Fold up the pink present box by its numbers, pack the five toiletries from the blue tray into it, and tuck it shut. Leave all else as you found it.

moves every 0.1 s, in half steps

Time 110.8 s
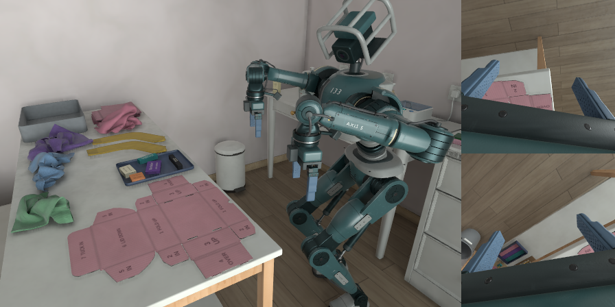C526 R521617546499600500511500401110e530574621 L546617436500600500510500401110e618582427

hold
B503502504
B511507513
B521515525
B530522536
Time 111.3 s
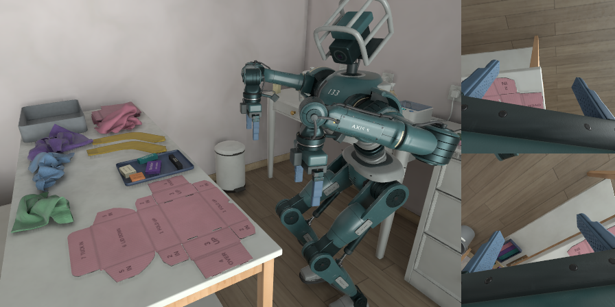C526 R517617536499600499516500401110e524574613 L547616427500600500516500401110e619582423

B538528546
B543532552
B546535556
B547535557
B544533553
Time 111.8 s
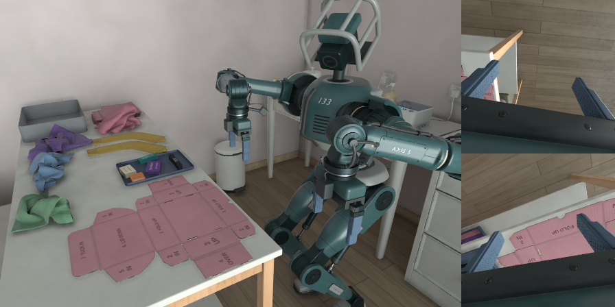C526 R503618492500600500536500407110e495574571 L556617391500600500536500407110e626582403

B539530548
B533525541
B525518531
B515511518
B505504507
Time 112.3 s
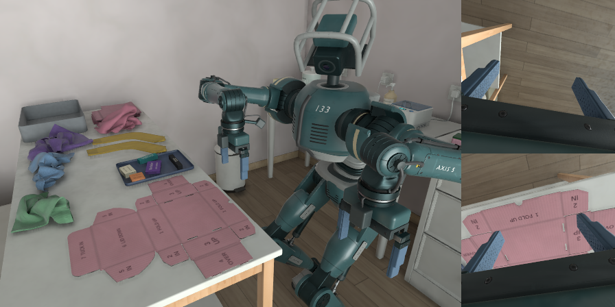C526 R500618465500600500547500412110e481574538 L564617372500600500547500412110e634582390

hold
hold
hold
hold
hold
hold
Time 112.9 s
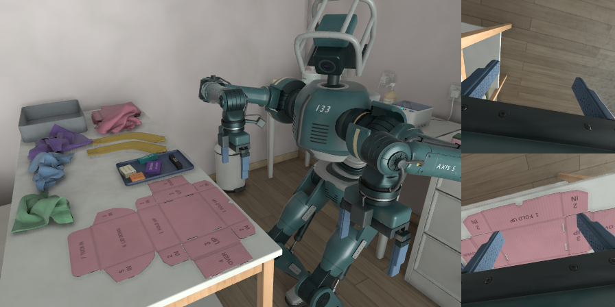C526 R500617466499600499547500412110e481574538 L564617372500600500547500411110e634582391

R500496500 L500496500
R500482500e500482500 L500482500e500482500
R500466500e500464500 L500466500e500464500
R500454500e500456500 L500454500e500456500
R500448500e501454498 L500448500e498454499
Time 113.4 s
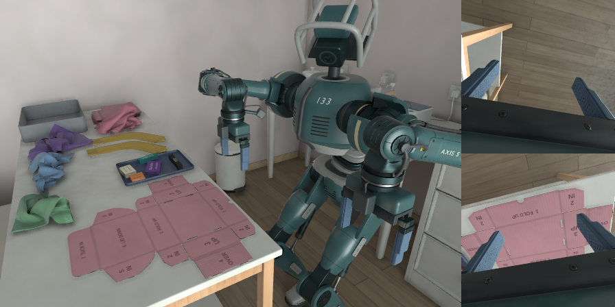C526 R500610466499600499547500412110e481567538 L564610372500600500547500411110e634576391

R500452500e500454500 L500452500e498456499
R500456500e500454500 L500456500e500456500
R500458500e500458500 L500458500e500456500
R500464500e500462500 L500464500e502460501
R500480500e497474501 L500480500e502472501
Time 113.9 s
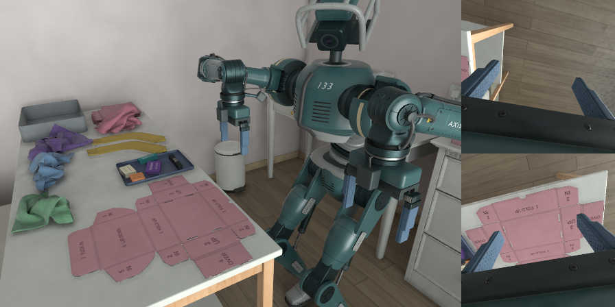C526 R500598466499600499547500412110e481555538 L564597372500600500547500411110e634563391

hold
hold
hold
hold
hold
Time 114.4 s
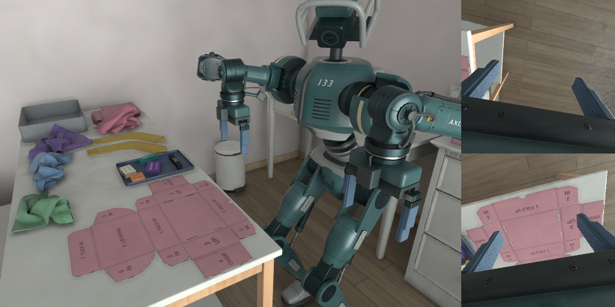C526 R500597466499600499547500412110e481554538 L564597372500600500547500411110e634562391

R491510504500500500460 L477510519499500502460
R478522510499500502460 L454522540499500502460
R466534515498500503460 L438530554499500502460e464484491
R458540517498500503460 L430534561498500503460
R457544519498500503460 L428536564498500503460
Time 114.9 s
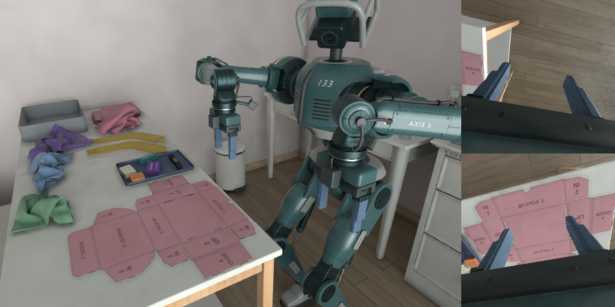C526 R492606469497600498547500412075e479558543 L550604385499600499547500412076e627558389

R456546521498500503460 L425534565498500503460
R456546521498500503460 L425534565499500506460
R457544519498500503460 L425536565499500506460
R458544517498500503460 L425536565500500504460e420470502
R457544519498500503460 L425534565500500504460e414472508
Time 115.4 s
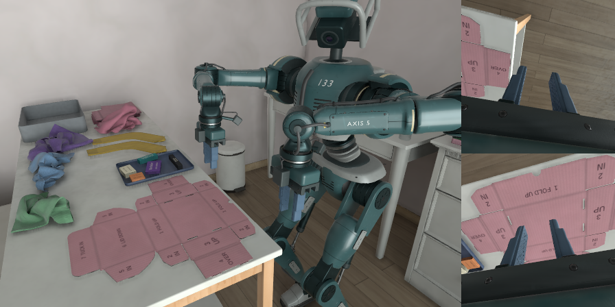C526 R480618474494600496547500412030e476564551 L530614403496600498547500412031e607550388

R456546521497500505465 L426534563497500505465e412480512
R456544521 L427536566e409486517
R456544521500498504500 L425534565500498504500e409492521
R457544519500498504500 L425534565499498506500e411498527
R458544517498500503500 L426536563e410506531
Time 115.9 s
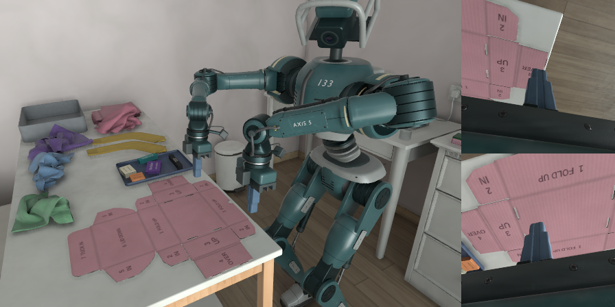C526 R468631480490599495548500412000e475570557 L510624421492600495548500412000e582547393

R457546519497500505500 L428536564498500503500e412510537
R463550516 L425536565500500504500e415510543
R474552513498500503500 L427534566499500506500e417518547
R486552508 L428536564e421524552
R494550503 L430538561498500503500
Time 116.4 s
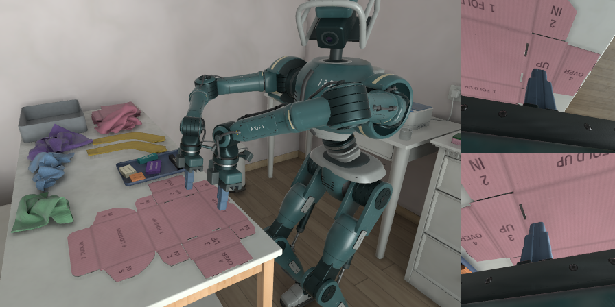C526 R460645483488599493548500412000e475577561 L489635439490599494548500412000e557551406

R497544501 L442548552498500503500
R501536498 L456560539
R501524498 L476566521
R500516500 L492564507e483534513
R502512501 L499544497e493520505
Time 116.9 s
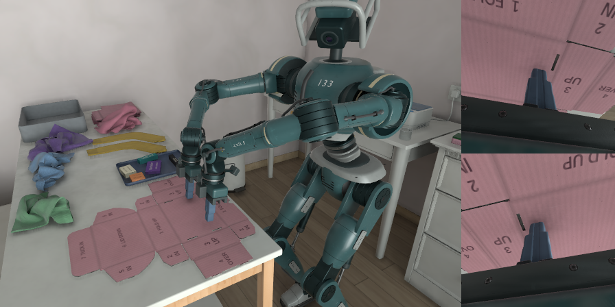C526 R460653483488599493548500412000e475581560 L481651447488599493548500412000e545562415

R502510501 L501526498
R500510500 L500518500
R500510500 L500518500
R501508498 L501510498
hold
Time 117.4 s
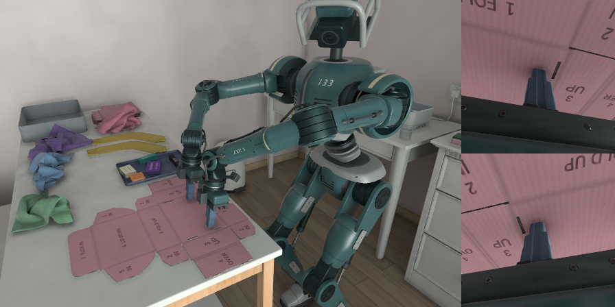C526 R460654483487599493548500412000e475582560 L481655447488599493548500412000e545565416

hold
hold
L500506500
L500510500
L500510500
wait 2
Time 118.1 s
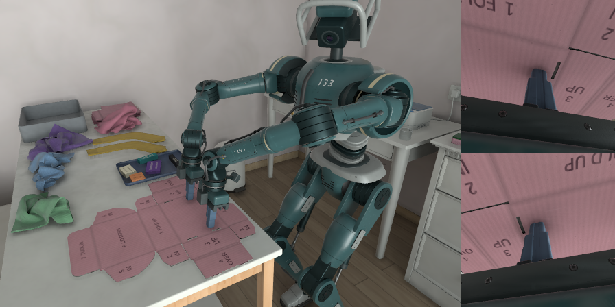C526 R460654483487599493548500412000e475582559 L482655447488599493548500412000e545565416

R521510487 L520512489
R542512476 L541512477
R558512469 L556512468e532484465
R561512466 L561512463
R563512467 L562514464
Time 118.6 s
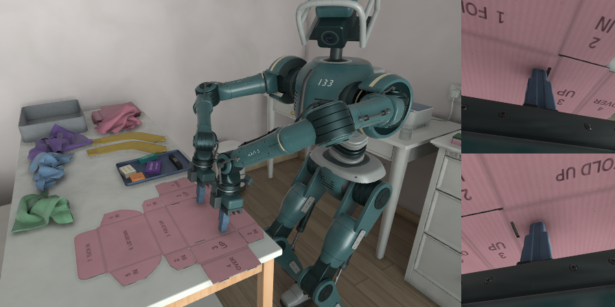C526 R471654477486599493548501412000e476583554 L492655440487599494548501412000e551562408

R563512467 L562514464e550508453
R566512466 L565514464499500497500e552514454
R564512465 L565514464e551508460
R563512467 L565514464e555516460
R563512467 L562514464e560520461
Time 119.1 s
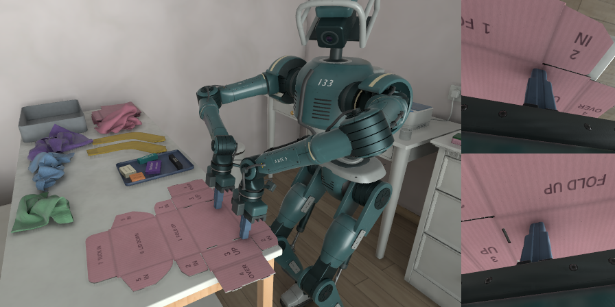C526 R486654468486599493548500412000e478584545 L508655432486599494548501412000e566563397

R557512470 L556514468e548510473
R549512475e511502465 L547514472
R530512485e508502479 L532514481
hold
hold
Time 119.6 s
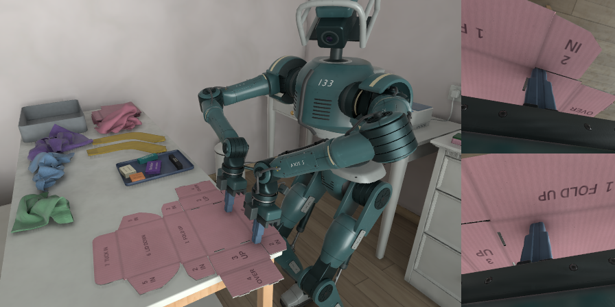C526 R494654464486599493548501412000e480584538 L515655428486599494548501412000e575563392

hold
R503510502499490497500 L519512507499494497500
R502510504499482497500 L530512515499488497500
R501512505501488498500 L535514520499488497500
L528514519500492496500
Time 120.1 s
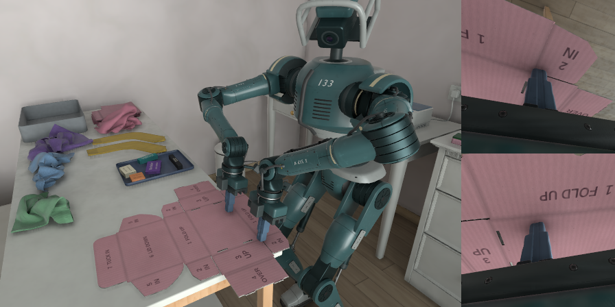C526 R494654464488599492555499416000e479584539 L519655430486599491554500416000e576563392

L520514514502494497500
L511514509502498497500
hold
L507514504
R498508503 L507508504
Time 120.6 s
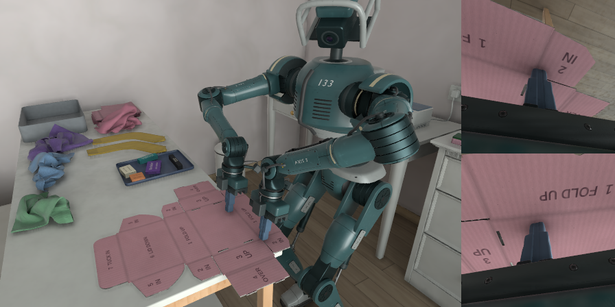C526 R494654464488599492555499416000e479584539 L520655431487599491555500417000e575564392

R498494503 L504480500
R498478503 L497452494504498498500
R505462503498500503500 L479448481514492504500
R513460505495502509500 L470468469526488506500
R519472504491506511500 L461482459533484507500
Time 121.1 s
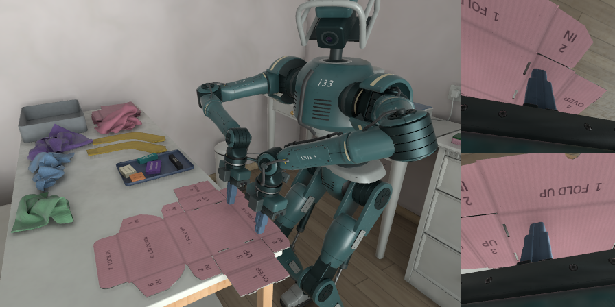C526 R496647465486598490554500416000e478580541 L517646428486599501559510420000e583561389

R518486506489510515500 L457486454534482508500
R518494508487510518500 L457488454533484510500e526516492
R521496508487510518500 L457490454532484509500
R523498509487510518500 L456488456532484509500
R523498509487508518500 L456488456532484509500
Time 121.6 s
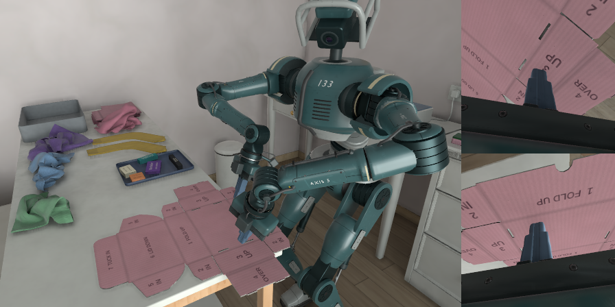C526 R502645468467592480546497411000e478579540 L503642414474591532570541441000e588567387

R525498508488508516500 L456488456532482509500
R524498510490510517500 L456488456532482509500
R523500509489510519500 L456490456533484507500
R523500509487510518500 L456490456534484508500
R521500508487510518500 L457494459533482510500
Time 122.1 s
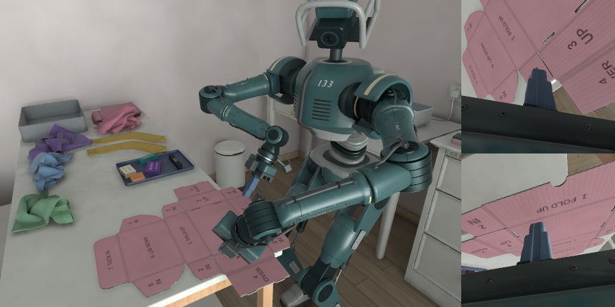C526 R508644470451583474539494408000e481581534 L492639403462577552573559466000e584577388

R519502507488508516500 L458500457532482509500
R518510508489508515500e517504466 L458508457532482509500
R515516506493506512500e517492463 L459514460530484508500e444554537
R508518502496502507500e511496477 L469516470522486506500e448548534
R502518501 L480518479516490505500e455534534
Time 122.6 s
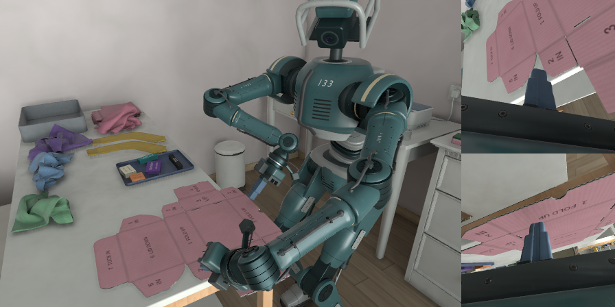C526 R512648471440574470534490407000e485582526 L480641392447555564571571497000e571590396

R499518502 L482514480514492504500
R500518500 L487514486512492503500
R502518501 L493510496508494502500e449512540
R503518502
R503516502
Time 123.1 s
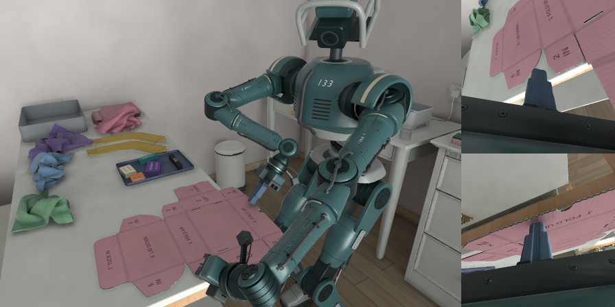C526 R512653472440574470535490407000e486585526 L478643390443549566569573506000e558594406

R503516499
R503518499
R500520500
R498520499501500498500
R497518498 L499500502
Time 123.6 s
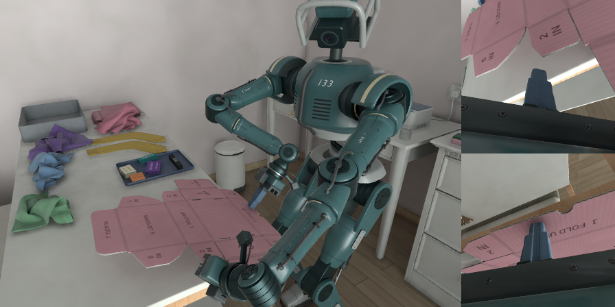C526 R512657471440574470534491407000e486587525 L478643390443549566569572506000e558594406

R498512499 L487502518504500500500e508506498
L474506540508500502500e516514493
L466506554509500505500e516522496
L462504561510500506500e509524508
L462504561509500505500
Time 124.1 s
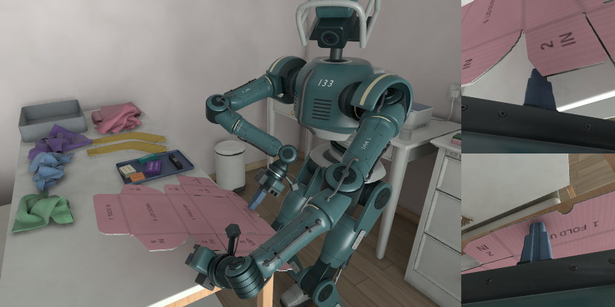C526 R512658471440574470534490407000e487588525 L470644403442542570566574511000e561598406

L467506553509500505500
R502496501 L480502530
R503488502 L494502510
R502480501
R498476499
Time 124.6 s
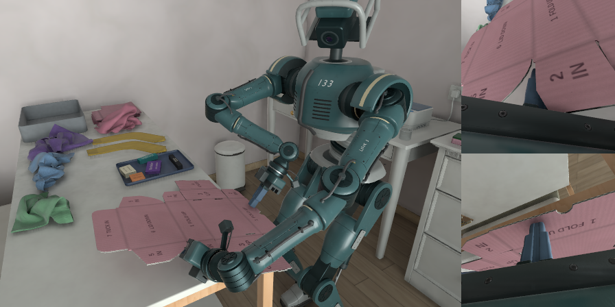C526 R513654472440574470534491407000e486587525 L467644408441539571565575513000e560601408

R493458496
R486440492501500503500
R464446474507498511500
R443464455513498521500
R430478441516498528500
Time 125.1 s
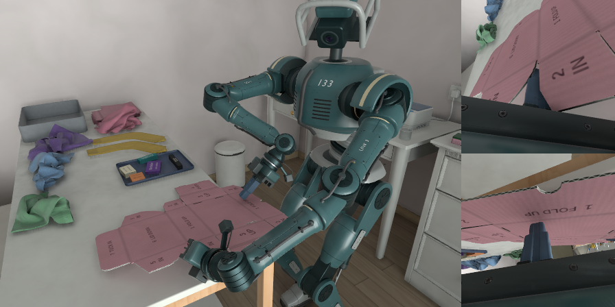C526 R503642464432569475536501407000e486577523 L467644408441539571565575513000e560601408

R427488439517496531500
R442510452510496531500
R464534470502496529500
R486542487498496524500
R497540498495498516500e519540483
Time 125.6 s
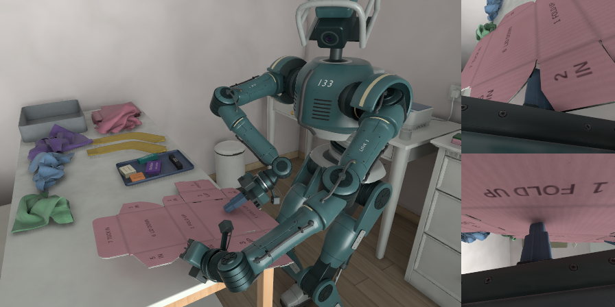C526 R492648455417551476536515408000e493578514 L467644408441539571565575513000e560601408

R502530501496500507500
R502524501
R501526503
R498528503
R498532503
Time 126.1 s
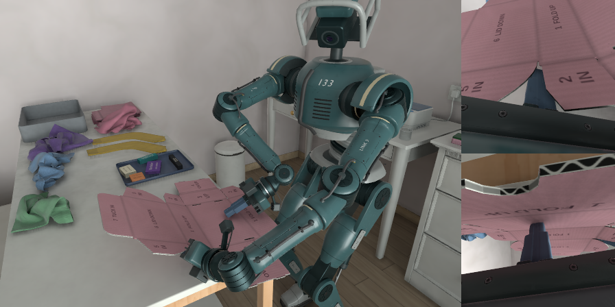C526 R492651455415546475535514407000e495583512 L467645409441539571565575513000e560601408

R500534504
R501532505
hold
hold
R502526504
hold
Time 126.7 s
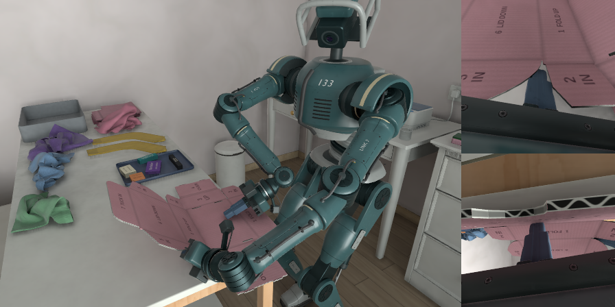C526 R492652454415545475535514407000e495584512 L467645408441539571565575513000e560601408

hold
R503526506 L497498501 B499501499
R501526510 L496498502 B499503498
R499526513504498493500 L497500505 B500506498
R496526514 L495502509501498498500 B500508497
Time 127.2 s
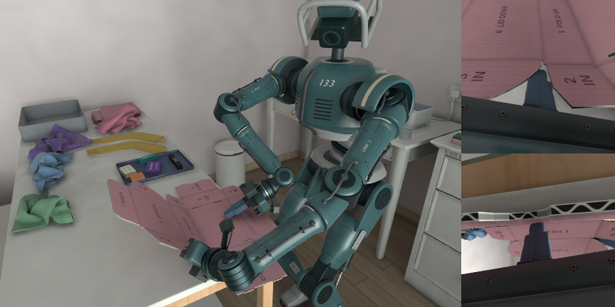C526 R492652455414545474535514407000e496584512 L467644409441539571565575513000e561601407

R495526516505498491500 L495502509 B500510496
R495526520506496490500 L494500510500498500500 B500512495
R494526522 L493500512 B500513494
R494526522503498490500 L493500512502496501500 B499514493
R493526524502498492500 L492500514 B499515493
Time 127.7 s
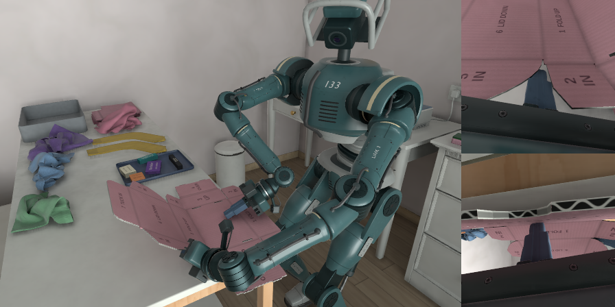C526 R492652455415545475535514407000e496582511 L467644409441539571565575513000e565603400

R493526524505496491500 L494500515500498500500 B500515494
R494526522 L492500514500498500500 B500515494
R494526522505498491500 L493500512501496498500 B500514494
R495526520 L494500510 B499513495
R495526520505498491500 L495500509500498500500 B499511495
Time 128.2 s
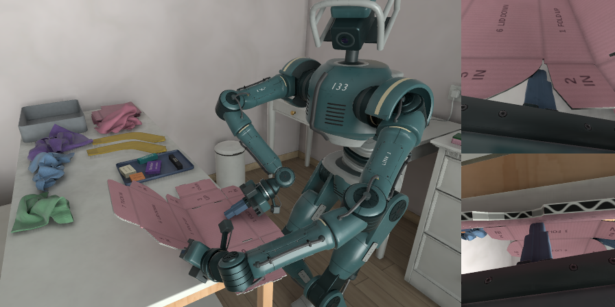C526 R492652454414545475535514407000e497580509 L467644408441539571565575514000e568604392

R497526517 L496500507 B500509496
R498526515503498490500 L496500507 B500507497
R500526512 B500505498
R501526510 L499500502 B500503499
hold
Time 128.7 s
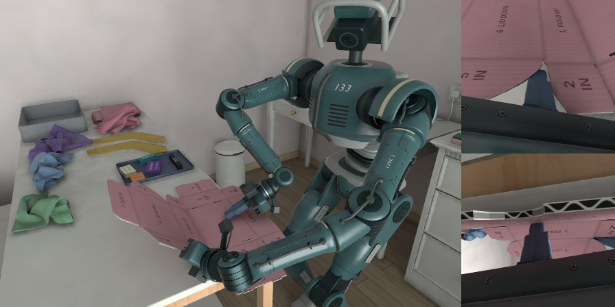C526 R492652454415545474535514407000e498579509 L467644408441539571565575513000e569604389

hold
L498502499500498500500
hold
hold
R499518502502500497500 L491510511
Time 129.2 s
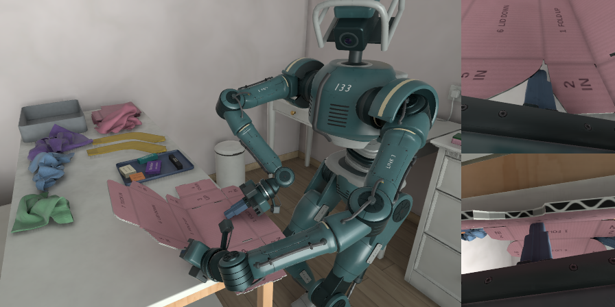C526 R492652454414545474535514407000e498579509 L467644408440539570565575514000e570604389

R500532504504498493500 L487516522
R503536506506498490500 L491510532505506503500
R506536510 L498502538508512507500
L507494536512516511500
L518488533516522516500
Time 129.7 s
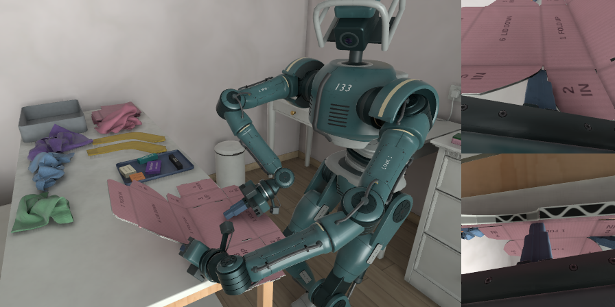C526 R491652454414544474535514408000e498580509 L467643412442529576560579515000e567606392

L527484534517524510500
L534484536515524502500
L551492544511524493500
L566502550509522484500
L575516555509522480500
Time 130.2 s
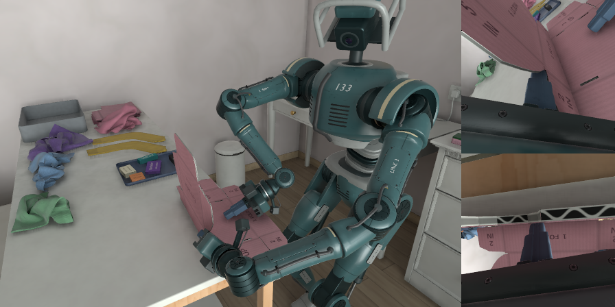C526 R492652454414544474535514408000e498580509 L480637418457520588563576514000e572608389

L573532554507518481500
L558536543505512487500
L547532527502508492500
L526520515
hold
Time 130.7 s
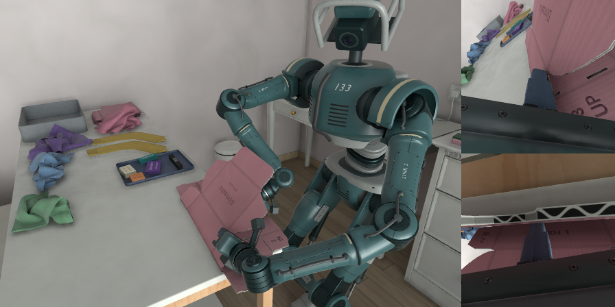C526 R491652454414544474535514407000e498580509 L491642426464520591570571512000e583612386

L509514508
hold
hold
hold
L489500503501502498500
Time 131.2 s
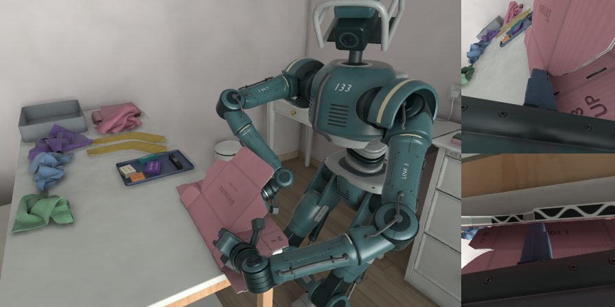C526 R491652454414544474535514408000e498580509 L491642426464520591570571512000e583612386

L468490495500500500500
L443486483496494507500
L434486466493488512500
L458490441490490510500
R505534507505500487500 L488494417484494507500
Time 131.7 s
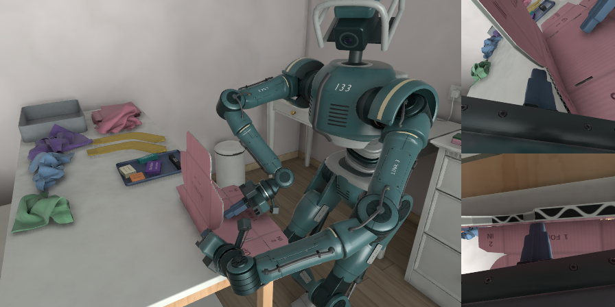C526 R491652454414544474535514407000e498580509 L480638416457523587563577511000e574609389

R506526510506500485500 L515492411476496505500
R505518512507502483500 L529488422468498503500
R503502511507502483500 L537486445464500502500e554462451
R505486512507502483500 L539486469463502499500
R503470511506502485500 L543488493464506498500
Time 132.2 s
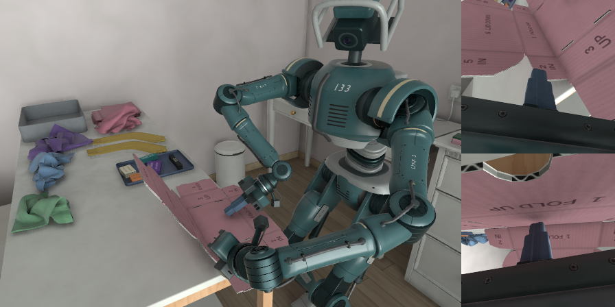C526 R492650457419554477535514408000e496576512 L488635401456548576561578487000e584600378

R506462513506502485500 L543488506466508499500
R511468520504504489500 L541490512464508498500
R519478527503506490500 L539490516464508498500
R523490532500508493500 L533492519465508496500
R527500534499508495500 L524496526465510496500
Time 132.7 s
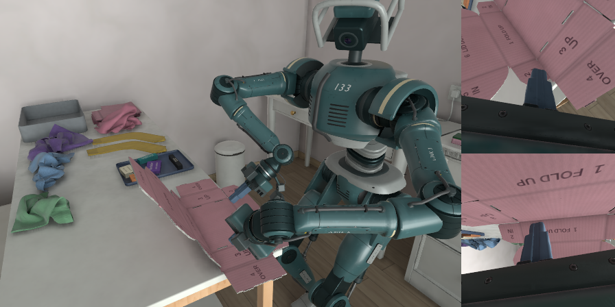C526 R496643462423561482533514407000e493569517 L499632404462570560561568460000e595591372

R527506537499508495500 L512504535466512494500
R527506537498508496500 L503508543468514491500
R528506535499508497500 L490514550471514490500
R528508535500508496500 L480520555469516489500
R528508535499508495500e500508500 L473522558469516489500e421484528
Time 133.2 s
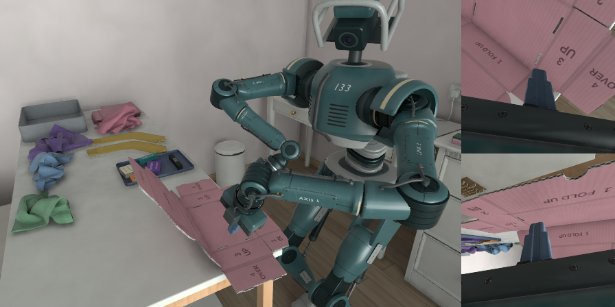C526 R505645473425565487526511404000e492573519 L497636418476589538557544431000e585588374

R527506537498508496500e502496492 L470520559468516491500
R528506535498508496500e502498492 L473520558468516491500
R529504533499508495500e505496487 L473520558469514489500
R528506535500508496500e507494483 L472520560468514491500
R526508536500508496500e503500490 L473522558468516491500
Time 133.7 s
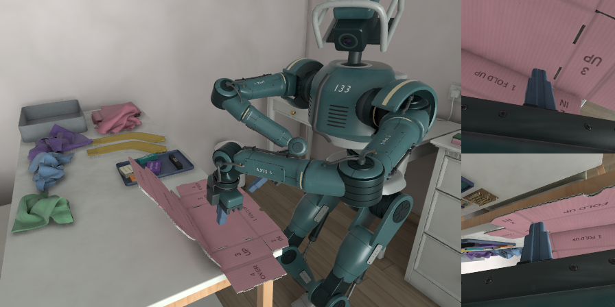C526 R512646483427568491519508402000e494572516 L490641434488599511549515414000e562584387

R527512534499508495500e508504486 L475526555471514490500
R525518533498508496500e511506481 L477534547475512492500
R516528521499506502500e510518478 L487546527486508496500
R507538511500502504500e516532477 L497556510
R502544504500500507500e515538479 L502548501
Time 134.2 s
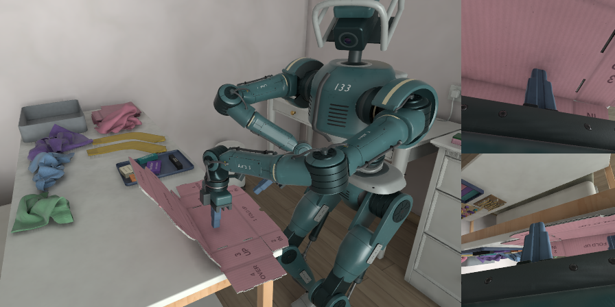C526 R517654489426567494514507401000e496576511 L486653442494600497543500410000e550585401

R498544499500500507500 L500528500500500500500
R498540499499500506500 L498516499
R498534499499500506500 L500516500
R498526499 L500522500
R496520500501500503500 L500528500
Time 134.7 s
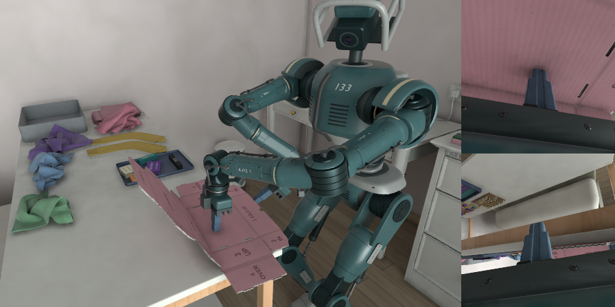C526 R517663489422563494514507401000e500584507 L486655442493600497543500409000e550587402

hold
R498504499
hold
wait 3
R494502499
hold
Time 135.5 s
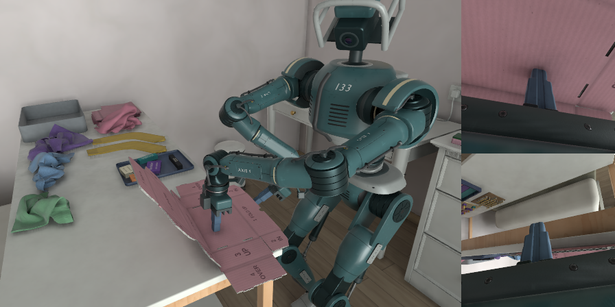C526 R516664489422562494514507401000e500585507 L486655442494600497543500409000e550588402

hold
hold
R473500487 L500532500
R453498477499500497500 L500534500
R462476482498498487500
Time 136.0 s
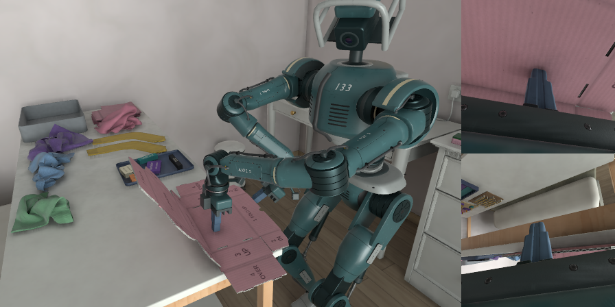C526 R510663486423564494514507401000e498582508 L486655442494600497543500409000e550588402

R480452491495498476500
R490442494495496469500
R487442495494496466500
R480446491492496465500
R470452487492496465500
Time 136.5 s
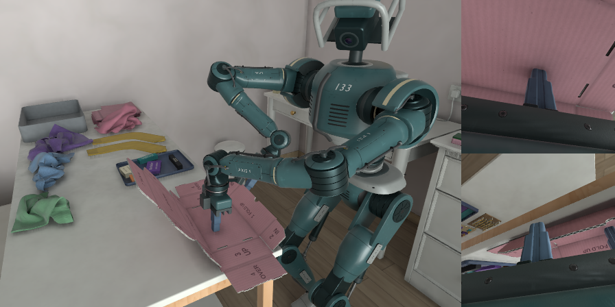C526 R507648484446583487519497402000e490560528 L485655442493600497543500410000e550588402

R460458481491496467500
R450464475493496468500
R436480470501498470500
R425498466506500474500
R433518468509500477500
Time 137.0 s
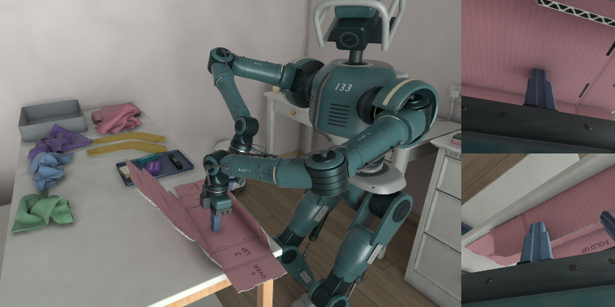C526 R492642478472595486519491402000e489551547 L485655443493600497543500410000e550588402

R447530476507500483500
R467524485
hold
hold
R492506498502502501500
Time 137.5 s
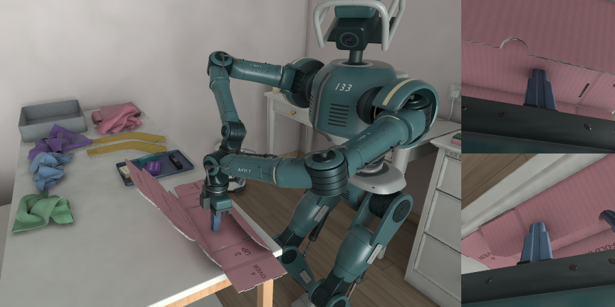C526 R487645475477597488519493402000e489554545 L485655443493600497543500410000e550588402

hold
R496502500499500502500
R517488507495500509500
R539478520493500517500
R557486533490500517500
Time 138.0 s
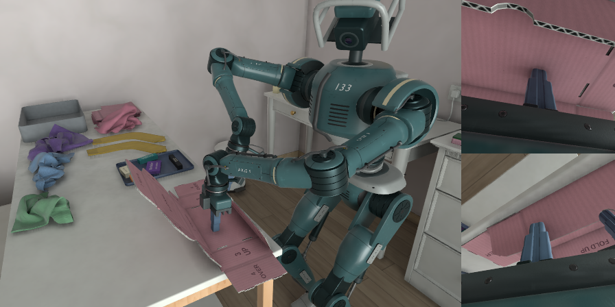C526 R494641478469594484520490402000e489551547 L485655443493600497543500410000e550588402

R559504541487500511500
R543516546483498493500e496536574
R520522549482496476500e504560620
R508524551481494468500e520566641
R505524551481492468500e537558632
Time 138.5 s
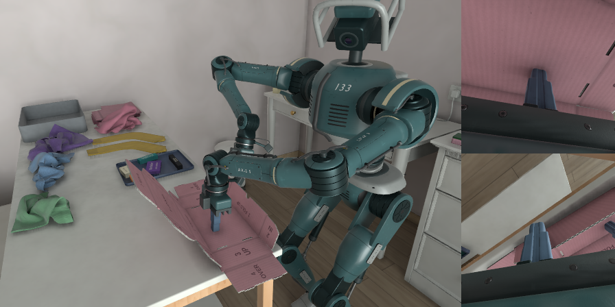C526 R502646492483593468520472406000e491561571 L485655443493600497543500410000e550588402

R500524551481492468500e548546620
R494520545485494470500e548534600
R494512526489498482500e532522553
Re512510516
hold
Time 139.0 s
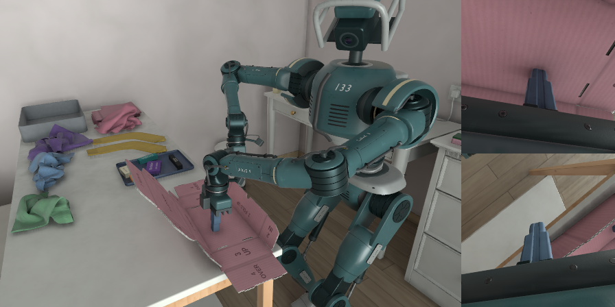C526 R502649500500591458517459410000e500569592 L485655443493600497543500410000e550588402

hold
R466496499501496498500
R435492497
R424488488498498499500
R424486479495498497500
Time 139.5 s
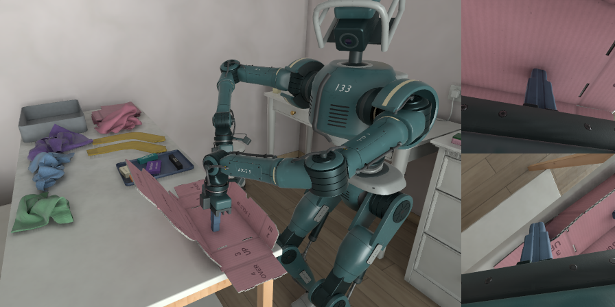C526 R489646498502591458519458411000e499568591 L485655443493600497543500410000e550588402

R433488461491498495500
R446492441490500497500
R469498426489500496500e470502443
R491504423489500496500
R521508431489498496500
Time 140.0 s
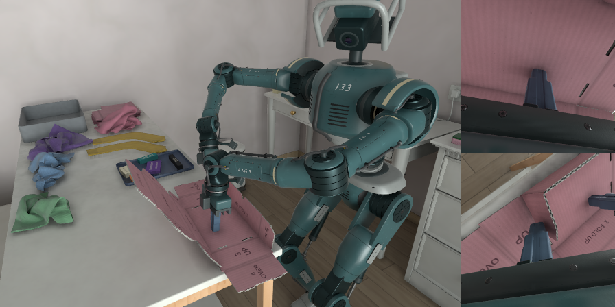C526 R481645481506586449518449416000e493569578 L485655443493600497543500410000e550588402

R548508442490498494500
R559510462493500496500
R554512478
R531508490
R505504499
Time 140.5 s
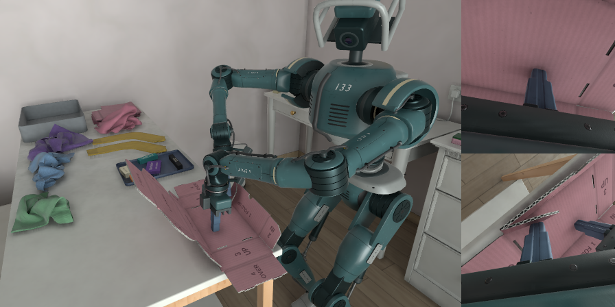C526 R494646474508583445517445419000e490570572 L485655443493600497543500410000e550588402

R466498510503500499500
R438494524504500500500
R434492550508500502500e512490530
R437494572510502503500e520486549
R435490571501510494500
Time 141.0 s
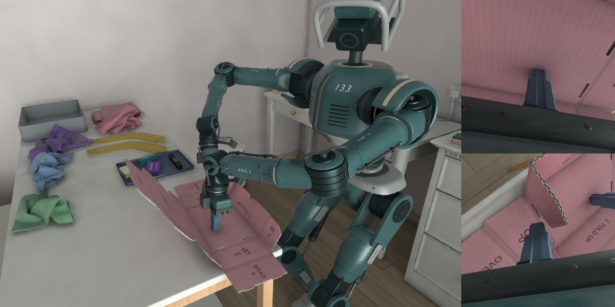C526 R479644486506586449516449415000e493569580 L485655443493600497543500410000e550588402

R429488558491516483500
R425488542484520477500
R418490526480522475500
R414494508482522476500
R410500492482520476500
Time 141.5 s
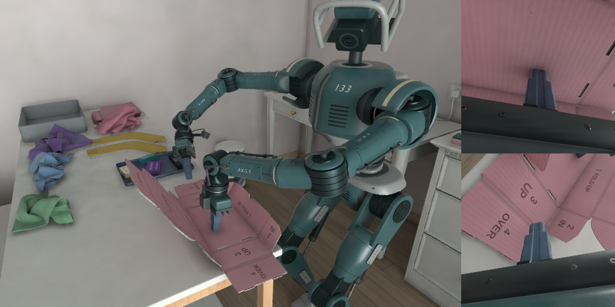C526 R457640494513574434488436425000e496576586 L485655443493600497543500410000e550588402

R406508478482520476500
R408518472484520477500
R419524469489518480500e475536416
R432526470493514484500
R438524471494512487500
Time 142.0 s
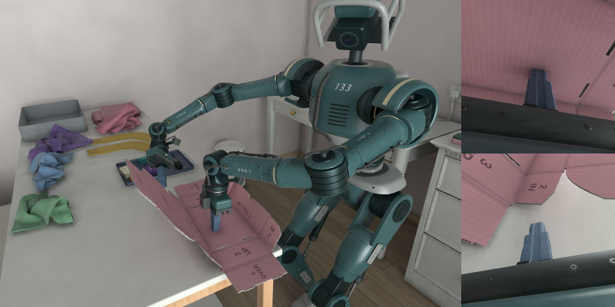C526 R436644487516562423464431437000e490586566 L485655443493600497543500410000e550588402

R458528461494512487500
R479528444496510491500
R504526438499506495500
R524522440
R540512470502498501500
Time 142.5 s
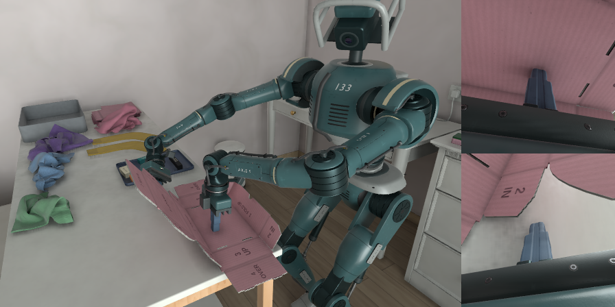C526 R436650473516558420456432441000e490593549 L485655443493600497543500410000e550588402

R550496513502496504500
R557482538503494506500
R564476537505488512500e510456594
R569476524505482515500e512458572
R569480505507476520500e507464543
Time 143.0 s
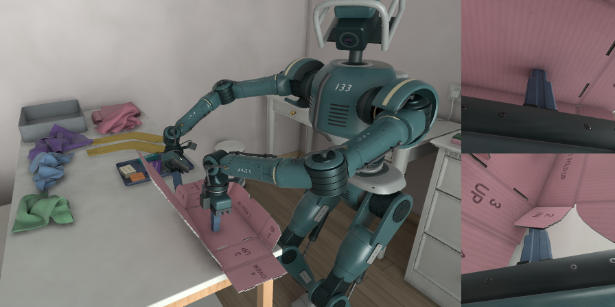C526 R454644480517564425471430434000e492585572 L485655443493600497543500410000e550588402

R562486485508472523500e502470517
R558494464508470523500e493474492
R546502446508476518500
R524510431509488512500
R502516425508496507500
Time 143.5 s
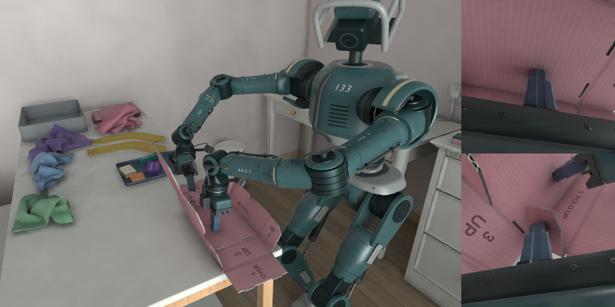C526 R466644467518573434497433426000e489578568 L485655443493600497543500409000e550588402

R484524433
R480524451501500498500
R485514478
hold
hold
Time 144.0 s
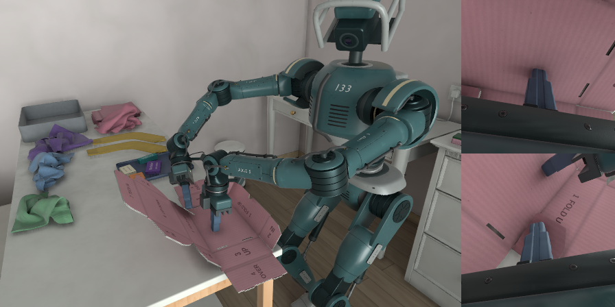C526 R463647458518573434497434425000e488581556 L485655443493600497543500409000e550588402

hold
hold
R498504499
R502500508
R512490530
R513482556497500498500
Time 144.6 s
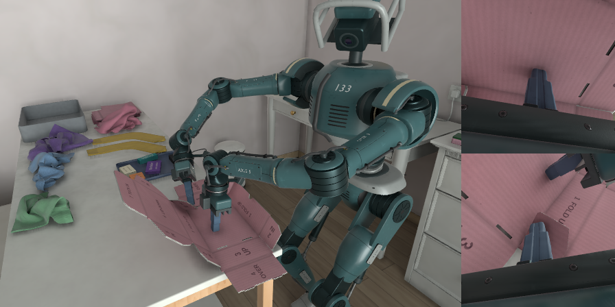C526 R465645461518573434497434425000e488580560 L485655443493600497543500409000e550588402

R502484575494502494500
R488488581494506490500e521496572 L504526500
R471486573495514485500e520494560 L503512499
R472480556502510489500 L502490501
R490474529513496505500 L499462502500498500500
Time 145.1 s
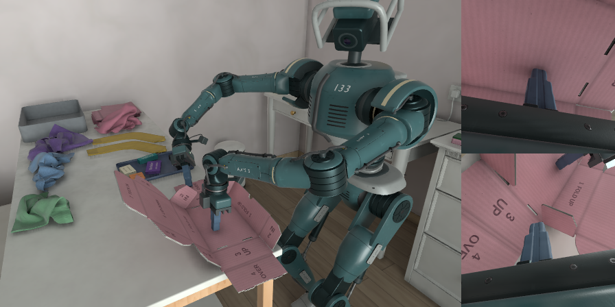C526 R461640482519570432487433427000e493578577 L485653443494600497543500410000e550587402

R507470508519484518500 L501438498502496501500
R513470501521478524500 L512434495502496501500
R515470502524478523500 L525444493503496502500
R515468502524478523500 L539454493509494505500e534478453
R516470500522478522500 L551468488512492507500
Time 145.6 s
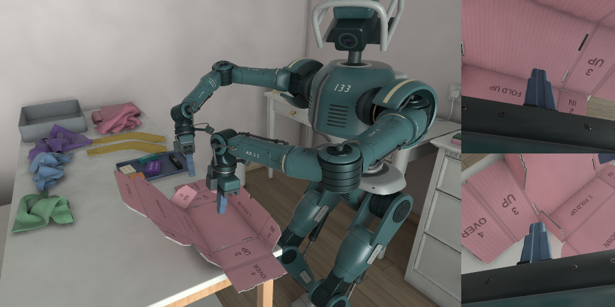C526 R464631483514585449513448416000e491566575 L491639441492600500546504411000e554580394

R518476497522480522500 L556476487511492509500
R523484481523482520500 L561480487512492507500
R535492456527484518500e488454426 L561482487512492507500
R547502435532486516500e487454395 L559482486512492507500
R551508423533488515500e493462373 L559482486510492506500
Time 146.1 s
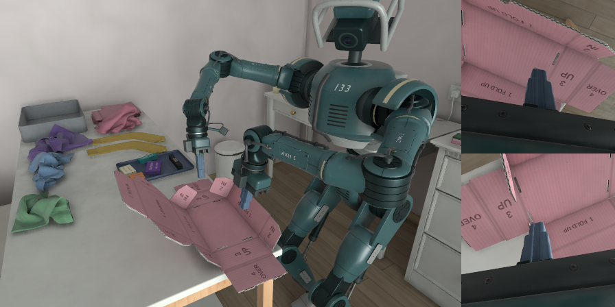C526 R474628472502597477537478410000e489554559 L509632437483598511553519417000e571580380

R551516421531488514500e502474365 L561482487510492506500
R548522426530490515500 L561482487512492507500
R539534441523492511500 L560488489512492507500
R521554468511496504500 L562496492512492507500
R507572492502498501500 L562508497510494506500
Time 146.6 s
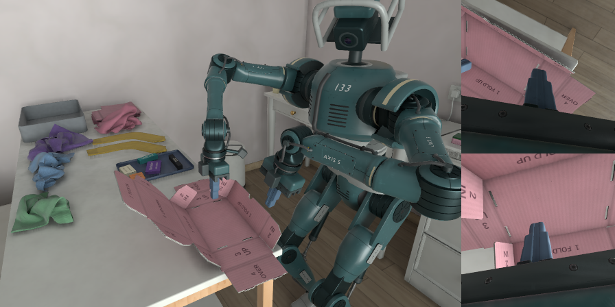C526 R484638457494600497544500410000e491553528 L526629434474595520557532424000e591580370

R502576501 L560518500510494506500
R500568500 L552530502510492506500
R500554500 L539546500509494505500
R500538500 L521556496507496504500
R500526500 L501562494
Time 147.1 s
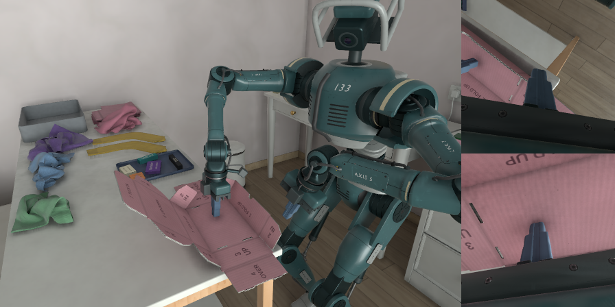C526 R484653457494600497544500410000e490563525 L536640434468591526559541430000e608584368

R500518500 L487560490e494514503
R500516500e502504492 L483550490e486512504
R500520500 L484534491
L491518495
hold
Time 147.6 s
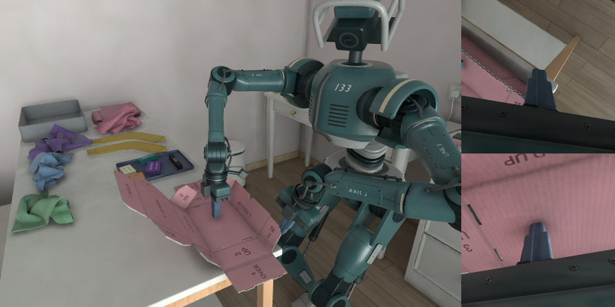C526 R484654457494600497544500410000e491563525 L533649433468591526559541430000e606587369

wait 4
L497500498
L495500497
hold
hold
hold
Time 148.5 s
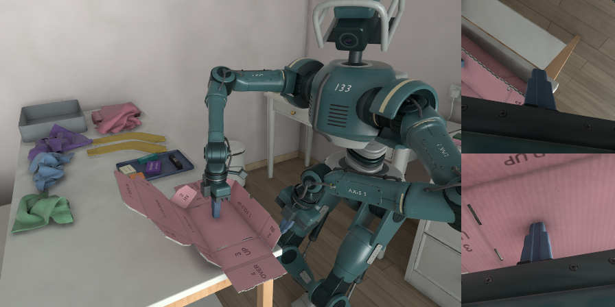C526 R484654457494600497544500410000e491563524 L533649432468591526559541430000e606587369

R500524500 L483500481
R500526500 L467496462502500501500
L449486461505500503500
L435486465506500501500
L427488486508502502500
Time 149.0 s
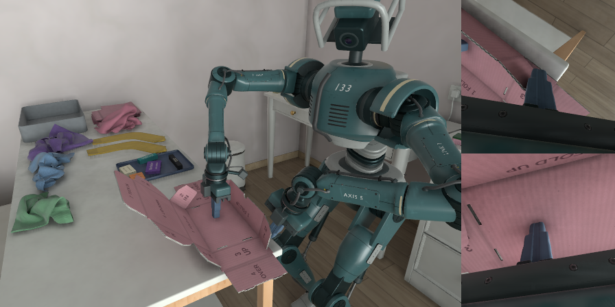C526 R484654457494600497544500410000e491564524 L525647426467590528559543431000e603586369

L425492505509500505500
L429498526510500506500
L442504545510500506500e449514517
L465506561510500506500e459514515
L488508569510502506500e471516513
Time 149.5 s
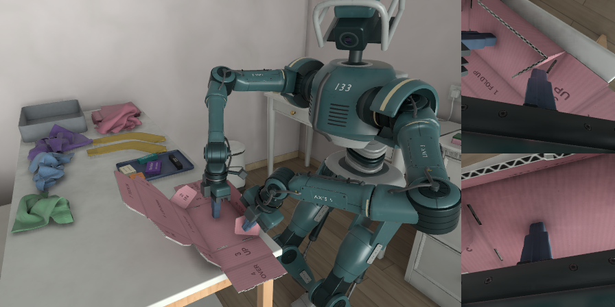C526 R484654457494600497544500410000e491563524 L507646434463585537556552435000e590590373

L507510564
L515510553
L512508530
L502504504
L489498468
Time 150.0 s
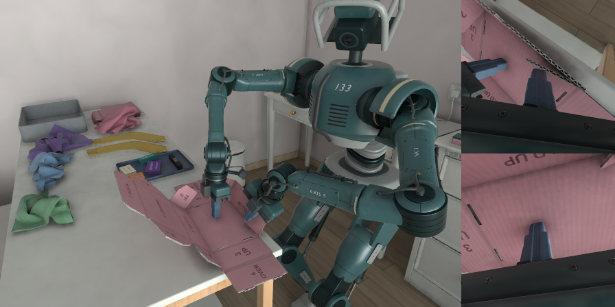C526 R484654457494600497544500410000e491564524 L510647445462584540554555436000e587593374

L482494436498498496500
L501492415491498495500
L521490404490498494500
L519488404505492496500
L504488410521484496500
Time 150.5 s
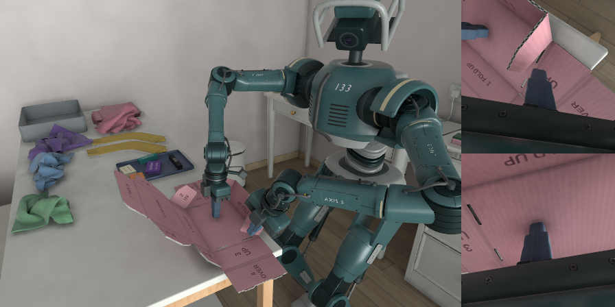C526 R484654457494600497544500410000e491564524 L511644423463586536558551437000e598588370

L487488414529480498500
L471490418532478500500
L455494426532478500500
L440498433532480500500e473514507
L428508440531480499500
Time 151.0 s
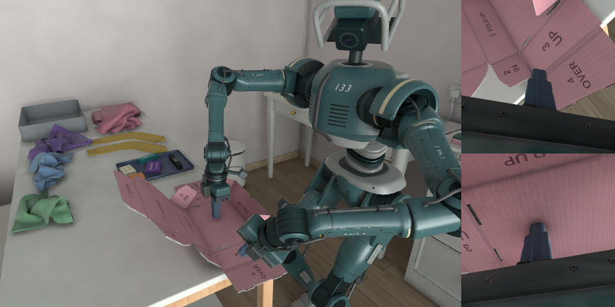C526 R484654457494600497544500410000e491564524 L502641402455573552568566467000e601590370

L419516444529480498500
L417528452525482496500
L418532457524482495500
L425534482519486495500
L436534514514490496500
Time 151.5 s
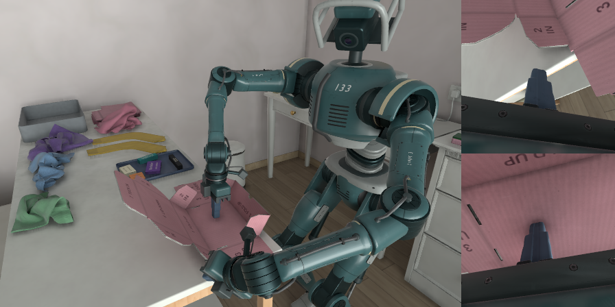C526 R484654457494600497544500410000e491564524 L480647391448560560573568495000e579598380

L450528543
L464524558
L500512551497500501500e520502489
L544496535495502501500
L568482526492508502500
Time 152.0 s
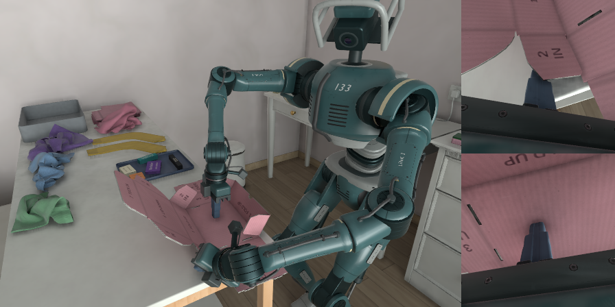C526 R484654457494600497544500410000e491563524 L478650403447560560573568496000e579600381

L570474531488514505500
L558472543483520506500
L545476554478526506500
L524484567475528507500
L503498574477528508500e478482501
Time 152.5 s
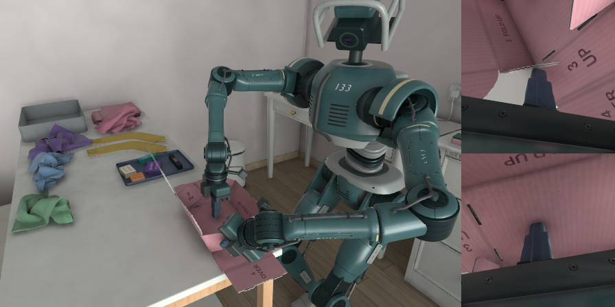C526 R484654457494600497544500410000e491563524 L493644416455568558566569470000e591594374

L478506570481520505500
L453510561487510499500
L441518542
L439524522499500497500
L456520509
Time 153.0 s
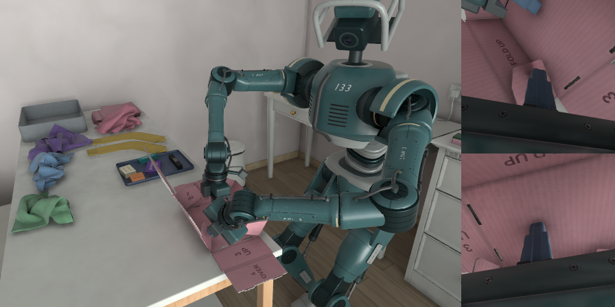C526 R484654457494600497544500410000e491563524 L481647430459574554561566456000e575595381

hold
hold
hold
L497504498
hold
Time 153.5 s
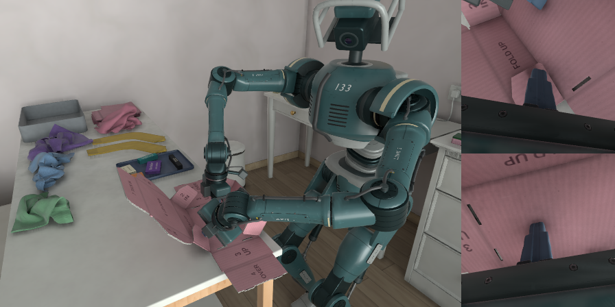C526 R484654457494600497544500410000e491564524 L479647431459573554561566457000e573595382

L505500496
L527492490500500500500
L547486479502500501500
L558486460506498501500
L557488441512494500500
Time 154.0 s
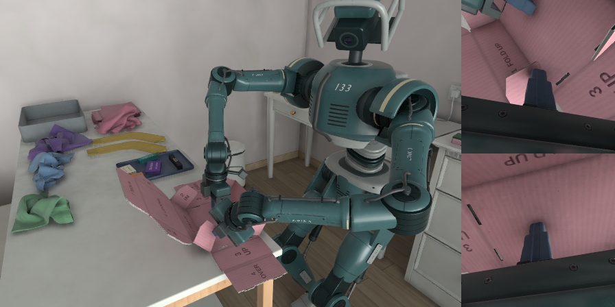C526 R484654457494600497544500410000e491564524 L489644426458572555561567458000e583594376

L544486428516488496500e566490474
L524484431513488494500e541484482
L506486457495502493500
L493488484479516492500
L485486498475522492500
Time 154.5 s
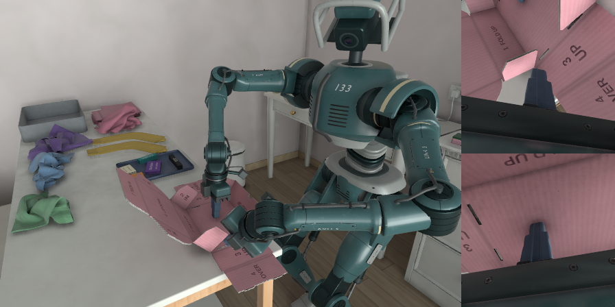C526 R484654457494600497544500410000e491564524 L495640413461574555565565459000e590590372

L485486498473524491540
L485486498472524493500
L486486501472524493500
L486486501475522492500
L484486500475522492500
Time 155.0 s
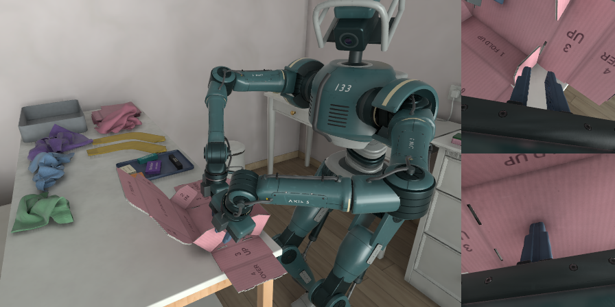C526 R484654457494600497544500410000e491564524 L492635413477589540556546431028e578583376

L484486500474524494500
L486486504475524492500
L487490506478520487500
L486492508483518481500
L486496513490516473500
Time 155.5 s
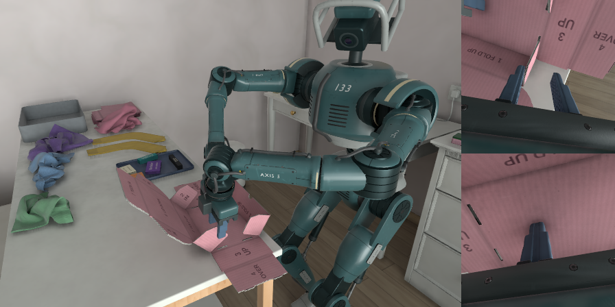C526 R484654457494600497544500410000e491564524 L488631414494597523543523413040e564577384

L488498516496512467500
L490500517497512466500
L491510516496510470500
L493534512497506477500
L495556509498504487500
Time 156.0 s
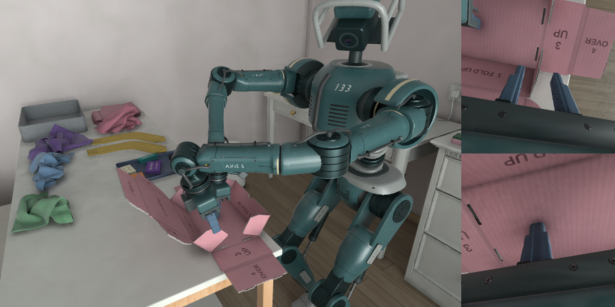C526 R484654457494600497544500410000e491564524 L486633418523596518538509408040e548577402

L496566502
L497558498
L497534498500500500500
hold
hold
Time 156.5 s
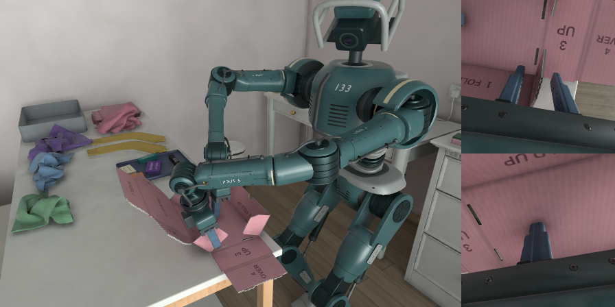C526 R484654457494600497544500410000e491564524 L486644419525595518537507407040e546582406

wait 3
L497504498
hold
hold
L498504499500500500460
hold
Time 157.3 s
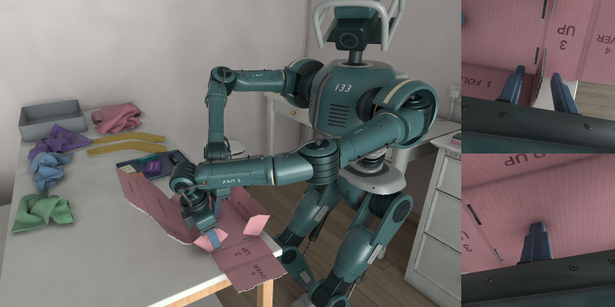C526 R484654457494600497544500410000e491564524 L486644419525595517537507407040e546582406

hold
hold
hold
hold
hold
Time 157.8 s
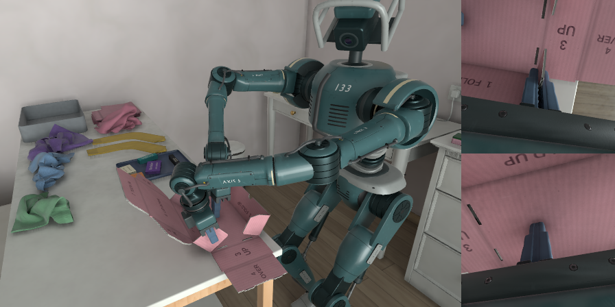C526 R484654457494600497544500410000e491564524 L486644419525595517537507407004e546582406

hold
hold
L499504497498496508500e516488472
L502506501491494520500
L503506502486494529500
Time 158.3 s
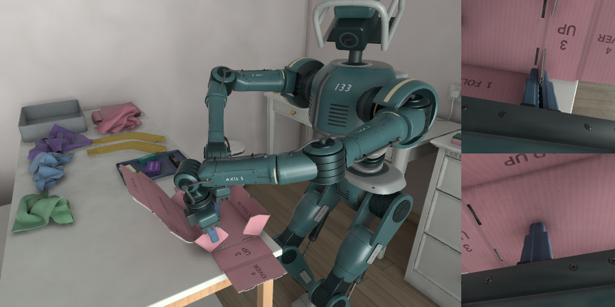C526 R484654457494600497544500410000e491564524 L486645420519597513536505407002e549580400

L502506501485494530500
L502506501485494530500
L502506501485494530500
L502506501484494532500
L502504501485494530500
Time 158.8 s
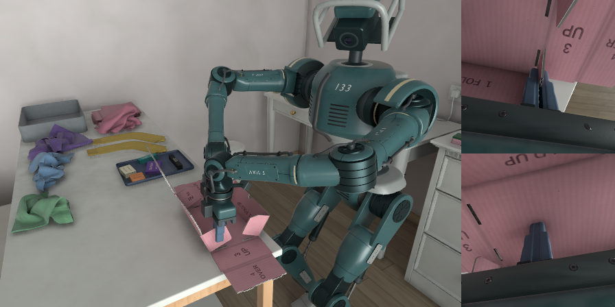C526 R484654457494600497544500410000e491564524 L489646421491600498539501408002e559578388

L502504501485494530500
L502504504485494530500
L502504504485494530500
R502526504 L505504503485496530500e513498489
R506506506498508496500 L505504503486498529500
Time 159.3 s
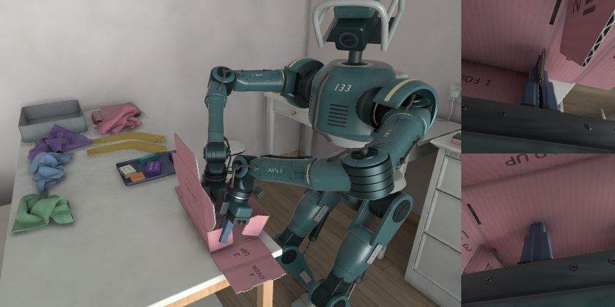C526 R484654457494600496544500410000e491563524 L491649423465592483544500410002e565578384

R510476506492518493500 L503504502487498527500
R514440508488526493500 L503508502490498522500
R513412505484532491500 L505518503492500514500
R512410507485532489500 L505524503494500510500
R511414509485532489540 L505526503495500509500
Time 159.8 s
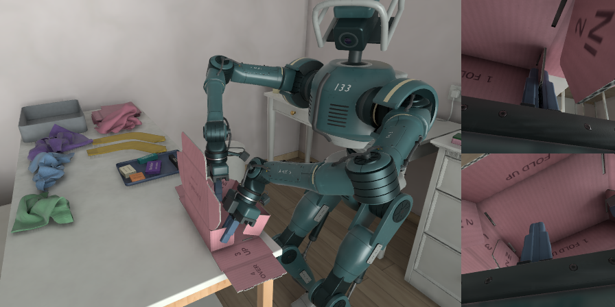C526 R487637459500599486521486403000e489554536 L491649423450583476544501410003e566580383

R511426520485532489540e504458560 L508526502497500505500
R505442540484532488540 L508526502
R497462561484532488540
R493478577485532489540
R489486586485530489540
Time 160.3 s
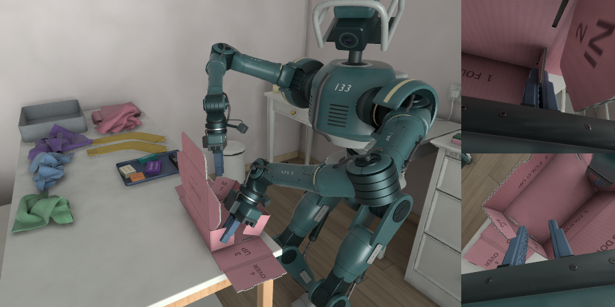C526 R488623472503596470489471405036e491548560 L491649423447581475544501410002e567581383

R488488588486530487540e528510618
R489488586486532487540e538514614
R490490585485532489540e546524612
R498498575485532489537
R508508562485530486500
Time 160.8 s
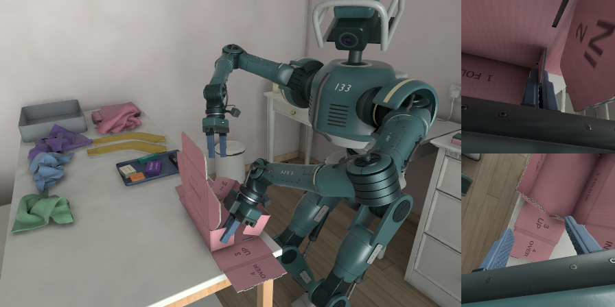C526 R486620496501590456458460418081e502553591 L491649423447581475544501410002e567581383

R512512546485528482500e546550573
R512516530484524479500e538548554
R514518520484524479500
R519520516483524478500
R521524515483524478500
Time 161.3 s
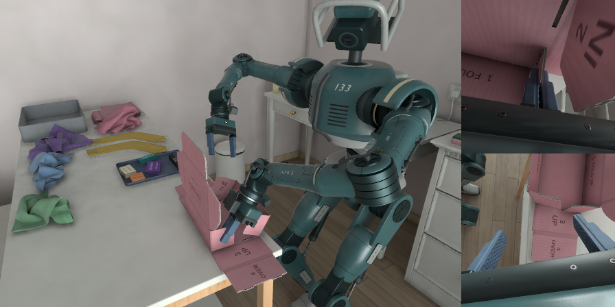C526 R490624505505581441432459439100e513565606 L491649423447581475544501410002e567581383

R522526513483524478500
R523526511482524480500
R523528511482524480500
R523528511483524478500
R523528511483524478500
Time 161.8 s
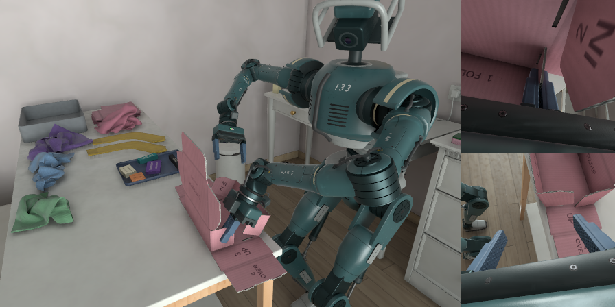C526 R497632508504568427413466464100e523572614 L491649423447581475544501410002e567581383

R521530508483524478500
R518530506483524478500
R514530504483522478500
R511532502482522480500
R507530500485520482500
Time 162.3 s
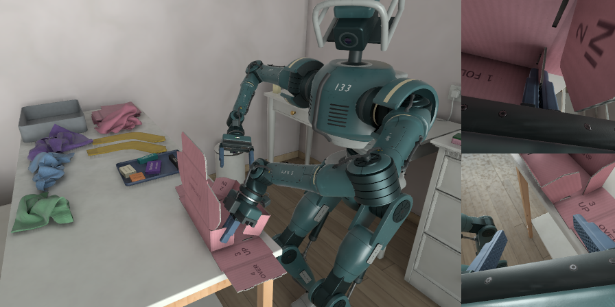C526 R502640510499553415402481489100e528574617 L491649423447581474544501410002e567581383

R503526499487516486500
R501524498489514487500
R501524498489514487500e489510491
R503522495489516487500e489512491
R501524494489516487500
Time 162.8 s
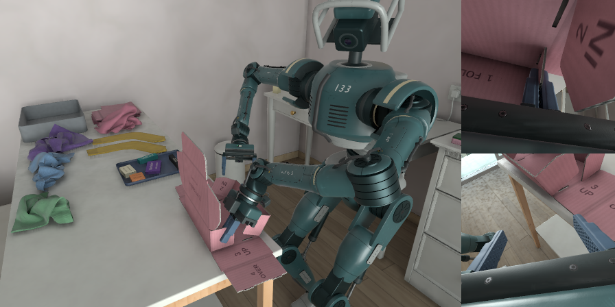C526 R503647510493544411400494505100e525576615 L491649423447581474544501410002e567581383

R498522496490514490500e498522496 Le502512504
R497512498494508494500 Le498504503
hold
hold
hold
hold
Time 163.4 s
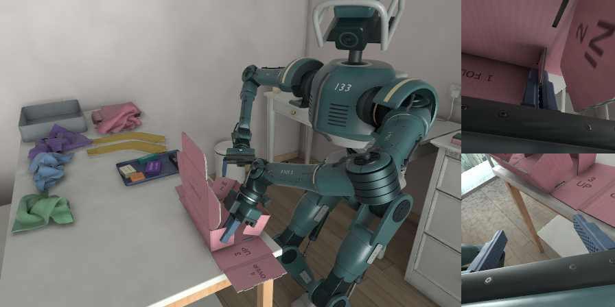C526 R503650509489540409401500512100e524578614 L491649423447581474544501410002e566580383

hold
R502500501
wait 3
L508530502
L508534502
L509534501511500502500
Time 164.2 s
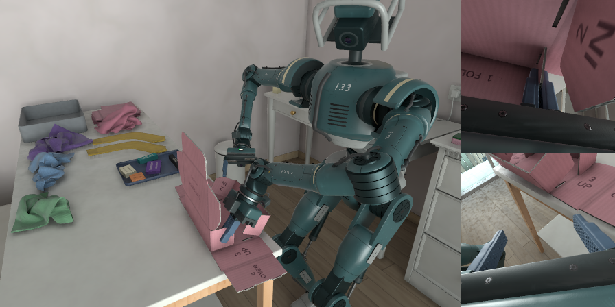C526 R503650509489540409401500512100e524578614 L491649423447581474545501410002e566581383

R496502495 L509534501521502508500
R481504477e490520490 L510534499527502509500
R462506457e476532481 L509534501525502508500
R453506450501502498500e469536473
R452502451
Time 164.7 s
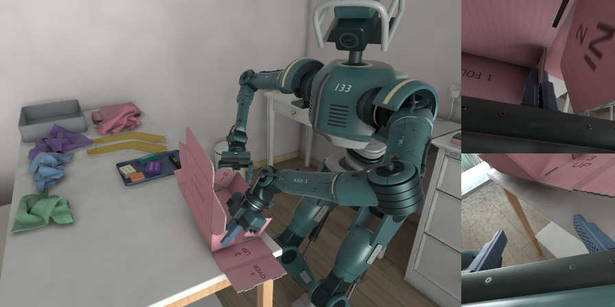C526 R497650502489540409401500512100e519584610 L492649422440579488543520412002e575583377

R470504471 L505534507493500492500
R489502491 L507534508485500489500
Re509508505 L507534508489502491500
hold
Re514512508
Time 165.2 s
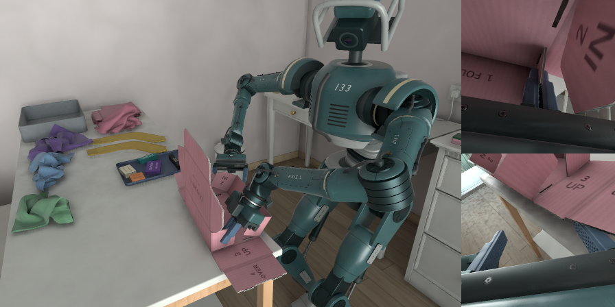C526 R493651498488541409401500513100e518587608 L491649422443580482544511411002e571582380

L507534504500500496500
Re511512504
hold
Re511514504
hold
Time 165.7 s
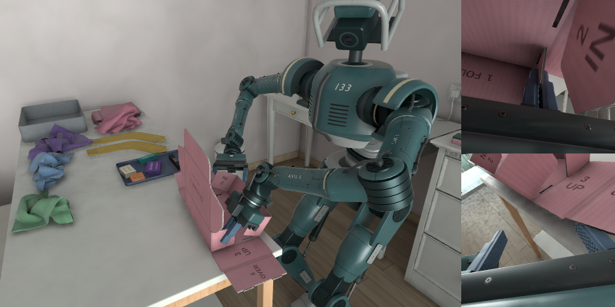C526 R493650498488541409401500513100e521590610 L491649422443580482544511411002e571582380

Re511512504
Re514516504
hold
Re514516504
R498500496e519522504
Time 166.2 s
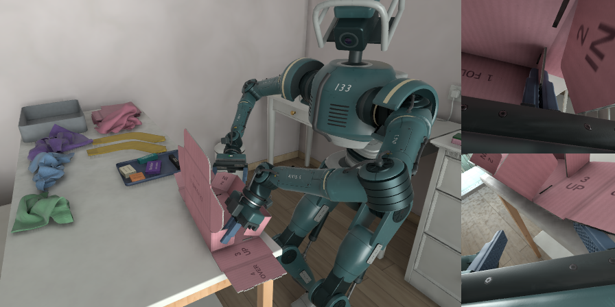C526 R493650498488540409401501513100e524594611 L491649422443580482544511411002e571582380

R499502497502500501506e517520503
R500494500507492504500e500498500 L506534506493502492500
R502486501517482510500 L508536507485502486500
R501482503524478514500e472462496 L508536507484502488500
R501480503528478516500e481474496
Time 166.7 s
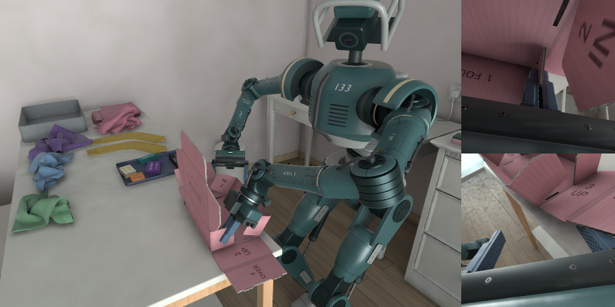C526 R494648498495550413400494502106e522591611 L491649423446580476545504411003e568581382

R502478497529480517500 L509536505495502493500
R501474487528486519500
R498474476529494522500 L510534503
R497474466531498523500
R497478461527508521500
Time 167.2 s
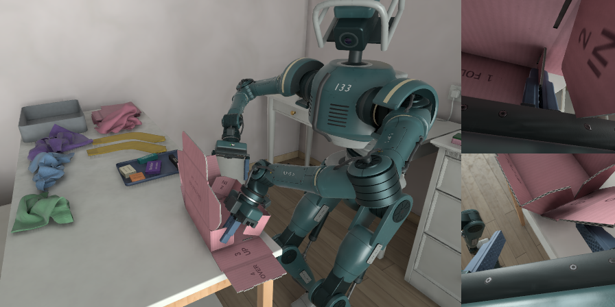C526 R495642495494570429403479488106e516592605 L491649423445579474545502411002e567582383

R498484464525520517461
R497490466521526515500
R496494467520528514500
R493496473517526510500
R489498480510520506500
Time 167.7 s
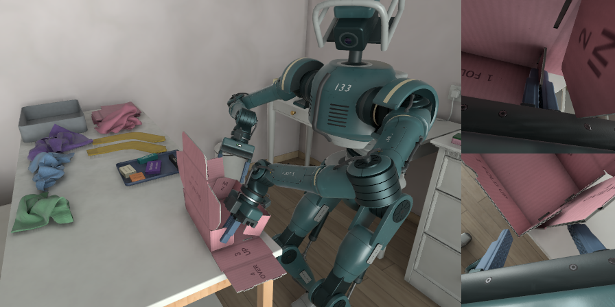C526 R494637486468581451406465504078e506605587 L491649423445579474545501411002e567582383

R486500485507514504500
R484500488508512502500
R479500488508514502500
R479500488505514503495
R482498487508512502500
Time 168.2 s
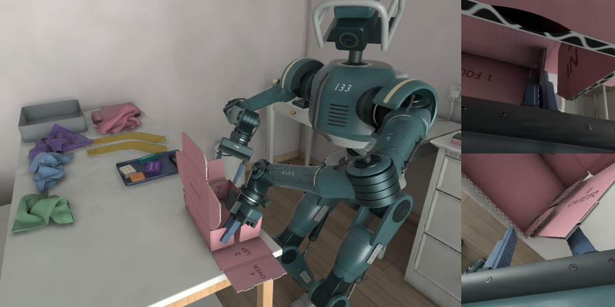C526 R489635483458582462409461515065e502608577 L491649423445579473545501411002e567582383

R486498485512506503487
R497500477520496502500
R504504470525484501500
R506508469525474496500
R507516472521466491500
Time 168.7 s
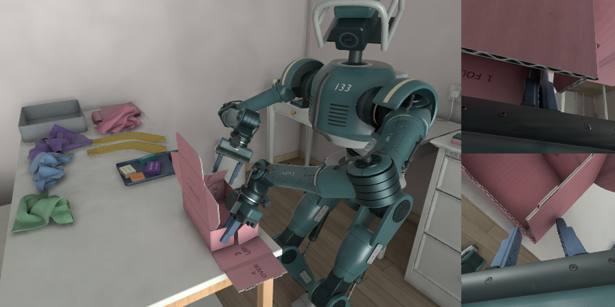C526 R488634479457587474410457505053e497606563 L491649423445579474545502411002e567582383

R508524475519464490500
R510532478520464489504
R511538481520466486500
R507534488518472481500
R506532501519478472500
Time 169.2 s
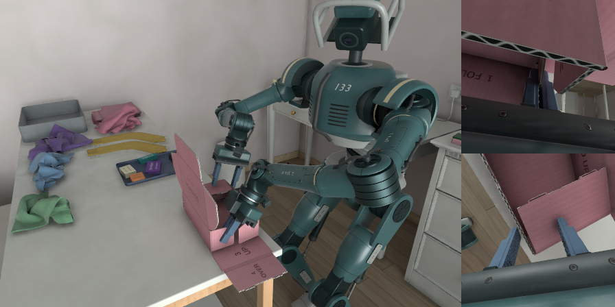C526 R490637474470593481410466472056e494603557 L491649423446580474545501410002e567582383

R504534509520484465500
R502528513514490471500
R502522508507494483500
hold
hold
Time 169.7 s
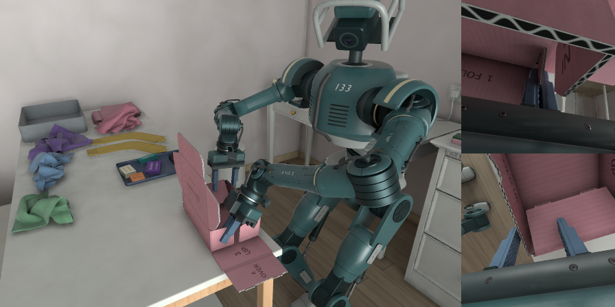C526 R491641475489599489410486460056e494603555 L491649423446580474544501410002e567582383

hold
hold
R497512505502500497510
R493512508504486498500 L510534503
R492514509505472499500
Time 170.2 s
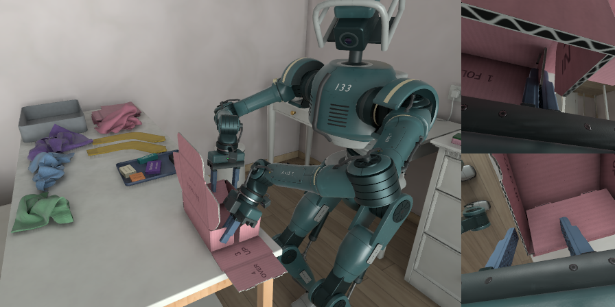C526 R490641476490599489412486455066e493602556 L491649423446580474545501410002e567582383

R493512512504466500500
R494512515504464500500
R495512516504464500500
R497512517504464500492
R494512518504464500500
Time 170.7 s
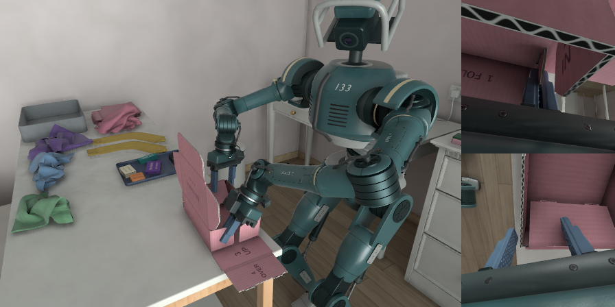C526 R489641478490599488432484428061e493600559 L491649423446580474545501410002e567582383

R491512516503464499500
R489512512504464498500
R487510511504464498500
R485510510502464497500
R483510509501464498500
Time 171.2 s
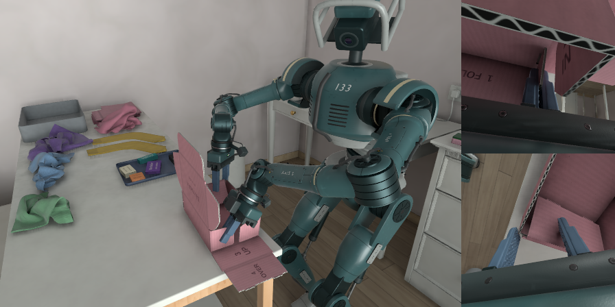C526 R487642480494599486462485409058e493598563 L491649423446580474545501411002e566582383

R483510506503464499500
R483510506503464499488
R484510504501466498500
R485510505504466498500
R484508507505464499500
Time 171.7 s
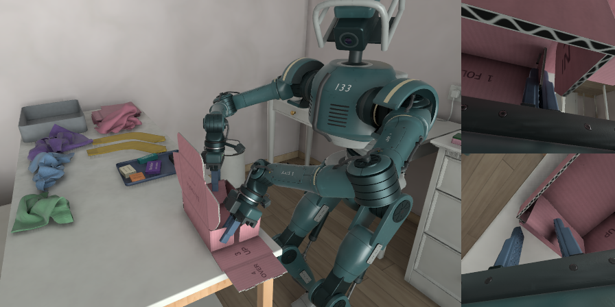C526 R484642481499599486495486401047e492596563 L491649423446580474545501410002e566582383

R482508503505464499500
R481508501505464499500
R482508499505464499500
R482508499504464500500
R483508497503464502489
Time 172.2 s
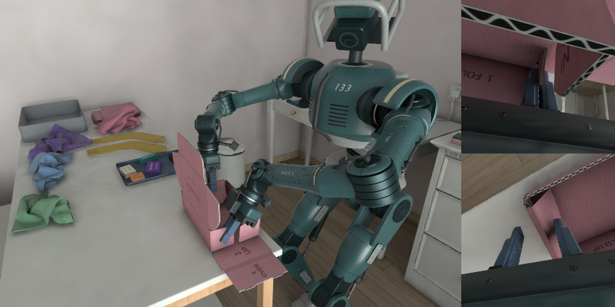C526 R480642480502599490529490405047e491594560 L491649423446580474545501411002e567582383

R485510494503472506500
R487514490502480513500
R484518488500490523500
R486522485497498533497
R486522485493500535500
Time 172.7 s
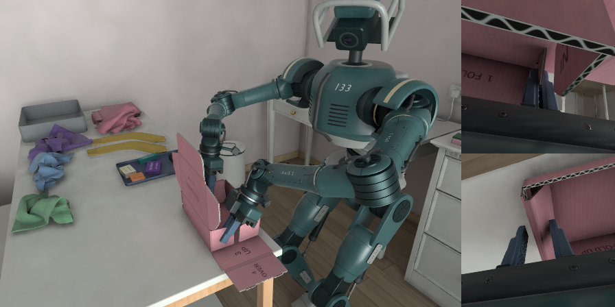C526 R477643477489599490545496411033e490593558 L491649423446580474545501411002e567582383

R484520488490500533500
R482516492486500531500
R481516493484500532500
R479516492484500532500
R481514493486500529467 L508532502
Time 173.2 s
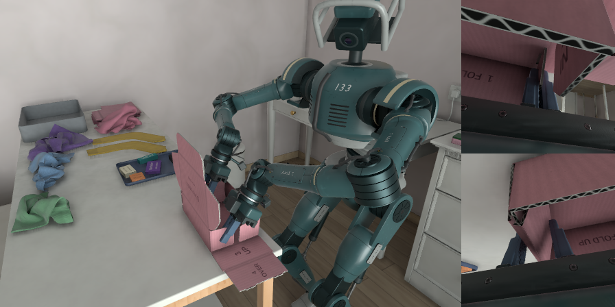C526 R473647474456587477546499411033e492597562 L491649423446580473545501411002e567582383

R485508498492500518500 L506528501502502492500
R492500502 L502520501505500491500
R495496501 L498514499506500490500e497494501
R496496502 L497508498507502488500e494486503
R500496500500500500500 Le496494502
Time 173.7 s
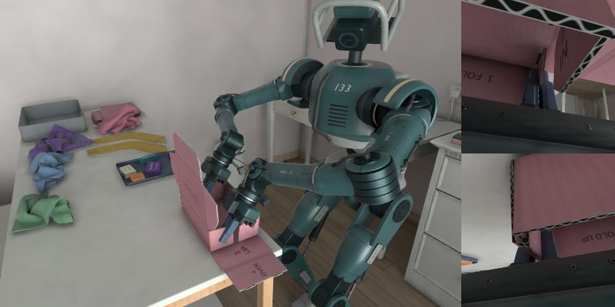C526 R470648474449582474545500411009e493598564 L490649423448582475545501410002e566580383

R500494500
R500496500
hold
hold
R499510502499498502508
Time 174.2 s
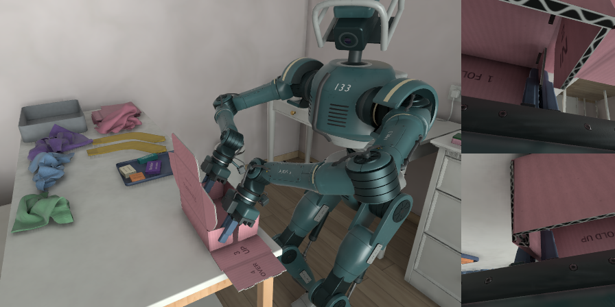C526 R470647475449582475545501411009e493597563 L490649423449583477544502410002e566580383

R499520502501498503500
R501526503504498500500
R500528504 L503510499502498497500
R500536504504500500508
R500538504
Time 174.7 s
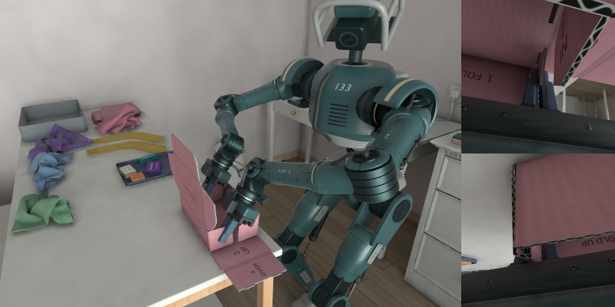C526 R470650475448581474546501411010e493599564 L490649423449583476544501410002e566580383

R500540504
R500544504
hold
R497540505
hold
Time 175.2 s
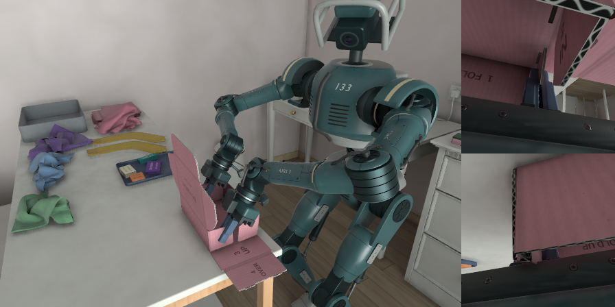C526 R470651475449583475546501411010e493599564 L490649423449583476544501410002e566580383

hold
hold
R497534501502500504490 L503508499502500497524
R498532499
R498530499 L501504498
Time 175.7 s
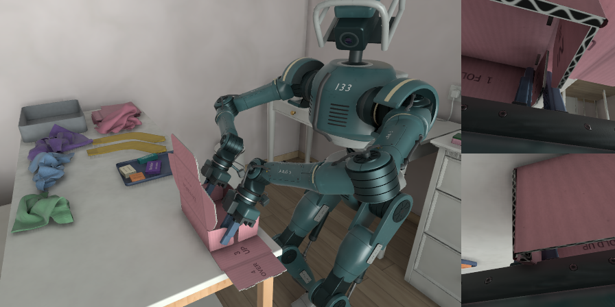C526 R470651475450583475546501411009e493599563 L491649423450583476544501410020e566580383

L498496499
L503468499
L505442499503496499500
L504442493509484501500
L502452489516474505500
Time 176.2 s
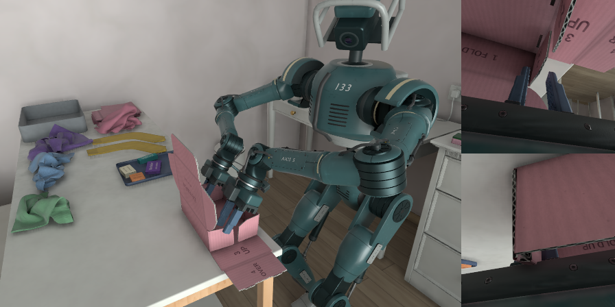C526 R470651475450583475546501411009e493599563 L492637422451584476551505414026e568575381

L500458484519468504500e513482489
L500460479519466504500e512484491
L503464474519468507500e519486488
L506466469519468507500e526488483
L507468467519468504500
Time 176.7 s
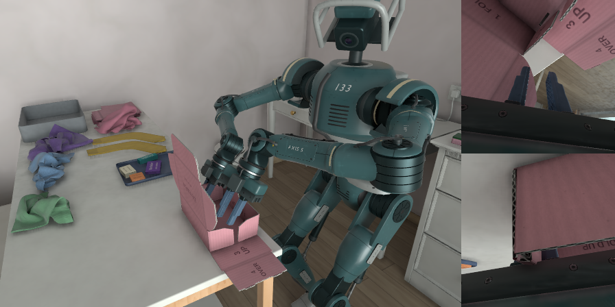C526 R470651475450583475546501411009e493599563 L494626416454586477574523437026e573571378

L503472467519470504500
L484478463517474503500
L467486462514480499540
L467494469514484496540
L483496481517486498540
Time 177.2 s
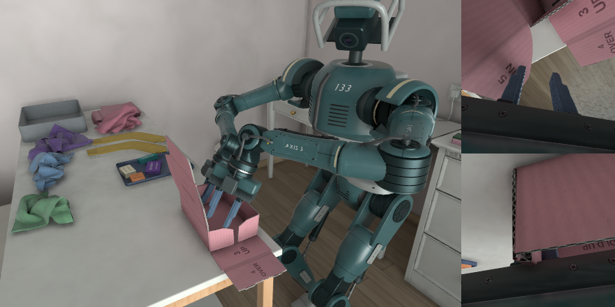C526 R470651475450583475546501411009e493599563 L489621407459589481585531458042e575571377

L524498502524490498540
L561498522532492497540
L580500530536492498540e574508469
L585502533539492497535e579502472
L585502533537492496500
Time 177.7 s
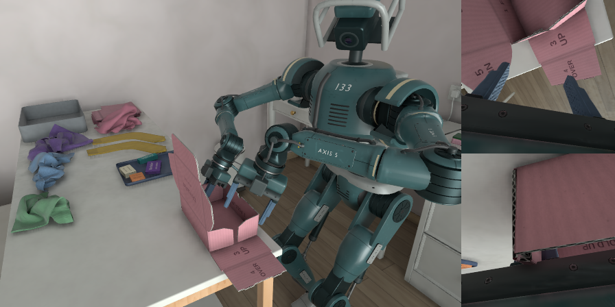C526 R470651475450583475546501411009e493599563 L508620414461592506589539477087e590572370

L585502533537492496500
L583508532538492494500
L575516530537492496500
L553520524533486499500
L537522517531478499500
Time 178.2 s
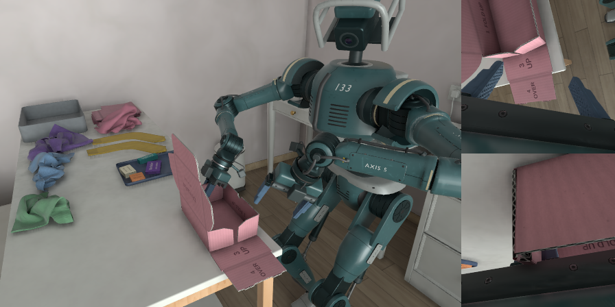C526 R470651475450583475546501411009e493599563 L527622422460586532591542501100e613576367

L528524512530476501500
L526526511530476501500
L523528511530476501500
L523530511529478503500
L523530511529478503500
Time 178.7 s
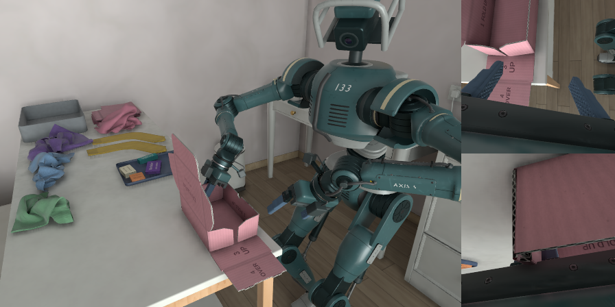C526 R470651475450583475546501411009e493599563 L535629425450574544586539533100e628577369

L523530511530476501500
L523530511529476503500
L522532510527476502500
L519532511530476501500
L515534511530476501500
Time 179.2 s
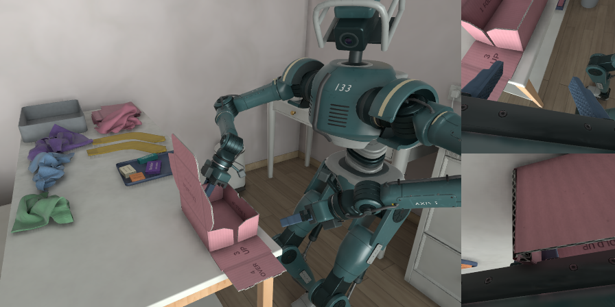C526 R470651475450583475546501411009e493599563 L541637428437560549574526562100e638576371

L509536508527476502500
L508534507527478502500
L503526506520484502500
L499518502511490502500
L497514498507492500500
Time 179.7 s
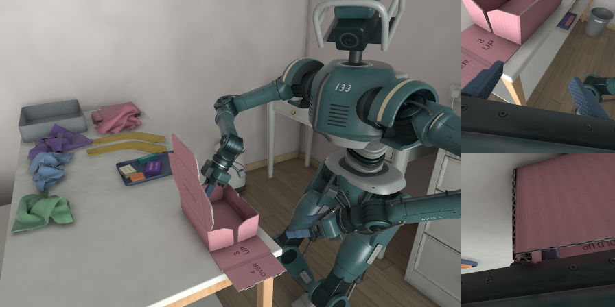C526 R470651475450583475546501411009e493599563 L543644430428550548562515577100e638578372

L497514498507492500500
L496512502509494501500
L498510503509496501500
L499512502509496501500
L497520501516490500500
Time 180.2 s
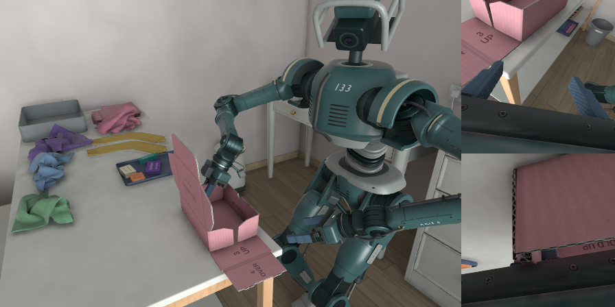C526 R470651475450583475546501411009e493599563 L543647431425545547557508582100e637580371

L496530502522482501500
L496526502518486501500e492526502
L497514501507494500500
hold
L497500498
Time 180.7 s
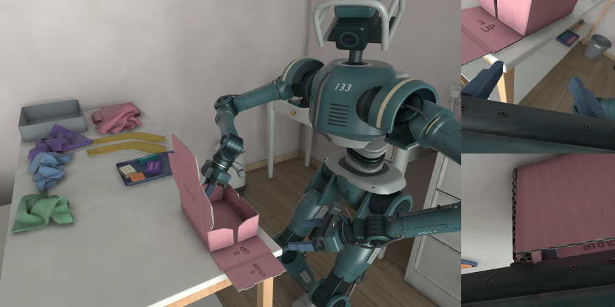C526 R470651475450583475546501411009e493599563 L542651431420540545550500587100e635584371

hold
R498530499495500501500
R498528499486500496500
R498528499477500491500 L483502497
R498528499474500489500 L465502493
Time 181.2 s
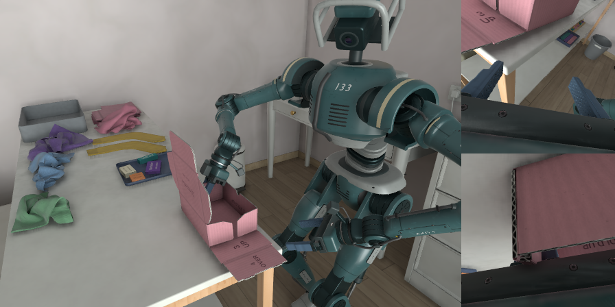C526 R470651475454582466545489412009e494599568 L540651431421540546550500587100e635584371

R499528497481500493500 L450502490
L443502487
L443502487498498499500
L445502487
R500528496504500505500 L464502491
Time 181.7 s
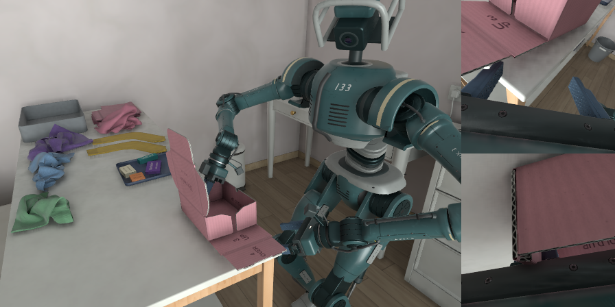C526 R470651475456582463545484412009e495599571 L526651428420541545549500587100e626590371

R500530496513500510500 L486502496500500500490
R500530496516500512500 L498498496497504498500e490490497
R499530497515500511500 L498494496491508495500e484468488
R498530499513500510500 L497490498488510493500
R498530499511500509500 L499490497486512492500
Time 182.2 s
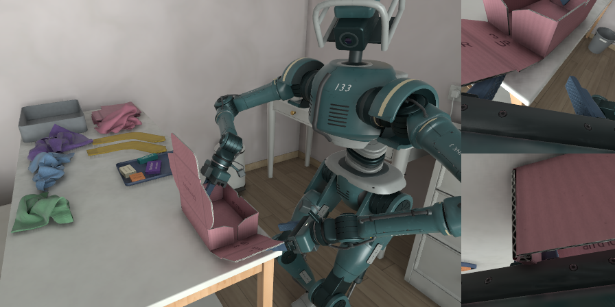C526 R470651475450583474546500411009e494599565 L526650428425547547555504583090e622586369

R497530501509500508500 L498490499486512492500e463444488
L496486500485512494500e462440490
L494488499484512495500
L495488497484512495500
L495492497490506497500
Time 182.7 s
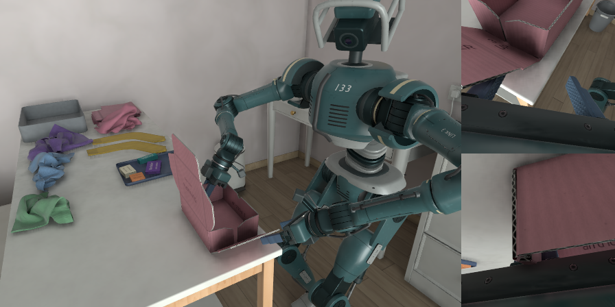C526 R470651475450583475546501411009e493599563 L526646427433557547564512576090e611570367

L497498498497502498500
Le493490500
L496502500500500500485
L496500500498502499500
L497496501497508498500
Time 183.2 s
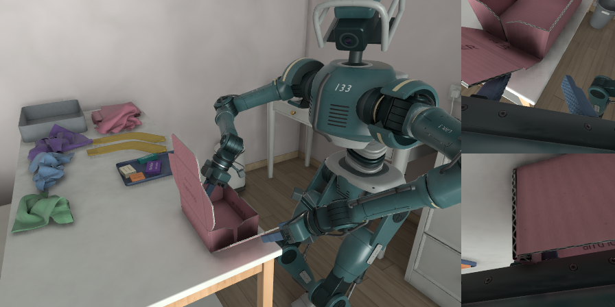C526 R470651475450583475546501411009e493599563 L526646427434559547565512575075e608566367

L496494500495510497500
L495496497494508499500
L495496497494508499500
L496494500495510497500
L496494500493508496500e498492499
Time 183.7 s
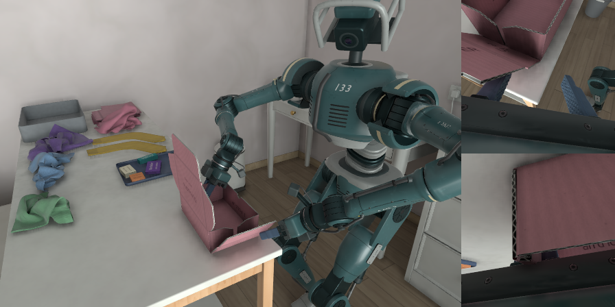C526 R470651475450583475546501411009e493599563 L525645427440563549571514569075e607563367

L494494499489512496500e515520497
L491490495485520494500
L491486492483526493500e514526496
L489482498482530494500e493516500
L487484499481530496487e478500501
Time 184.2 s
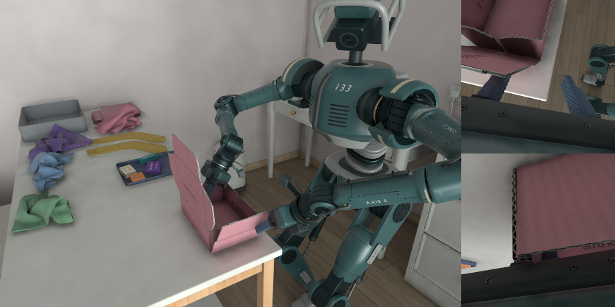C526 R470651475450583475546501411009e493599563 L524641426453572551584519551075e609568367

L484484500481532496500e466488503
L484484500480534495500e460486505
L484486500480534495500e457486507
L486486501481532496500e461484507
L483486502483532497500e460482509
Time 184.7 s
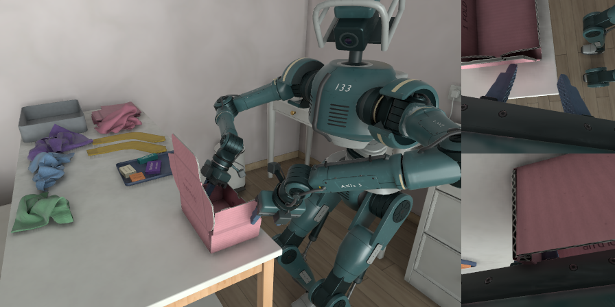C526 R470651475450583475546501411009e493599563 L521636426472583548596522518062e599564368

L480486502482532499494
L479488504481532501500
L480490507480532502500
L478492510477530503500
L476496514477530503500
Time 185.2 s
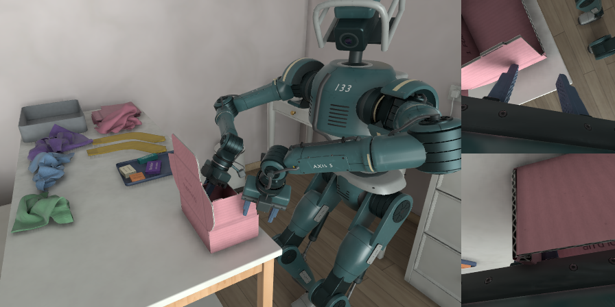C526 R470651475450583475546501411009e493599563 L515633428485592536595523481056e586559372

L476502518479530504500
L472506521480530507495
L472510521483534506500
L475518520485536505500e455496525
L476524514486534504500e462502522
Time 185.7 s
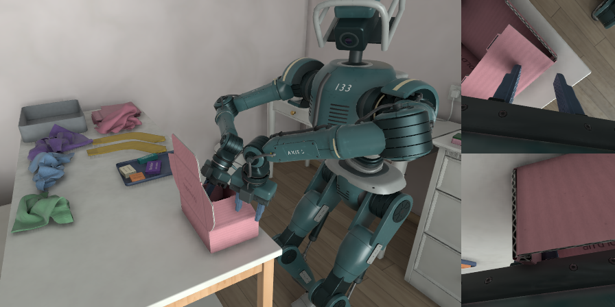C526 R470651475450583475546501411009e493599563 L509635433490597523583521448050e573556379

L480528507486534504496e468506519
L482530499486536504500e471510518
L486528492487536502500e478508515
L487526486487534499500e481508512
L489524482488534497500e481508512
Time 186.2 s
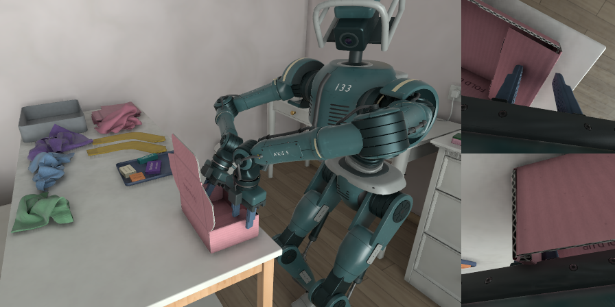C526 R470651475450583475546501411009e493599563 L505640432494599513560514421046e566558384

L490524481487536499500
L493522480489528498500
L496516484492514498500
hold
hold
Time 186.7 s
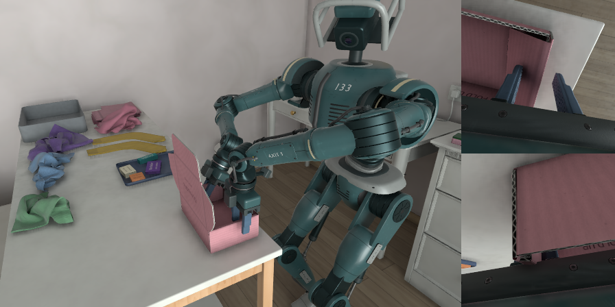C526 R470651475450583475546501411009e493599563 L504642429495600508545509411047e563559385

L490514494489498507490
L478520494478496517500
L474520494476496521500
L475518492475496523496
L477518491479498525500
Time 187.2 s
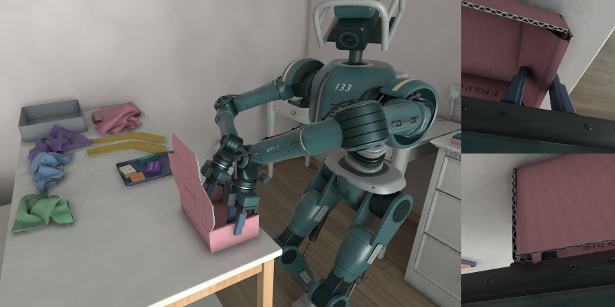C526 R470651475450583475546501411009e493599563 L499646429478597489546500411033e559556390

L481516489482500527500
L485514486484498528500e500516496
L485514486486498529500
L485514486486500529500
L484512488485500526467e497532498
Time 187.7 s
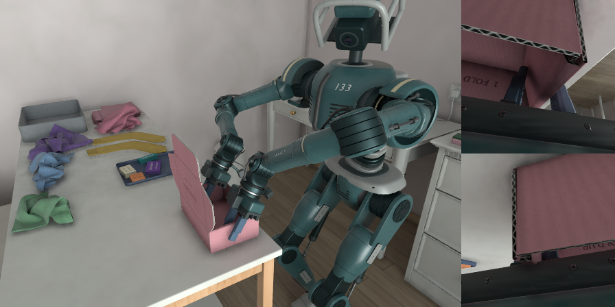C526 R470651475450583475546501411009e493599563 L495648426453585476546500411033e559560390

L489508491491500516500
L497500494497500505500
L499498490
L498498492
L496498500
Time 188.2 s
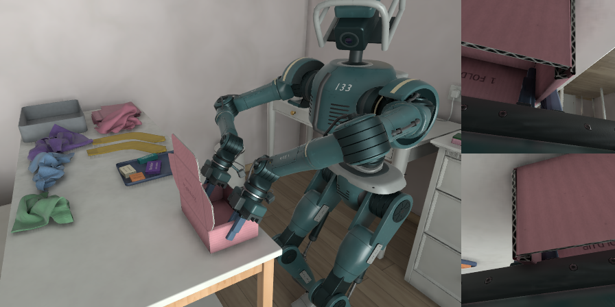C526 R470651475450583475546501411009e493599563 L495648424449582474546500411009e560562388

L496496500
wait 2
L497498501
hold
L497500501500498500508
L497510498498498499500
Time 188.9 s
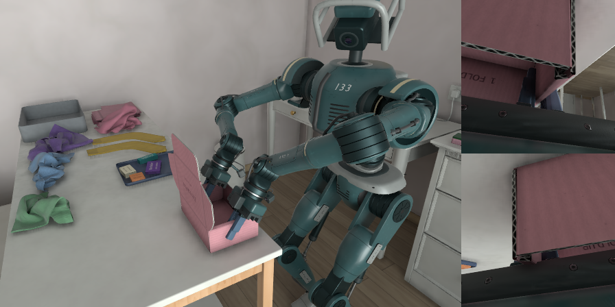C526 R470651475450583475546501411009e493599564 L495648424449582473546500411009e560562388

L497518498497500498500
L499524497495500497500
L499534497
L500540496496498495508
L502540497497498494500e493528505
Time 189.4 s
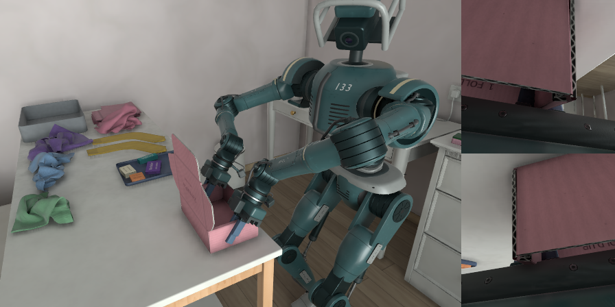C526 R470651475450583475546501411009e493599563 L495651424448581472545498411010e559565389

L502538497e497536501
L500542496e493534505
Le493532505
hold
hold
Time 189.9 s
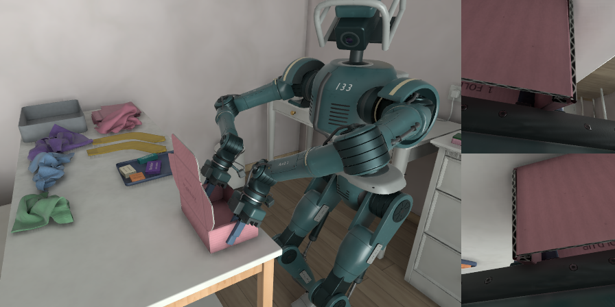C526 R470651475450583475546501411009e493599563 L495652425450583473545499411010e560568387

L499538495
hold
hold
hold
R497522501502500504517 L499528495495498501516
R498516499501500503500 L498518496497498501500
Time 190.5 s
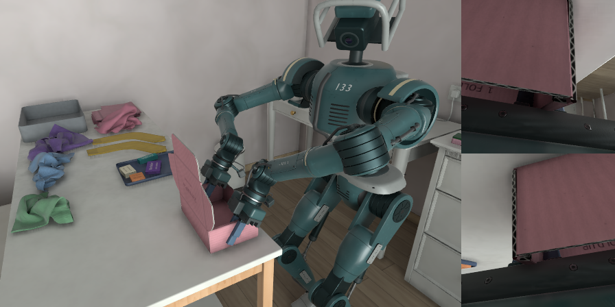C526 R470651475450583475546501411017e493599563 L495652425451583474545498411017e560568387

R498508499 L497508498497500501500
R498496499499500502500 L497496498498500503500
R507470504 L503472502e503476499
R517440510500504500500 L515450506499500502500
R529416517502512489500 L527430513501504494500
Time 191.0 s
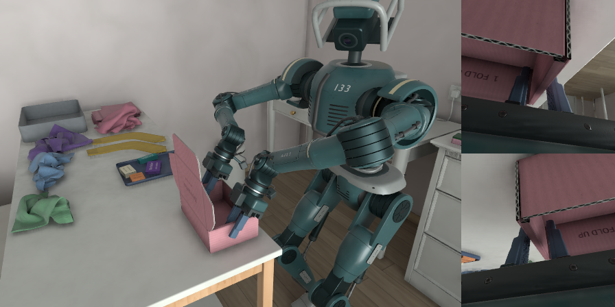C526 R472644476451584476545501411026e492596564 L496646425450583474545499411026e562563386

R535406520502520480512 L533420515505506484512
R541408529503526474500 L537418517507508481500e531438490
R547414539504526472500 L543420513508510479500e536442491
R552424553503526474500 L555428504508510479500e548454481
R555432564503526474500e499452534 L568438495508510479500e558464476
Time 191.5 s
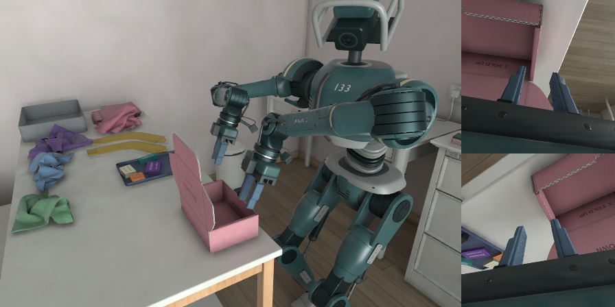C526 R486618487468594487522494403038e490586565 L510622428465592484536497407038e572548382

R557438570504526472500e502434545 L576446489508508479500
R557440570502526473500e509432552 L580450486508508479500
R550448561502522476500e512442546 L580450486506510478500
R539460548502518480500e512464535 L578452485506510478500
R522480526503510488500 L565460487506506482500
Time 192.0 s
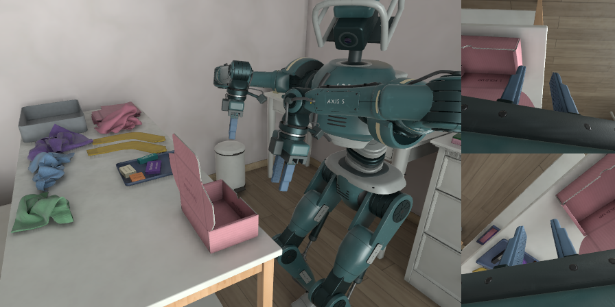C526 R499604503486599493501493400038e492571577 L531608425482598492527497404038e590542376

L550470490505504487500
R500500500 L526486494503504490500
R500500500
L500500500
hold
hold
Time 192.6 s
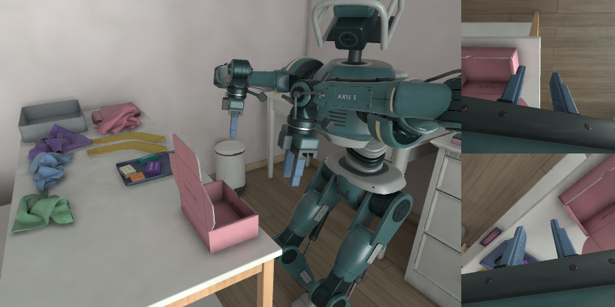C526 R499604503487599494501494400038e492570578 L536605424487599494525497403038e596542374

L500502500
hold
L502502501
L502500501
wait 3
B501498501
B502494503
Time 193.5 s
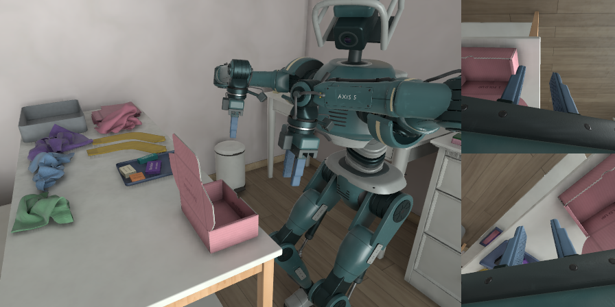C526 R499604503487599494501494400038e492570578 L536605424487599494525497403038e596542374

B504488506
B507482510
B509477512
B510472514
B512469516
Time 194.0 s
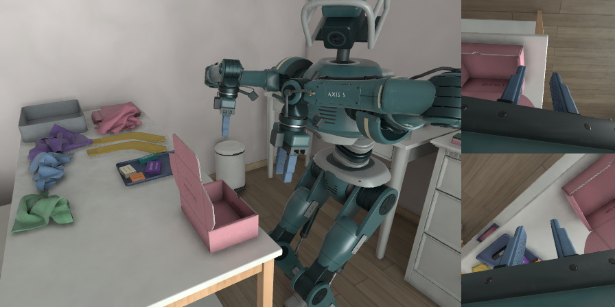C526 R491604507487599494504494400038e481570582 L531605429487599494529498404038e593542382

B513467518
B513466519
B513467518
B512468517
B511470515
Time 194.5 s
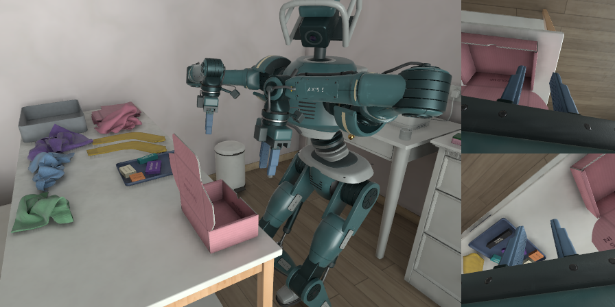C526 R476604513488599493511494401038e461570587 L522605438488599493536497407038e587542395

B510474514
B508479511
B506485508
B504490505
hold
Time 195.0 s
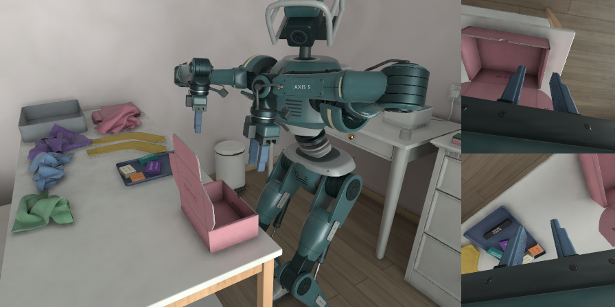C526 R468604516488599492515494401038e450570589 L516605443488599492539497408038e582542403

hold
hold
hold
hold
R474492508501514498540
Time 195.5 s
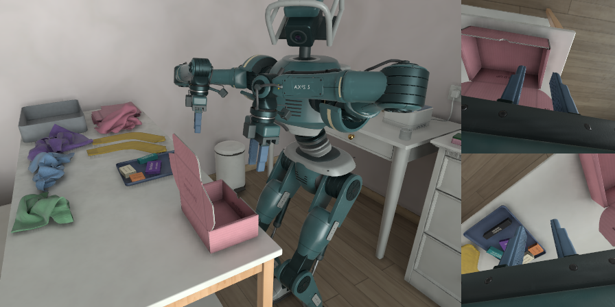C526 R467604516488599492515494401038e450570589 L516605443488599492539497408038e582542403

R449486517500528496540e509484528
R436482523500536496540e511474532
R433480524500538496540
R434480522501538494540
R434482522501536494540
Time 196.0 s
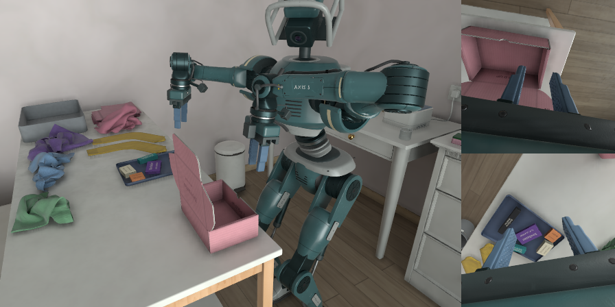C526 R451599522492600496482495402075e452567596 L516605443488599492539497408038e582543403

R433482524500536496535
R433480524500538496500
R434482522500538496500e505476507
R434482522502538497500e503472502
R433480524502536497500e501482498
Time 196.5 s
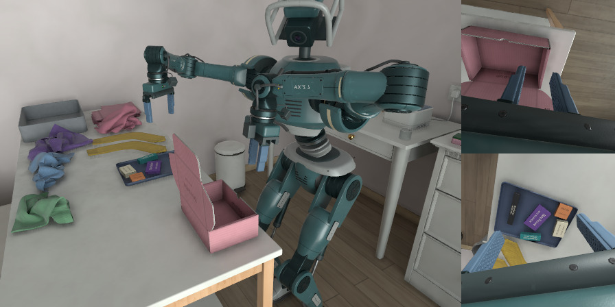C526 R434594528496600498452497413110e453563598 L516605443488599492539497408038e582543403

R434482522500536496500e500480493
R440484520500534496500e499478490
R448484518502530497500
R468490511501518498500
hold
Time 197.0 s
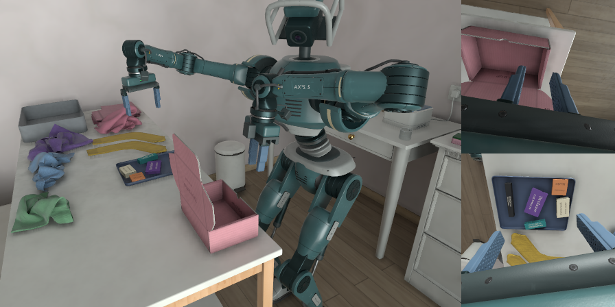C526 R418589533501600500427501432110e453559596 L516605443488599492539497408038e582542403

hold
hold
hold
hold
R511524509500504500460
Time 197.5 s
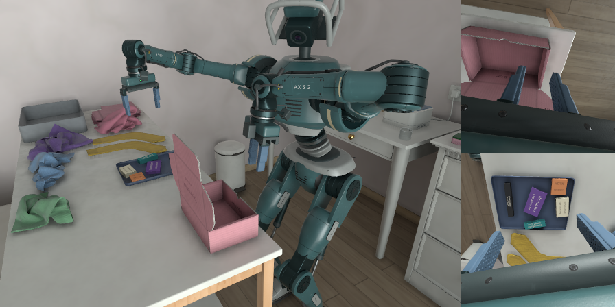C526 R418590534500600500426500432110e453559596 L516605443488599492539497408038e582542403

R521548519500508500460
R529568526500510500460
R532576528500510500460
R536580530500512500460
R535580532500512500460
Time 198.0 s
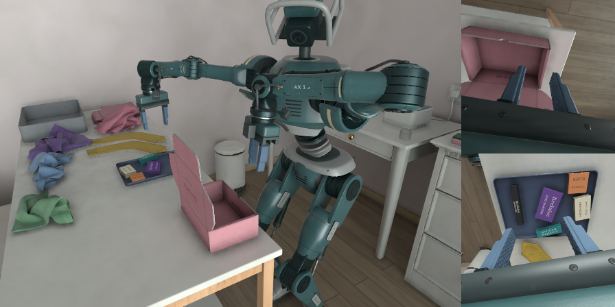C526 R426610541500600500420500440068e457567607 L516605443488599492539497408038e582542403

R533580531500512500461
R535580532500512500500
R535580532498510499500
R534578529498510499500
R531570527500510500500
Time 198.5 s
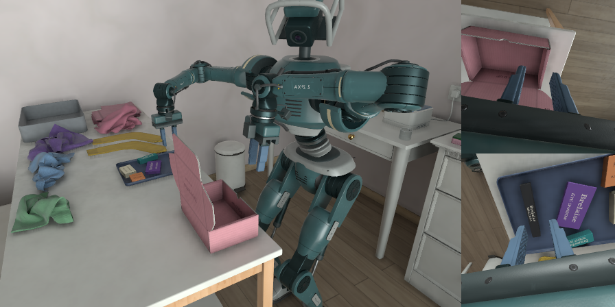C526 R435632549500600500414500449034e464573619 L516605443488599492539497408038e582542403

R526558522501510498500
R515534514
hold
hold
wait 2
R498522499
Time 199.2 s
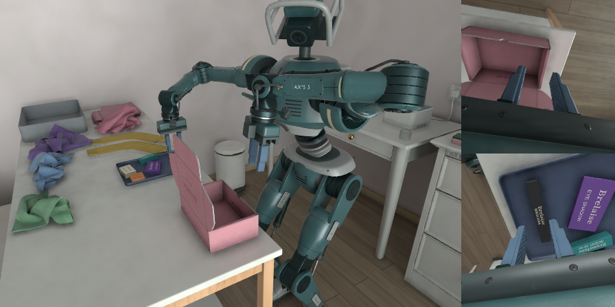C526 R438638552500600500412500452034e466574621 L516605443488599492539497408038e582542403

R497544498
R497550498
R497546501
R499540502e493502492
R500534500
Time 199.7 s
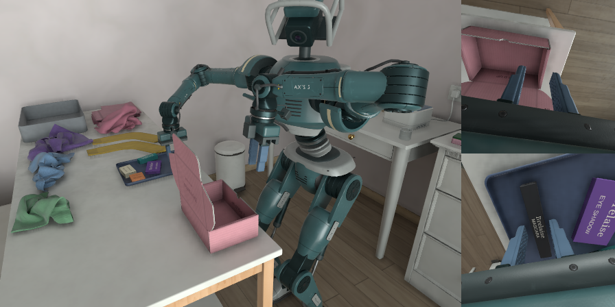C526 R437650552501600500412501452034e465576619 L516605443488599492539497408038e582542403

R501518498
hold
hold
R499500502500500500484
hold
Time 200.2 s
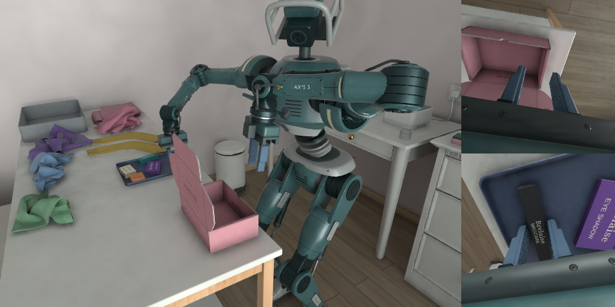C526 R437653552500600500412500452025e465576619 L516605443488599492539497408038e582542403

R500500500
hold
R500496500
R500482500
R498466499
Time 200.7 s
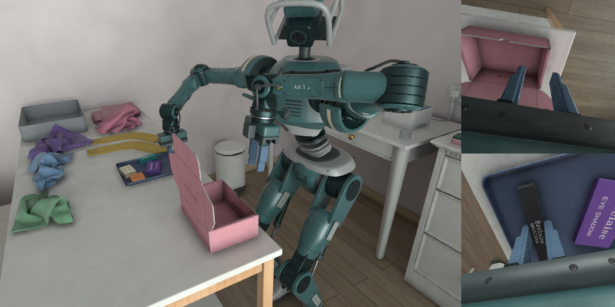C526 R437650552500600500412500452019e465576619 L516605443488599492539497408038e582542403

R498454499
R500452500
R500470500
R500490500
hold
hold
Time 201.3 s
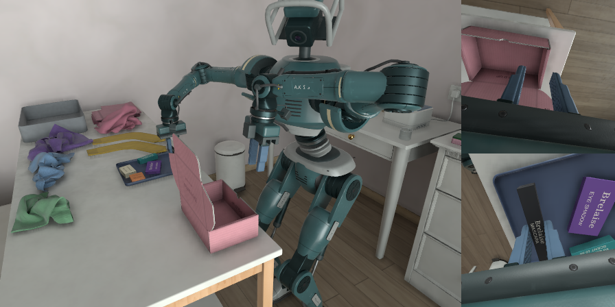C526 R437642552501600500412500452019e466574620 L516605443488599492539497408038e582542403

R508468486 L508502486502504501500
R517440466 L515504470504510505500
R533446438 L524508454505514507500
R546470420 L528510444507518508500
R551484412 L530510441508518507500
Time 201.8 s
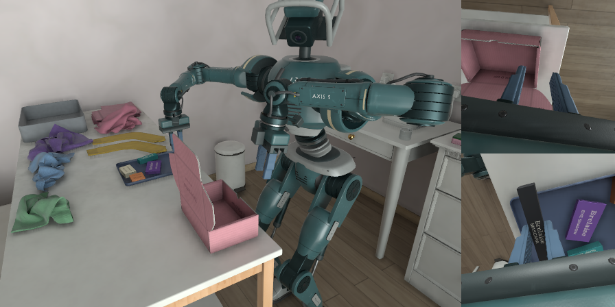C526 R444632540500600500412500452019e460573613 L520606434483598498530503405038e596551400

R552488407e456498421 L531510439508518507500
R552488407e459492416 L530510441507520508500
R552488410 L530510441507520508500
R552488410 L529510443507518508500
R552488407 L528508444508518507500
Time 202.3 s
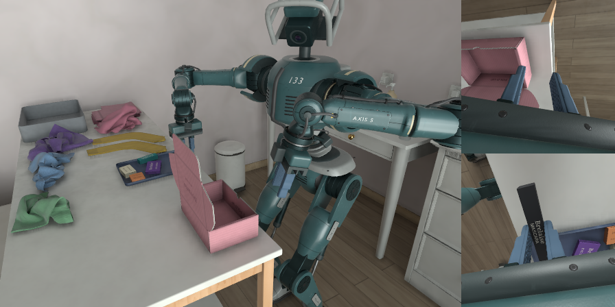C526 R459629514500600500412500452019e450573589 L528609418475596509511512401038e616563403

R551488409499502502500 L523508456506514506500
R551488409 L515506470504510505500
R551490409 L507502483
R552490407
R552492410e514490397
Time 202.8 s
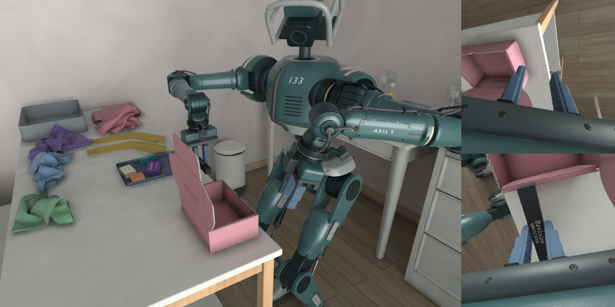C526 R472626491500600500412500453019e448572560 L532610411473595515503516401038e621567405

R552494410
R553496408
R555498409
R555500409
R554502411
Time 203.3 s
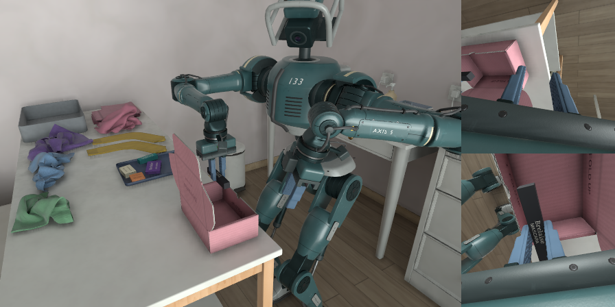C526 R487625466500600500412500453019e458571532 L532610411473595515503516401038e621567405

R549502415
R542500427
R524500458
R507500488
hold
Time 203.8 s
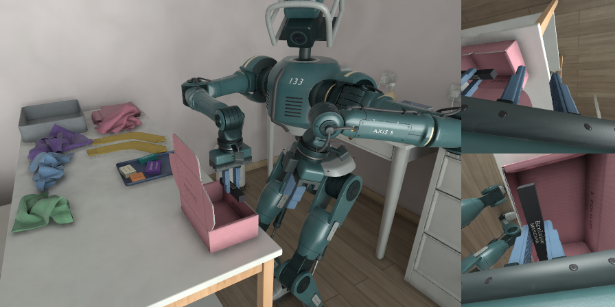C526 R498625449500600500412500453019e468571518 L532610411473595515503516401038e621567405

hold
hold
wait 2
L500498500
hold
hold
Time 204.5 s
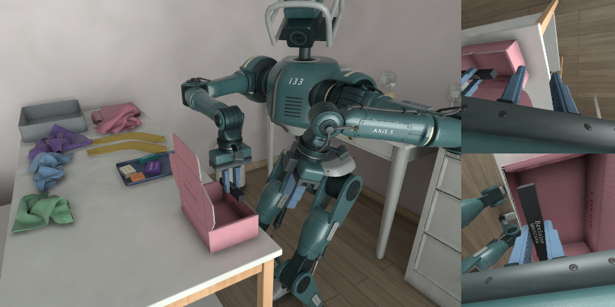C526 R498625449500600500412500453019e468571518 L532609411473595515503516401038e621567405

hold
R498532499
R497566498
R497580498
R500576500
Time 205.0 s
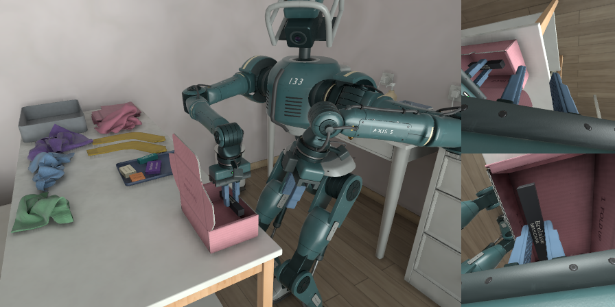C526 R497639448500600500412500453019e468577518 L532609411473595515503516401038e621567405

R502572501
R500568500
R500552500
R500534500500502500507
R499516502
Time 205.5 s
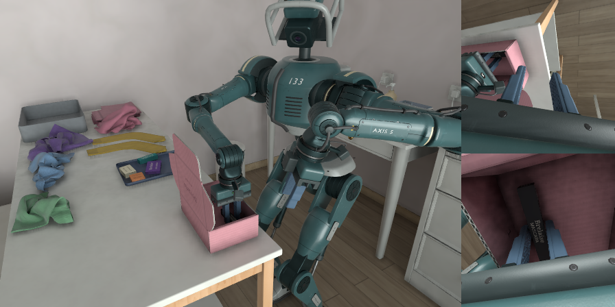C526 R497653448500600500411500454026e470585518 L532609411473595515503516401038e621567405

R499504502
R500500500
hold
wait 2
R500460500
R500420500
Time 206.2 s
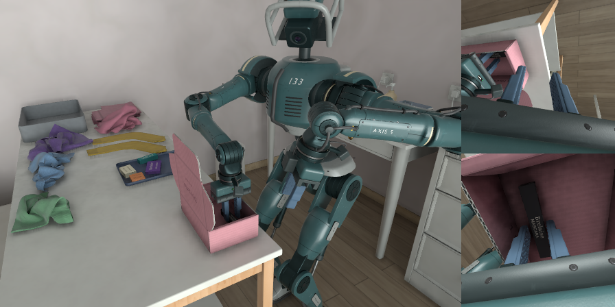C526 R497650448500600500411500454026e470584518 L532609411473595515503516401038e621567405

R496400502
R490400510500500500540
R473418535500502500540
R453446561500506500540
R440472579501508498537
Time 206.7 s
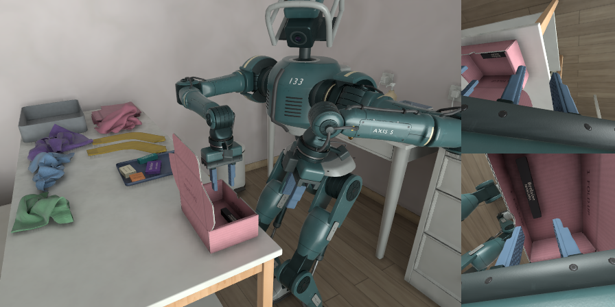C526 R491627456500600499410499455044e462572526 L532609411473595515503516401038e621567405

R435490587501508498500
R435498587502510501500
R435500587502510501500
R435502587501508498500
R435500587501508498500
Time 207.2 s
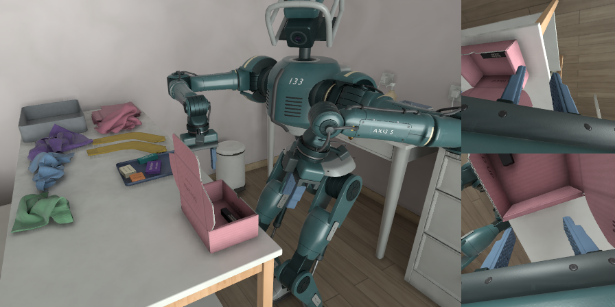C526 R471625483500600499407500464072e450571552 L532609411473595515503516401038e621567405

R435500587502508501500
R436500586502510501500
R435502585500510500500
R431504583500508500500
R429506582503508499500
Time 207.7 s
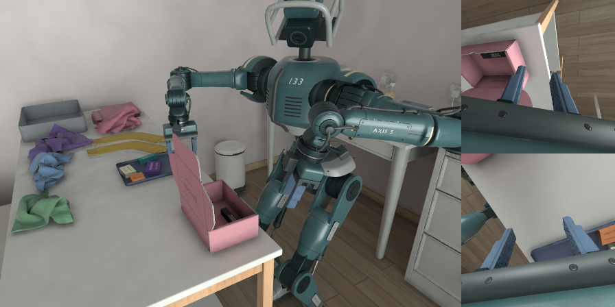C526 R452626506500600499404500472072e448572580 L532609411473595515503516401038e621567405

R426510580503508499500
R425514577500508500500e517496570
R425516574500510500500
R423514573502510501500
R423516573502508501500
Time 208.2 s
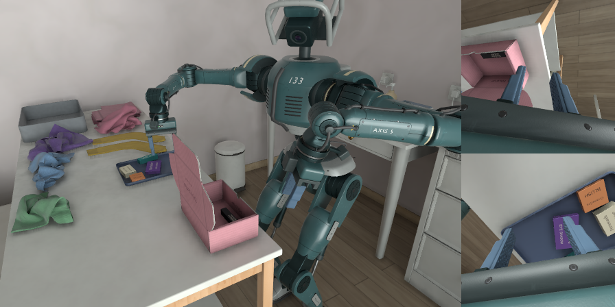C526 R431630527501600500402501480072e453572598 L532609411473595515503516401038e621566405

R422518575499508502500
R428522572500508500500
R446540554502506501500
R466554531502504501500
R484540516
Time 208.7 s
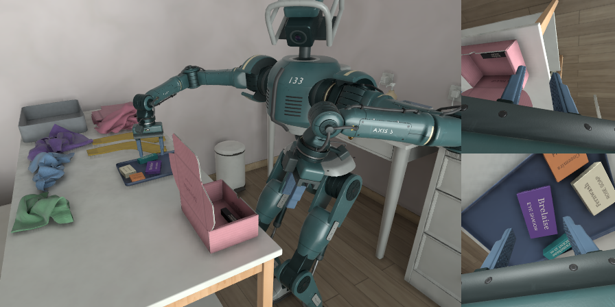C526 R416640542501600500401501486072e456575605 L532609411473595515503516401038e621566405

hold
hold
hold
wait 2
R501498498
hold
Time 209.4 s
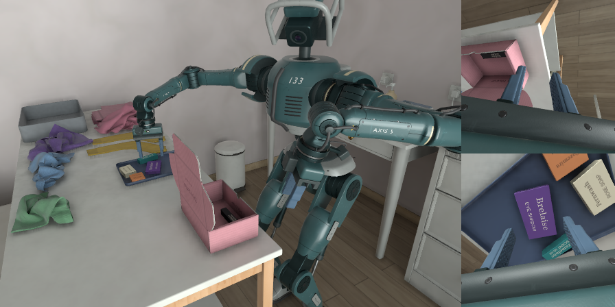C526 R416640542500600500401500486072e456576605 L532609411473595515503516401038e621566405

hold
hold
R502520501
R502538501
R502544501
R503542499
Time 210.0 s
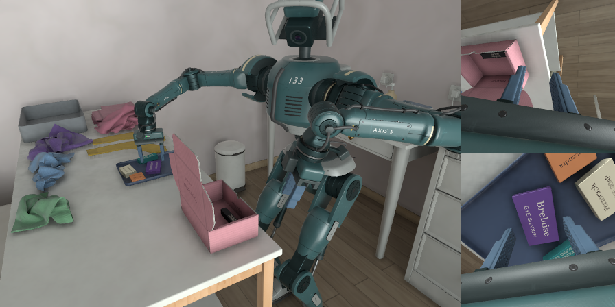C526 R416646542500600500401500486072e456578605 L532609411473595515503516401038e621566405

R503536499
R500530500
R500516500
hold
R500500500
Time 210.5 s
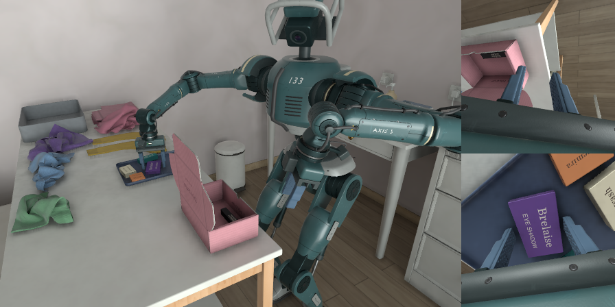C526 R417653542500600500401500486072e456580604 L532609411473595515503516401038e621566405

R499500502499500502483
hold
hold
hold
R499496497
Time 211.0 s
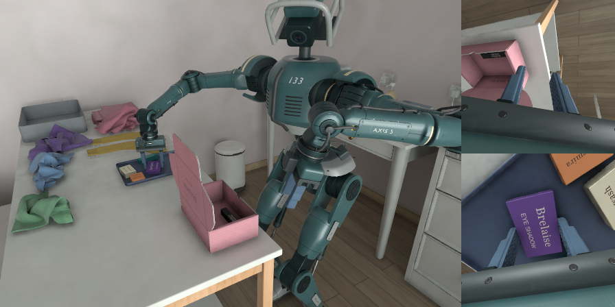C526 R417653542500600500401500486058e456580604 L532609411473595515503516401038e621566405

R498482499500500500497
R500466500
R502454501e500478504
R501452498
R500468500
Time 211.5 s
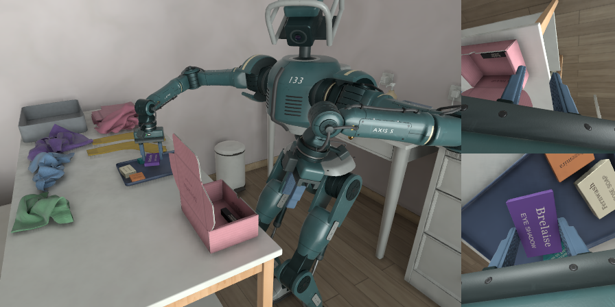C526 R417643542499600500401499486058e456576605 L532609411473595515503516401038e621566405

hold
hold
hold
hold
R510466487500496500500
R524436470500492500500
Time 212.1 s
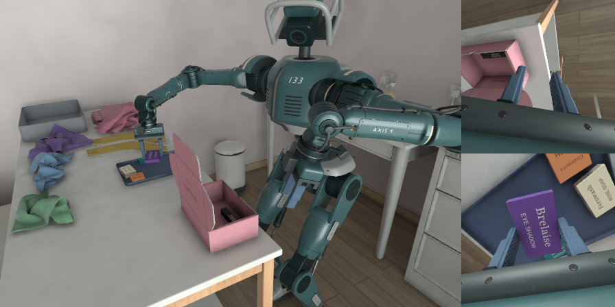C526 R418637540500600500401499484058e456575606 L532609411473595515503516401038e621566405

R545444447500490500500
R560470428501490498500
R567482421501490498500
R570484420500492500500
R571486421498492499500e481492445
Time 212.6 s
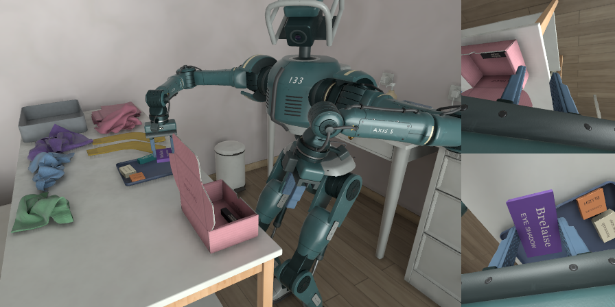C526 R434630522500600501403500476058e452573596 L532609411473595515503516401038e621566405

R570486420498490499500
R570486420500490500500
R571486418500490500500
R568486419500490500500
R568484419498490499500
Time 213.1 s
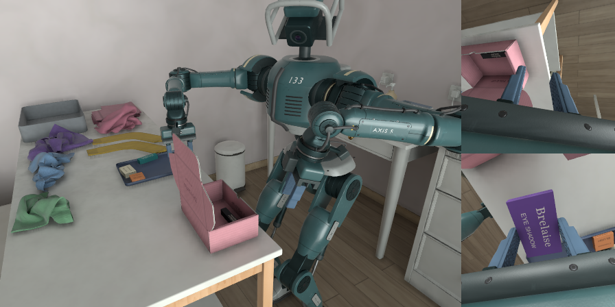C526 R453626500500600500406500467058e448572575 L532609411473595515503516401038e621566405

R568484419498492499500
R568486419500492500500
R564490414500490500500
R555494409500490500500e520492403
R548498405498490499500e527494402
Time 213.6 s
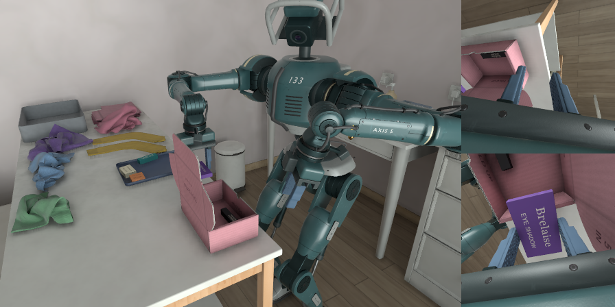C526 R472623474500600500409500458058e451571549 L532609411473595515503516401038e621566405

R543508407498490499500e533500411
R529536431500492500500
R516562456
R507576481
R503580495
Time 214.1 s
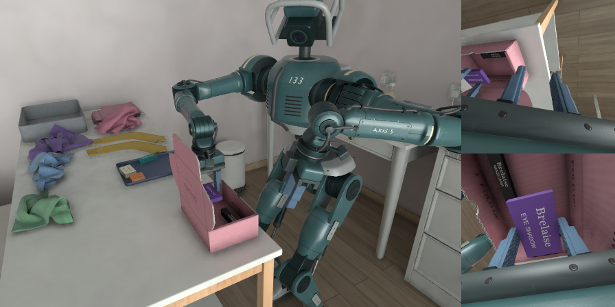C526 R478637460500600501411500454058e458576532 L532609411473595515503516401038e621566405

R499580502
R499574502
R500558500
R500538500498498499507
R502518501
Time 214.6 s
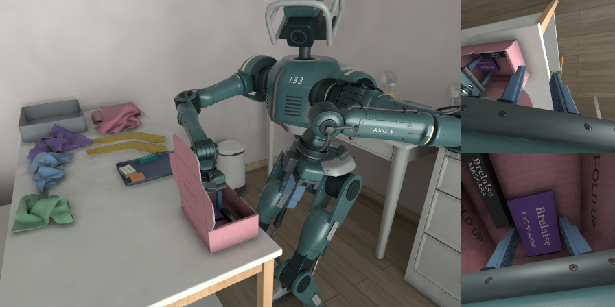C526 R479652460501600500412501453062e459585532 L532609411473595515503516401038e621566405

hold
R500500500
hold
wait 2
R500462500
R500424500
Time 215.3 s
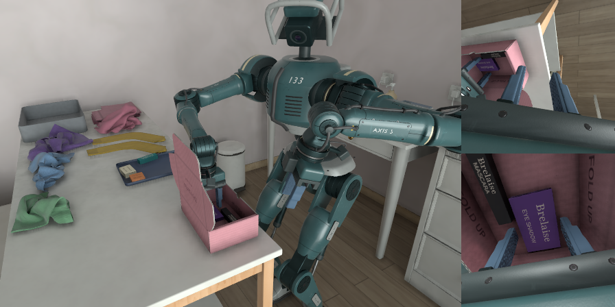C526 R478650460501600500412501453065e459584533 L532609411473595515503516401038e621566405

R498404503
R496404511502502501476
R487416534502512501500
R481440561500520500500
R475468583500526500500
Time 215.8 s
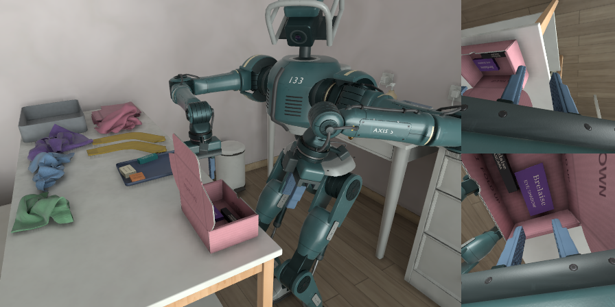C526 R475626470500600499407500463041e454572540 L532609411473595515503516401038e621566405

R473490595500530500500
R471498601500532500500
R470498603503532499500
R471500601503530499500
R471500599501530498500
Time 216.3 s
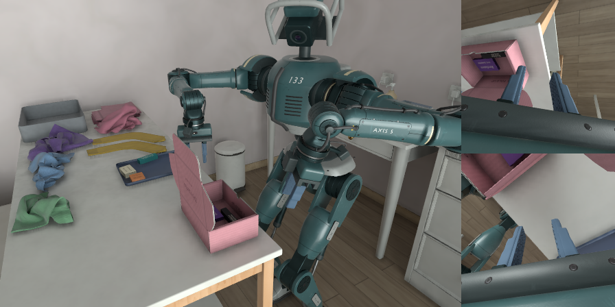C526 R467625498500600500400500491041e448571568 L532609411473595515503516401038e621566405

R468500599500532500500
R465500600502532501500
R456502592503532499500
R445504586501532498500
R433508579500532500500
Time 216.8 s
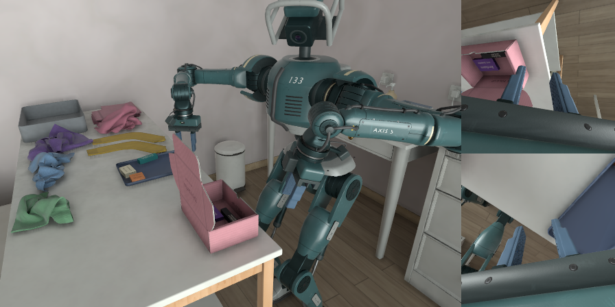C526 R454626524500600499403501523041e452572597 L532609411473595515503516401038e621566405

R427508571502532501500e527494564
R420508567502532501500
R416508565502530501500
R417510563502530501500
R417510563500530500500
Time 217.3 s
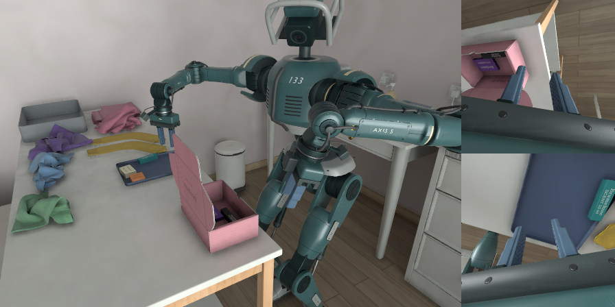C526 R432628542500600500414500551041e459572612 L532609411473595515503516401038e621566405

R415510562500530500500
R417510563502532501500
R418512561502532501500
R422516559501530503500
R443536543501522503500
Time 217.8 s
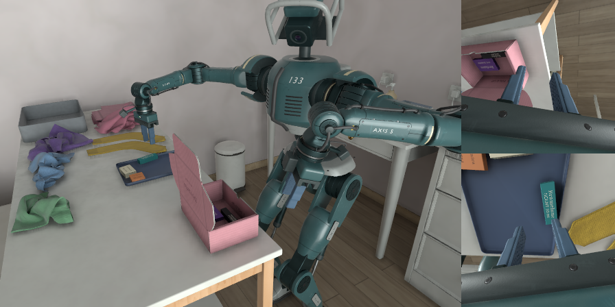C526 R410632559500600500432500573041e461573614 L532609411473595515503516401038e621566405

R466552527500512500500
R484536512500504500500
R496512502
R501500498
hold
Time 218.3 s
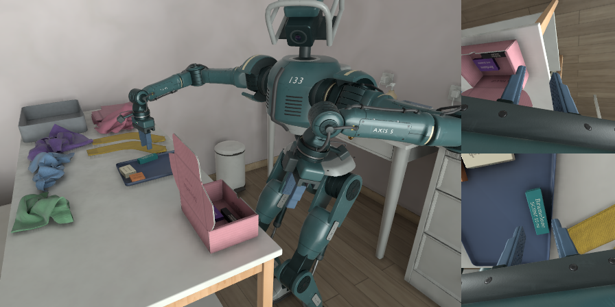C526 R407638561500600500434500576041e461575613 L532609411473595515503516401038e621566405

R500504500
R498528499e498500496
R498554496
R498558496 L500500500
R500548500500502500500
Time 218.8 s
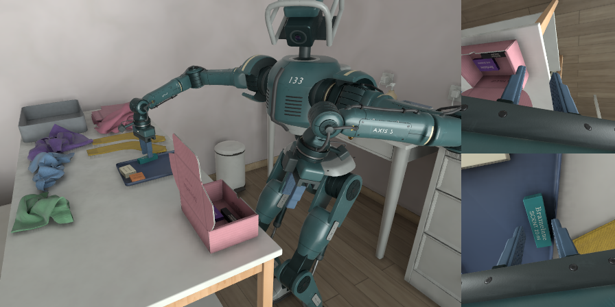C526 R406649561500600500435500576041e460577612 L532609411473595515503516401038e621566405

R500524500
R500508500
hold
R500500500500500500483
hold
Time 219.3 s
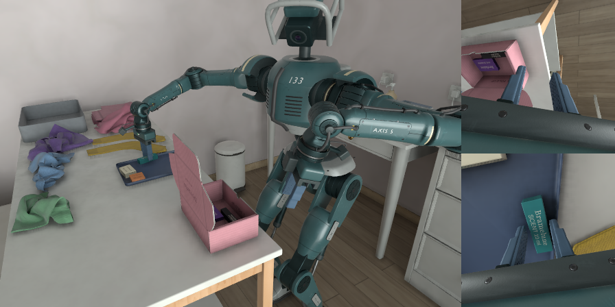C526 R406651561500600500435500576030e459578611 L532609411473595515503516401038e621566405

hold
hold
R500496500
R500482500
R500464500
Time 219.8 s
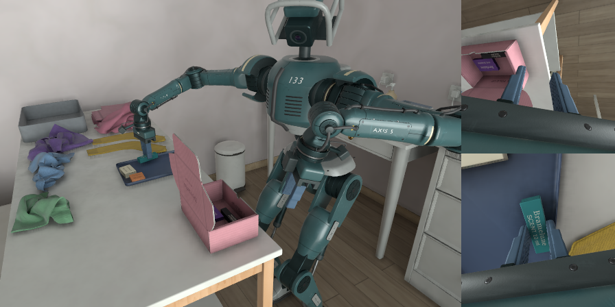C526 R406648561500600500435500576025e459577611 L532609411473595515503516401038e621566405

R500454500
R500452500
R500468500
hold
hold
hold
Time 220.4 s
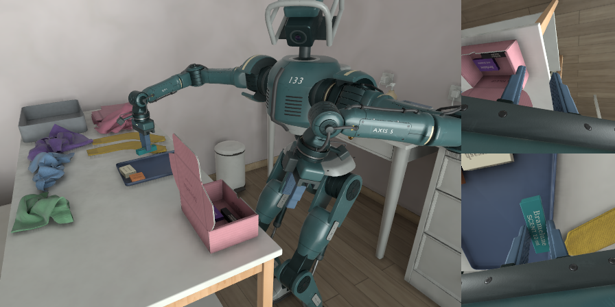C526 R406640561500600500435500576025e460575613 L532609411473595515503516401038e621566405

hold
R509468489500486500500
R523440476500474500500
R546446457500470500500
R565468440500470500500
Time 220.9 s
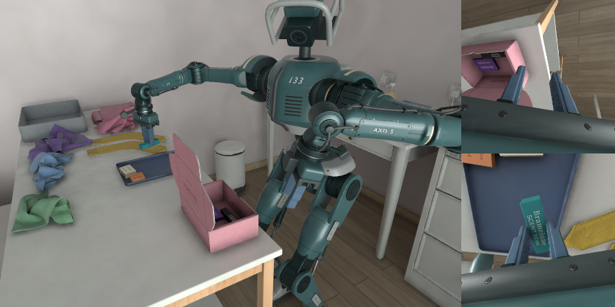C526 R414630554500600500422500563025e460573613 L532609411473595515503516401038e621566405

R572482431500470500500
R573486429500470500500e488492484
R573486429498470499500e485490475
R575486430499472497500
R575486430501472498500
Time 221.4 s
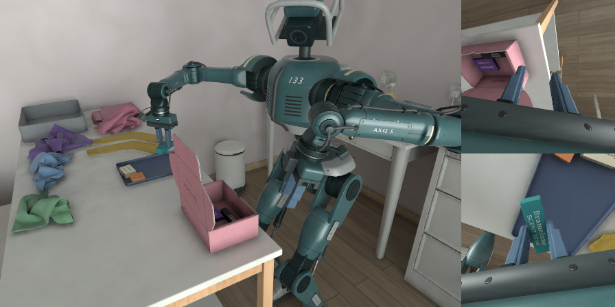C526 R434626534500600500408500538025e457571608 L532609411473595515503516401038e621566405

R575486430500470500500
R573486429498470499500
R572486428498472499500
R571488426500472500500e474492429
R566490423501470498500e480488419
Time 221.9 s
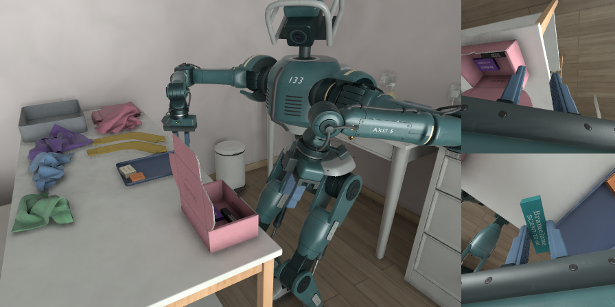C526 R455623514499600500401499511025e450571592 L532609411473595515503516401038e621566405

R557494418499470497500
R553498413498470499500
R547498407500472500500
R543500407500472500500
R541502406498470499500
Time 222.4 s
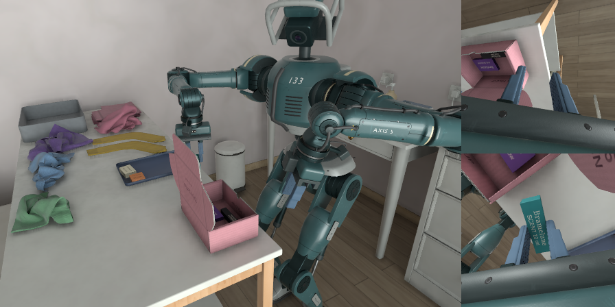C526 R469622489500600501402500482025e448570564 L532609411473595515503516401038e621566405

R541502406498470499500
R541502406498472499500
R540504408497472501500
R535520416499472502500
R529540431500476500500
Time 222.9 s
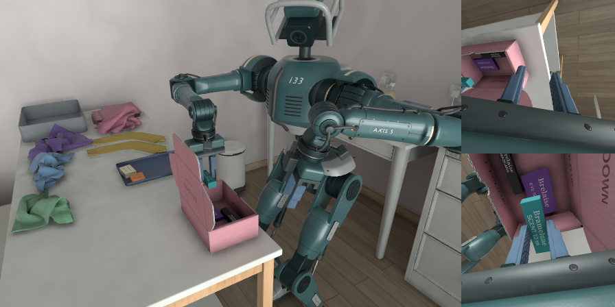C526 R479624466500600501409500459025e455571538 L532609411473595515503516401038e621566405

R518558457498486499500
R508570482
R502574497
R500570500
R500554500
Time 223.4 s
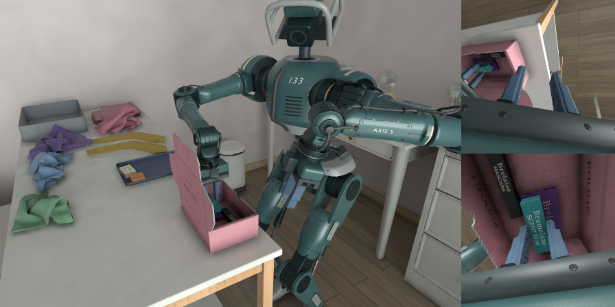C526 R481644460500600500412500453025e459581532 L532609411473595515503516401038e621566405

R500536500500500500507
R500518500
hold
hold
hold
hold
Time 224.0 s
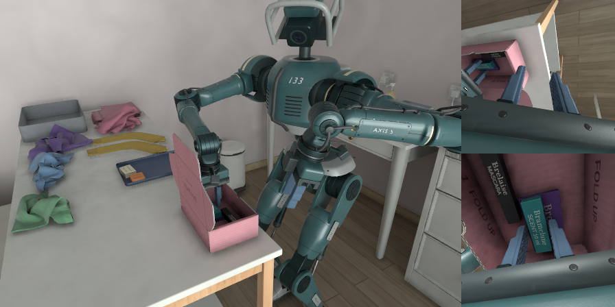C526 R481648460500600500412500453032e459583532 L532609411473595515503516401038e621567405

R500460500
R498422503500500500527
R489406515
R480412535
R464438562500498500500
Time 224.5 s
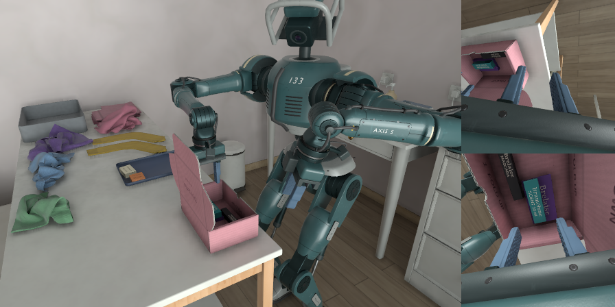C526 R478627466500600500412500453058e456574536 L532609411473595515503516401038e621567405

R452472583500496500500
R446492593500496500500
R445496595500496500500
R445498595e483490601
R443500594503496499500
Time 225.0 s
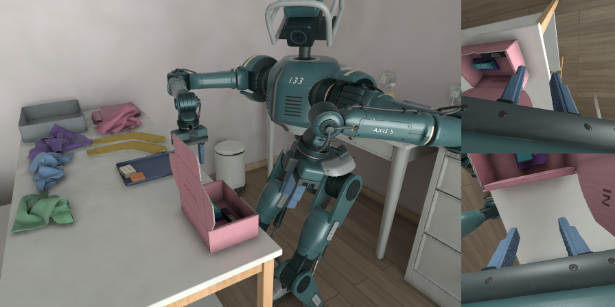C526 R463625492500600499414499450059e448571563 L532609411473595515503516401038e621566405

R437500588503496499500
R429504582503496499500
R419506571500496500500
R409506561500496500500
R403508552500496500500
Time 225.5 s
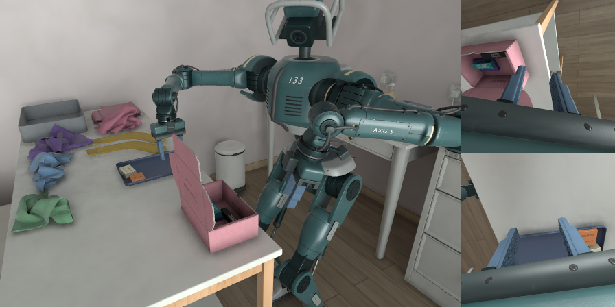C526 R440626512501600500416500446059e449572586 L532609411473595515503516401038e621566405

R401510547502496501500
R400510544502496501500
R400510541
R399510543499496502500
R399510543
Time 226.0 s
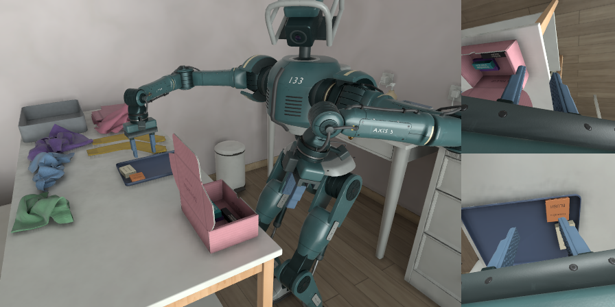C526 R413629524501600500418500443059e450573590 L532609411473595515503516401038e621566405

R399512543502496501500
R405516540502496501500
R427536529499496502500
R452554519
R476540509
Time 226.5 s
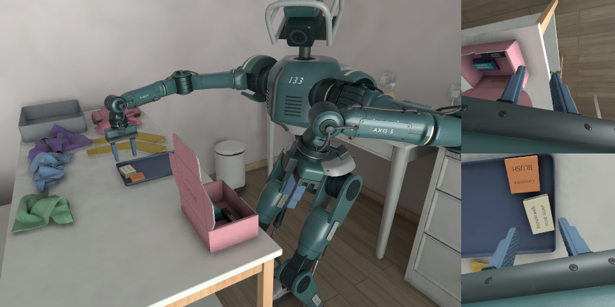C526 R393638533501600500419500441059e449576583 L532609411473595515503516401038e621566405

hold
R501500498
hold
R500504500
R500528500500498500500
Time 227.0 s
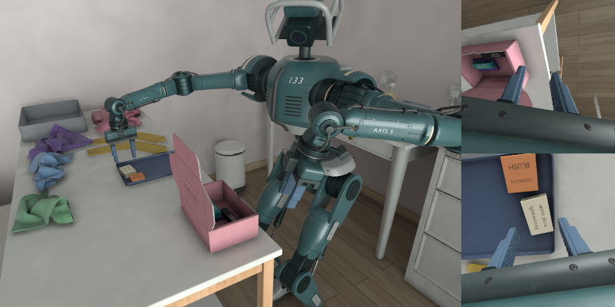C526 R392639532500600499419500441059e449577583 L532609411473595515503516401038e621566405

R501554503
R501558503500498500500
R502546501
R501526498
hold
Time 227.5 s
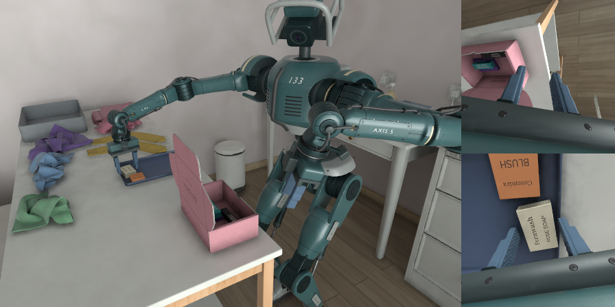C526 R393651533500600500420500440059e449582581 L532609411473595515503516401038e621566405

hold
R500500500500500500483
hold
hold
hold
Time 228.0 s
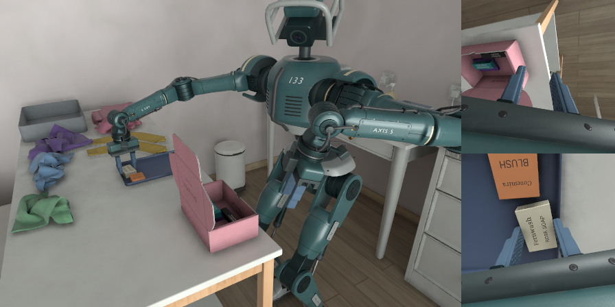C526 R393651533500600500420500440045e449582581 L532609411473595515503516401038e621566405

R500496500
R500482500e500484504
R500464500
R500454500
R500452500
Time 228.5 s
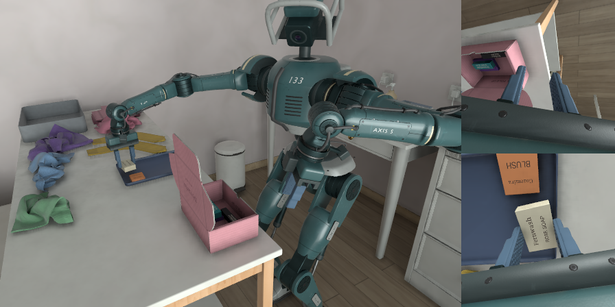C526 R393643533500600500420500440045e449579582 L532609411473595515503516401038e621566405

R500468500
hold
hold
hold
hold
R516466496500488500500
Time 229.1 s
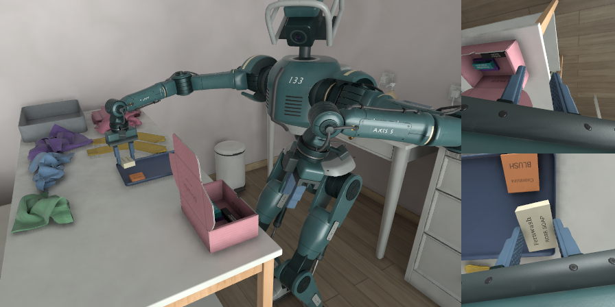C526 R393640533500600500421500439045e449577583 L532609411473595515503516401038e621566405

R538436487500474500500
R566442478500470500500
R591468472501470498500
R601482469501472498500
R602484467500472500500
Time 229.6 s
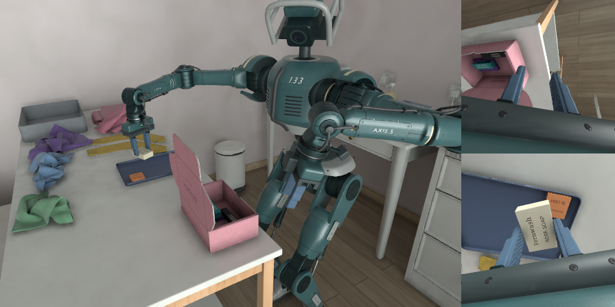C526 R415628526500600500441500419045e451572592 L532609411473595515503516401038e621566405

R603484465500472500500
R605484466499472497500
R605486466499472497500
R603486465499472497500e495490488
R601486462501472498500
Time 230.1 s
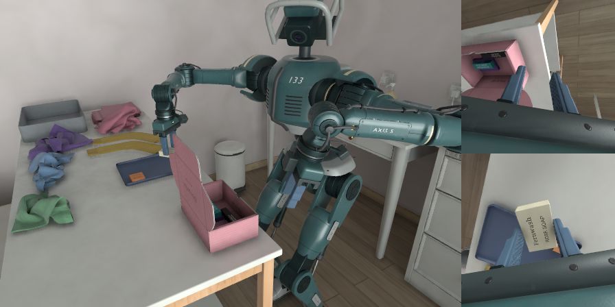C526 R441624518500600500462500407045e451571593 L532609411473595515503516401038e621566405

R597486452500470500500
R587490437498470499500
R574492425499470497500
R560496412501470498500
R547500403500470500500e498496392
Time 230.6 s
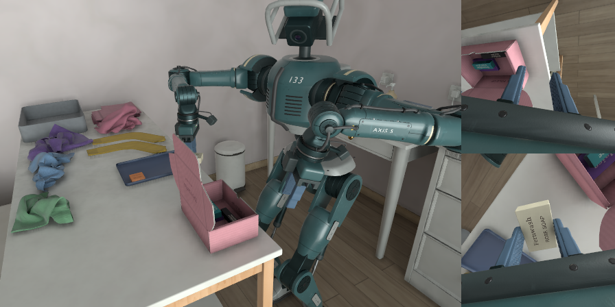C526 R463622499500600500490500400045e448570573 L532609411473595515503516401038e621566405

R542502400498472499500e506496395
R540502399498472499500e514498397
R539500398500472500500
R538500399500472500500
R539500398498472499500
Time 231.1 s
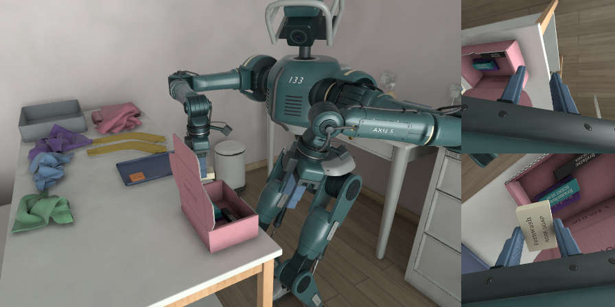C526 R476622468500600501520501402045e453569543 L532609411473595515503516401038e621566405

R539500398497472501500
R539502398497472501500
R537508401497472501500
R531528414500476500500
R525550433500480500500
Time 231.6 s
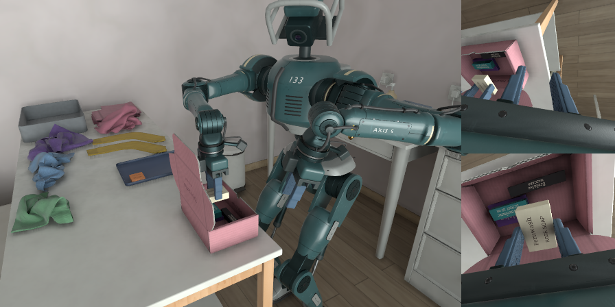C526 R486627443500600501544501410045e469571518 L532609411473595515503516401038e621566405

R513568461
R503580488497498501500
R497582498
R498574499
R500558500
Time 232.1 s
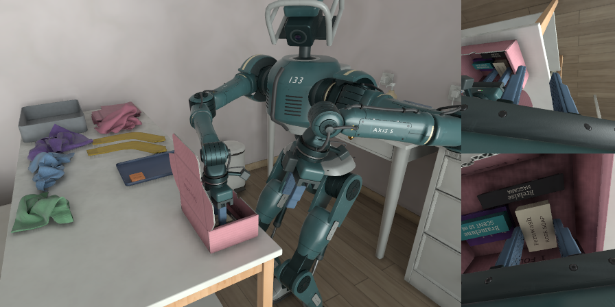C526 R488647439500600500547500411045e475582513 L532609411473595515503516401038e621566405

R499538502500500500507
R499518502
hold
R500500500
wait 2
R500462500
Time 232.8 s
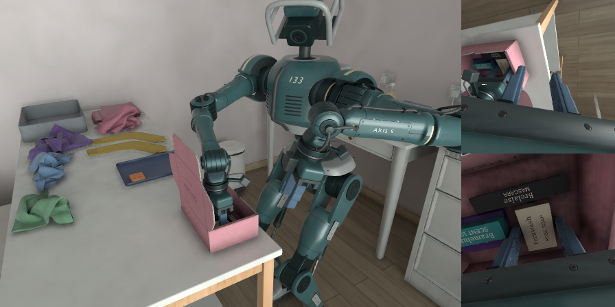C526 R487651439500600500547500411052e475584513 L532609411473595515503516401038e621566405

R499424502
R494402506
R494404515500502500507
R484424539500514500500
R474454564500526500500
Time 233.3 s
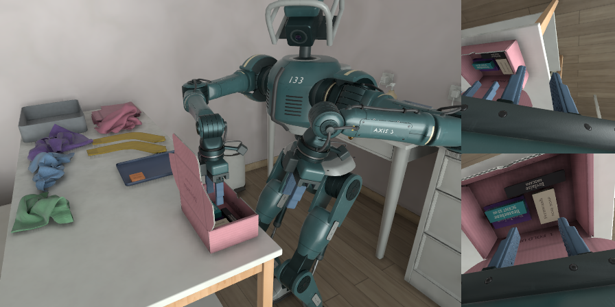C526 R485627446500600500540500408059e469572518 L532609411473595515503516401038e621566405

R466478582500532500500
R464494595501536498500
R462500601503538499500
R461502602503538499500
R462500601500536500500
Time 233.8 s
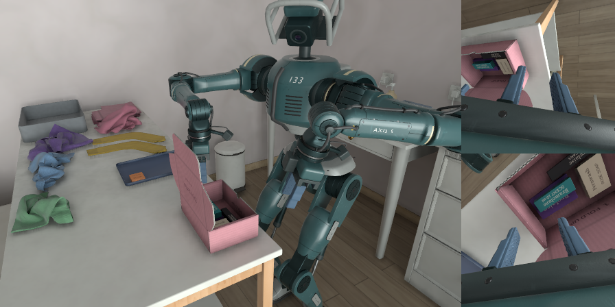C526 R475625469500600500510500401059e453571542 L532609411473595515503516401038e621566405

R462500601500536500500
R461502600503538499500
R461502600503538499500
R459502599503536499500
R456500595501536498500
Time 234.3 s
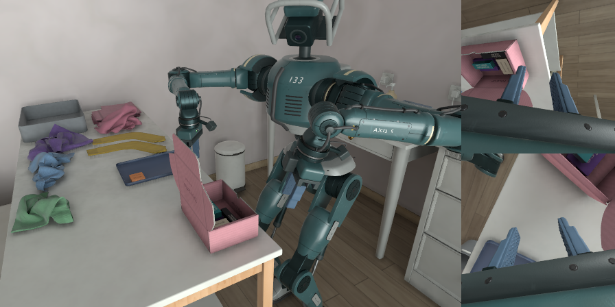C526 R464625497500600500475500403059e448571571 L532609411473595515503516401038e621566405

R447502583501536498500
R436506567502536501500
R423508548502536501500
R411510534502538501500
R403514524502536501500
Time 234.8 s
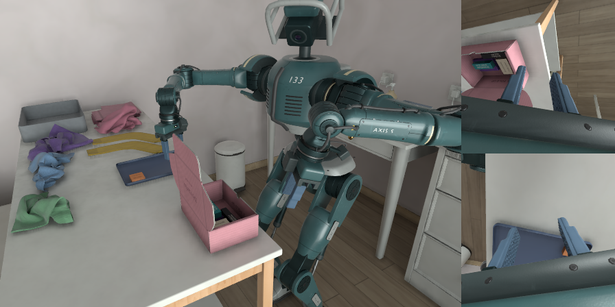C526 R442627514500600500440500420059e450572589 L532609411473595515503516401038e621566405

R397516519500536500500
R394514515500536500500
R395514513502536501500e494498478
R398516512501536503500
R403520511499534502500
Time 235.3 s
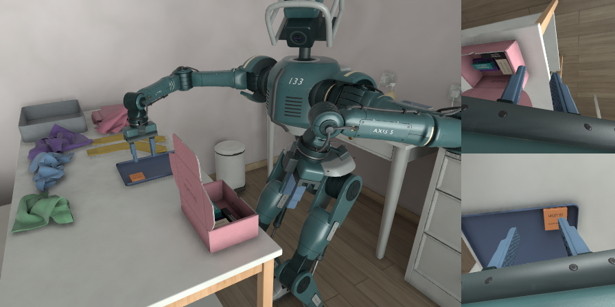C526 R413631518501600500416501446059e449573586 L532609411473595515503516401038e621567405

R430538508499524502500
R460552505501514503500
R483538502
R494512499
hold
hold
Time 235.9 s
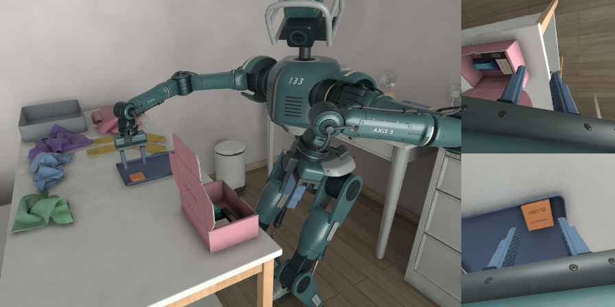C526 R405639519500600500411500454059e448577581 L532609411473595515503516401038e621567405

R500520500
R502542501500498500500
R502548501
R501544503500498500500
R499538502
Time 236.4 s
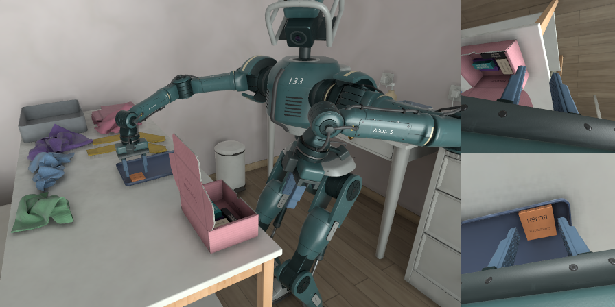C526 R406649520500600500412500453059e449581580 L532609411473595515503516401038e621567405

R500530500
R500516500
hold
hold
R501500498500500500489
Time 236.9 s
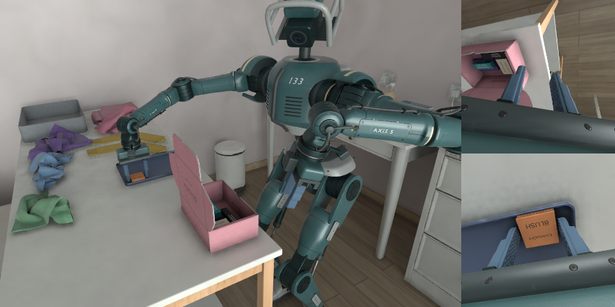C526 R405653520500600500412500452059e449582580 L532609411473595515503516401038e621567405

hold
hold
hold
R500498500
R500482500
R500464500
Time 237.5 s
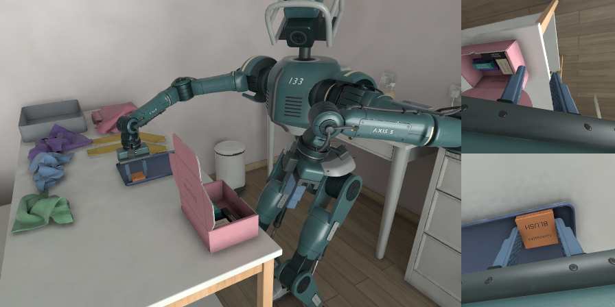C526 R406651520500600500412500452049e449582580 L532609411473595515503516401038e621567405

R500454500
R500452500
R499468502
hold
hold
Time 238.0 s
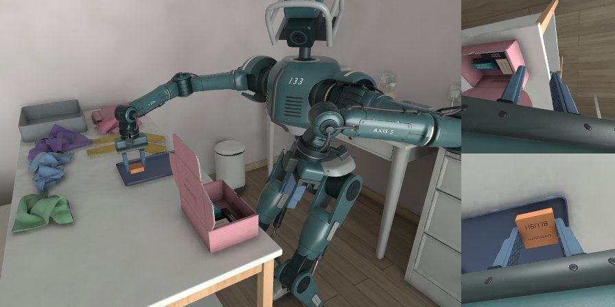C526 R406642520500600500412500453049e449578581 L532609411473595515503516401038e621567405

hold
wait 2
R513470498500486500500
R531440495498474499500
R557442489498468499500
R583464488500466500500
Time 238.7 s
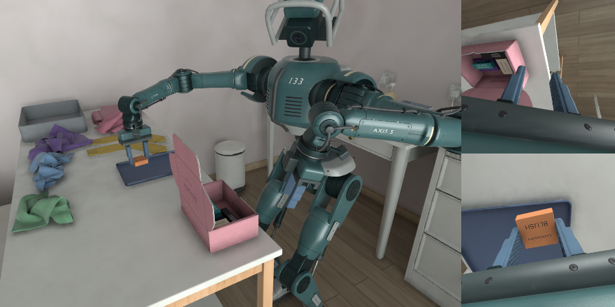C526 R413633519500600500421500439049e449575585 L532609411473595515503516401038e621567405

R599474486500466500500
R601478485501466498500e503482518
R603482486501466498500e503488511
R604482484501466498500e500490504
R601482478499466497500
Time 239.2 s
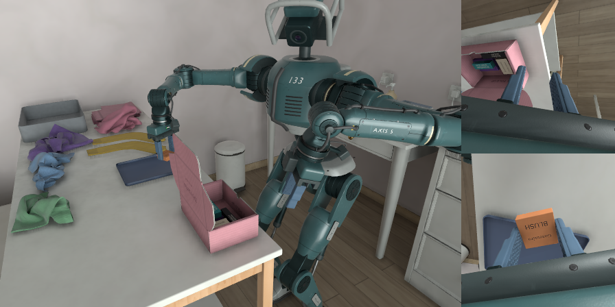C526 R440627515500600500445500416049e450571590 L532609411473595515503516401038e621566405

R597484468498466499500
R589488454500466500500
R577490439501464498500
R562494421501464498500
R550500411498466499500
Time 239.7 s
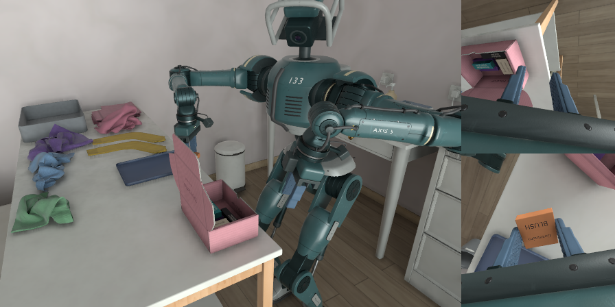C526 R463624500500600500476500403049e448570574 L532609411473595515503516401038e621567405

R544502405498466499500
R542500404500466500500
R542500404500468500500
R541502401498468499500
R540502403498466499500
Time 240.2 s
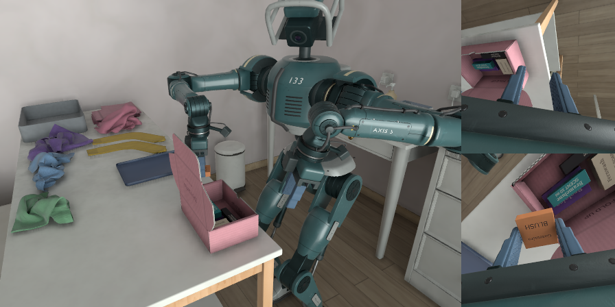C526 R475624473500600501508501400049e452571545 L532609411473595515503516401038e621567405

R539500405498466499500
R540500403497468501500
R539502405499468502500
R538512411500466500500
R532526421498470499500
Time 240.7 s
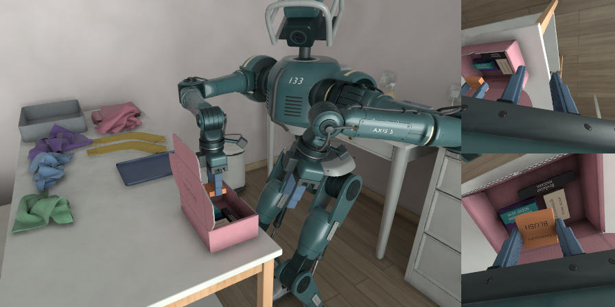C526 R487626448500600501539501408049e466572520 L532609411473595515503516401038e621567405

R520550449497482501500
R508568475
R501576491
R498572499
R500556500
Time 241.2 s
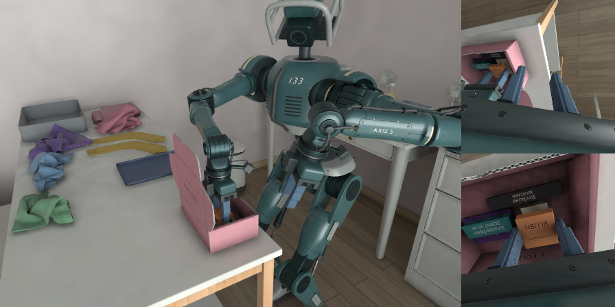C526 R490641440500600500547500412049e474580513 L532609411473595515503516401038e621567405

R500536500500500500507
R500518500
hold
hold
hold
hold
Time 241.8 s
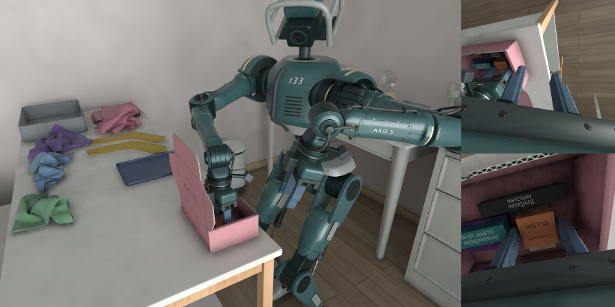C526 R490648440500600500547500412056e474583513 L532609411473595515503516401038e621567405

R500460500
R498422503500500500482
R494406515
R488410532500504500500
R477438563498508503500
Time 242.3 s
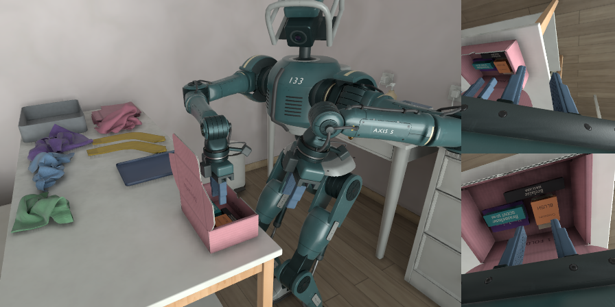C526 R488627445499600499545500411038e469573517 L532609411473595515503516401038e621567405

R471472590496512502500
R467492601496512502500
R466498603498512503500
R467500604498512503500
R467498604498514503500
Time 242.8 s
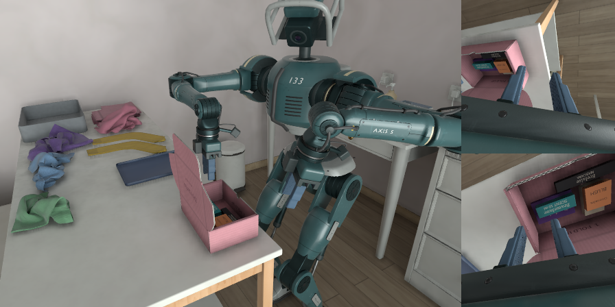C526 R479625473495600496534497406038e453570542 L532609411473595515503516401038e621567405

R469488602498514503500
R471474601498512503500
R474460596498512503500
R475450592498514503500
R477444588499512502500e503466599
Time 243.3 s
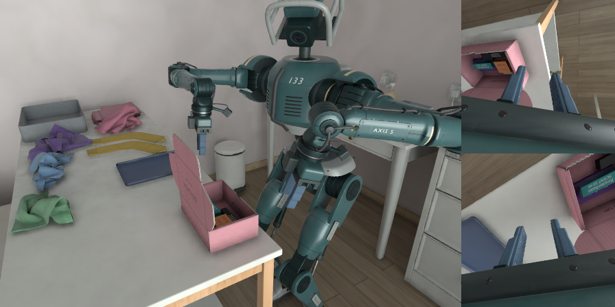C526 R471615500491599493523495403038e448566571 L532609411473595515503516401038e621567405

R478442586499512502500e510470594
R480446578498512503500e514482587
R482456566498510503500e517488570
R490476538e511494541
R497492512e504496514
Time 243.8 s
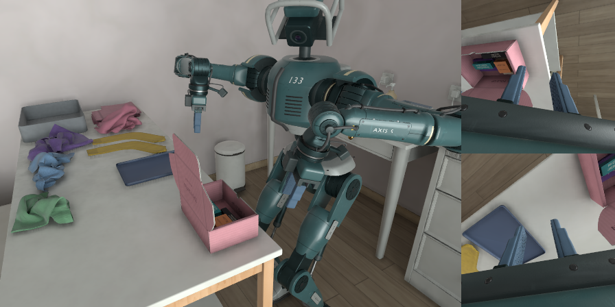C526 R467604516488599492515494401038e451561592 L532609411473595515503516401038e621566405

hold
hold
hold
B498504498
B494510496
B490517493
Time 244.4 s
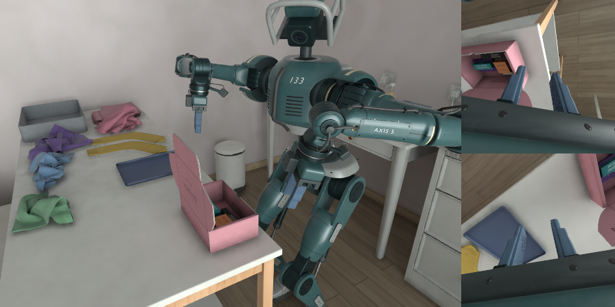C526 R468604516489599492515494401038e453561591 L532609411473595515503516401038e623566404

B486524490
R500500500 B484529488
B482531487
B481532486
B481533486
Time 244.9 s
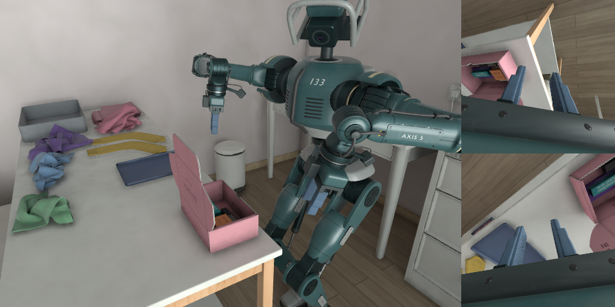C526 R484604512488599493510494401038e472561588 L544609404474595516498516401038e633566393

B482532487
B484528488
B487523490
B490518492
B493511495
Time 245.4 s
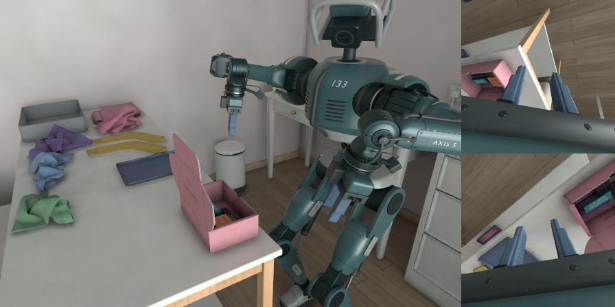C526 R499604508488599493506494400038e490561585 L553609397474595517494516402038e642566382

B497504498
hold
hold
hold
hold
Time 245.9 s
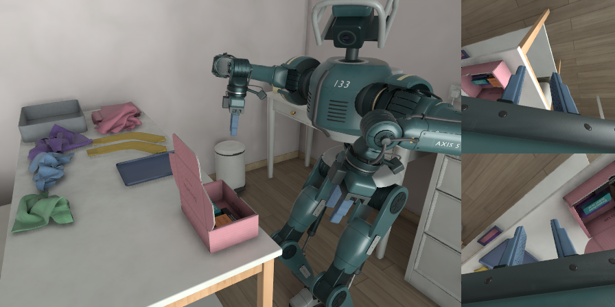C526 R499604508488599493506494400038e491561584 L554609397474595517493516402038e642566382

hold
hold
R480500491497512494500 L477498503501510503500
R459502479494526487500 L455498506500520507500
R451504474493530484500 L440498507499526509500
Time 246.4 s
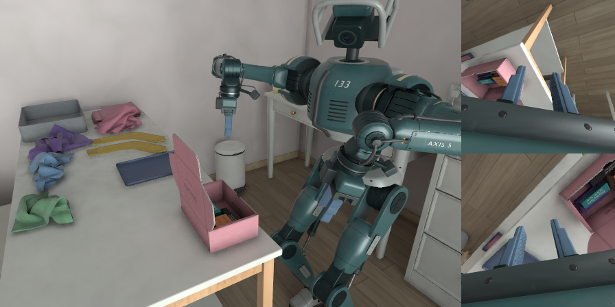C526 R494604505493599492492491401038e491562584 L547609398473594520483516403038e638564381

R449502473494532483500 L436496507499528509500
R449500473493532484500 L435496508499530509500
R449502473493532484500 L435498508499530509500
R451502474493532484500 L435496508501528510500
R449502473493532484500 L435496508501528510500
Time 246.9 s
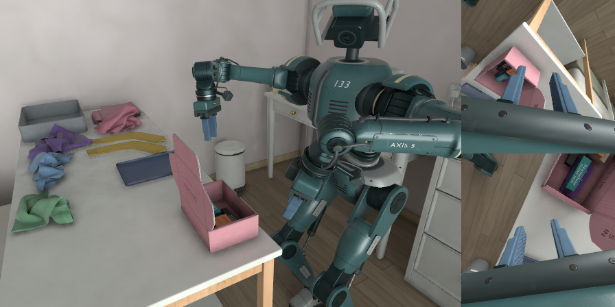C526 R480604497506599485461489409038e489564579 L529608400472592528455514412038e621560378

R449502473493530484500 L436496507499528509500e439486502
R449502473493532484500 L436496507499528509500e440486504
R449500473495532485500 L436496507499528509500
R451500474495532485500 L437498509501528510500
R449502473493532484500 L435498508501530510500
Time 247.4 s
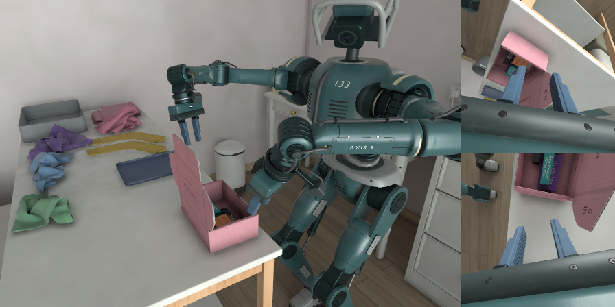C526 R467604490515596477436492423038e487566571 L513607402473589536434510425038e603558379

R449502473493532484500 L436496507499528509500
R449502473492532486500 L438496508499528509500
R449502473492532486500 L438498508499528509500
R451502474493532484500 L438498508501528510500
R454502476495528485500 L445498507499524509500e437506528
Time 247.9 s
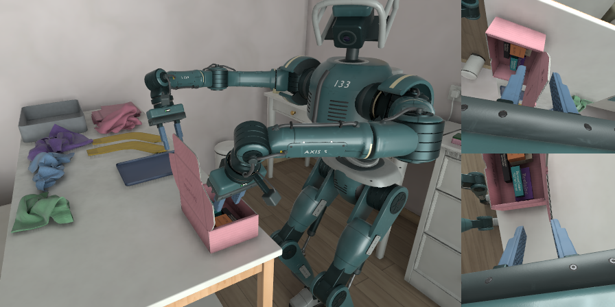C526 R452605482521591464414500449038e485568562 L494606404477587544414503449038e583560385

R471500486495516493500 L469500505500514504500e466498519
R491498495498506499500
R500498500 L501498498
R500500500
R500504500 L499502502
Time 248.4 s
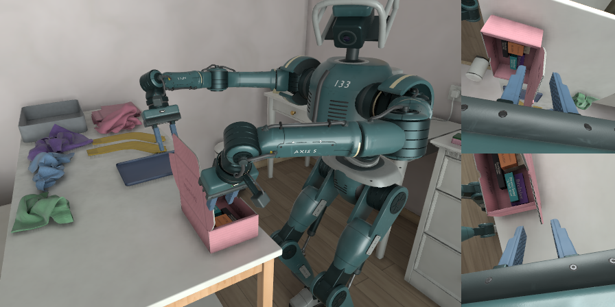C526 R449605480521590462412501453038e485568558 L491606404477587545412502452038e579560388

R504518493 L493516508499502502500
R506534485500498500500 L489532515500504500500
R508544482e497512489 L486544520500506500500
R509548480500498500500 L484546519500506500500
R511542481500496500500 L487542518500506500500
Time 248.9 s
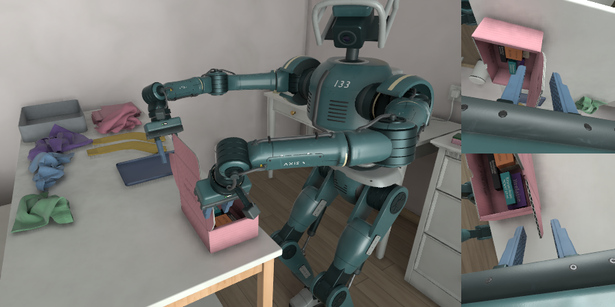C526 R451615476522590462412501452038e485572557 L488616409479587546410502456038e575564389

R509536484 L489534515500504500500
R502520492 L493520508
R501506498 L498506503
hold
R500500500500500500462 L501500498500500500462
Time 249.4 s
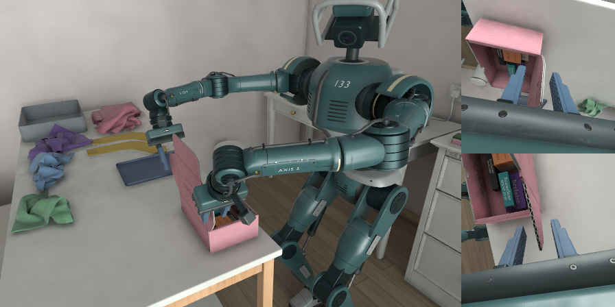C526 R452619475522590463413501451038e485574555 L487620410480587546410502457038e573567390

hold
hold
hold
hold
hold
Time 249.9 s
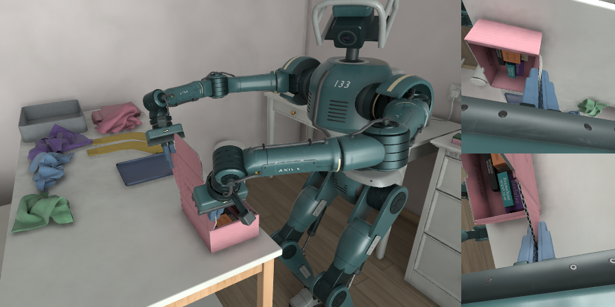C526 R452619475522590462413501451003e485574555 L487620410480587546410502457003e573567390

R502500501500502500500 L502500501500498500500
R505500503500514500500 L505500503500486500500
R511500504500528500500 L508500507500472500500e532484481
R513500505500532500500 L509500508500468500500
R512500503500532500500 L509500508500466500500
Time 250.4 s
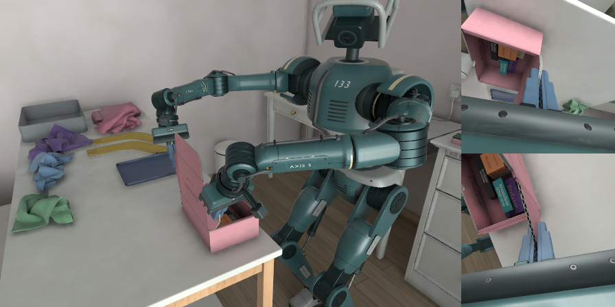C526 R454619476514590459405501470002e486574562 L489620412471587541420501440002e579564387

R512500503500534500500 L508498509500466500500
R513500501500534500500 L507498511499466502500
R513500501500532500500 L506498510499466502500
R514500499500534500500 L506498510499468502500
R514500499500534500500 L506498510499468502500e515472497
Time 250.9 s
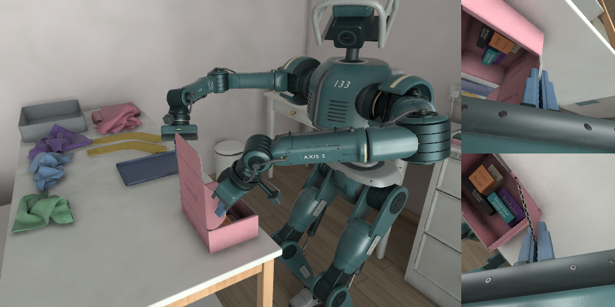C526 R457619476499590456400500502002e487573570 L491620414459587528443500418002e586560384

R514500499500532500500 L506498513499466502500
R514500496501534498500 L505498512500466500500
R514500496501534498500 L502498513500466500500
R512500495501532498500 L502496513500466500500
R512500495501532498500 L502496513499466502500e493468512
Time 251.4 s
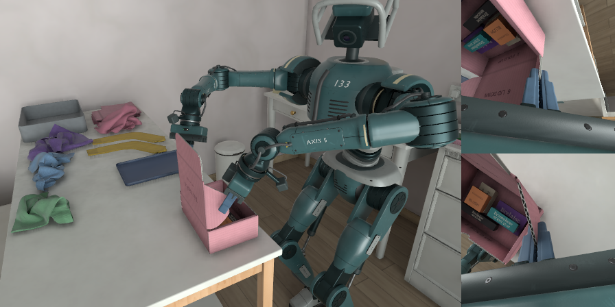C526 R461619475485590458406500533002e487570572 L493620417452587513474500404002e588553385

R513500494501534498500e499486490 L499496513499466502500e489466515
R513500494501534498500 L499498513499468502500
R513500494500532500500 L499498513501468503500
R511502493500532500500 L497498512501466503500
R511500493500534500500 L496496514499466502500
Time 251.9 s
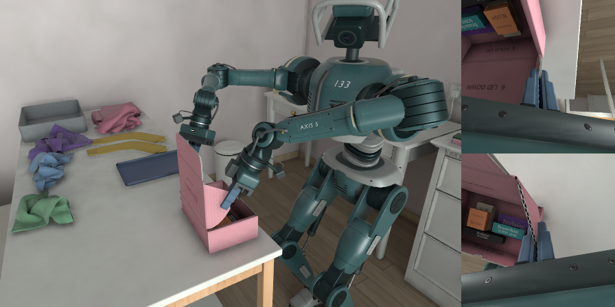C526 R464619474472589465421500562002e486568569 L493620421450586497506500400002e584547388

R511500493500534500500 L496498514500466504500
R509502492499532502500 L499498513500468504500e477484519
R509504492499532502500 L499498513499468506500
R511504493498532503500 L498498515499466506500
R511504493497532505500 L498502515499466509500
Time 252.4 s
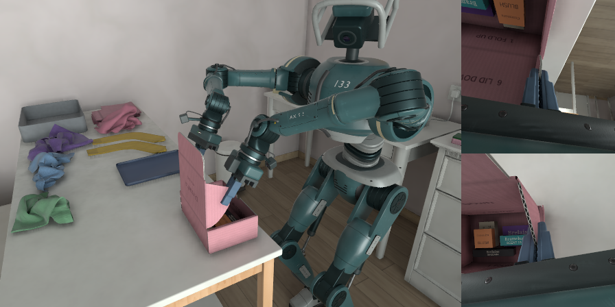C526 R467619472459587473445500583002e486567563 L493620425450584479538499407002e576543394

R511506493496532507500 L499504513497468512500
R513508494492530509500 L502504513496472514500
R513510498489526515500 L504506514493476519500e476500518
R513512501487520518500 L506510513491480523500
R514516504487510522500e500510493 L511514509489488526500
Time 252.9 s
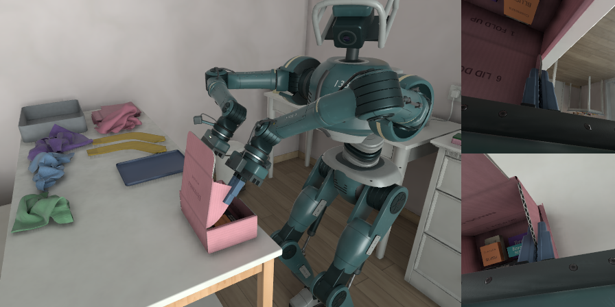C526 R470621471442577476465503594002e485570557 L494623428443574463557503418002e569544399

R515518506487504527500 L515516506486496529500
R514520508486498529500 L515516506483502529500
R512520511487496530500 L511518504481504528500
R510522510487494530500e502522504 L510518503481506528500e487558495
R513522505488492528500e498492483 L512520503480506526500e490566490
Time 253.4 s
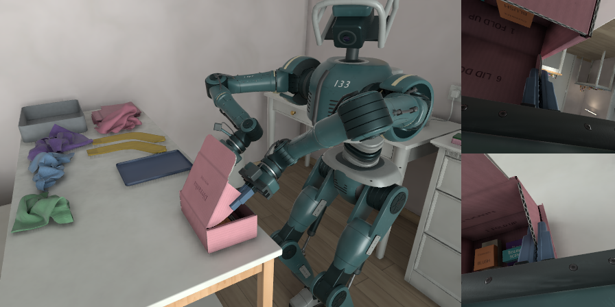C526 R474627473424554464461505592002e485575558 L498628429425549456553505415002e565555399

R516520500491492523500e502428445 L509516501482506522500e491558495
R512518500494494518500e513378401 L507512500485506517500e496546495
R505514503496494514500e535370377 L504510500486506515500e499542497
R498508508498494511500e537412408 L502508501490504510500e498528499
Re520462461
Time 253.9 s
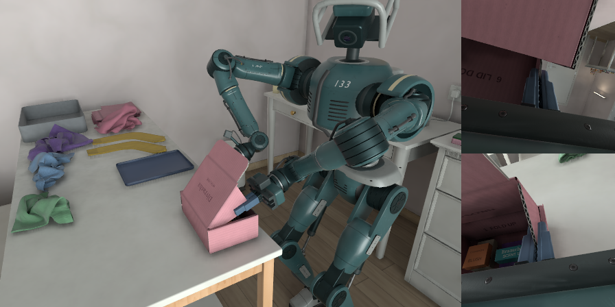C526 R475630474418538458455502589002e491551535 L500631429417533455549503413002e564567397

hold
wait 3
L498498499
hold
hold
R500500500500500500516
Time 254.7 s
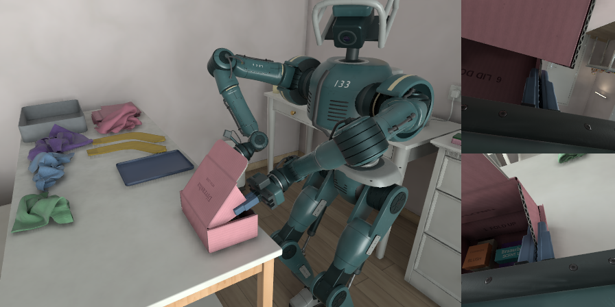C526 R475630474418539458456502590004e491550534 L500631430417533455549503413002e564567397

hold
L498500499
R500500500
hold
R517500510507498492500e496498519
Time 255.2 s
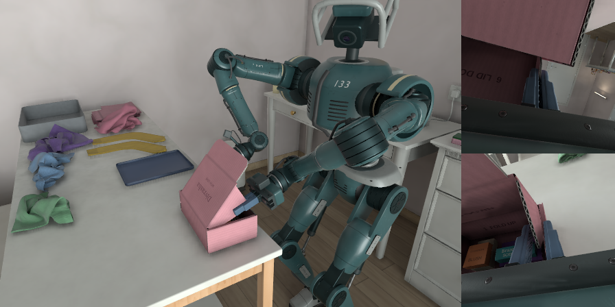C526 R475630474418540458455502589018e491550534 L499631429417533455549503413002e564567397

R541498521517496482540e490498541
R549494526522494478540e492488549
R546494532525492477540e495486553
R529490530528488479540e493488568
R506484526526482483535e495490580
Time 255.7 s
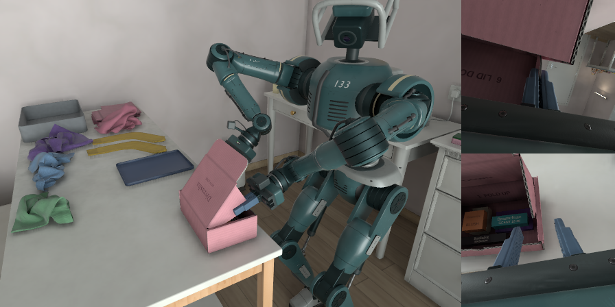C526 R486628482432564465447490584053e489547548 L499631429417533455548503413002e564567397

R490484524528480484500e499494581
R485484526528480484500e504500576
R483480525527480486500e506500573
R484480523527480486500e509494556
R484478519528478484500e513482533
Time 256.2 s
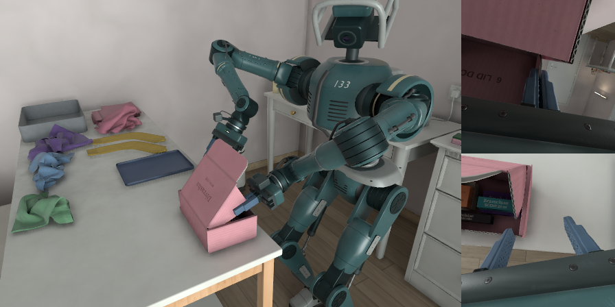C526 R482623489448581472431479569075e490546568 L499631430417533455549503413002e564567397

R485476514527478486500
R482468508524474491500
R478460499522470494500
R477454489519468495500
R476452481518468497500
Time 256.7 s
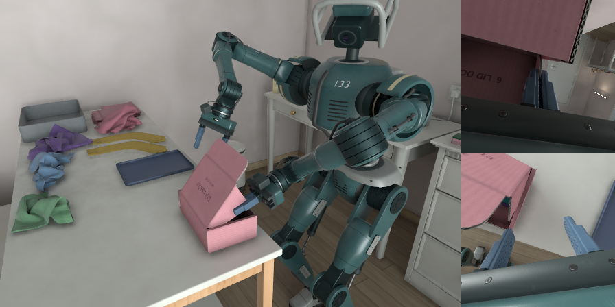C526 R476612489462590479414473543075e494539572 L499631430417533455549503413002e564567397

R475450479517466498500
R474448478517466498500
R474450478518466497500
R477452475518466497500
R483456469518466497500
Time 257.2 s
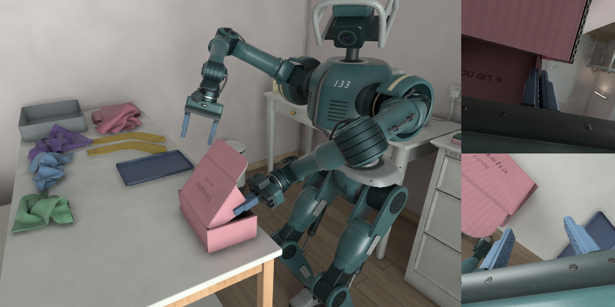C526 R470599483470594483405471512075e495535566 L499631429417533455549503413002e564567397

R493462461517468498500
R509474441515468497500e503488430
R527486418513466498500e505492412
R537494404511466497500e508500403
R543498402511468497500
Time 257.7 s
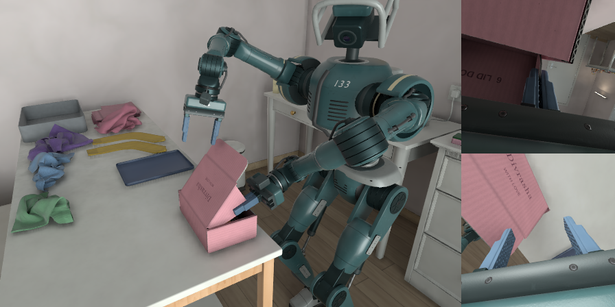C526 R476593461478597488407475474075e496533545 L499631430417533455549503413002e564567397

R545504406511470497500
R549512415508472498500 L500498500497500501516
R547520447505480499500
R542526483503490499500
R529520503 L514500508503502490500e511502493
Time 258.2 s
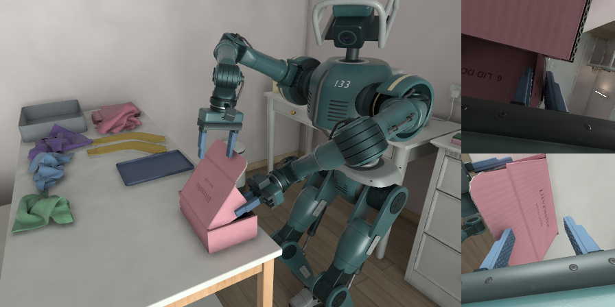C526 R488597447481598491413479456074e500537527 L500631430417534455548502412018e564567397

Re500498504 L532500516505504475500e526496478
L544498521506508469500
R500500500 L547498523507510467482
L537502519506516474500
L521502512504522486500e539490472
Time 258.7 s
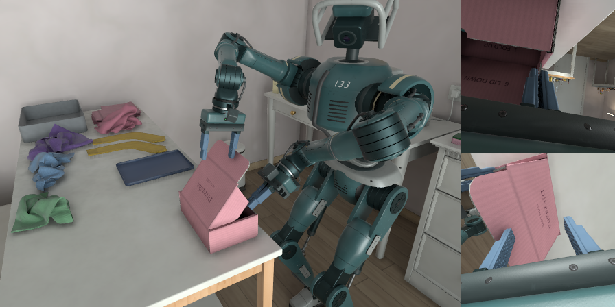C526 R489598447481598491413479456074e500536527 L510630435424556467538496407000e571563392

L511502504502528497500e557512461
L504502500503534502500e573524457
L501500498501536505500e581522457
L501500498500536507500e580526466
L501502498500536507500
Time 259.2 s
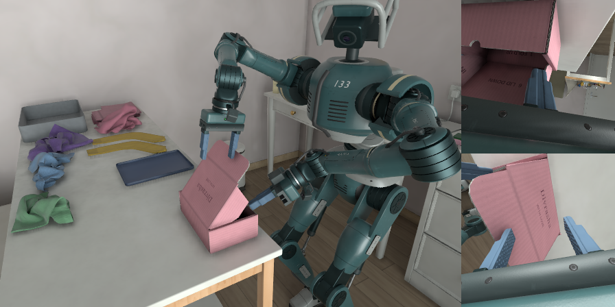C526 R489598447481598491413479456074e499536527 L511631436416554494506498400000e590568382

L499504497503536506500e569514480
L498502499503536506500e568516482
L500502500501536505500
L500502500501536505500
L498502499503536506500
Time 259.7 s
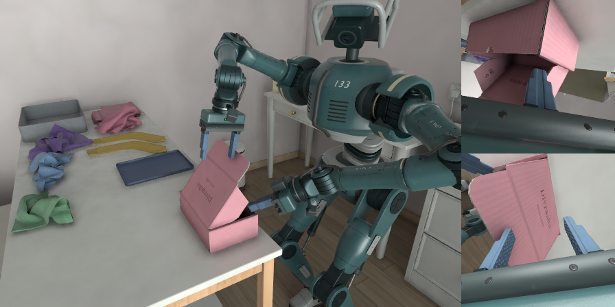C526 R489598447481598491413479456074e499536527 L511631435415549521476499403000e607570378

L495506501503536506500
L489510503503538506500
L485512503505536507500
L486516501506536506500
L488518500502528504500
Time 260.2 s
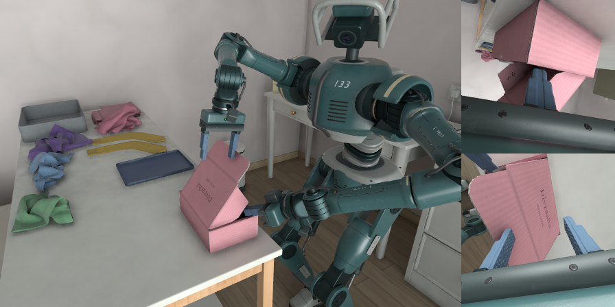C526 R489598447481598491413479456074e499536527 L508634435426542553442500419000e610578378

L492518502501516503500
L495520501502506501500
L496524500
L497526498
hold
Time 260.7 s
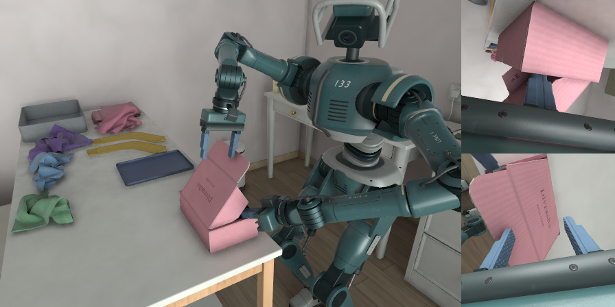C526 R489598447481598491413479456074e499536527 L506636436428539557437499422000e608583379

hold
hold
hold
R497502498
R495504497
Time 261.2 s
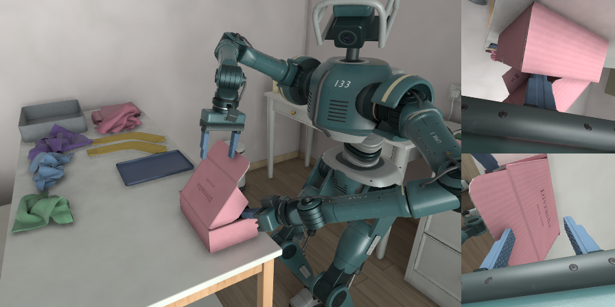C526 R489598447481598491413479456074e499536527 L506636436428539557437499422000e609583379

hold
hold
R510516506500496500500
R524532514500492500500
R523542516
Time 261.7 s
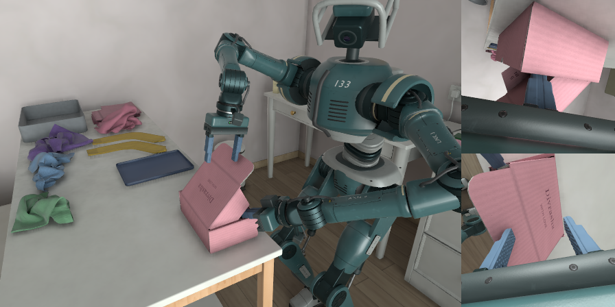C526 R491601449481598490414479454074e499537529 L506636436428539558437499422000e609583379

R520546514499498502500
R515552511497500505500
R509556508499500506500
R501554503500498504500
R491552495499498506500
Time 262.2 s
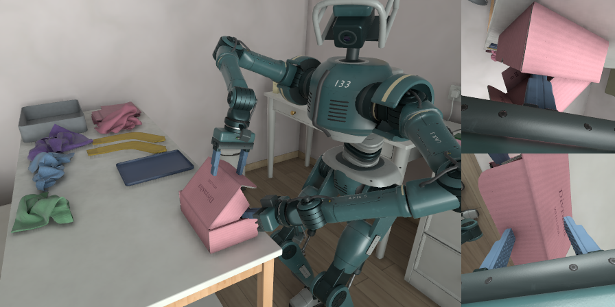C526 R494613451478597487415474454074e497540530 L506636437428539558437499422000e608583379

R483546490497500510500
R479538488494500510500
R484522491496500507500e502502492
R491510495498500503500
hold
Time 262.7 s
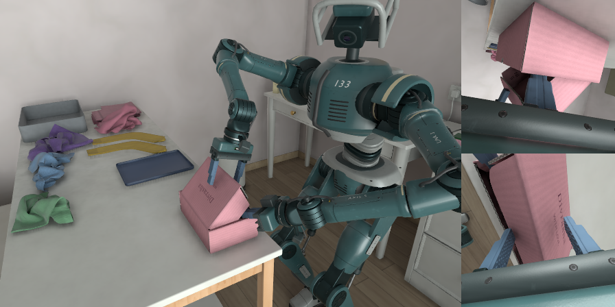C526 R491620449472595484417468455075e497542527 L506636437428539558437499422000e608583379

R496502495499500502463
hold
hold
hold
hold
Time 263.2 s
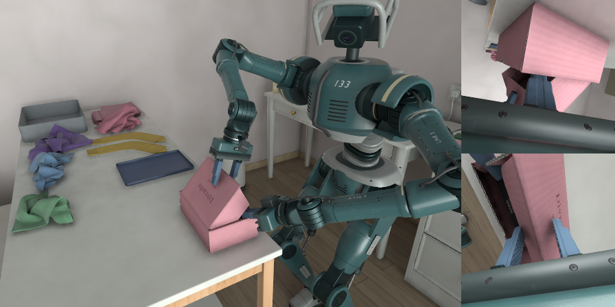C526 R491620449471594484417467455040e497542527 L506636437428539558437499422000e608583379

hold
L504518493
L508506493
L518492489
L526482478
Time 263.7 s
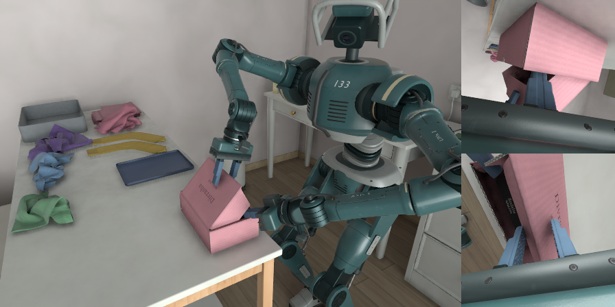C526 R491620449471594484417467455039e497541527 L508635436428540557438500422000e610581378

L532474468
L538470459
L539474458
L524484475
hold
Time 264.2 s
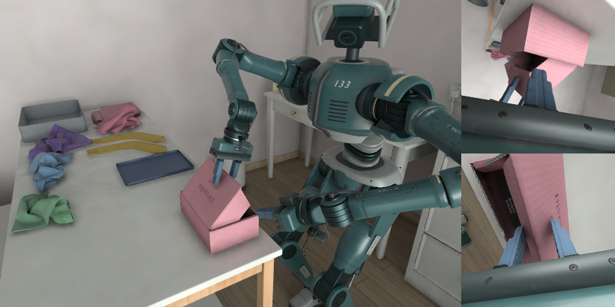C526 R491620449471594484417467455039e497541527 L517629426428541557438500421000e622575377

hold
hold
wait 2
R506516506497500510500 L507488488500500500540
R511528509491500520500 L519476476500500500540
R513532510489500523500 L524470470500500500540
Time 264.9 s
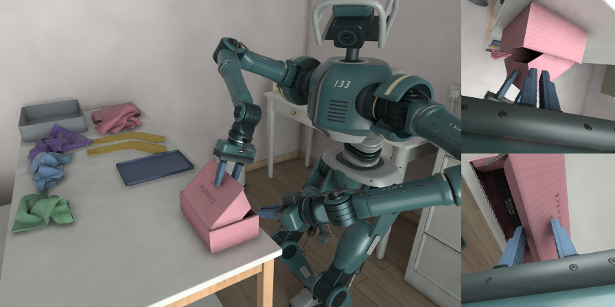C526 R492622449464591480420459457039e498540527 L518626424428541556438500421011e625574378

R511534509489500523500 L523468469500500500540
R511536509489500523500 L523468469500500500540
R509534508489500519500 L523468469500500500540
R508526507500500500500e502508489 L522472471500500500533
R508518507512500479540e496506502 L519476476
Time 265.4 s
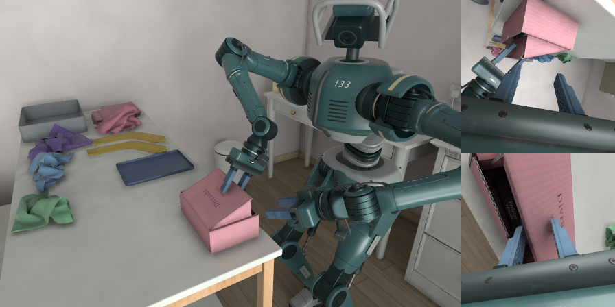C526 R495630451449581472429442461039e500540522 L524618416428541556438500421051e635571379

R508516507517500471540 L511486485
R509516505515500470538
R511514504514500471500
R513512505516500472500
R513508505516500472500 L500500500
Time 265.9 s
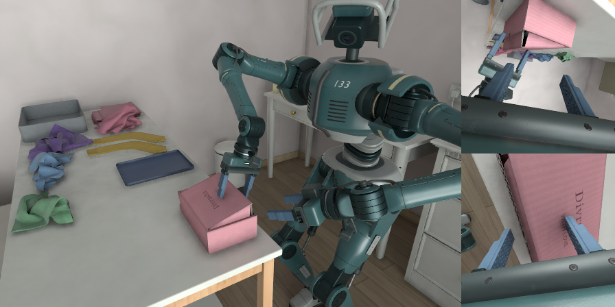C526 R498633453474596486416470454082e497545525 L526616414428541556438500421071e637571380

R514508508514500471500
R517514510512500475500
R519518511512500479500
R514524508508500486500
R507528504505500491500
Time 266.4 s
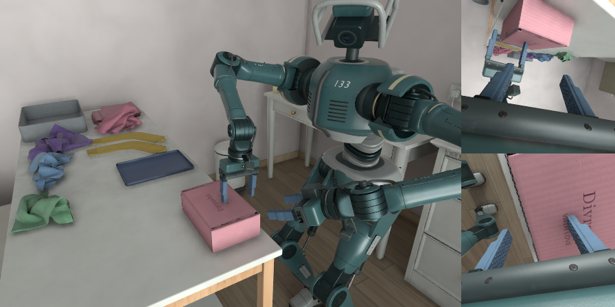C526 R502636455493600496412492452084e494552525 L526615414428541556438500421071e638571380

R503520502
R503512502
R502488504
R500460507
R489436526
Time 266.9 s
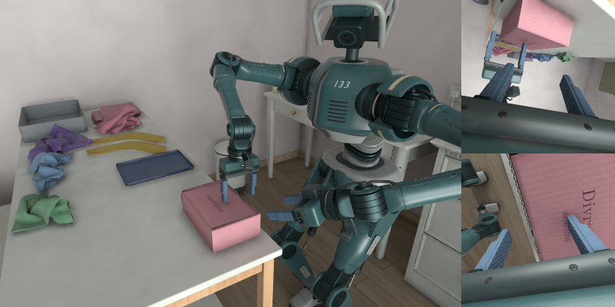C526 R502635455495600497412494452084e494550526 L526616413428541556438500421071e638571380

R482434552e494454559
R474442568
R473454579
R471460582
R472462581
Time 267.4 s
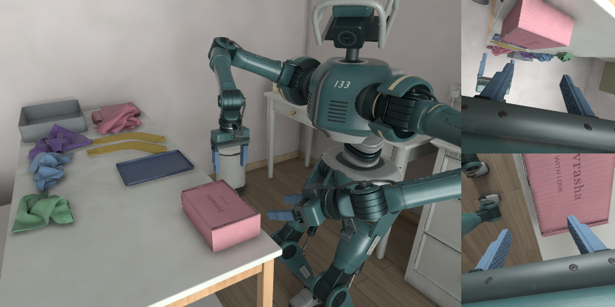C526 R495619474495600497412494452084e492541548 L526615414428541556438500421071e638571380

R476468569
R482476552
R488486528
R498496508
hold
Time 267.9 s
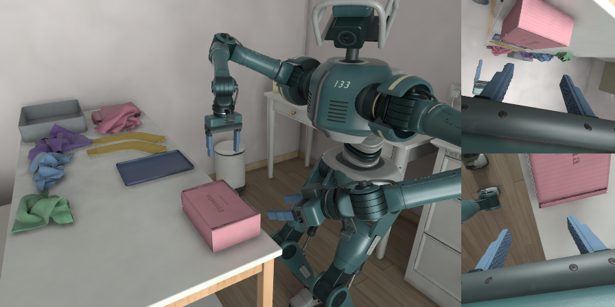C526 R491613486495600497412495452084e492539561 L526615414428541556438500421071e638571380

hold
hold
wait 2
R501500503
hold
R500500500
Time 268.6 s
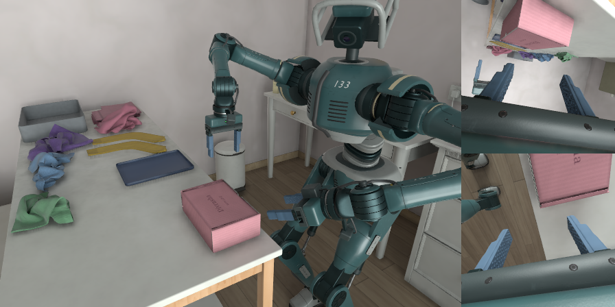C526 R491613486495600497412495452084e492539561 L526616414428541556438500421071e638571380

hold
hold
hold
hold
hold
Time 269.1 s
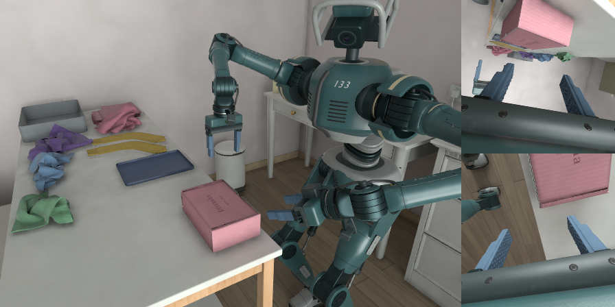C526 R491613486495600497412495452084e492539561 L526616414428541556438500421071e638571380

hold
hold
hold
hold
hold
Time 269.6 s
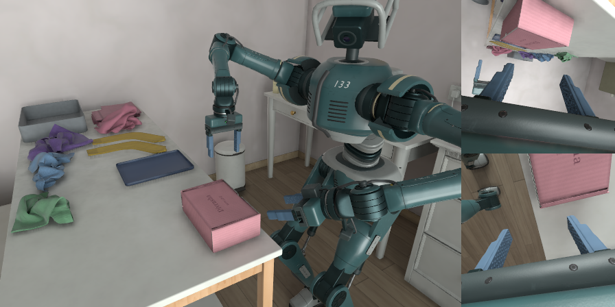C526 R491613486495600497412495452084e492539561 L526616414428541556438500421071e638571380

done
